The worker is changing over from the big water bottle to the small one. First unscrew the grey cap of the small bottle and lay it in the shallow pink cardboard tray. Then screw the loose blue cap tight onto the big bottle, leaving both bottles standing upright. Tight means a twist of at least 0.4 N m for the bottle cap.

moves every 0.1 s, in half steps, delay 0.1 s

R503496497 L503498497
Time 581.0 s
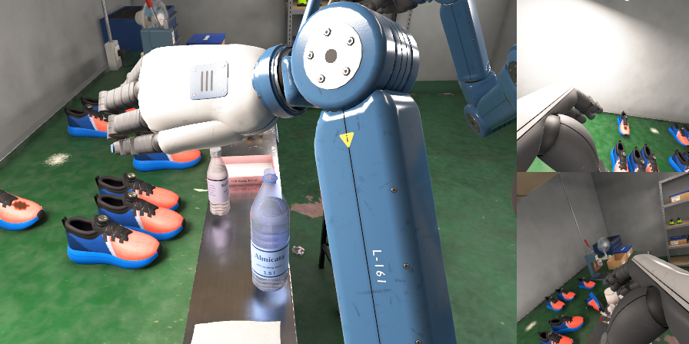C531 R558551546418557502490482598136t521485675i530648677m506649678r482650673l460647646e672618527 L474551376478559578598515516136t521515675i530352677m506351678r482350673l460353646e541615275

hold
Ri501500500m501500500r500485502l500497502
Ri503500500m502500500r501441491l502469509
Rm503500500r502416458l509424494
Ri503501500r503429424l511413454
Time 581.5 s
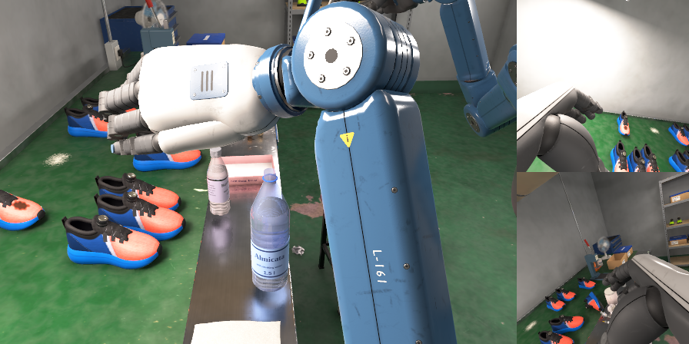C531 R558551546418557502490482598136t521485675i532648677m508649678r483590662l464610655e672618527 L474551376478559578598515516136t521515675i530352677m506351678r482350673l460353646e541614275

Rr501467433l506445432
Rr501494465l502484451
Rl499503479
Ri500499500r501500497l501501494
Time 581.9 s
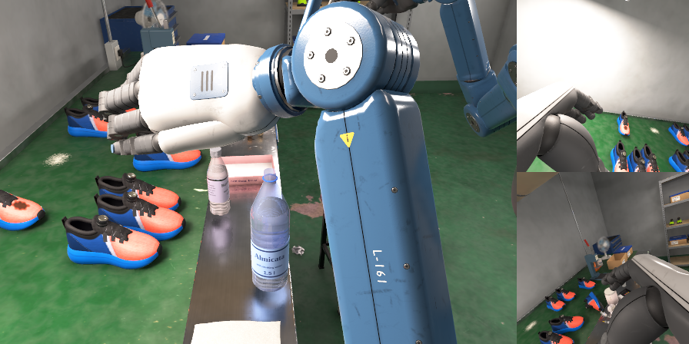C531 R558551546418557502490482598136t521484675i534648677m509649678r485557596l469555589e672618527 L474551376478559578598515516136t521515675i530352677m506351678r482350673l460353646e541614275

R494504496498498501500t500504501i500496501m500496500r501500498l501501495 L513506506495502504500t500497501i500503501m500504500r500504500l500503501
R480512492496496499500t500507502i500494501m500493500 L528518520489506510500t500493501i500507501m500507500r500507500l500505503
R465522489492494496500t500510501i500494499m500490500 L546534537483510518500t500490501i500510501m500510500r500510500l500507504
R453528486490492495500t500510500i500496498m500489500 L562548551477512525500t500489500i500510500m500511500r500511500
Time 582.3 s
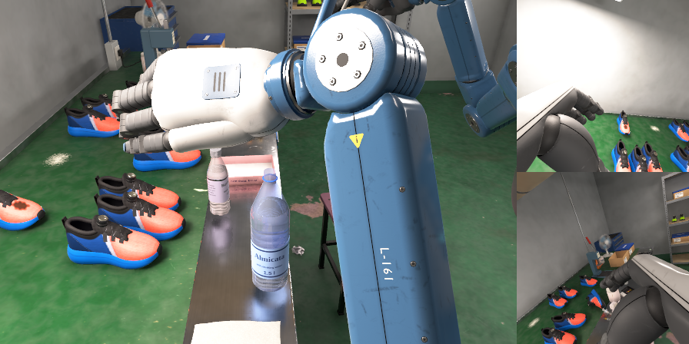C531 R554554545418558498487485598128t522491677i533638680m509642678r486557594l470555584e671617527 L479556380477563574597524510128t521508677i530359678m506358678r482357673l460358648e543616274

R444534483488492496500t500511500m500489500 L573556560471514527500t500490500i500510500m500511500r500511500l501506503
R435538478487490494500t500510500i500496499m500489500e486476522 L581560563468516530500t500499500i500501500m500501500r500506500l501505502
R430538473489490491500t500510500i500493500m500489500e484468527 L583562565468518530500t500491501i500504500m500503500r500506500l500507503
R428538469490490491500t500511500i500490500m500489500e476462529 L582564567468518530500t500497500i500501500m500502500r500501500l499500500
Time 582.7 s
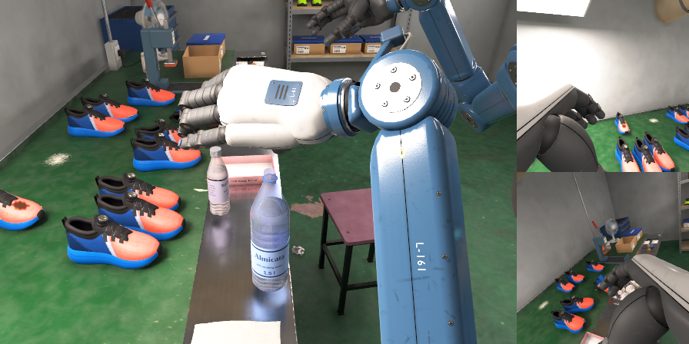C531 R539563540422561486479495598104t522504677i533632678m509628678r486557594l470555584e667613532 L495570394468573560589545492114t522501677i530366678m506365678r482368673l461365652e545620274

R427536466490488491500t500511500i500490500m500489500 L582564567467518528500t500496500i500504500m500505500r500503500l500501500
R426536464490488491500t500510500i500489500m500489500 L584566567467518528500t500499500i500501500m500501500l500502501e495504523
R428532461493490492500t500510500i500489500m500489500 L583566565468518530500t500487501i500507501m500504500e494500525
R428532457495490491500t500509500i500489500m500489500 L581566565468518530500t499500500i500501500m500502500l500502501e491502535
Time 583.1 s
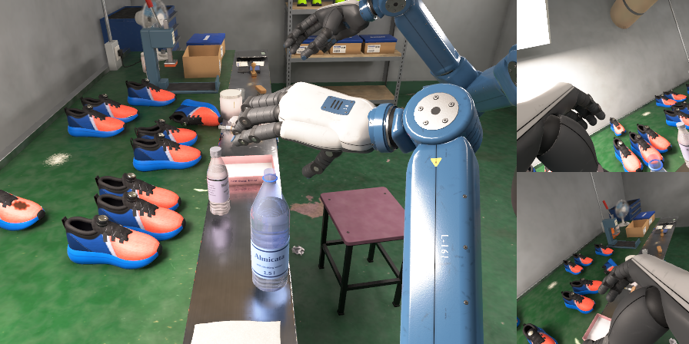C531 R523572532429565475471504596077t522517677i533618678m509614678r486557594l470555584e660604538 L512585408456577545574560469103t522494677i530370678m506369678r482370673l460367653e544621279

R430530454496490489500t500509500i500489500m500489500 L580566568465518529500t500501500m500501500e486500547
R431528452498488488500t500509500i500489500m500495500 L573570572465518529500t500506499i500499499m500501500e484496554
R433528451498490488500t500508500i500495500m500495500 L559574579464520531500e481492557
R434530448500490487500t500503500i500495500 L540578586462520532500e478486560
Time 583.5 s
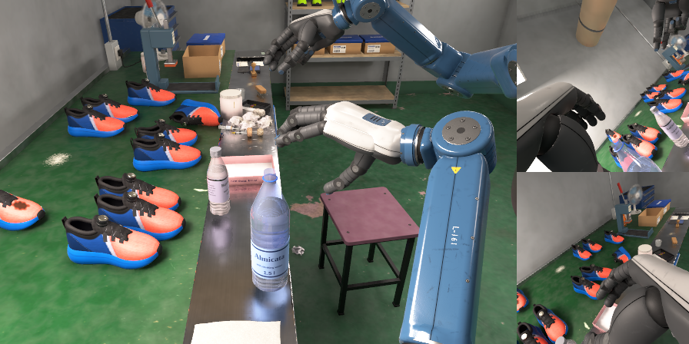C531 R508579522437571468464509593055t522528677i533605678m509604678r486557594l470555584e650590546 L527600424442575531552564444102t521495677i530372678m506371678r482370673l461370654e541621291

R433528445502490487500t500498500i501500500m501500500 L516576590462520532500e476476559
R435528444503490484500t500504499i500496499m500497499r500501499l500500499 L495576592464520531500e475470557
R439526445506490485500t500502500i500498500m500499500r500501500l501500500 L483570586467518528500e474468555
R447524448508492487500t500504500m500498500 L480562577470518525500e479470549
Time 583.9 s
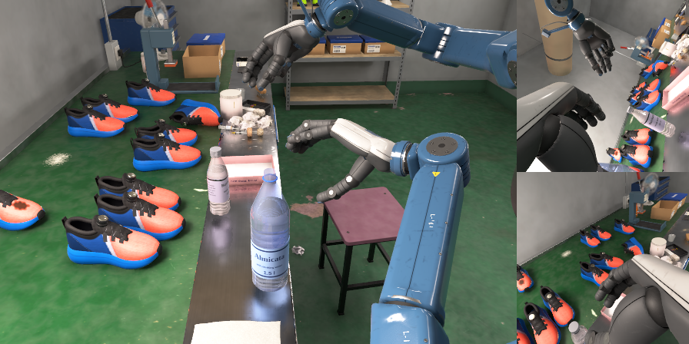C531 R493587511449579465458512590049t522531676i534602678m509601677r486557593l470556584e636566552 L526616443427565519528555421102t521495677i530372678m506372678r482370673l461370654e536615305

R452522453510494486500t500508499i500496500m500496499r500500496l500501497 L481556570474516524500e482472546
R456520458512494485500t500499500i500501500m500501500r500500501l500500501e421368491 L481552563478514522500e486472547
R457522462513496483500t500498500i500501500r500500501l500500501e415366480 L481548561479514520500e488474546
R457522466514498485500e409374468 L480548560479514518500e495482546
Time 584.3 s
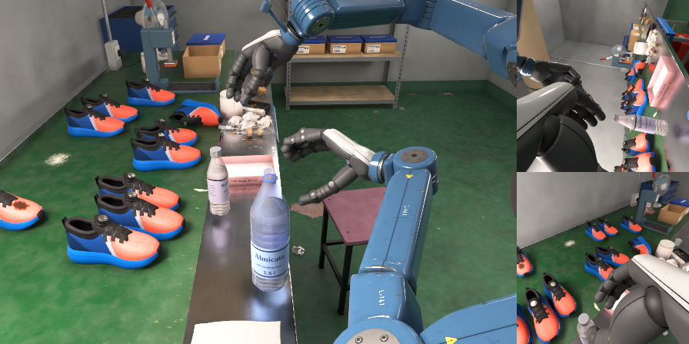C531 R484592503458586469455510589045t522534676i534601678m509600677r486557592l470556583e624546551 L522627456418555515513543411102t521495677i530372678m506372678r482370673l461370654e534611314

R458526470517498482500e401386458 L482548559479514518500e513514544
R461526477523498480500 L482548559479512520500e531544540
R460528482526500478500 L480550560477514520500e541558539
R458536495530504475500 L474560568474516524500e553568545
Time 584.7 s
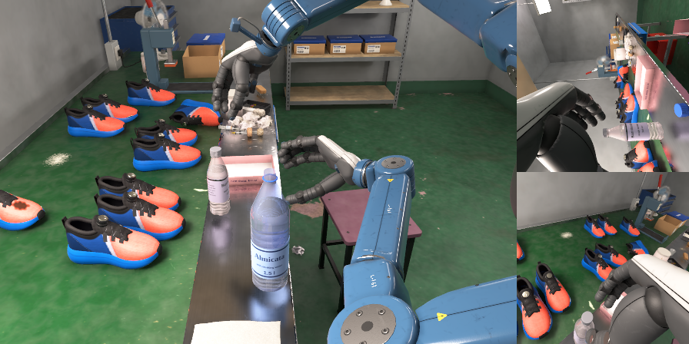C531 R474601498474595484456503590049t522531676i533602678m509602678r486557594l470556585e598516539 L517639472411543514497524403102t521495677i530372678m506372678r482370673l461370654e538616327

R456544508531504473500 L466570575473516526500e566574552
R463548515523504473500 L458574569476514523500e569572548
R470546519511504477500 L455568555483512518500m500499500e562560540
R479536513502502482500 L460554537489510512500e539532527
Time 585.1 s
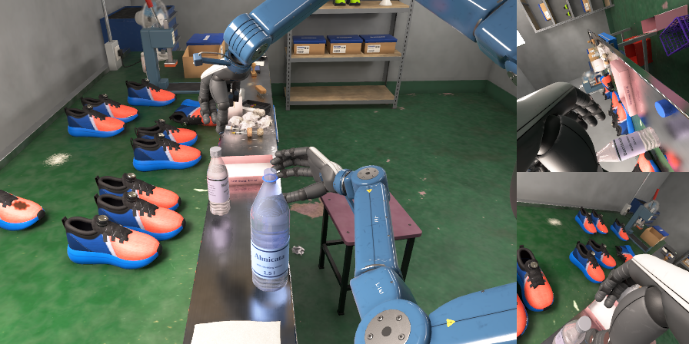C531 R466612502494600500459498591050t522531676i533602678m509602678r486557594l470556585e576508525 L509654487405529514486503401102t521495677i530372678m506372678r482370673l461370654e552631338

R486526509501500489500 L469538521494508506500
R494510502501500496500 L482518508
R501500497
hold
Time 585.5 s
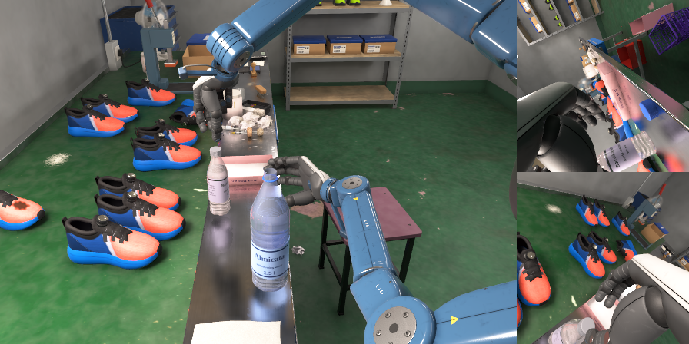C531 R464616504500600500459500591050t522531676i533602678m509602678r486557594l470556585e571509522 L504659491405526517483499402103t521495677i530372678m506371678r482370673l461370654e554632341

hold
hold
L499498498500500500500
hold
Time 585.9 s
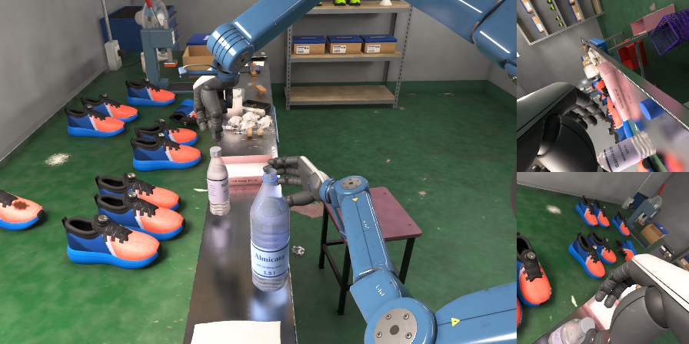C531 R464616504500600500459500591050t522531676i533602678m509602678r486557594l470556585e571509522 L504659491405526517482500402103t521495677i530372678m506371678r482370673l461370654e554631340

R504494499 L501496497
hold
hold
hold
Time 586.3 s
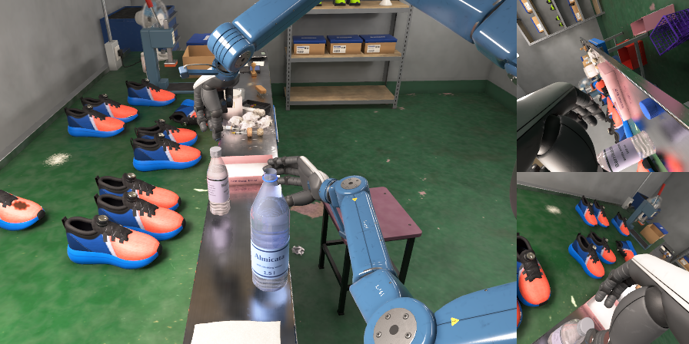C531 R465615504500600500459500591050t522531676i533602678m509602678r486557594l470556585e572509522 L504659491405526517482500402103t521495677i530372678m506371678r482370673l461370654e554631340

R506520498t500501500i500499500m500499500
R509542497t500502500
R509554497t500509498i500496499m500496499r500500498l500500498
R506552498t500502500i500498500m500498500r499500500l500499500
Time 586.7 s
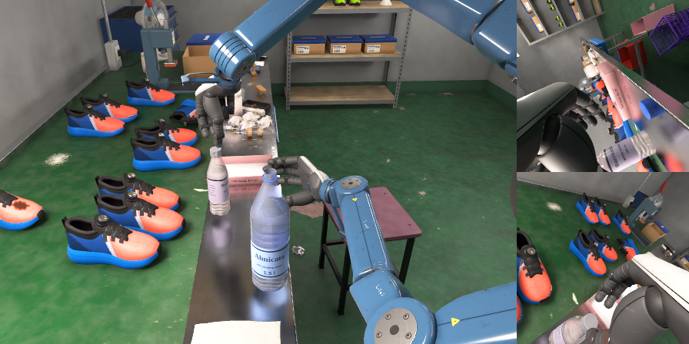C531 R465623504500600500459500591045t522534676i533600678m509601677r486557593l470556584e570512522 L504659491405526517482500402103t521495677i530372678m506371678r482370673l461370654e554631340

R506546498t500505500i500498500m500498500r500500499l500500499
R504534499500498500500t500496501i500501501m500500501r500500501l501500501
R503516497t500502500i500499500m500498500
R503502497500500500500t500497500i501500500m500500501
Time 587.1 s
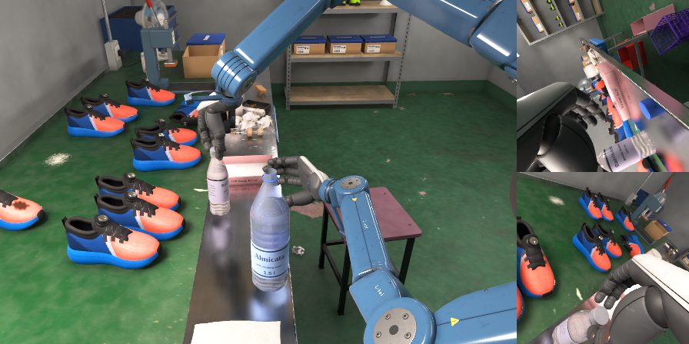C531 R466632504500600500458500591042t522535676i534599678m509599678r486557593l470556584e567515522 L504659491405526517482500402103t521495677i530372678m506371678r482370673l461370654e554631340

Ri500499500
Ri500501500m500501500
hold
hold
R501496497
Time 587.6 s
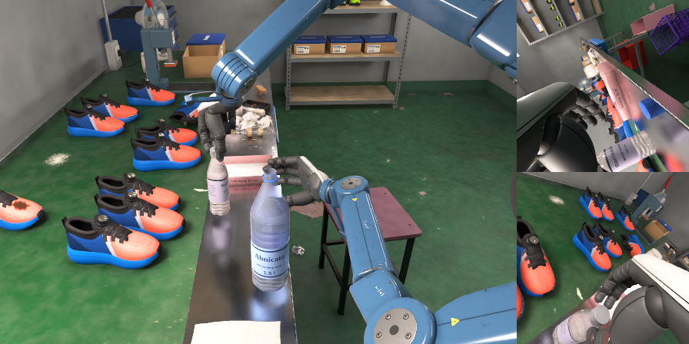C531 R466632504500600500458500591044t521534676i534600678m509599678r486557594l470556584e567515522 L504659491405526517482500402103t521495677i530372678m506371678r482370673l461370654e554631340

R501494496
hold
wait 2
R504498499t500502500i500497500m500497500
R504500501t500504500i500495500m500495500
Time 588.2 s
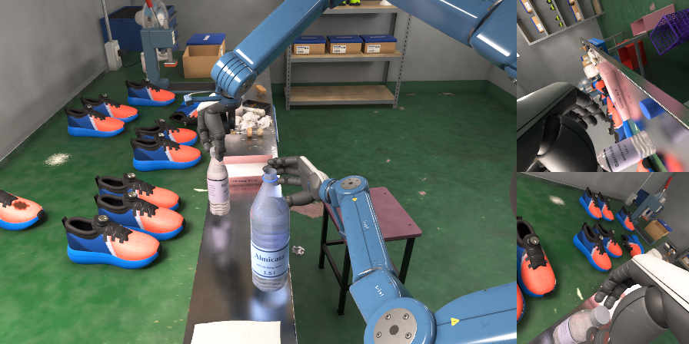C531 R466631503500600500458500591044t521534676i534600678m509599678r486557594l470556584e567515521 L504659491405526517482500402103t521495677i530372678m506371678r482370673l461370654e554631340

Rm500495500
Rt500503500i500495500m500495500
Rt500503500i500495500m500495500
Ri500495500m500495500
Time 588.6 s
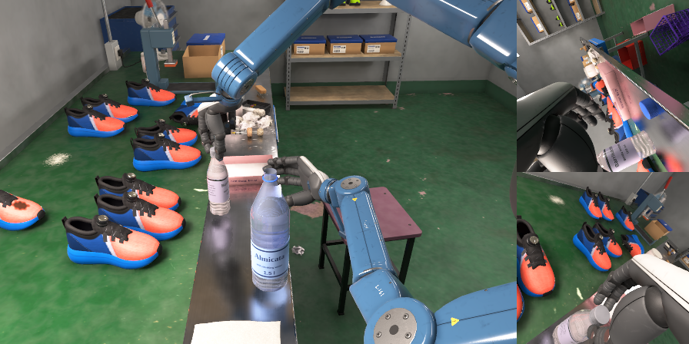C531 R466632504500600500458500591034t522538676i534593678m509593678r486557594l470556584e567515522 L504659491405526517482500402103t521495677i530372678m506371678r482370673l461370654e554631340

Rt500503500i500495500m500495500
Rt500503500i500495500m500495500
Rt500503500i500495500m500499500
Rt499500500i500499500m500499500
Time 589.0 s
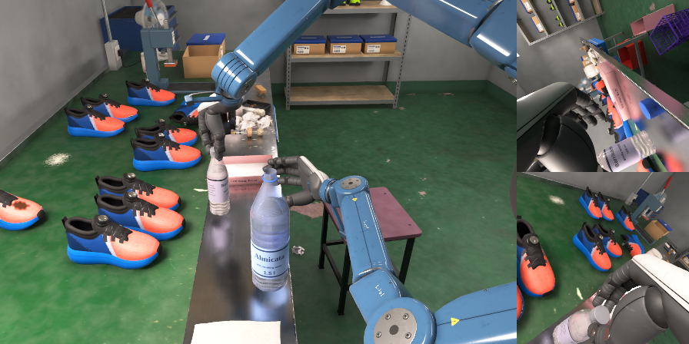C531 R466632504500600500458500591026t522540677i534587678m509588678r486557594l470556584e567515522 L504659491405526517482500402103t521495677i530372678m506371678r482370673l461370654e554631340

Rt500511497i499496498m500495497r500500498l500500499
Rt502521494i498491497m500489496r500500496l500500496
Rr500500496l501500496
Rt502520495i498490497r500500496l501501496
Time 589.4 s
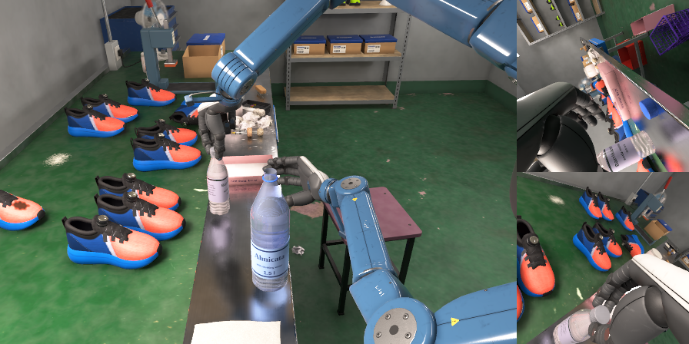C531 R466632504500600500458500591023t522542676i534587678m509587678r486557590l470556581e567515522 L504659491405526517482500402103t521495677i530372678m506371678r482370673l461370654e554631340

Rm499490496r500500496l501501496
Rm499489496r500500496
R503494497t502521494i498489497r500501496l500501497 Lt500498500i500502500m500502500r500502500l500502501
R503486497r499501496l500501497 Lt500495500i500506500m500505500r500505500l500505501
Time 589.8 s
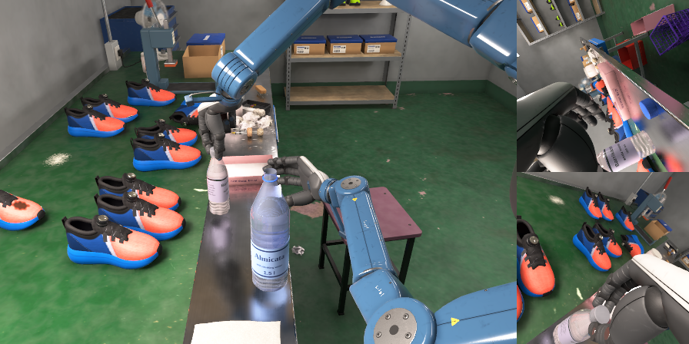C531 R466632504500600500458500591023t522542676i533587678m509587678r486557585l470557577e567515521 L504659491405526517482500402102t521495677i530372678m506371678r482371673l461370654e554631340

R503476497m500489495r499501496l500501497 Lt500492500i500509500m500509500r500509500l500509501
R509468490t502524492i498488495m500487494r499501496l500501497 Lt500490500i500506500m500510500r500510500l500506500
R519468481t502527491i498486495m499486493 Lt500496500i500505500m500505500r500505500l500505500
R528476471t502528491r500502498l500501498 Lt500496500i500504500m500504500r500504500l500502500
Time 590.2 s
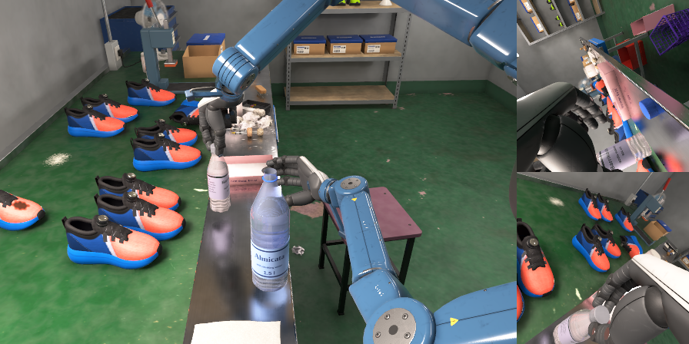C531 R468627502500600500458500591023t522542676i533586678m509586678r486558581l469558573e569512522 L504659491405526517482500402083t522486677i530380678m506382678r482381673l461379655e554631340

R531490468l500501499 L497498499i500502500m500501500
R525506475r500502499 L476504504t500490500i500505500m500503500
R518520483 L453508510t500499500i500501500m500501500
R508522491 L436512511t500495500i500504500m500502500
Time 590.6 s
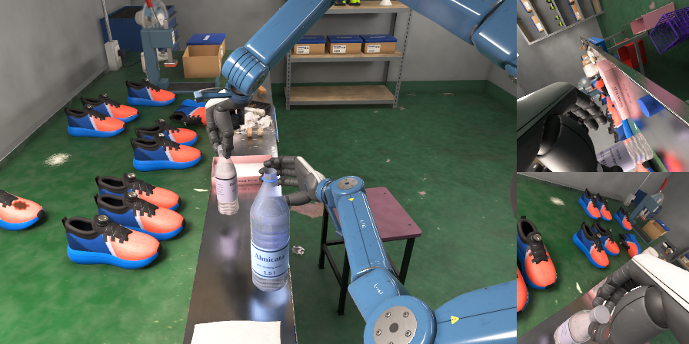C531 R473629497500600500458500591022t522543676i533586678m508586678r486560580l469559572e570512522 L499660492405526517483500401074t522480677i530385678m506384678r482383673l461380655e554630342

R503516497 L429512514t500504500i500499500m499500500e492478526
L426506512503502501500e491474529
R503496497 L427500510t500503500e491474530
L441498507e491476530
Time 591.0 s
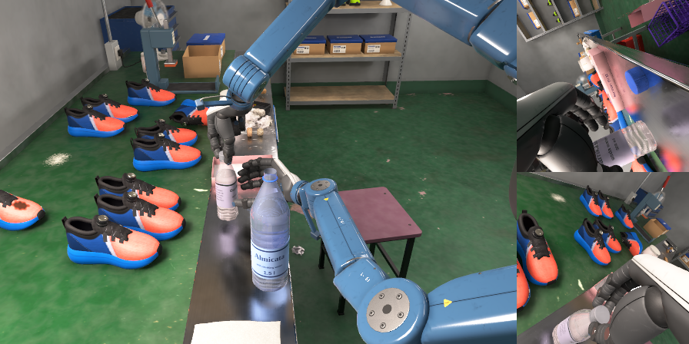C531 R473632497500600500458500591022t522543676i533586678m508586678r486560580l469559572e568513522 L482663495405526517483500401077t521483677i530384678m505384678r482383673l461380655e552626347

L458496506m501500500e496482525
L477496501
L494496500
hold
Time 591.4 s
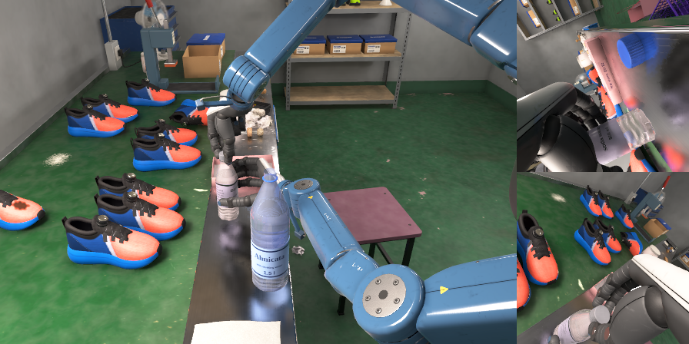C531 R473632496500600500458500591022t522543676i533586678m508586678r486560580l469559572e568513522 L476663496405526517482500402077t521483677i530384678m506384678r482383673l461380655e551623350

hold
hold
hold
L503494497
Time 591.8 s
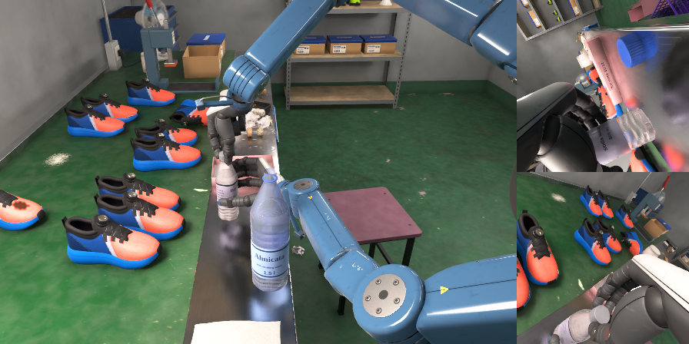C531 R473632496500600500458500591022t522543676i533586678m508586678r486560580l469559572e568513522 L476663497405526517482500402077t521483677i530384678m506384678r482383673l461380655e551623350

L505492496
hold
hold
hold
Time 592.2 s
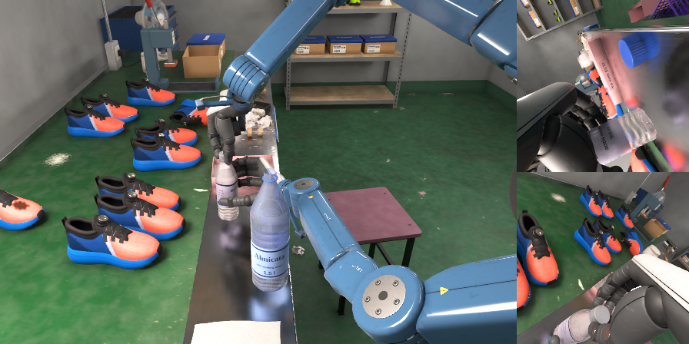C531 R473632496500600500458500591022t522543676i533586678m508586678r486560580l469559572e568513522 L476662496405526517482500402077t521483677i530384678m506384678r482383673l461380655e551623349

L506496498t500497500i500503500m500503500r500503500l500503500
L508496497t500493500i500507500m500507500r500507500l500507500
R504496499 L508496497t500490500i500510500m500510500r500510500l500510500
L508496497t500489500i500511500m500511500r500511500l500510500
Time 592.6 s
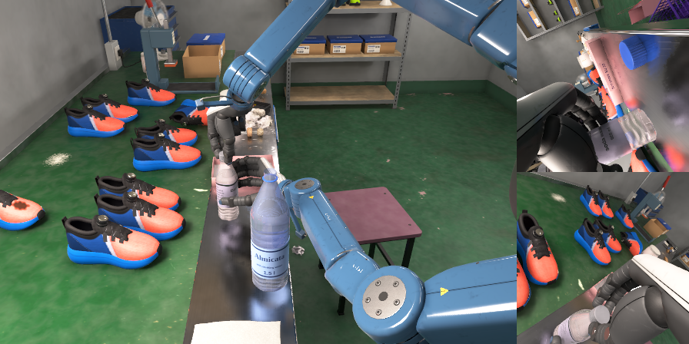C531 R473632497500600500458500591022t522543676i533586678m508586678r486560580l469559572e569513522 L477662496405526518482500402065t522477677i530391678m506390678r482389673l461387655e551624349

Lt500490500i500511500m500511500r500511500l500510500
Lt500490500i500498500m500499500r500511500l500510500
Lt500496499i500502499m500501499r500501500l500503500
Lt501484496i500507498m500503498r500503499
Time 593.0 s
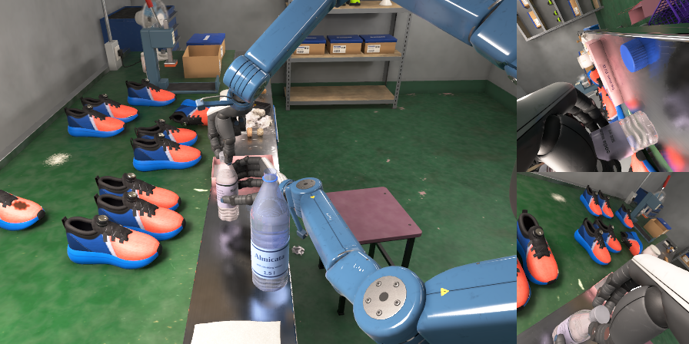C531 R473632496500600500458500591022t522543676i533586678m508586678r486560580l469559572e569513522 L478662496405526517482500402056t521472677i530394678m506394678r482396674l461399655e551624349

Lt502475494i500515498m500508498r500506498
L501496497t502473493i500515497m500508498r500506499
Lt502472493i499516497m500510498l500501500
R501496497 Lt502472493i499516497m500510498l500503500
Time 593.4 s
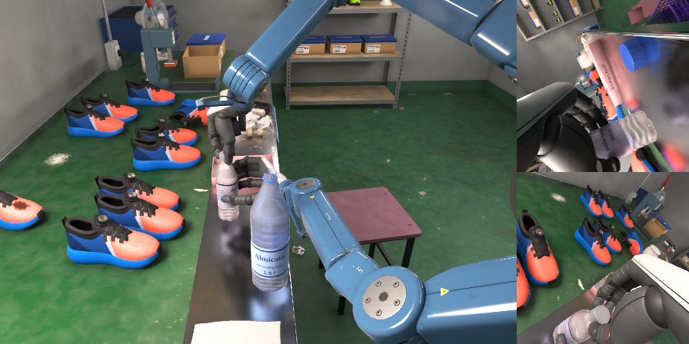C531 R473632497500600500458500591022t521543676i533586678m508586678r486560580l469559572e569513522 L477662496405526517482500402049t522468676i530397678m506397678r482397673l461397655e551624349

Lr501505499
Lr501505499
Lr501505499
R504496499500490500500
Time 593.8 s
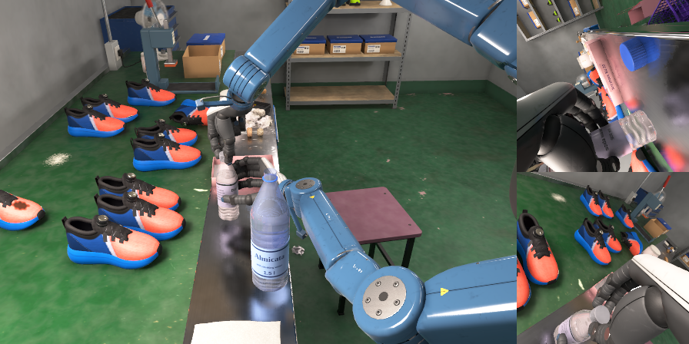C531 R473632496500600500458500591022t521543676i533586678m508586678r486560580l469559572e568513522 L477662496405526518482500402048t522468676i529398678m506398678r482398673l461400655e551624349

R504496499500480500500
R504494499501472502500t501528491m500487495
R501494497501466502500
R501496497501464502500
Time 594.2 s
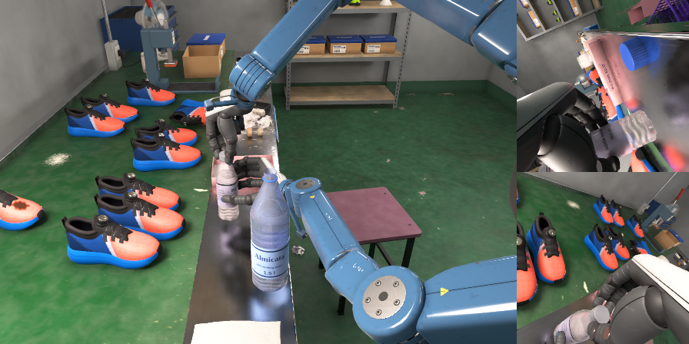C531 R473632496500600500441500581022t524542676i534587678m508585678r486560580l469559572e574514526 L477662496405526517482500402048t522467676i529398678m506398678r482398673l461400655e551624349

R504496499500464500500 Lt501474494i500516497r500505499
R503494497498462501500t495529490m500490495
R501496497499462503500
R501496497499460503500
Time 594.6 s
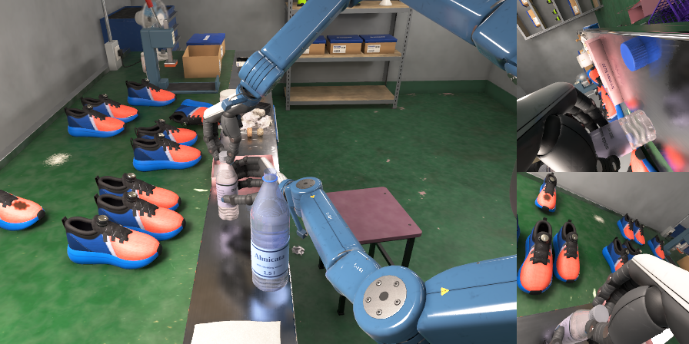C531 R473632496501600500421500562021t528543676i533587678m508584677r486560580l469559572e581515531 L477662496405526517483500401048t523467676i530398678m506397678r482398673l461400655e551624349

R503494497499460503500t491528490i498485495m500491496
R504496499499474503500 Lt499475494
hold
Rt498527491m500486494
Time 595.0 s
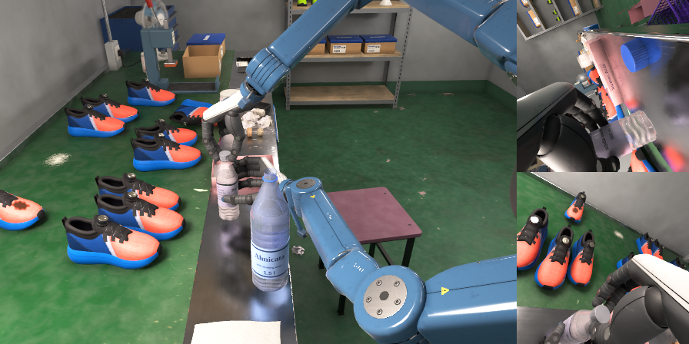C531 R473632496500600500411500546022t519544676i534586678m508588678r486560580l469559572e586517535 L478662496405526517482500402048t521467676i530398678m506398678r482398673l461400655e551624349

R501496497
R501496497500496500500
R504496499500478500500t503527491e512514511
R504496499500458500500
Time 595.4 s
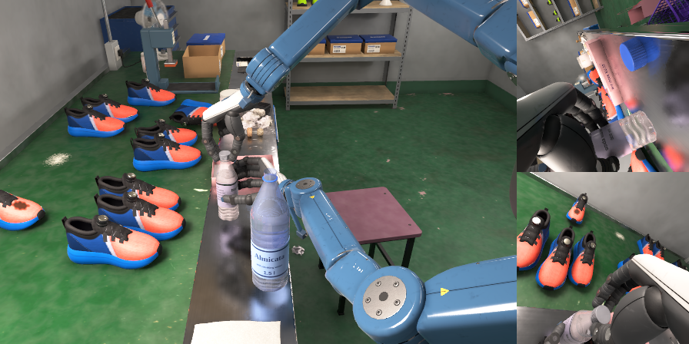C531 R473632496500600501408500539022t518543676i534586678m509588678r486560580l469559572e588518536 L477662496405526517482500402048t521468676i530398678m506398678r482398673l461400655e551624349

R504496501498450501500e518490504
R504496499498450501500e504458486
R504496499500452500500
R504496499500456500500
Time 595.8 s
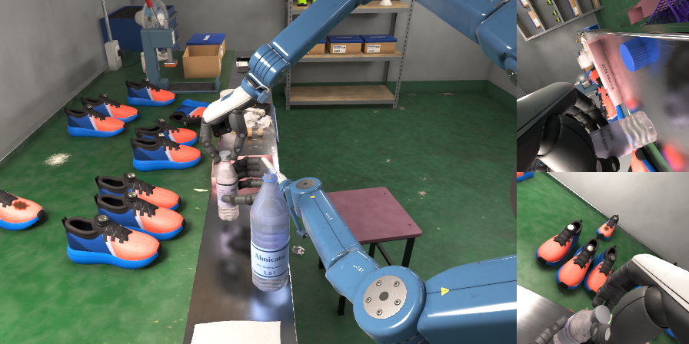C531 R473632496500600501400500503022t519543676i534586678m509588678r486560580l469559572e591513535 L477662496405526517482500402048t521468676i530398678m506398678r482398673l461400655e551624349

R504496501498462501500t504527491e486476484
R504496501498468501500e481478481
R503496501500472500500
R502496499500472500500
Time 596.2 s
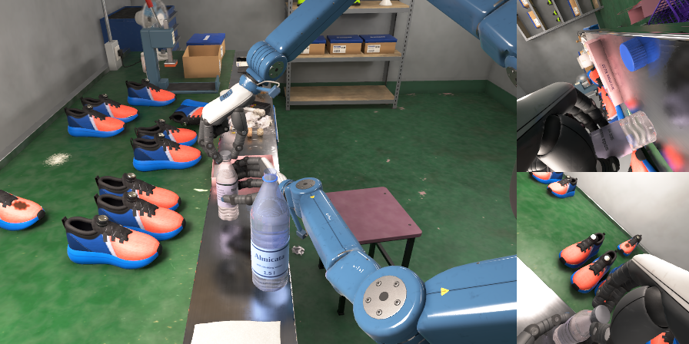C531 R473632496500600501403500477022t520543676i534586678m509587678r486560580l469559572e590509533 L477662496405526517482500402048t521468676i530398678m506398678r482398673l461400655e551624349

R504496499498472501500
R504496499497470499500
R504496499499464498500
R504496499500458500500
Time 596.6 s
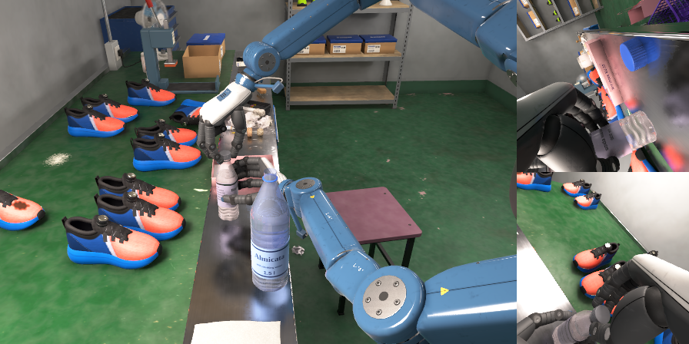C531 R473632497500600501411501454022t520543676i534586678m509587678r486560580l469559572e594524541 L477662496405526517482500402048t521468676i530398678m506398678r482398673l461400655e551624349

R504496499498458501500
R504496499498456501500
R504496501497448499500
R504496499497442499500
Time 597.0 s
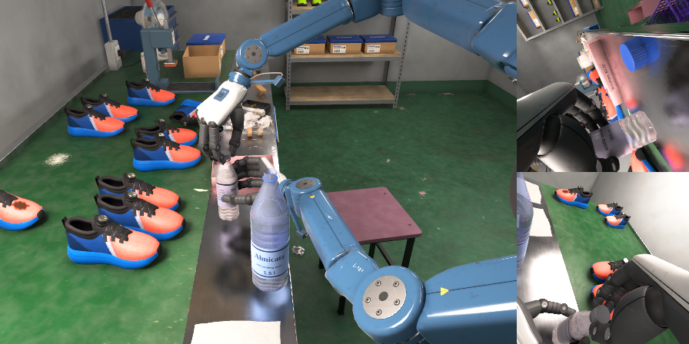C531 R473632497500600501433501426022t520543676i534586678m509587678r486560580l469559572e593534542 L477662496405526517482500402048t521468676i530398678m506398678r482398673l461400655e551624349

R504496499497436499500t504527491
R504496499499428498500e422506463
R502496499499424498500e404484446
R501496497499428498500e398472435
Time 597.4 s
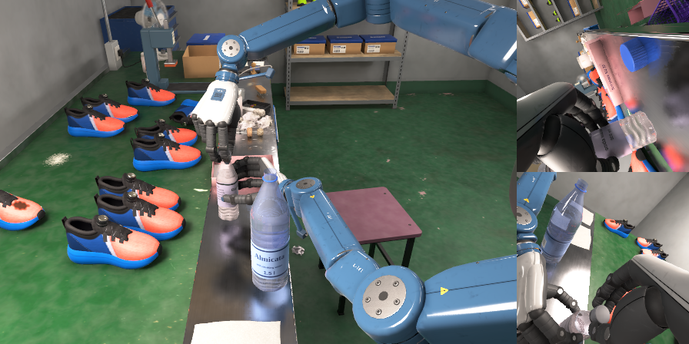C531 R474631497499600500479499402022t522543676i534586678m508587678r486560580l469559572e580535536 L477662496405526517482500402048t521468676i530398678m506398678r482397673l461400655e551624349

R501494497501440497500e406472435 Lt502475494i499516496m501509497
R502494499501464497500
hold
hold
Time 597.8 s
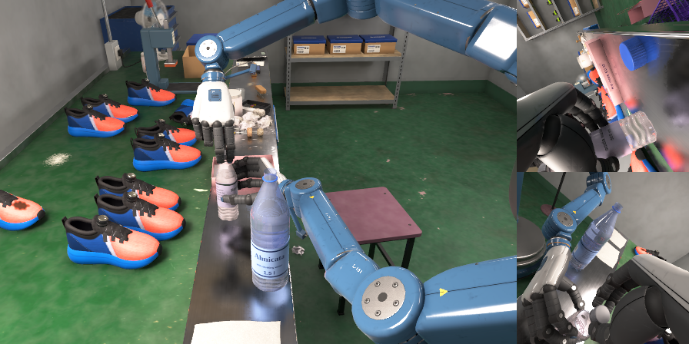C531 R473631497499600499508499400022t522543676i534586678m508587678r486560580l469559572e570531529 L477662496405526517482500402048t521468676i530399678m506398678r482397673l461400655e551624349

L504496499
R503498497t501520494i498490497m500490496
Rt500506499i499497499m500497499
Rt500499500i500501500m500501500
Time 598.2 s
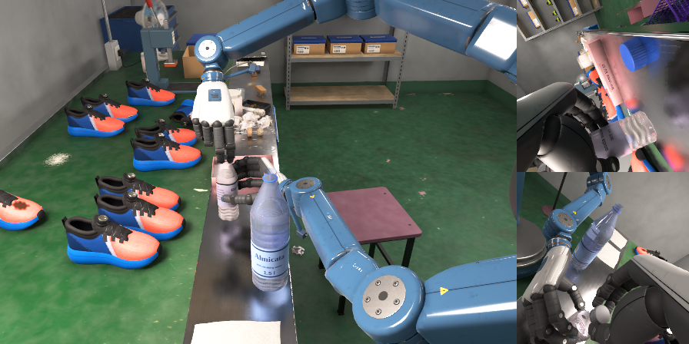C531 R473631497500600499507499400023t522543676i534587678m509587678r486560580l469559572e569531528 L477662496405526517482500402048t521468676i530399678m506398678r482398673l461400655e551624349

hold
Rt500499500m500501500 L501496497
Ri500500499
Rt500497500i500503500m500503500
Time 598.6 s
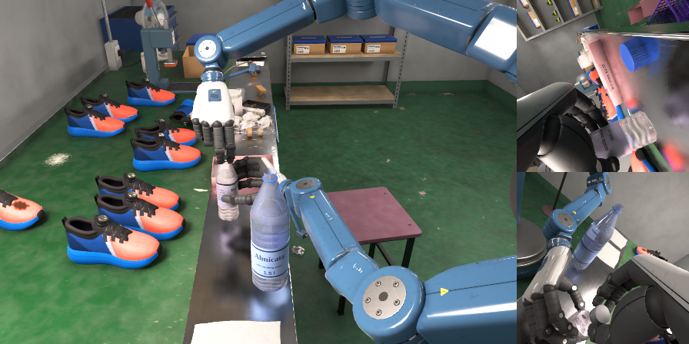C531 R473631497500600499507499400027t522541676i534589678m509589678r486560580l469559572e569531528 L477662496405526517482500402048t521468676i530399678m506398678r482398673l461400655e551624349

Rt500493500i499509500m500509500r500498503l500499502
Rt500493500i499511500m500512499r500497509l500499505
Rt500496500m500510499r500499507l501498505
Ri500502500m500502500r500499504l501497508
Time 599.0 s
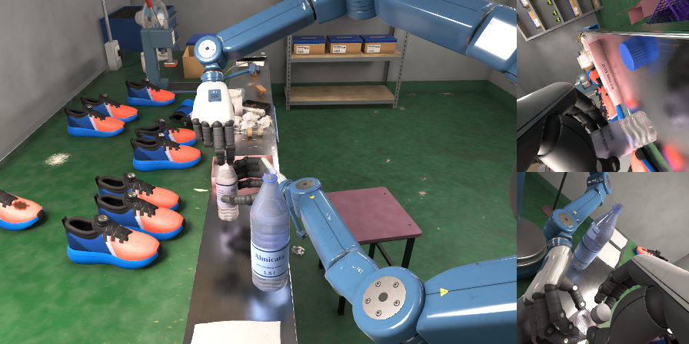C531 R473632497500600500507500400045t522534676i534600678m509601677r486558587l469558577e569531528 L477662496405526517482500402048t522468676i529399678m506398678r482398673l461400655e551624349

Rr500500503l501498506
Ri500498500m500497500l501499505
Rr500500503
R501496497500502500500r500500503l501500502
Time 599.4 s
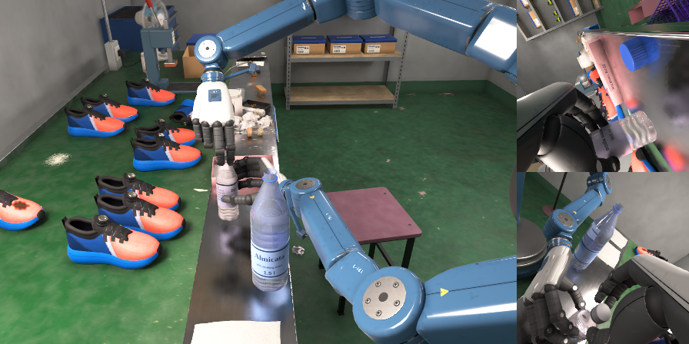C531 R473632497500600500507500400043t522534676i534599678m509599678r486558590l470556583e569531529 L477662496405526518482500402048t522468676i529399678m506398678r482399673l461400655e551624349

R501496497500514500500r500500503
R504496499500532500500r500500503
R506494498500552500500e540490524
R506494498501566502500
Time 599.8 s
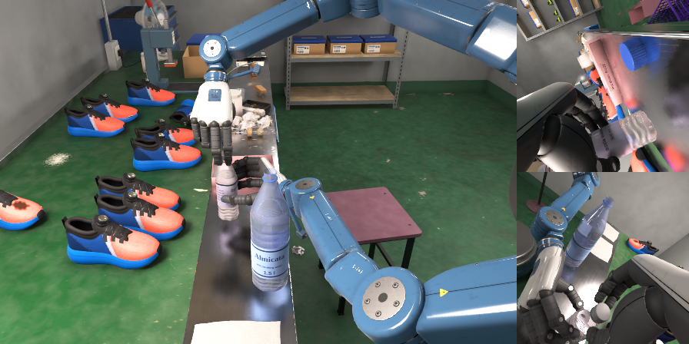C531 R473632497501600500484500401043t522534676i534598678m509599678r486558593l470556584e575529532 L477662496405526518482500402048t522468676i529399678m506398678r482399673l461400655e551624349

R504494499501574502500
R504494499501578502500e553466520
R503494497501578502500
R502494493501576502500
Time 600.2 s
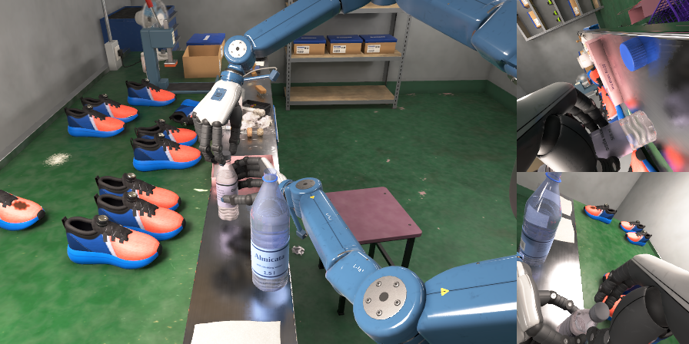C531 R473631497501600500433501426043t522534676i534598678m509599678r486558594l470556584e587520536 L477662496405526517482500402048t522468676i529399678m506398678r482399673l461400655e551624349

R503496495501572502500e492404456
R503494497503560503500
R504494499504550501500
R504496499503546501500 L503496497
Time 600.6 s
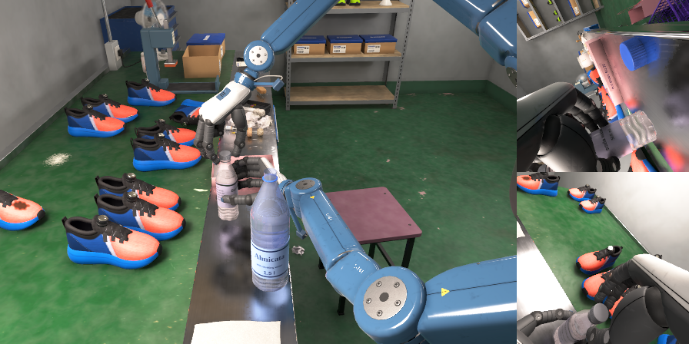C531 R473631497500600499407500464043t522534676i534598678m509599678r486558594l470556584e583498524 L477662496405526517482500402048t522468676i529399678m506398678r482399673l461400655e551624349

R504496499503546501500
R504496499504544499500
R503496501502540499500
R503496503500528500500
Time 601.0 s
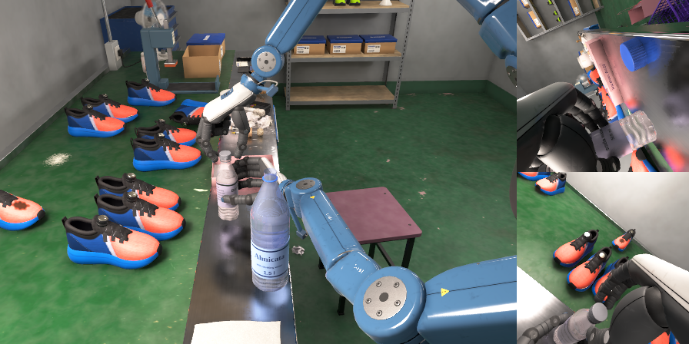C531 R474631497500600498400500497043t522534676i534598678m509599678r486558594l470556584e572483503 L477662496405526517482500402048t522468676i529399678m506398678r482399673l461400655e551624349

L502498499
hold
R502498499
L503496497
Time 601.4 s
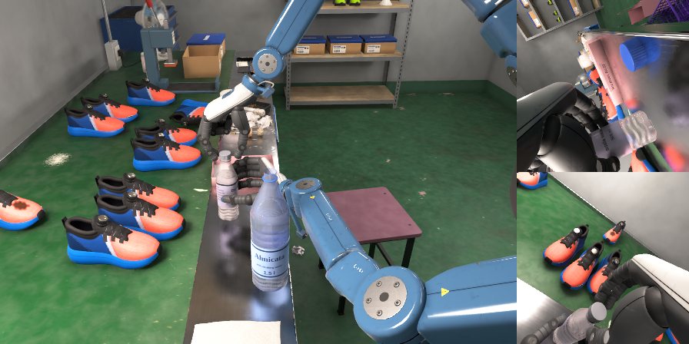C531 R474631498500600498400500502043t522534676i534598678m509599678r486558594l470556584e570481500 L477662496405526517482500402048t522468676i529399678m506398678r482399673l461400655e551624349

hold
hold
R501494491503496501500t500503500i500497500m500498500
R497492486503492501500t500506500i500494500m500494500
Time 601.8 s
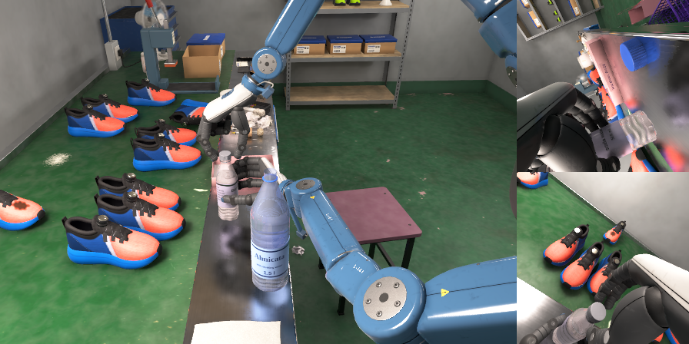C531 R473631497499600499400500501042t522535676i534598678m509598678r486558594l470556584e570481499 L477662496405526517482500402048t522468676i529399678m506398678r482399673l461400655e551624349

R498492488t500509500i500491500m500491500
R500494494500498500500t499510500i500489500m500489500
Rt499500500i500496500m500497500
R501496497500498500500t501505498i499499499m500500499r500500499l500500499
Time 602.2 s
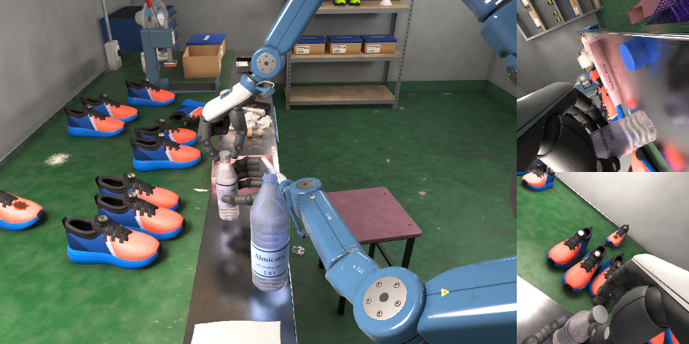C531 R473630496499600500400499498026t521541677i534589679m509588678r486558594l470556584e570481499 L477662496405526517482500402048t522468676i529399678m506398678r482399673l461400655e551624349

R501496496502490499500t502518494i498495497m500497497r500500496l500500496
R501496496502478499500t503529490i498490496m500491495l501500496
R501494496500466500500t503525492i499488496r500500496l501501496
R501494497498460501500t502525492i499485496m500488496r500500496l501501496 Lt499475494i500516496m500508497
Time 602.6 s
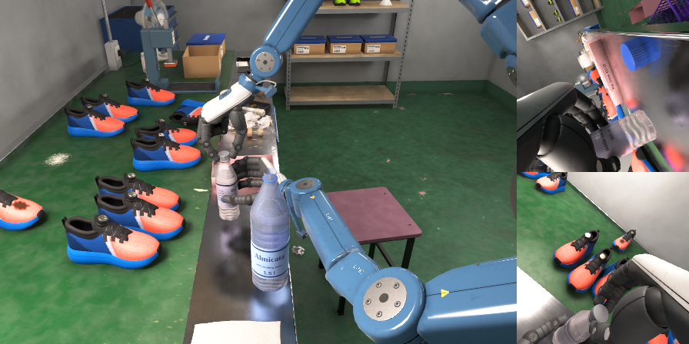C531 R473630495500600501402501482023t522545675i533590677m509589676r486557590l470556580e575486509 L477662496405526518482501402048t523468676i529399678m506399678r482399673l461400655e551624349

R502494499499458503500r500500496
R502494499499452503500r500501496l500501497e553614607
R501494497498444501500t502526492i497487496r499501496l500501497e544630597 L501498497
R501494497496442501500
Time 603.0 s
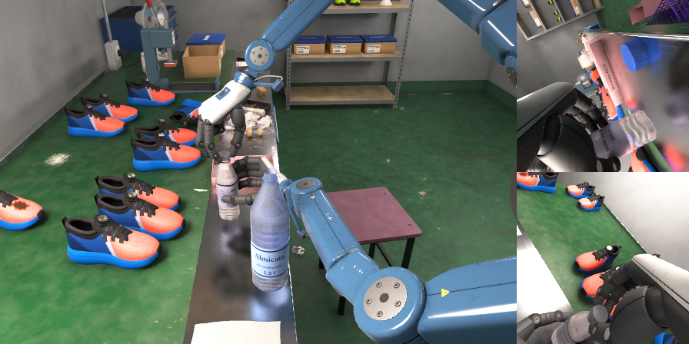C531 R473630495500600502415501448023t522544676i534588678m509588677r486558585l470558576e586506530 L477662496405526518482501402048t522469676i529399678m506399677r482400673l461400655e551624349

R500494500496440501500r499501496l500501497e507616552
R503494501496434501500
R502494499496428499500
R501494497497420499500r500502498l500501499e431552477
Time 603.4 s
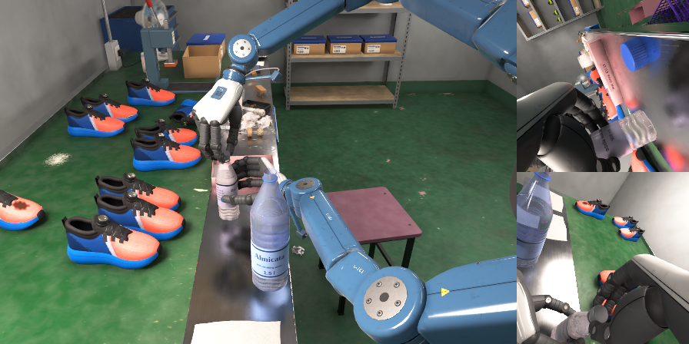C531 R473630496499600501450500413023t522544676i534589678m509588677r486559581l469559573e585526537 L477662496405526518482501402048t521469676i529399678m506399677r482399673l461400655e551624349

R501494496497410499500
R503494495499408498500e393524439
R503494495499412498500e386496418
R503494495501414497500e382480401
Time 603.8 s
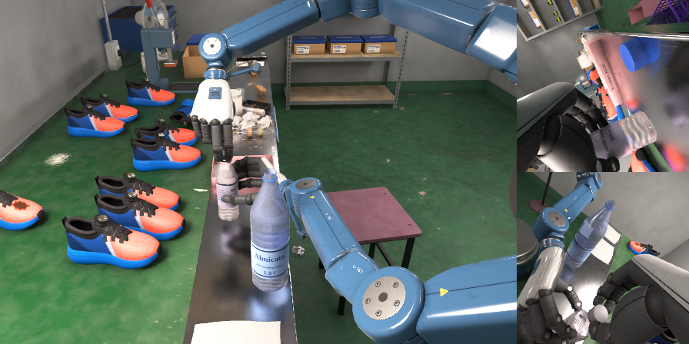C531 R473630497498600499515499401023t522545676i534589678m509588677r486560580l469560573e567529527 L477662496405526517482500402048t521468676i530399678m506399677r482399673l461400655e551624349

R501494496501420497500e387476391 L503496497
R501494496503430497500e401480394
R501492496503446497500e424492414
R503490495503460497500e443500433
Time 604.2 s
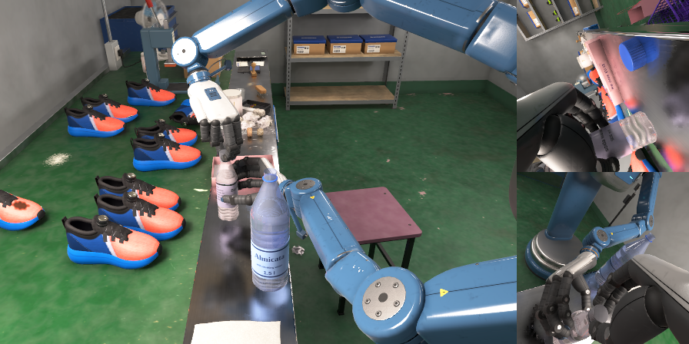C531 R473629496499600498563499422023t522545676i534589678m509588677r486560580l469560573e551523509 L477662496405526517482500402048t521469676i530399678m506399677r482398673l461400655e551624349

R503490497503468497500e459504448
R503490497504476499500e466508463
R501494497504488499500
hold
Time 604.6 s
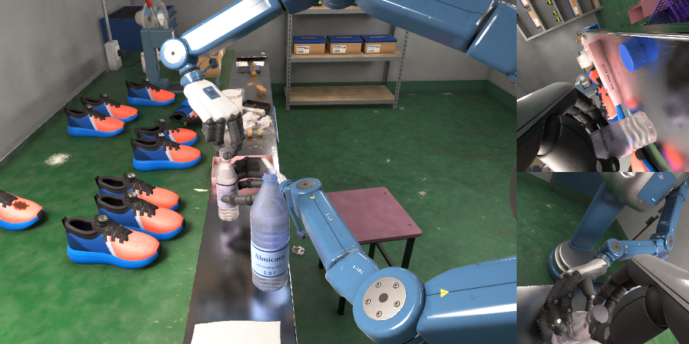C531 R473628496500600499576499434023t522545676i534589678m509588677r486560580l469560573e546521503 L477662496405526517482500402048t521469676i530399678m506399677r482399673l461400655e551624349

hold
L501496497
hold
hold
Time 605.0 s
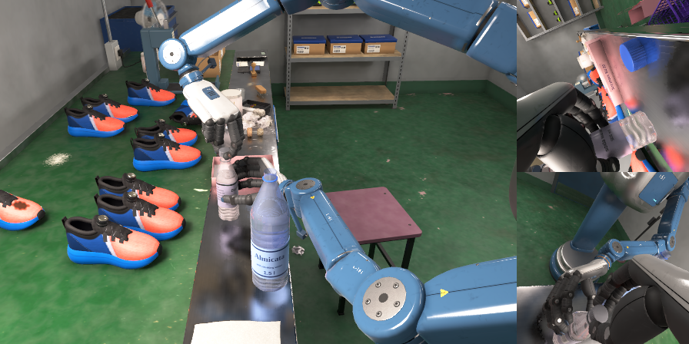C531 R473628496500600499575499434023t522545676i534589678m509588677r486560580l469560573e546521502 L477662496405526517482500402048t521469676i530399678m506399677r482399673l461400655e551624349

R506496498
hold
hold
hold
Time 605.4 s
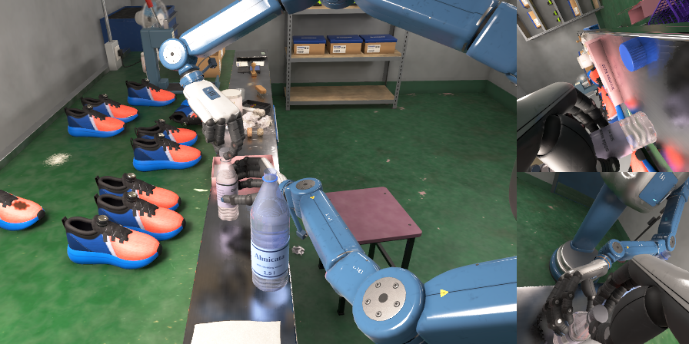C531 R473628496500600499575500434023t522545676i534589678m509588677r486560580l469560573e546521502 L477662496405526517482500402048t521469676i530399678m506399677r482399673l461400655e551624349

R503480497e497514503 Lt501484497i500509498m500505499r500503500
R503460497e507512515 Lt500497500i500502500m500501500r500501500
R506438504499508503500e521506531 Lt500501500i500499500m500499500r500499500l500499500
R509434514499518503500e534510543
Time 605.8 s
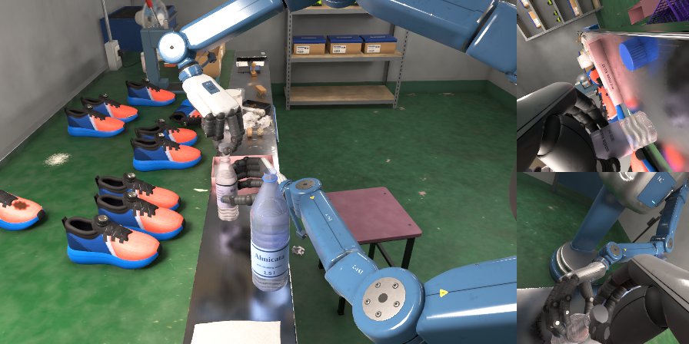C531 R473621497500600500574500433023t522545676i534589678m509588677r486560580l469560573e550520507 L477662496405526518482500402052t521471677i530398678m506398678r482398673l461400655e551624349

R515466531497536505500e548522562 Li500499500m500499500r500499500l500498500
R520506546496554508500 L502496499t500499500m500499500r500499500l500498500
R523526556495564510500 Lt499502500i500497500m500496500r500496500l500495500
R522526554494566513500t501525492m499489495r500501499 Lt500506500i500492500m500492500r500492500l500490500
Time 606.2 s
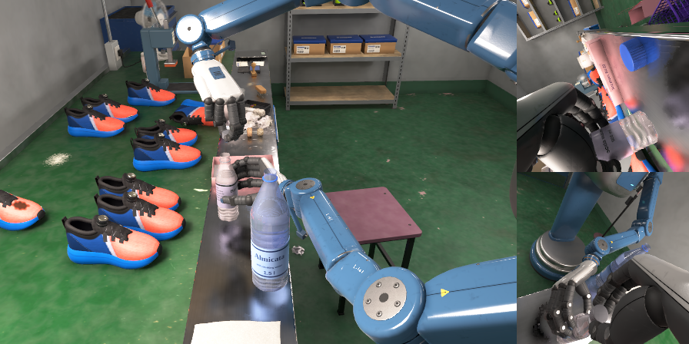C531 R476619506494600499545502411023t522545676i534589678m509588677r486560580l469560573e565522523 L477662496405526517482500402056t521474677i530396678m506395678r482396673l461397655e551624349

R524526551494566515500 Lt500510500i500487500m500489500r500488500l501488500
R524526551494564515500e594522565 L507496496t500512500i500488500m500489500r500488500l501487500
R524526551494564513500e593524557 L527494493t500511500i500489500m500489500r500489500l500486500
R524526551496564512500e598530553 L549492488t500510500i500491500m500489500r500490500l500487499
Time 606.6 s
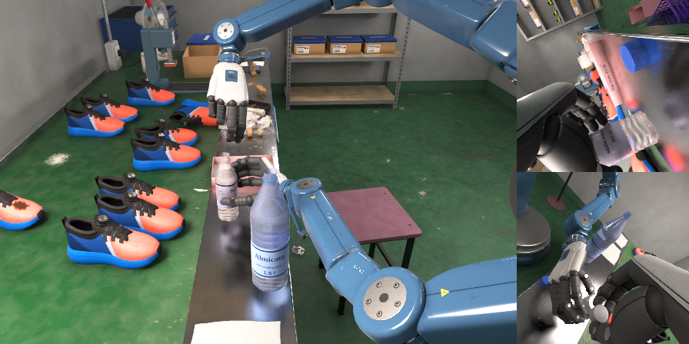C531 R480626518485599501498500400022t521545676i533589678m508588677r486561579l469560573e587525538 L480662496405526518482501402083t521486677i530382678m506382678r482381673l461380655e551625348

R524526553496564514500e599534549 L575488483t500510500i500490500m500489500r500489500l500489498
R524526553496564514500e600544544 L593486477t500510500i500489500m500489500r500489500l500491497
R525524549496562512500e603562541 L597486461500500500500t500511500i500489500m500489500r500489500l500492497
R522524545498560511500e599584536 L588488443498502501500t500510500i500490500m500490500r500490499l499492497
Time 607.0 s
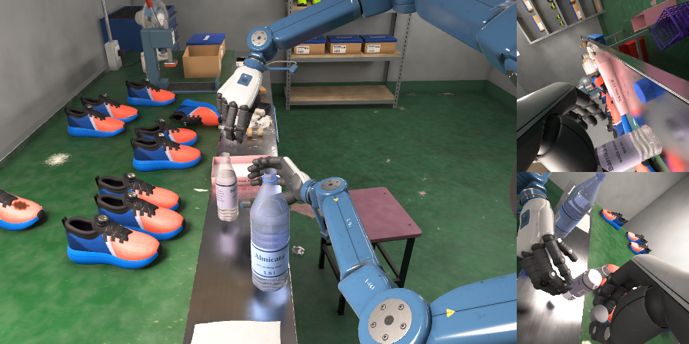C531 R484632530479598506452495412022t521545676i533589678m508588677r486561579l469560573e610534548 L498659490405526519481501402109t521498677i530368678m506367678r482367673l461366652e552630339

R517520538498552511500e587594527 L572490438498504501500m500494500
R515516531499544511500e573594517 L556492441500504500500m500498500e521538444
R515514531499540509500 L546492444500502500500r500499500e529540448
R516516528499538509500 L548494443499502503500
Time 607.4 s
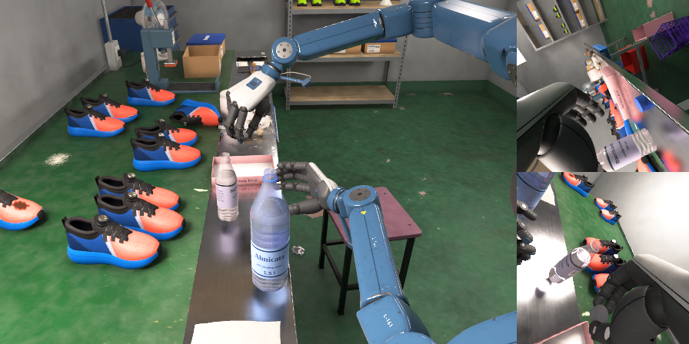C531 R486636539477596512425490435022t521545676i533589678m508588677r486561579l469560573e628556552 L511658478406527522477501403122t521505677i530362678m506362678r482361672l460362651e555637324

R516518528499540509500 L550490441499502503500
R517518530499542509500 L553492438500502500500
R515526533498544507500 L556492435500504500500
R517544537496548508500e527542493 L560490429499504503500e506508437
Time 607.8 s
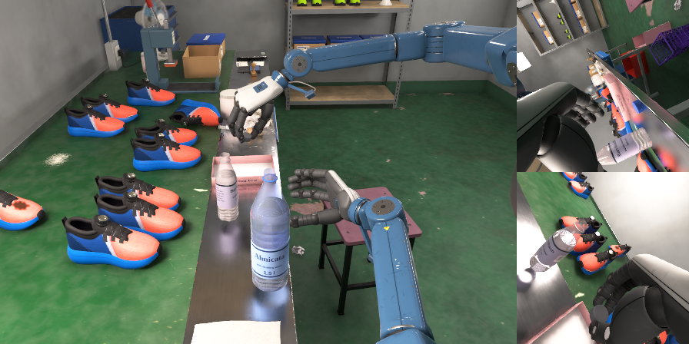C531 R489641547476596517409484462022t521545676i533589678m508588677r486561579l469560573e639572551 L523656465407526526474501404122t521505677i530362678m506362678r482361672l460362651e557640310

R517562538497548510500e526552489 L560490421499504503500e506504430
R518586540495546510500e521574482 L556488409500506500500e505498414
R516600541493542511500 L543484397500508500500
R512602530494532508500 L515482387498510501500
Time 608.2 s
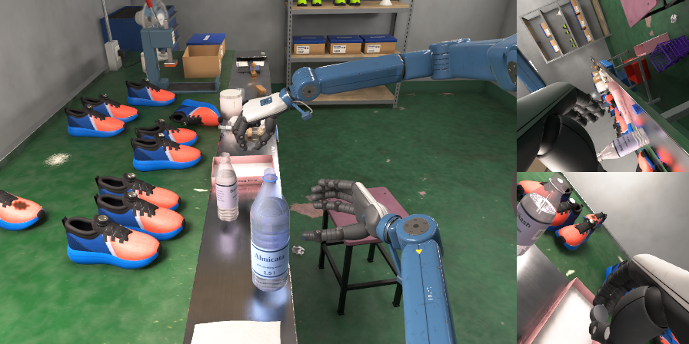C531 R492659557477595520403477497022t521545676i533589678m508588677r486561579l469560573e644588547 L535653446409526531468501405122t521505677i530362678m506362678r482361672l460362651e558640290

R509592514497520505500 L490480383498510501500e489448373
R506572504501510504500 L477482389500510500500e490440379
R504550499 L480484403500508500500
R504524499 L485486425500506500500
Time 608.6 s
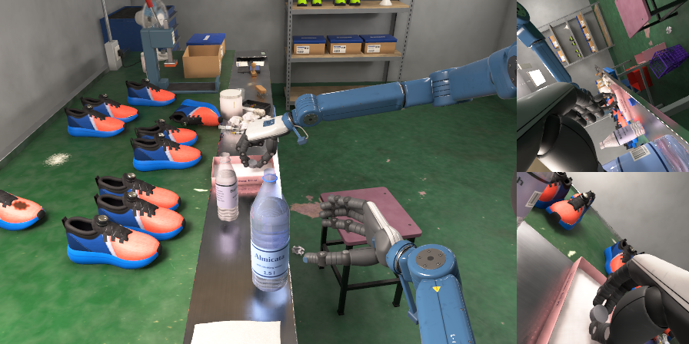C531 R492675559476595520404474507022t521545676i533589678m508588677r486561579l469560573e645604541 L532650423412526539460501409122t521505677i530362678m506362678r482361672l460362651e557628263

L488488447498504501500
L493494473
R502498499
hold
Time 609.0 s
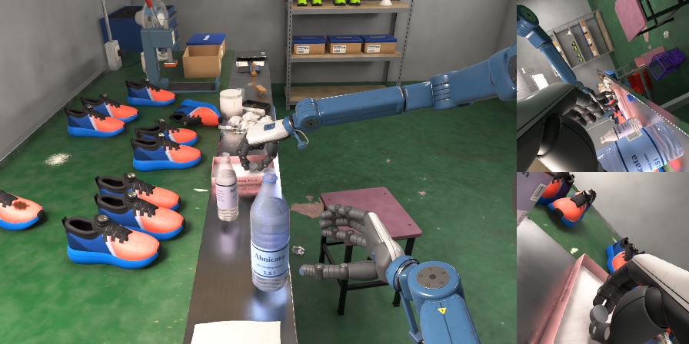C531 R493676559476595521404474507022t521545676i533589678m508588677r486561579l469560573e645605540 L530649416413526541457500409122t521505677i530362678m506362678r482361672l460362651e558624255

L501498497
hold
hold
L501500496
R501494497
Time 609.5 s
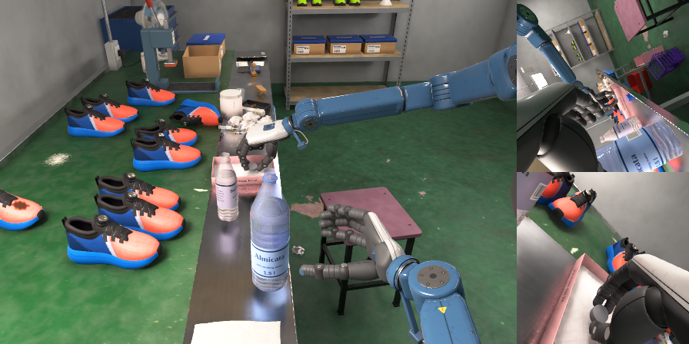C531 R493676559476595521404474506022t521545676i533589678m508588677r486561579l469560573e645605540 L530649416412526541458500409122t521505677i530362678m506362678r482361672l460362651e558624255

hold
hold
hold
R504498499
R504502499
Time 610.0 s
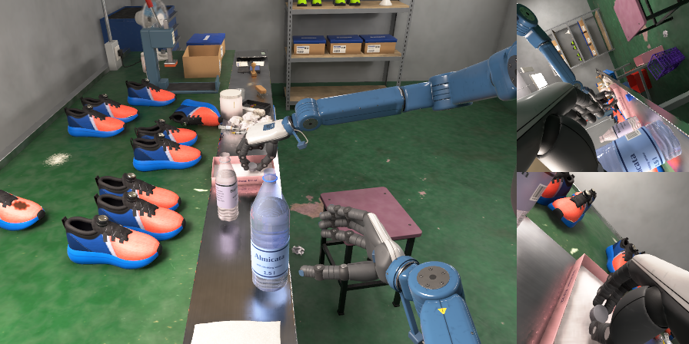C531 R493676559476595521404474506022t521545676i533589678m508588677r486561579l469560573e645605540 L530649416412526540458500409122t521505677i530362678m506362678r482361672l460362651e558624255

R502506499
R501508497
R501508497
R502496499t502524492i498486495
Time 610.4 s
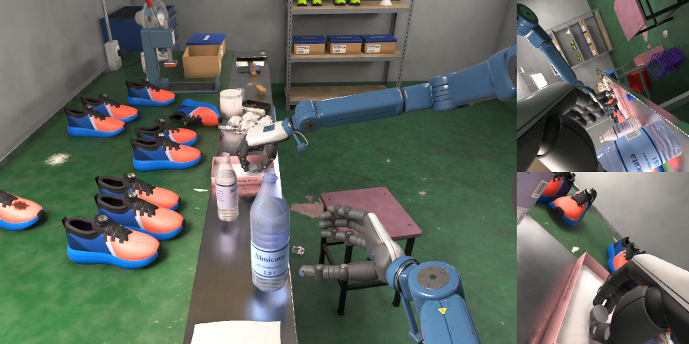C531 R493678559476595521404474506022t521545676i533589678m508588677r486561579l469560573e645606540 L530649416412526540458500409122t521505677i530362678m506362678r482361672l460362651e558624255

R504496499
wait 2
R501496497
hold
Rt502521494i498488496m500490496 Li500501500m500501500r500502500l500501501
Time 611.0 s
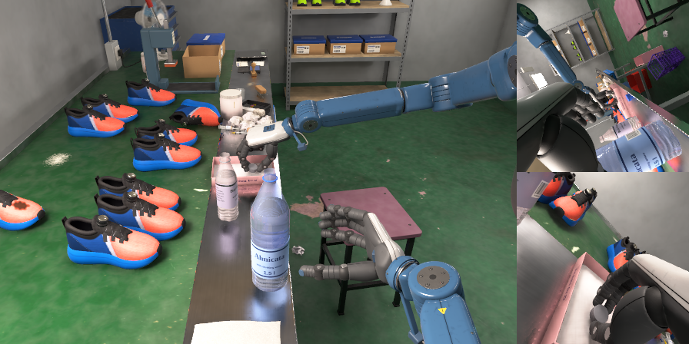C531 R493678559476595521404474506022t521545676i534588677m508588677r486561579l469560573e645605540 L530649416412526540458500409122t521505677i530362678m506362678r482361672l460362651e558624255

Rt501509498i499495499m500496499 L487504506t501496500i500504500m500504500r500505500l500504502
Rt500499500i500501500m500501500 L469510515i500505500m500505500r500506500
L457514523t500496500i500505500m500505500r500506500l500501501
Ri500501500 L452516527t500496500i500504500m500505500l500502501
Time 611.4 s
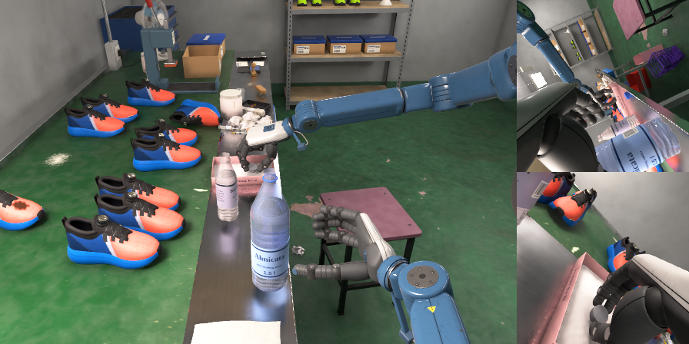C531 R492678559476595521404474506026t521543676i534590678m508590677r486561579l469560573e645605540 L524651419412526540458500409113t521501677i530367678m506367678r482367672l460365652e557624258

Rt500499500m500500499 L450514526t500499500i500501500m500501500
R504496499t500498500i500502500m500502500 L450510526502502499500t500490501i500505501m500502500l500501500
R504476499t500493500i500506500m500506500r500499502l500499502 L447504524t500499500i500501500
R503450497t501488501i500511500m500512501r500498506l501497504 L446500522t500497500i500502500e470482529
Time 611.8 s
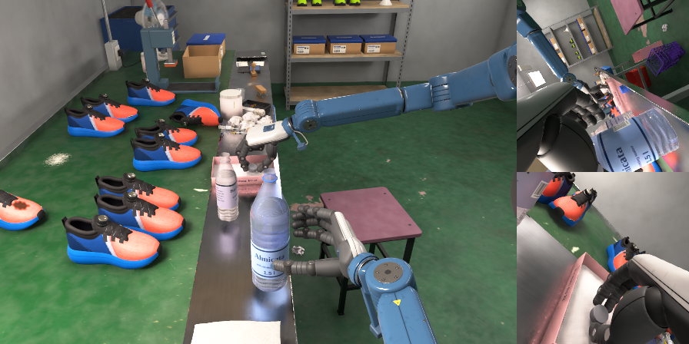C531 R493676559476595521404474507031t520540676i534593678m508592677r486561580l469559573e645605541 L512654426412526541458500409103t521494677i530371679m506369678r482369672l461371654e553624264

R504422488r500498505l501497508 L454496520t500492500i500505500m500504500
R510408473498502501500t501495500m501506501r500498509l501499505 L465498514t500502500i500499500m500501500
R521428438499502503500r500500505l500500503 L481496506m500499500
R532462401499502503500r500501505l500500502 L496496501t500506499
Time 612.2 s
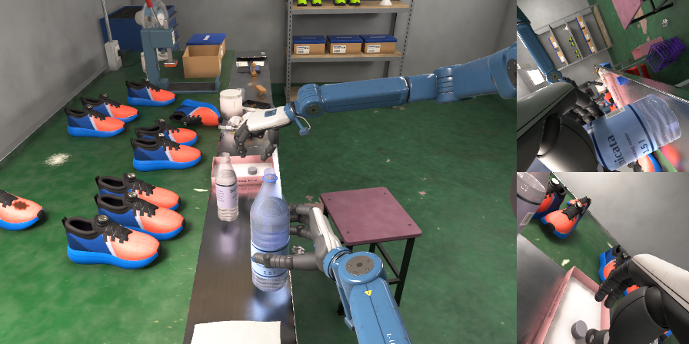C531 R495660552474594520404472508050t521531676i534602678m509602678r486558589l469557580e650601542 L504654429413526541457500410103t521495677i530371678m506371678r482369672l462372655e549621268

R538488382497504503500r500500503l500500502
R537494378495504504500l501500502
R535498378495504504500r500499502l501500502
R535496378492506501500r500499502l501500502e512556460
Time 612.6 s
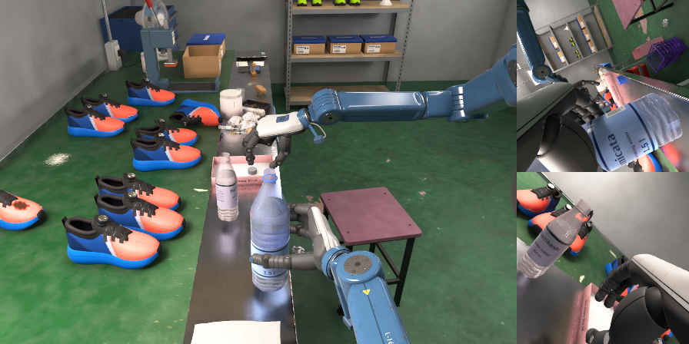C531 R502658527472594519405469512050t522531676i534602678m509602678r486558592l469557582e658617532 L504654429413526541457500410106t521497676i530370678m506370678r482369672l462372655e548621268

R534496376486506490500l500499502e487532481
R530496378482506479500
R526502390478504467500
R522510402476504462500l501500501
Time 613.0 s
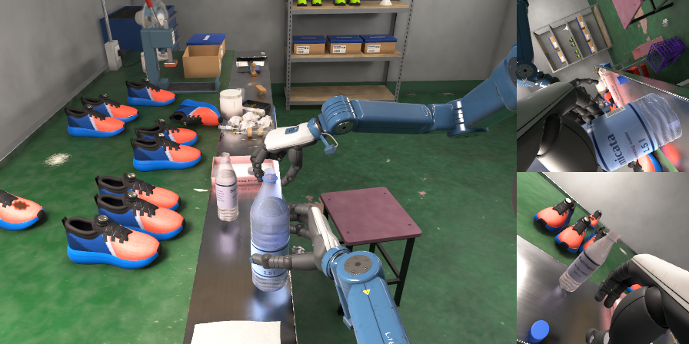C531 R509659501485598509403484520050t522531676i534602678m509602678r486557594l469556584e651622529 L504654429413526541458500409106t521497676i530370678m506370678r482369672l462372655e548621268

R517524431481502470500
R511536463490500482500
R507528483
hold
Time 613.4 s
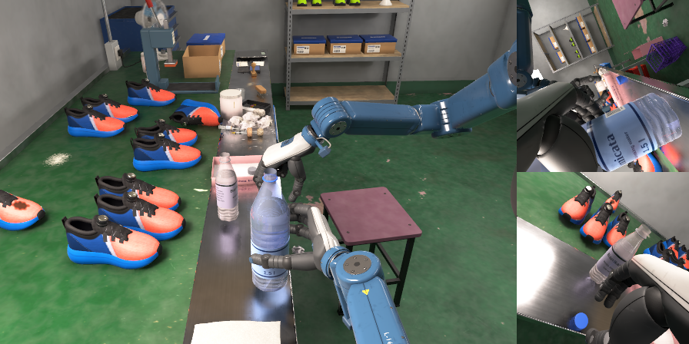C531 R512665491500600501402500522050t522531676i534602678m509602678r486557594l470556585e644623529 L504654430413526541457500410106t521497676i530370678m506370678r482369672l462372655e548621268

R501498497498500501500
hold
hold
hold
R502498499 L502498499
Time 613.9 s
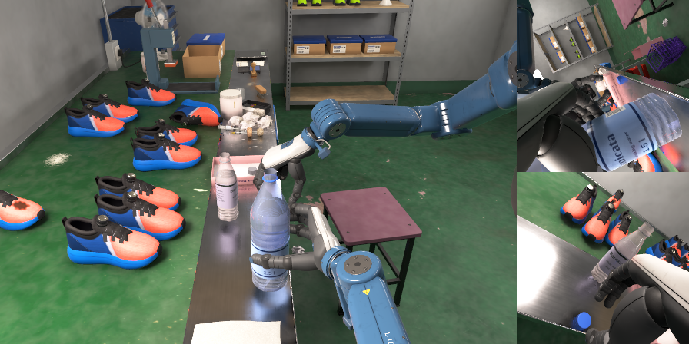C531 R512666491500600500402500522050t522531676i534602678m509602678r486557594l470556585e644623529 L504654429413526541457500409106t521497676i530370678m506370678r482369672l462372655e548621268

L503498501
R502498499
hold
hold
R499516492i500499500m500499500 Lt500498500m500501500r500502500l499500500
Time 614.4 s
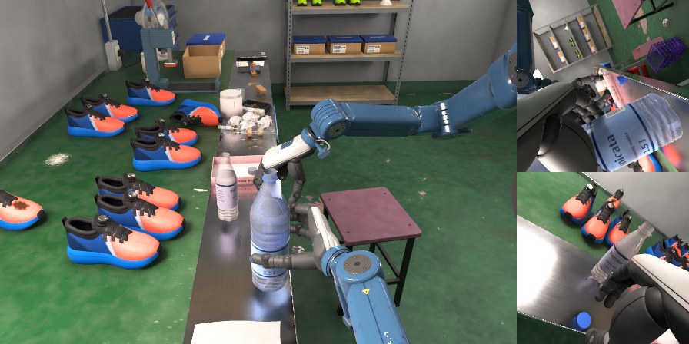C531 R512666491500600500402500522050t522531676i534602678m509602678r486557594l470556585e644623529 L504654430413526541457500410106t521497676i530370678m506370678r482369672l462372655e548621268

R496534489500498500500 Lt500494500i500503500m500505500r500505500l499503500
R496544489t500505500i499497500m500497499r500500499l500500499 Lt500491500i500506500m500508500r500508500l499506500
R499544492t500500501i500499500m500498500r499500500l500499500 Lt500489500i500509500m500510500r500510500l499501500
R503540495t500501500i500499500 Lt500489500i500510500m500511500r500511500l500494498
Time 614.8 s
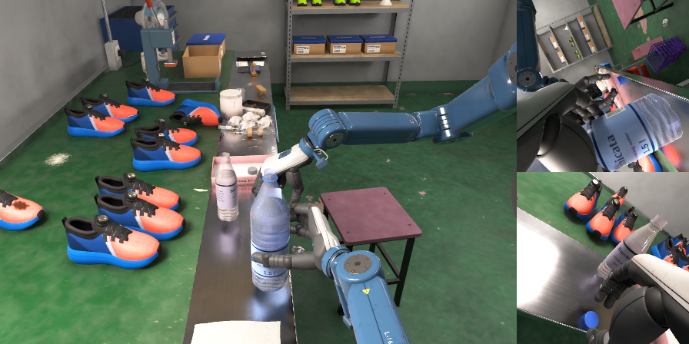C531 R511675490500600500402501521045t522534676i533600678m509600677r486557593l470556584e644627526 L504654430413526541457500410090t522488676i530376678m506377678r482377672l461379656e548621268

R504528499t500507498i500495499m500496499r500500498l500500498 Lt500489500i500510500m500511500r500511500
R504514499t500501500i500499500m500501500r500500501l501500500 Lt500502500i500511500m500511500r500511500l500496499
R501502497m500501500r500500501 Lt500496500i500501500m500501500r500501500l500502501
Rl500500501 Lt501483499i500504499m500502499r500501500
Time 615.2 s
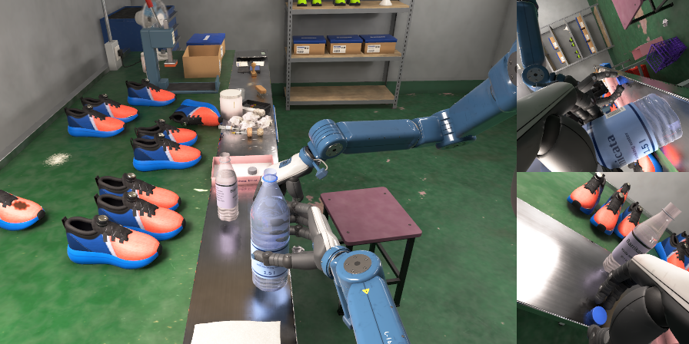C531 R511679490500600500402500521043t522535676i534598678m509599678r486557594l470555584e645629525 L504654430413526541457500410081t522488677i530385679m506386678r482386673l461372655e548621268

R501496497i500501500 Lt501468497i500508499m500502499r500502500l500503501
Rt500502500i500499500m500499500 Lt501468496i500513499m500507499r501504500l500501500
R500502500t500505500i500495500m500495500 Lt501469495i499516498m500511498
R496506501t500508500i500492500m500492500l501500500 Li499517498m500512498
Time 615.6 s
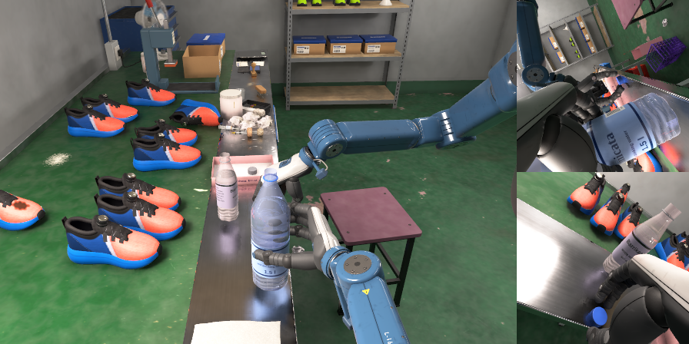C531 R511680490500600500402500521041t522536677i534597678m509598678r486557594l469555585e645629525 L504654430413526541457500410074t522479677i530384678m506384678r482384673l461375655e548621268

R498504501t500510500i500490500m500490500 Li499517498m500512498r500505499l500501500
Rt500511500i500489500m500489500 Lr500505499
Rt500501500i500499500m500499500
Rt500508497i499500499m500497498r500500497l500500498
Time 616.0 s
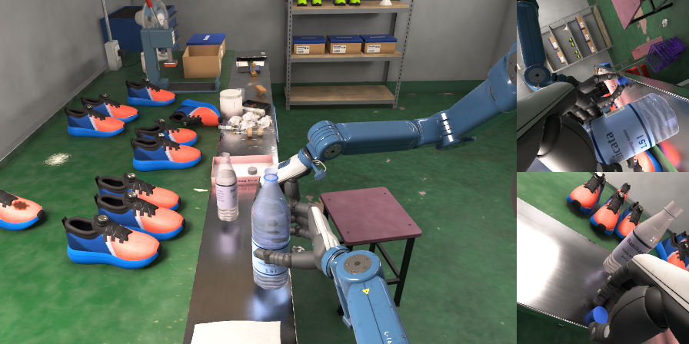C531 R511680490500600500402500521026t522542678i534588678m509590679r486557594l470555585e645629525 L504654430413526541457500410071t522478676i529385678m506386678r482386672l461376655e548621268

Rt501516494i499497498m499494496r500500496l501500496
Rt501519494i499493498m499492496r500500496
Rt501516495i499493498m499491496r500500496l501501496
Rt500516495i499491497m500489496r500500496l501501496
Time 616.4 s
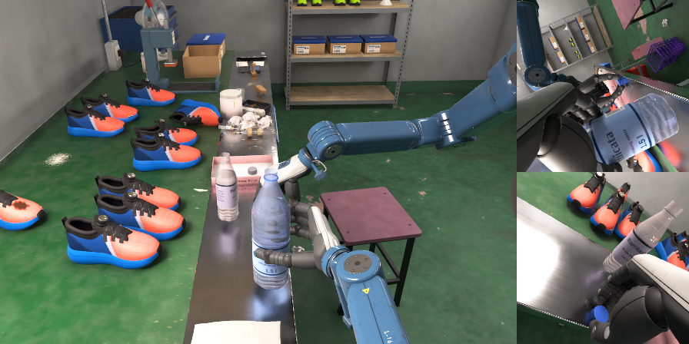C531 R511681490500600500402500521023t522545676i534589678m508591677r486557589l470556580e645629524 L504654430413526541457500410070t522477676i529385678m506386678r482386672l461376655e548621268

Rr500501496
Ri499492498r500501496l500501497
R501496497502498499500r500501496l500501497
R501490497502492499500
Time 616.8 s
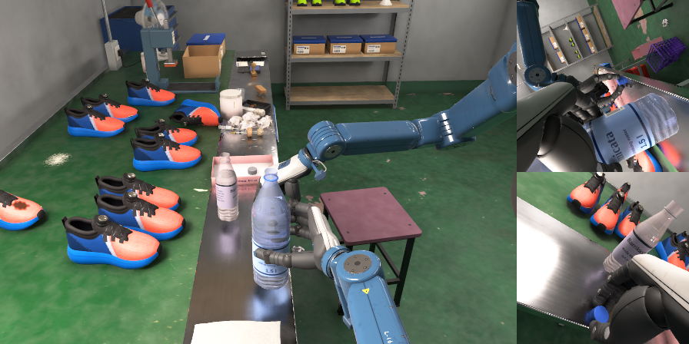C531 R511681490500600500402500520023t522545676i534588677m509591677r486557584l470557576e645629525 L504654430413526541457500410070t522477676i529385678m506386678r482386672l461376655e548621268

R501482497500484500500r500501496l500501497
R502474499500474500500
R502466499500464500500
R502456499498452501500r499502499l500501499
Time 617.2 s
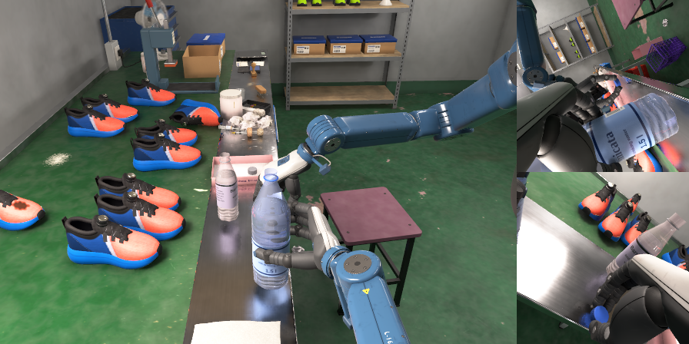C531 R511676490500600501400500501023t522545676i534588677m509591677r486558581l469558573e644620532 L504654430413526541457500410070t522477676i529385678m506386678r482386672l461376655e548621268

R502446499498444501500
R501432496501438502500
R501418489503434503500r500502499
R498402482506434506500
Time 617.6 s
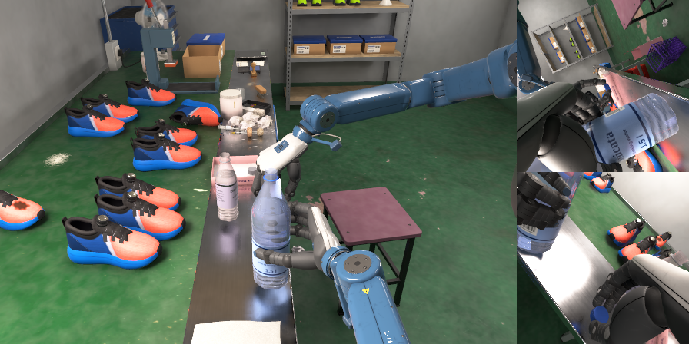C531 R510662489499600503410500457023t522545676i534588677m509591677r486560580l469559573e639596545 L504654430413526541457500410070t522477676i529385678m506386678r482386672l461376655e548621268

R496392476509434508500e458418527
R499394477509440508500
R499402479507444508500 L501498497500500500500
R500410481506450506500e464496500
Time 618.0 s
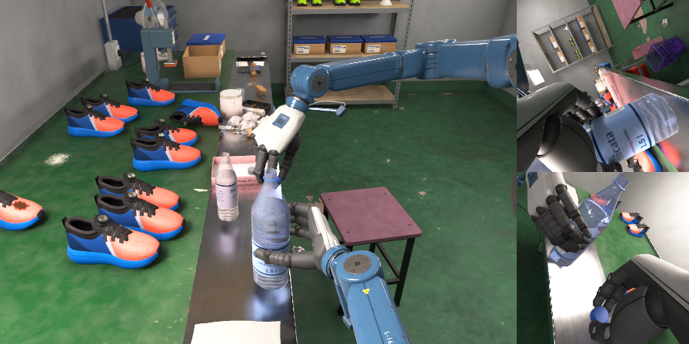C531 R509640484489599509439500421023t522545676i534588677m509591677r486561580l469559572e631580549 L504654430413526541457500409070t522477676i529385678m505386678r482386672l461376655e548621268

R499418484506456506500e459518493
R499426484506458506500
R498430482506460504500
R499434479505462503500
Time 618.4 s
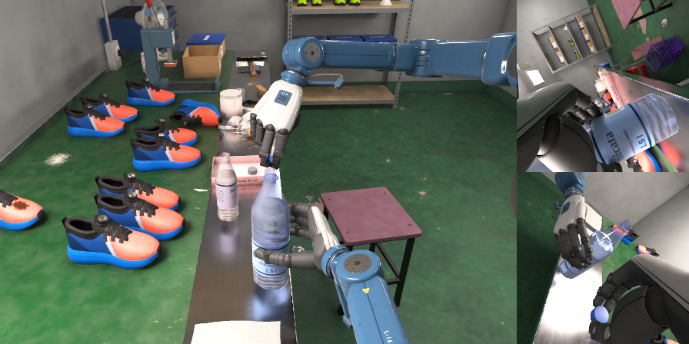C531 R507624481481598509467502406023t522545676i534588677m509591677r486561580l469559572e623582548 L504654430412526541458500409070t522477676i529385678m505386678r482386672l461376655e548621268

R499438477504464501500
R498440475504466501500
R498446469504468499500
R496454457503472495500
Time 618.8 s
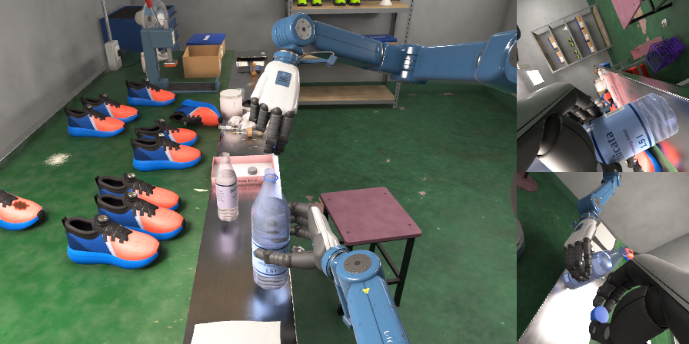C531 R506612476477597507493505400023t522545676i534588677m509591677r486561580l469559572e611587545 L504654430412526541458500409070t522477676i529385678m505386678r482386672l461376655e548621268

R495460447501474491500
R493462443502474489500 Lt500474496i500515499r500505500l500501500
R493458437502472489500
R491454425500470487500
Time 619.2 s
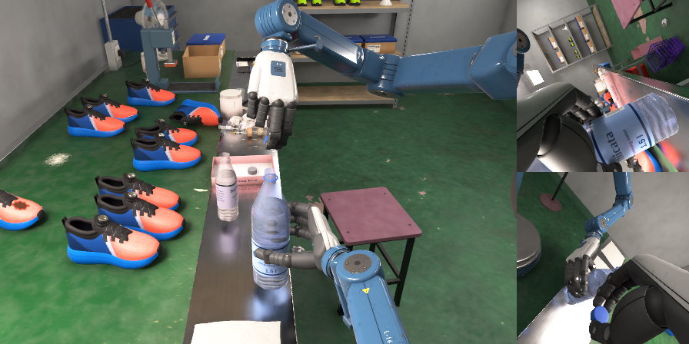C531 R505604464483598504513506401023t522545676i534588677m509591677r486561580l469559572e591593536 L504654430412526541458500409070t522477676i530385678m505386678r482386672l461377655e548621268

R490450415499466485500
R489446405500462481500
R486446397500460481500
R487472401501468485500e401478426
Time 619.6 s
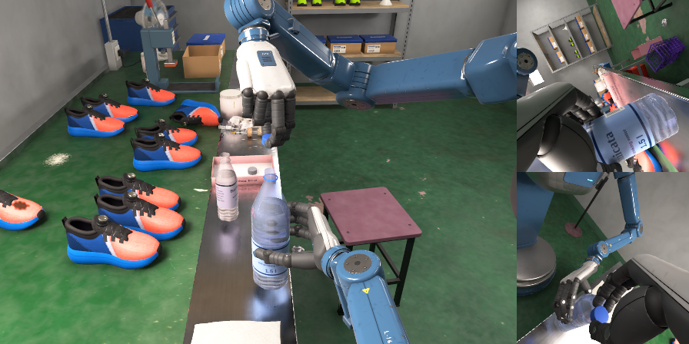C531 R503593444495600500541502409023t522545676i534588677m509591677r486561580l469559572e563593518 L503654430412526541458500409070t522477676i530386678m505386678r482386673l461377655e548621268

R492504414501478491500e442468460
R497524440e477474489
R497528461498498501500e494484500
R499518479e501494504
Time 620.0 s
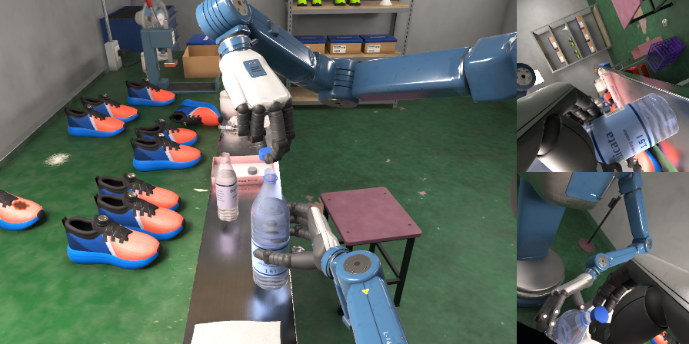C531 R501596430500600501551501414023t522545676i534588677m509591677r486561580l469559572e555587513 L503654430412526541458500409070t522477676i530386678m505386678r482386673l461377655e548621269

Re504498505
hold
hold
hold
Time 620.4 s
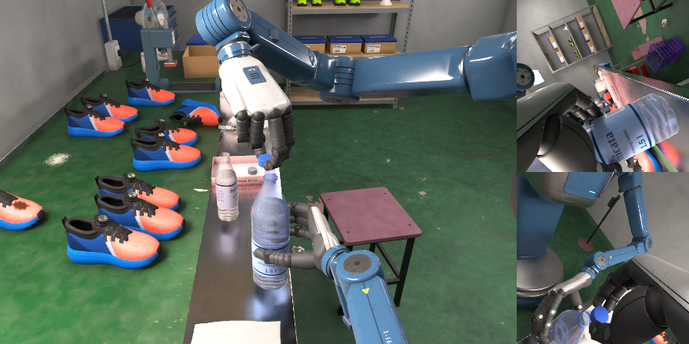C531 R501597429499600500550501414023t522545676i534588677m509591677r486561580l469559572e556587514 L504654430413526541458500409070t521478676i530386678m505386678r482386673l461377655e548621269

hold
R503500497
hold
hold
hold
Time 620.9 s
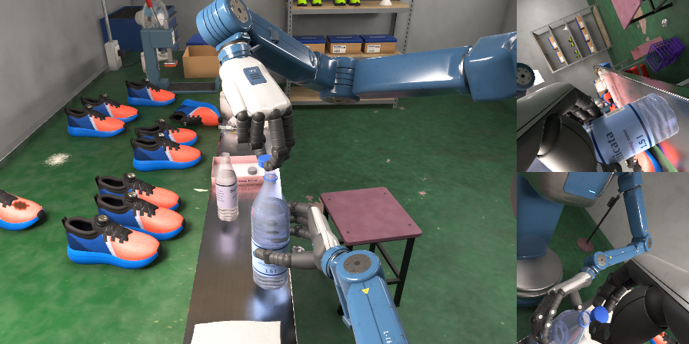C531 R501598429499600500550500414023t522545676i534588677m509591677r486561580l469559572e556587514 L504654430413526541457500409070t521478676i530386678m505386678r482386673l461377655e548621269

R504500499
R506502500t499516496e501494504
R507504502e506488511
R510504503e506486511
R510504503e508492510
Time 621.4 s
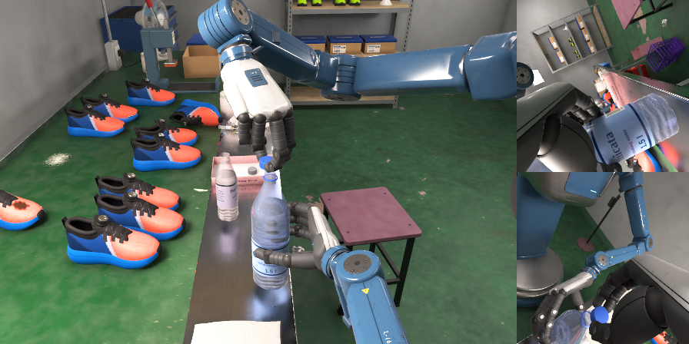C531 R502599430499600500550501414023t521544676i534587677m509591677r486561580l469559572e558585517 L504654430413526541457500409070t521478676i530386678m505386678r482386673l461377655e548621269

R509504501e507496508
R507506502t501517495
R506508500
R504508499
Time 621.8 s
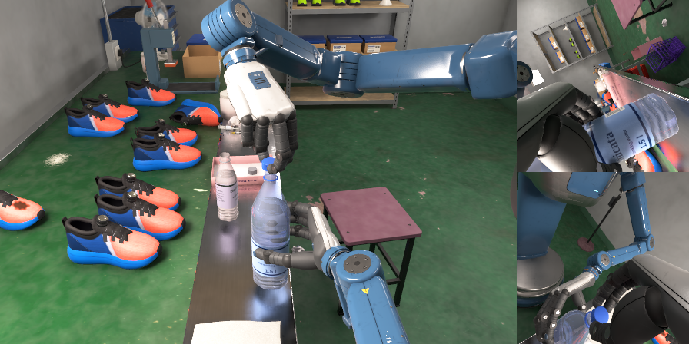C531 R503601431499600500550501414023t521544676i534587677m509591677r486561580l469559572e559584518 L504654430413526541457500409070t521478676i530386678m505386678r482386673l461377655e548621269

R501508497
R501508497
R503508497
R504508499
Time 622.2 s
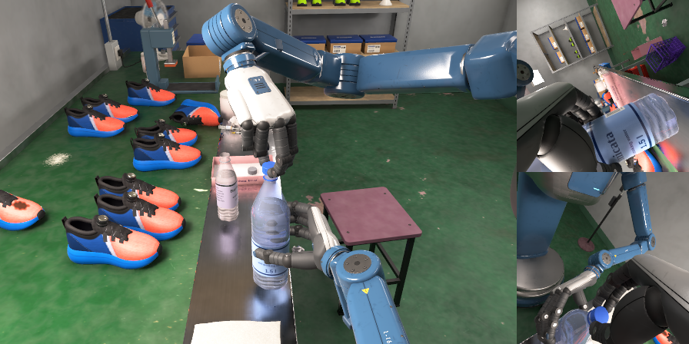C531 R503603431499600500550500414023t521544676i534587677m509591677r486561580l469559572e560585519 L504654430413526541457500409070t521478676i530386678m505386678r482386673l461377655e548621268

R504510499
R501510497 Lt499474495r500505499l500501500
R501508497
R501510497t502517495
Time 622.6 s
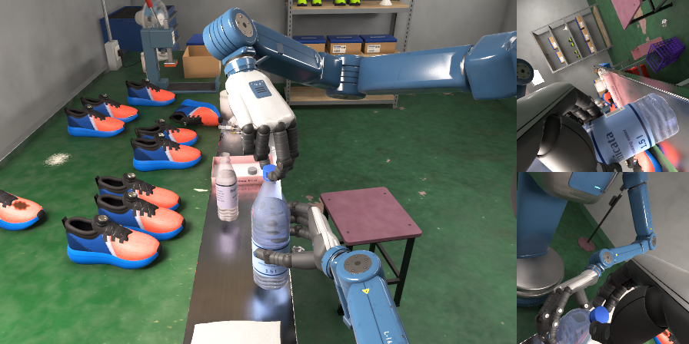C531 R503605431499600500550500414023t521545676i534587677m509591677r486561580l469559572e561586519 L504654430413526541458500409070t521478676i530386678m505386678r482386672l461377655e548621268

R502498499
hold
hold
R501498497
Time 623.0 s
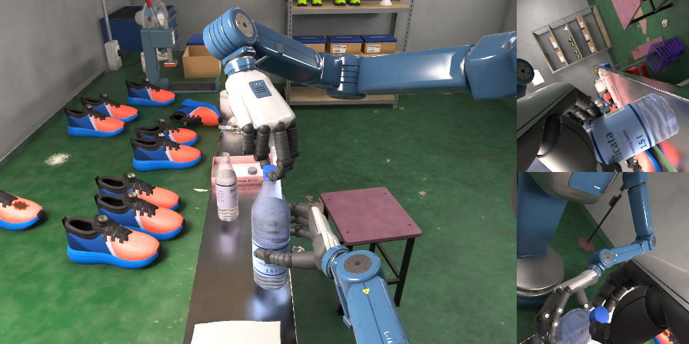C531 R503605431499600500550500414023t521545676i534587677m509591677r486561580l469559572e561586519 L504654430413526541457500410070t521478676i530386678m505386678r482386672l461378655e548621268

hold
hold
R502498499500516500500
R504500499500534500500
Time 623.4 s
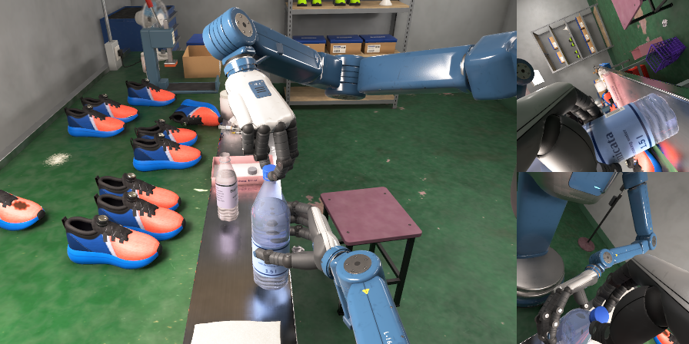C531 R503605431500600500546500411023t521545676i534587677m509591677r486561580l469559572e562586520 L504654430413526541457500410070t521478676i530386678m505386678r482386672l461378655e548621268

R506500498500552500500
R506500498500568500500
R504500499501580502500
R505500496499586503500
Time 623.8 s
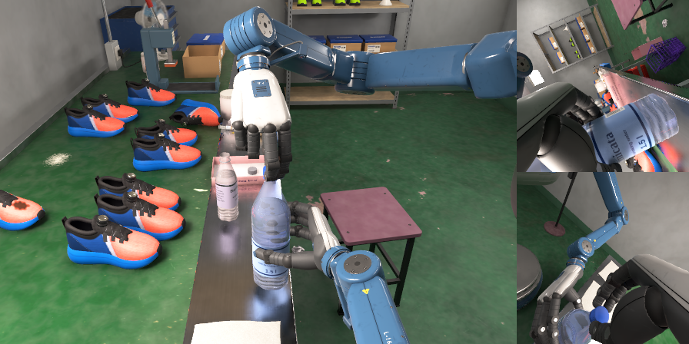C531 R503605430500600502500502400023t521545676i534587677m509591677r486561580l469559572e572584529 L504654430413526541457500410070t521478676i530386678m505386678r482386672l461378655e548621268

R505500496499584503500
R505500496499578503500
R505500496499574503500
R505500496499574503500
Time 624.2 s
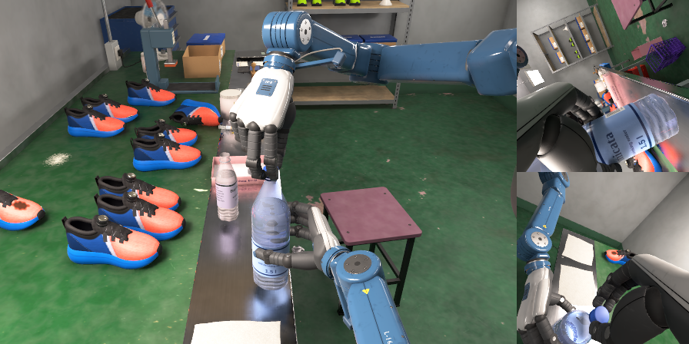C531 R504605430501600501443501418023t521545676i534587677m509591677r486561580l469559572e582581536 L504654430413526541457500410070t521478676i530386678m505386678r482386672l461378655e548621268

R503500497501576502500
R503500495501576502500
R502500493501576502500
R503500495503578501500
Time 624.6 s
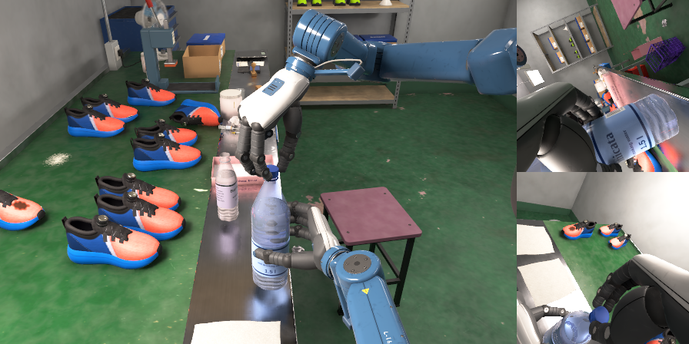C531 R504605429500600499407500462023t521545676i534587677m509591677r486561580l469559572e581581535 L503654430413526541457500410070t521478676i530387678m505386678r482386672l461378655e548621268

R503500495502584499500
R502500493502586499500
R501500496504568499500
R501498496506544498500
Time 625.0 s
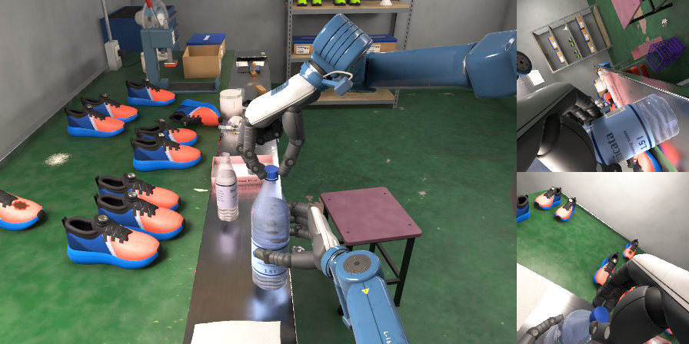C531 R503605429500600498402500520023t521545676i534587677m509591677r486561580l469559572e567586524 L503654430413526541457500410070t521478676i530387678m505386678r482386672l461378655e548621268

R503500497506532498500
R503500497504530499500e462472475
R503500495504530499500e466430494 L504498499
R503500497503530497500t503517495e470410500
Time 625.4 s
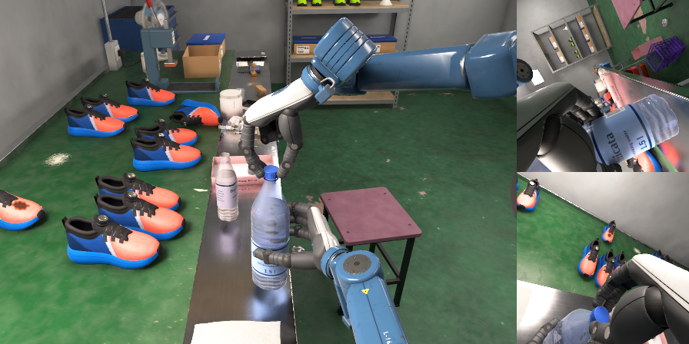C531 R503605429500600500410500543023t521545676i534587677m509591677r486561580l469559572e559579519 L503654430413526541458500409070t521478676i530387678m505387678r482387672l461378655e548621268

R503500497501530497500e474404498
R501500497499532498500e474408492
R501500497499534498500e475410487
R501500497501532497500e474420479 Lt501473495m501508498l500501500e496498501
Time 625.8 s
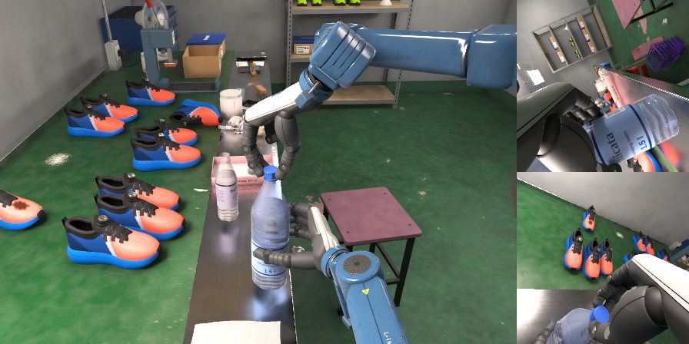C531 R503605429500600499423500564023t522545676i534587677m509590677r486561580l469559572e553559518 L503654430413526541457500410070t521478676i529387678m505387678r482387672l461378655e548621269

R501500497501520497500e484448484 L503498497
hold
hold
R503500497500500500500
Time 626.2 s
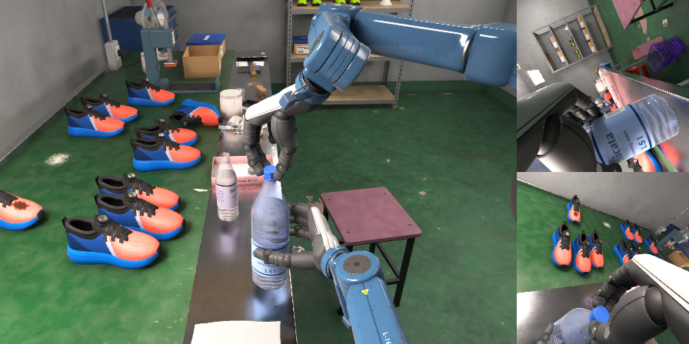C531 R503605429500600500429500571023t522545676i534587677m509590677r486561580l469559572e552552516 L503654430413526541457500410070t521478676i529387678m506387678r482387672l461379655e548621268

R503500497
hold
Rt500514496i499495498m500491497
Rt500506499i499498500m500496499
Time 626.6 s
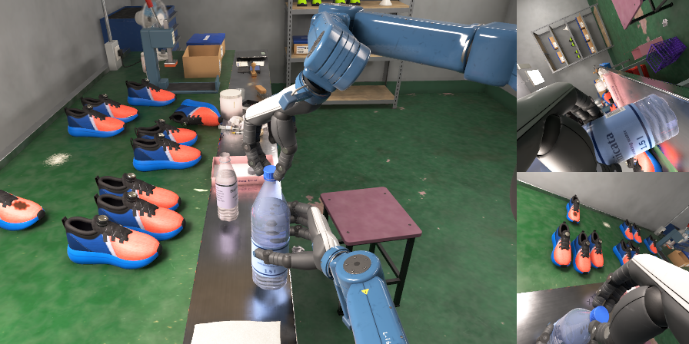C531 R503605429500600500430500571023t522545676i534587677m509590677r486561580l469559572e551552516 L503654430413526541457500410070t521478676i529387678m506387678r482386672l461379655e548621268

Rt500499500i500501500m499500500e500492500
Rm500501500
Ri500501500
Rt500500499i500501500m500501500
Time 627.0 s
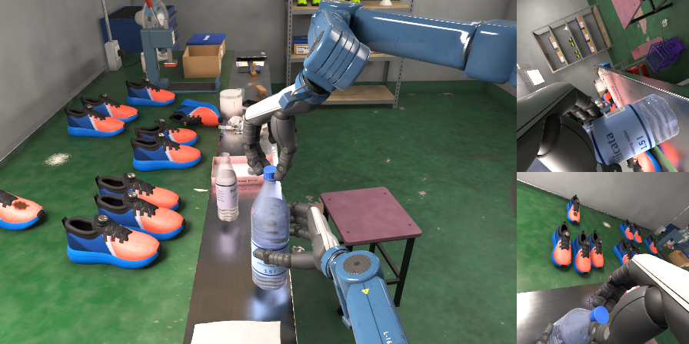C531 R503605429500600500429500571026t522543676i534588677m509592677r486561580l469559572e551550516 L503654430413526541457500409070t521478676i530387678m506387678r482386672l461379655e548621268

Rt500498500i500502500m500502500
Rt500493500i500508500m500507500r500499502l500499502
Rt500492500i500510500m500508500r500496505l501497504
Rt499494500m500505500r500497509l501497508
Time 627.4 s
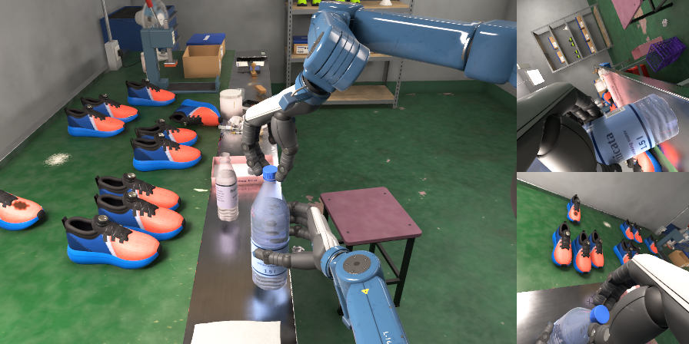C531 R503605429500600500429500571039t522537676i534596677m509598677r486559582l469558574e551550516 L503654430413526541458500409070t521478676i530387678m506387678r482387672l461379655e548620268

Ri500503500m500500501r500499506l501499505 Lt502473496
Rr500500504l501500503e499490498
Rr500500503l501500502
R503498497500488500500i500499501l500500502e511472507
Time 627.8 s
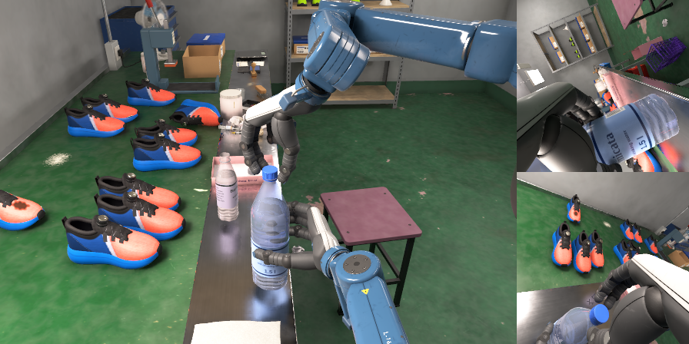C531 R503605429500600500429500571043t521534676i534599677m509598678r486558588l469556580e552549516 L503654430413526541458500409070t521478676i530387678m506387678r482387672l461379655e548620268

R503498497500474500500r500500503l500500502e524462519
R504496499500456500500r500500503l500500502
R503496497498436501500l501500502
R506500498498422501500r500499502l501500502
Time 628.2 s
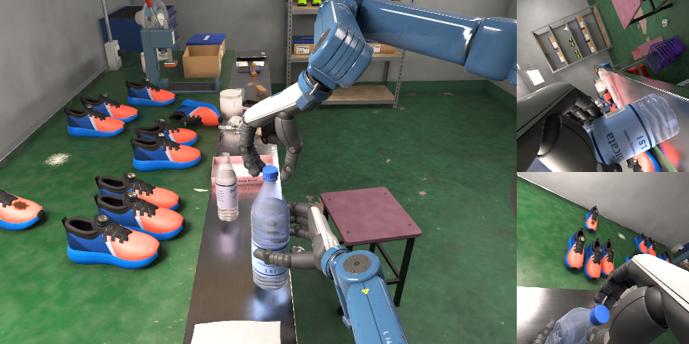C531 R503606428501600501410501544043t521534676i534598678m509598678r486558592l469556583e560544524 L504654430413526541457500410070t521478676i530387678m506387678r482387672l461379655e548620269

R504498499498416501500
R504498499496416501500l500499501
R504498499494420502500
R502496499495424504500
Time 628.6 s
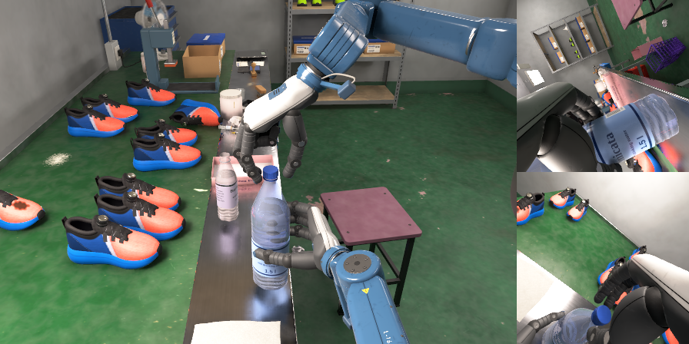C531 R503606429502600502401502484042t521534676i534598678m509598678r486557594l470555584e577548536 L504654430413526541457500410070t521478676i530386678m506386678r482387672l461379655e548620268

R502496499495430504500
R502498499496434501500e541504522
R502498499496436499500
R500496500496438501500
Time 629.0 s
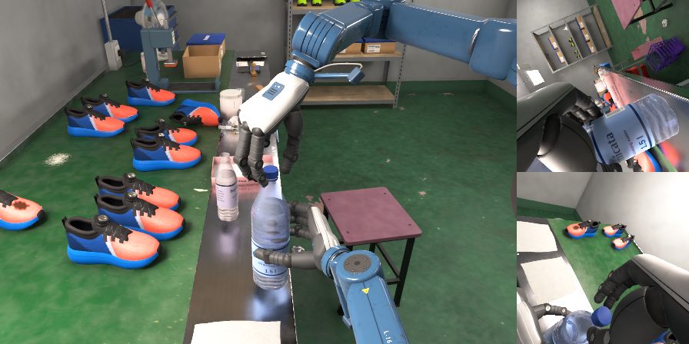C531 R504606429500600502419502441042t521534676i534598678m509598678r486557594l469555584e584549540 L504654430413526541457500410070t521478676i530386678m506386678r482387672l461379655e548620268

R500498500496440501500
R500498500496440499500
R499498498497438499500e475522489
R499498498499436498500
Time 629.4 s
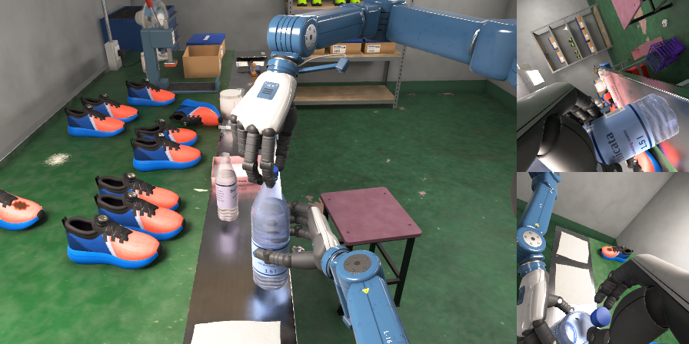C531 R503606429499600501459500409042t521534676i534598678m509598678r486557594l469555584e584552540 L504654430413526541457500409070t521478676i530386678m506386678r482387672l461379655e548620268

R499500498499430498500
R499500498499426498500
R499500498499430498500
R501500497499440498500
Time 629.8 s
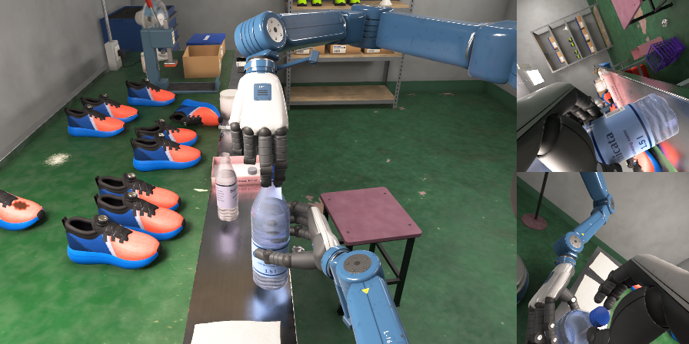C531 R503607429499600500511500401042t521534676i534598678m509598678r486557594l469555584e574556534 L504654430413526541458500409070t521478676i530386678m506386678r482387672l461379655e548620268

R501498497502462499500
R501498497502486499500
hold
hold
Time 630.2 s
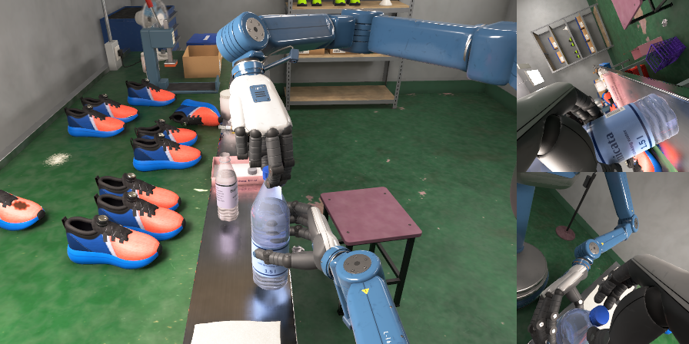C531 R503607429499600500528500404042t521534676i534598678m509598678r486557594l469555584e569557531 L503654430413526541458500409070t521478676i530386678m506386678r482387672l461379655e548620268

Rt500501501i500496500m500496500
R499498496t500503501i500494500m500494500
Rt500504501i500493500m500494500
R499496496t500506500i500493500m500494500
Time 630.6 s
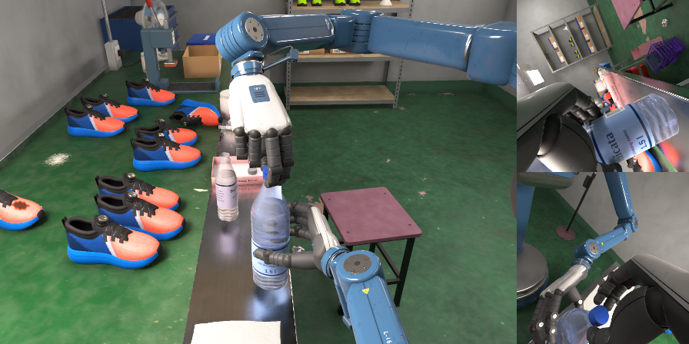C531 R502607429499600500528500404036t521536677i534593678m509594678r486557594l469555584e569557531 L503654430413526541458500409070t521478676i530386678m506386678r482387672l461379655e548620268

Rt500506500i500493500m500494500
Rt500506500i500493500m500494500
Rt500501499i500498499m500494499
Rm500494499
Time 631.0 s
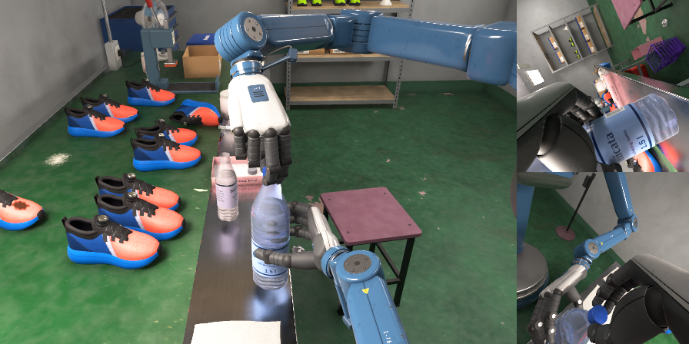C531 R502607429499600500528500404026t522540678i534588679m509586678r486557594l469555584e568557531 L504654430413526541458500409070t521478676i530386678m506386678r482387672l461379655e548620268

Rm500494500
Rt500508499i499495499m500498499
Rt501519496i498490498m500495497r500501497l501501497
Rt502526493i498487496m499491495r500500496l501501496
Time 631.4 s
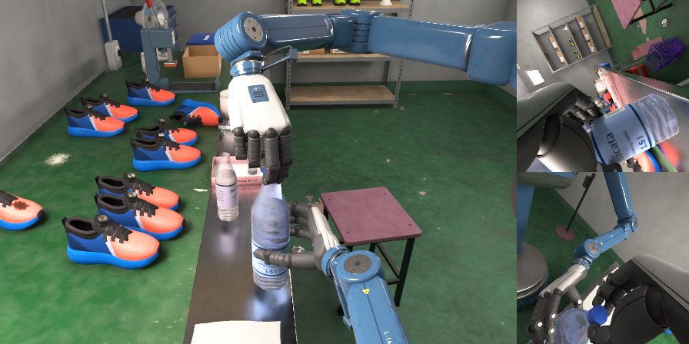C531 R502607429499600500528500404024t521541677i534588679m509584678r486557593l470555584e568557531 L504654430413526541457500409070t521478676i530387678m506387678r482387672l461379655e548620268

Rt502522494r500500496
Rt502522494i498486496r500500496l501501496
Rt502523494i497486496m500490496r500500496
R503498497500512500500t503523493r500500496l501501497
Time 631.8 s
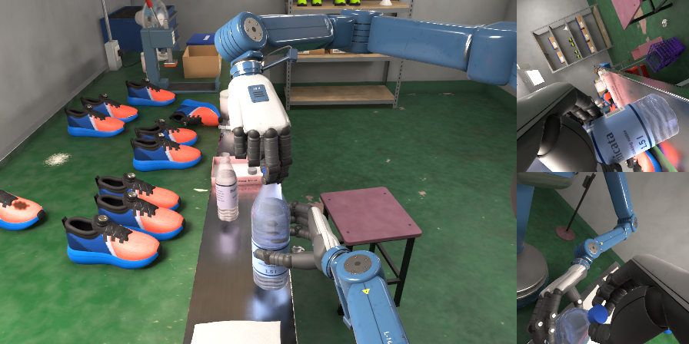C531 R502607429499600500528500404022t521542677i535587679m508583678r486557588l470557579e569557531 L504654430413526541457500409070t521478676i530387678m506387678r482387672l461379655e548620268

R504498499500528500500t503524493i497485495m500490495r499501496l500501497
R504498499500546500500
R504498499501558502500t504526492i497485495m499489495r500501496l500501497e543486528
R504498499501566502500t505529490i497484494m499487494r500501496l500501497
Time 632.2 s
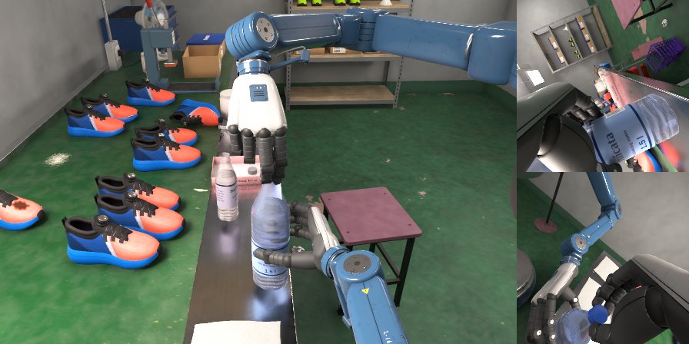C531 R502607429500600501496501400022t520542677i534587679m509583677r486558583l470558575e576556536 L503654430413526541457500410070t521478676i530387678m506387678r482387672l461379655e548620268

R506498498501568502500t505531490i497483494l500501497
R506498498499568503500r499502498
R505498496499566503500
R503498497499562503500
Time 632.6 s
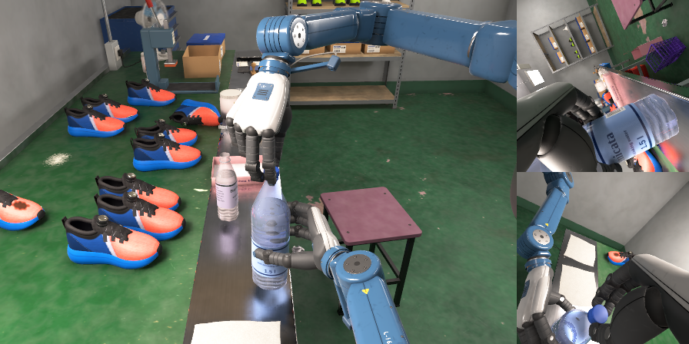C531 R502607429501600501447501415021t520542677i535587678m509583677r486559580l469559572e584553540 L503654430413526541457500410070t521478676i530387678m506387678r482387672l461379655e548621268

R503498497501562502500i496483494r500502499
R505498496501562502500
R505498496501560502500e485508494
R505498496501560502500
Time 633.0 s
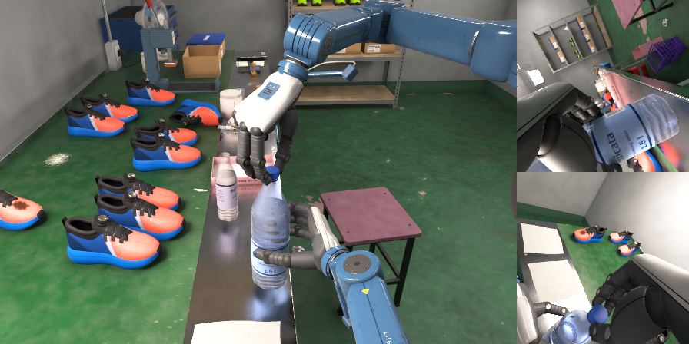C531 R502607430500600500415500448021t520542677i534587678m509583677r486561579l469559572e585554541 L503654430413526541457500410070t521478676i530387678m506387678r482387672l461379655e548621268

R503498497503558501500
R503498495502550499500
R503498495502542499500t508531490m499486494
R503498497504538501500
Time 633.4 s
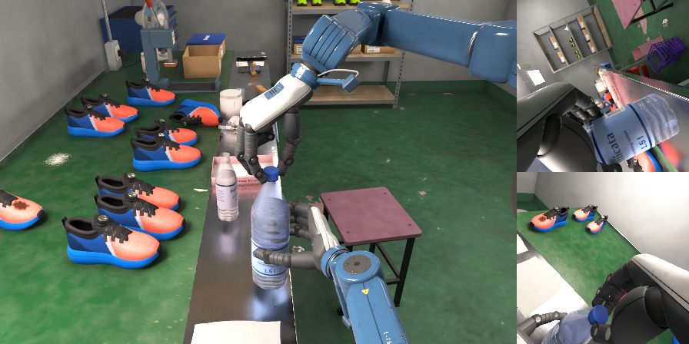C531 R502607430500600499401500483021t516543676i534586678m509584678r486561579l469559572e579554538 L503654430413526542457500410070t521478676i530387678m506387677r482387672l461379655e548621268

R503498497504534501500t512531490m499485493
R505498496502530499500
R505498496502528499500t515531490m499484493
R503498497502528499500
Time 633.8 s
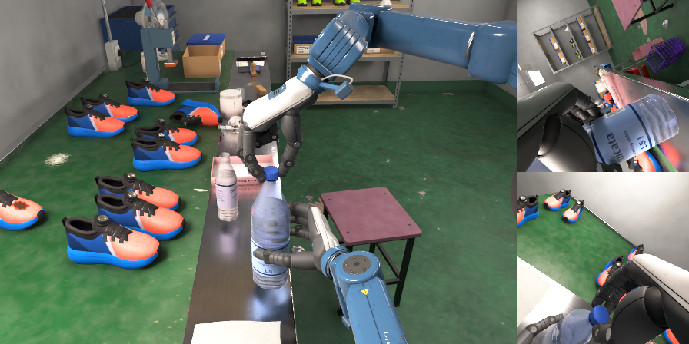C531 R502607430500600499400500506021t514543676i535585678m509585678r486561579l469559572e573554534 L504654430413526542457500410070t521478677i530387678m506387677r482387672l461379655e548620268

R503498497502530499500e463490472 L501498497
R503498497503530497500t517531490e461480473
R503498497504528499500
R503498497502520499500t519531490
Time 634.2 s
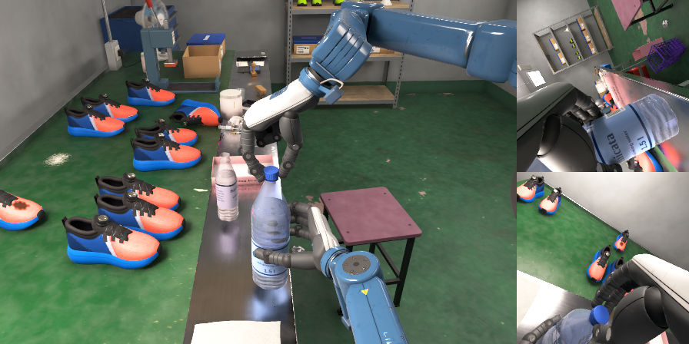C531 R503607430500600500403500526020t514543676i535584678m508585678r486561579l469559572e567552530 L504654430413526542456500410071t521479677i530387678m506387677r482387672l461379655e548620268

R503498497502514499500
R502498499500496500500t521531490 L502498499500500500500
hold
hold
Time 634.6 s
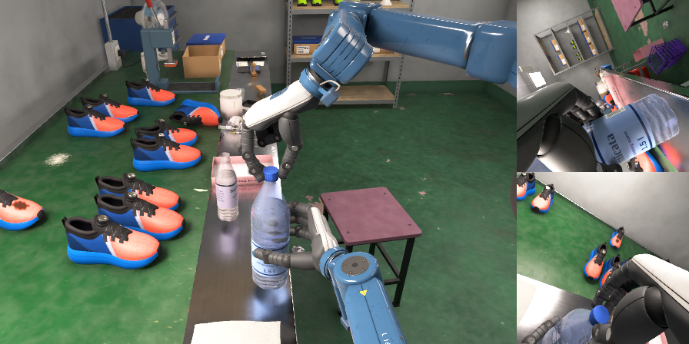C531 R502607430500600500403500526020t515543676i535585678m508584678r486561579l469559572e567552530 L504654430414526544455500411071t521479677i530387678m506387677r482387672l461379655e547620268

R503498497 Lt502471495i500512499m500507500r501504500
Rt521532489i495484494m499484492
R503498497500500500500t512518495i497491497m500491496 Lt501484498i500507500m500504500r500502500
R503498497500490500500t501502500i500499500m500499500 Lt500499500i500501500m500501499r500501500
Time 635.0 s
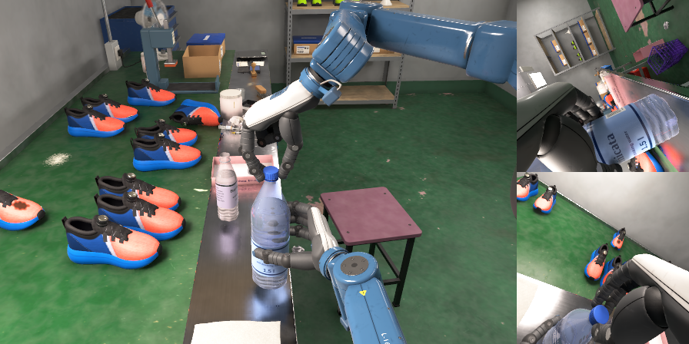C531 R503607429500600500403500524021t516543676i534585678m508584678r486561579l469559572e568552530 L504654430414526544455500411071t521479677i530387678m506387678r482387672l461379655e548620268

R502498499500482500500t499500500i501500500m500501500 Lt500501500i500499500m500500499r499500500l500499500
R502498499500480500500t500499500i500501500 Lm500500499r500499500
R503498497500482500500m500501500 Lt500499500m500499500r500499500l500498500
R503498497500484500500t500499500i500501500 Lt500499500i500499500r500499500l500498500
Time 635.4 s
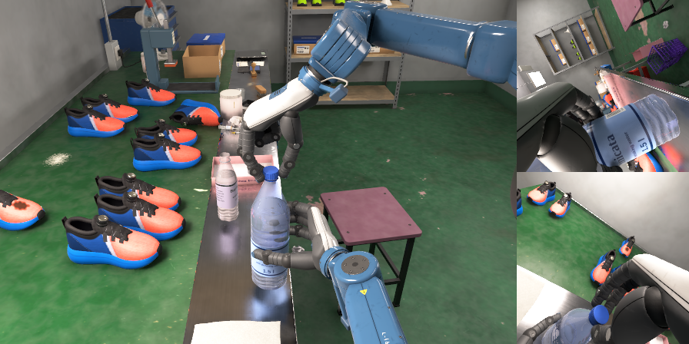C531 R502607430500600500401500512025t515540677i535587678m508586678r486561579l469559572e571553532 L504654430413526543456500410077t521483677i530384678m506385677r481385672l461378655e548620268

R503498497500488500500t500496500i500504500m500504500 Lt500502500i500496500m500496500r500496500l501499501
Rt503493499i499509499m501511499r500498506l501498505 Lt501507500i500493500m500492500r501491500l501497500
R501490497t504492500i498513499m501516499r500498505l500498504 Lt501511499i500489499m500487500r501488500l500493498
R501474497t504491500i499512500m501518499r500497510l501497508 Lt500512499i500489499m500488500r501489500l499488496
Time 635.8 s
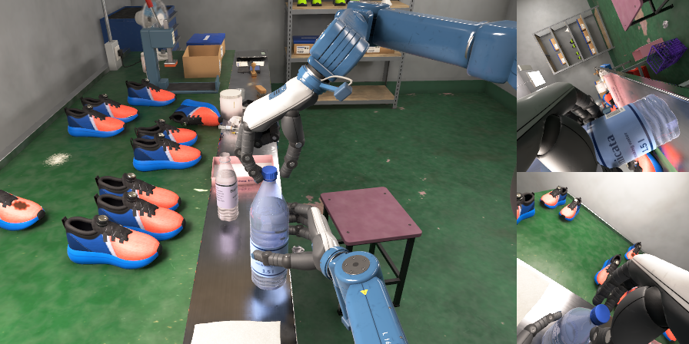C531 R502606430500600500400500504041t518534676i534596678m509597677r486559584l469557576e573553534 L504654430413526542456500410091t521489677i530377678m506376678r482376672l462373655e548620268

R506452498499500503500t503491500i499510500r500499506l500499505e502480499 Lt500510500i500490500m500490500r500490500
R514432497499500504500t502493500i500507500m500506500r500500505l500500504e505472503 Lt500509500i500491500m500491500r500491500l499489495
R532426500499498511500t501497500i500504500m500500501r500500503l500500502e517474507 Lt500509500i500492500m500490500r500490500l499490495
R559432501501494521500r500500503l501500502e539484521 Lt500507500i500493500
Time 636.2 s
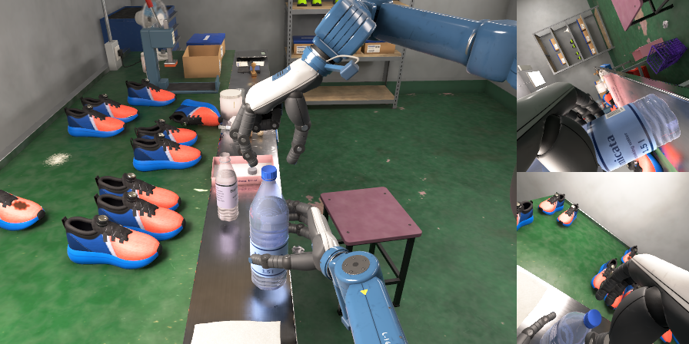C531 R505594430496600499400496504061t521526676i534607678m509609677r486558591l469556581e575547535 L504654430413526542456500410117t521502676i530364678m505363678r482363672l461359649e548620268

R562450502501494521500l501500502e541490522 Li500497500m500497500
R536476500501496510500r500499502l501500502 Ll500500501
R508494497501498502500 Lm500501500
Rl500499501 Ll500502501
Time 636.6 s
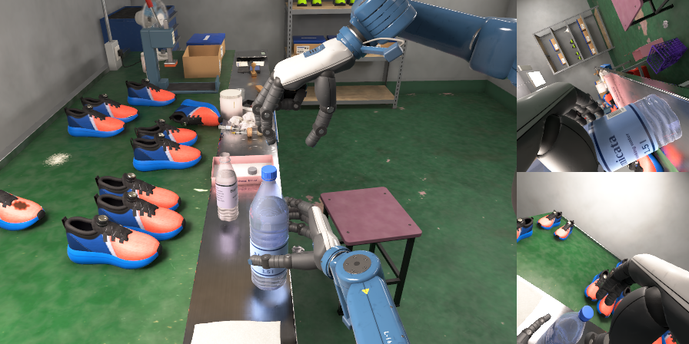C531 R513587430485599500401485501060t521526676i534607678m509607678r486557593l470556584e581546538 L504654430413526542456500410125t521506676i530361678m505359678r482360672l460355647e548620268

Ll500502501
Ll500502501
R506496498
hold
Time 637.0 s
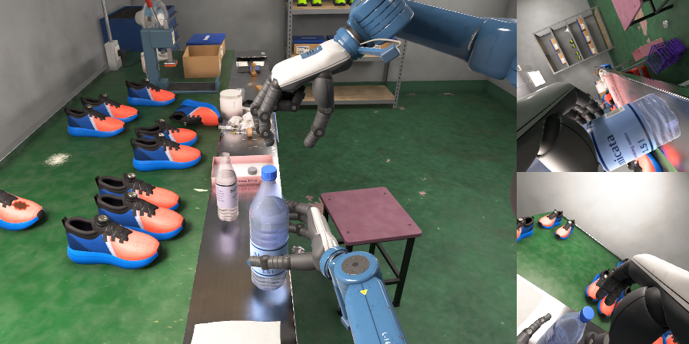C531 R512587430486599500401486501060t521526676i534607678m509607678r486557594l469555584e581546538 L504654430413526542456500410124t521506676i530361678m505360678r482360672l461361650e548620268

hold
R503496497
hold
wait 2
R496494514501500502500 L518498490
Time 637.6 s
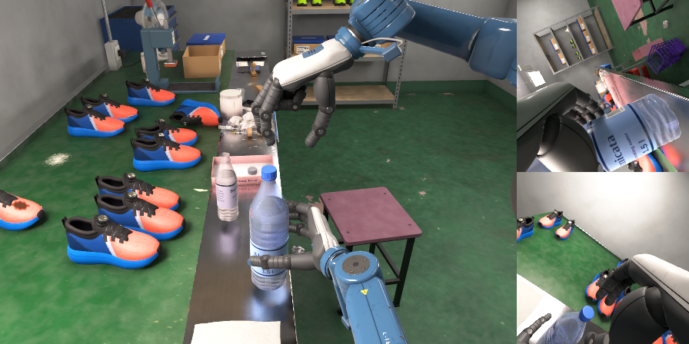C531 R513587430486599500401486501060t521526676i534607678m509607678r486557594l469555584e581546538 L504654430413526542456500410124t521506676i530361678m505360678r482360672l461361650e548620268

R488490532501500504500 L536498481
R483484548502500506500 L557498474
R480482560502500506500 L568496471
R476480567504500507500 L573494467
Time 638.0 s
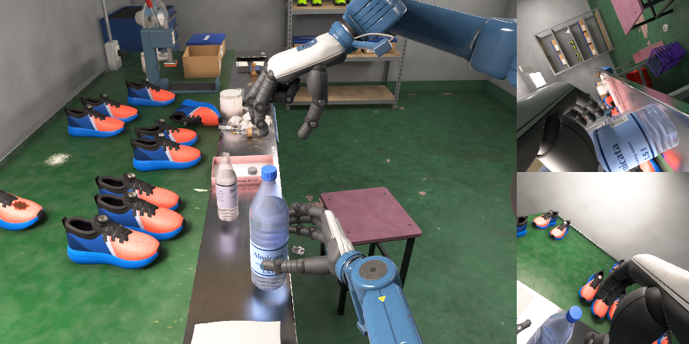C531 R509585440483598501402483500060t521526676i534607678m509607678r486557594l469555584e591547543 L514654425413526542456500410124t521506676i530361678m505360678r482360672l461361650e553623263

R474480568504500507500 L573490467e528512469
R475482563503502508500 L571484465e522508471
R478484558503502508500 L567480467e520504472
R482486546502500506500 L558480472e518504479
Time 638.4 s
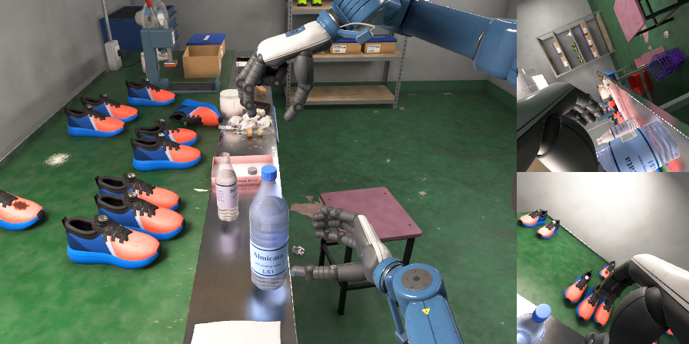C531 R503581455478598503402478500060t521526676i534607678m509607678r486557594l469555584e604549548 L530651418413526542456500410124t521506676i530361678m505360678r482360672l461361650e558625255

R488488534501500504500 L544480481e513502487
R495494516 L523490488
hold
hold
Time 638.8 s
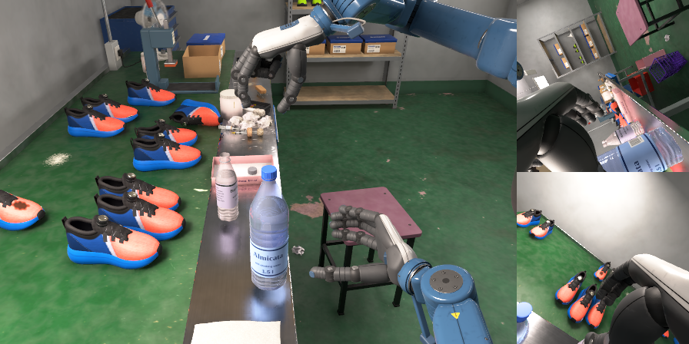C531 R500580460477597504403477500060t521526676i534607678m509607678r486557594l469555584e608549549 L535649415413526542456500410124t521506676i530361678m505360678r482360672l461361650e561625253

R503498497503500501500 L502498499
R503496497
hold
hold
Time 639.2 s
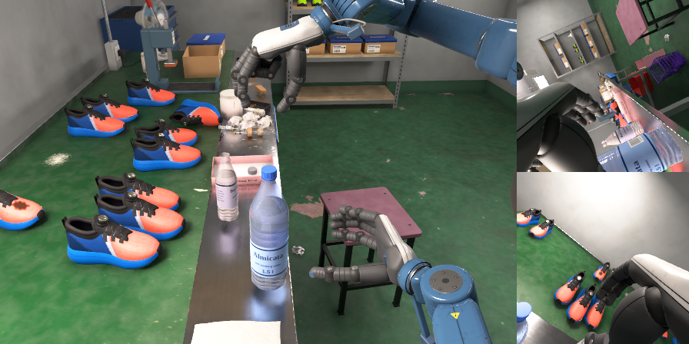C531 R500580460476597505403476500060t521526676i534607678m509607678r486557594l469555584e607549549 L535649415413526542456500410124t521506676i530361678m505360678r482360672l461361650e560625253

hold
hold
R501498497
hold
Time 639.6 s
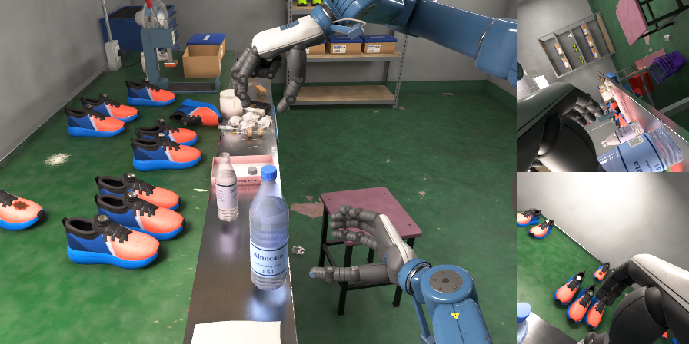C531 R500580460476597505403476500060t521526676i534607678m509607678r486557594l469555584e607549549 L535649415413526542456500410124t521506676i530361678m505360678r482360672l461361650e560625253

hold
hold
hold
hold
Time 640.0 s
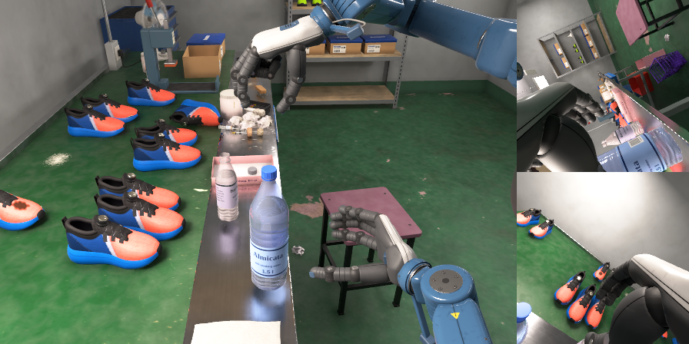C531 R500580460476597505403476500060t521526676i534607678m509607678r486557594l469555584e607549549 L535649415413526542456500410124t521506676i530361678m505360678r482360672l461361650e560625253

done
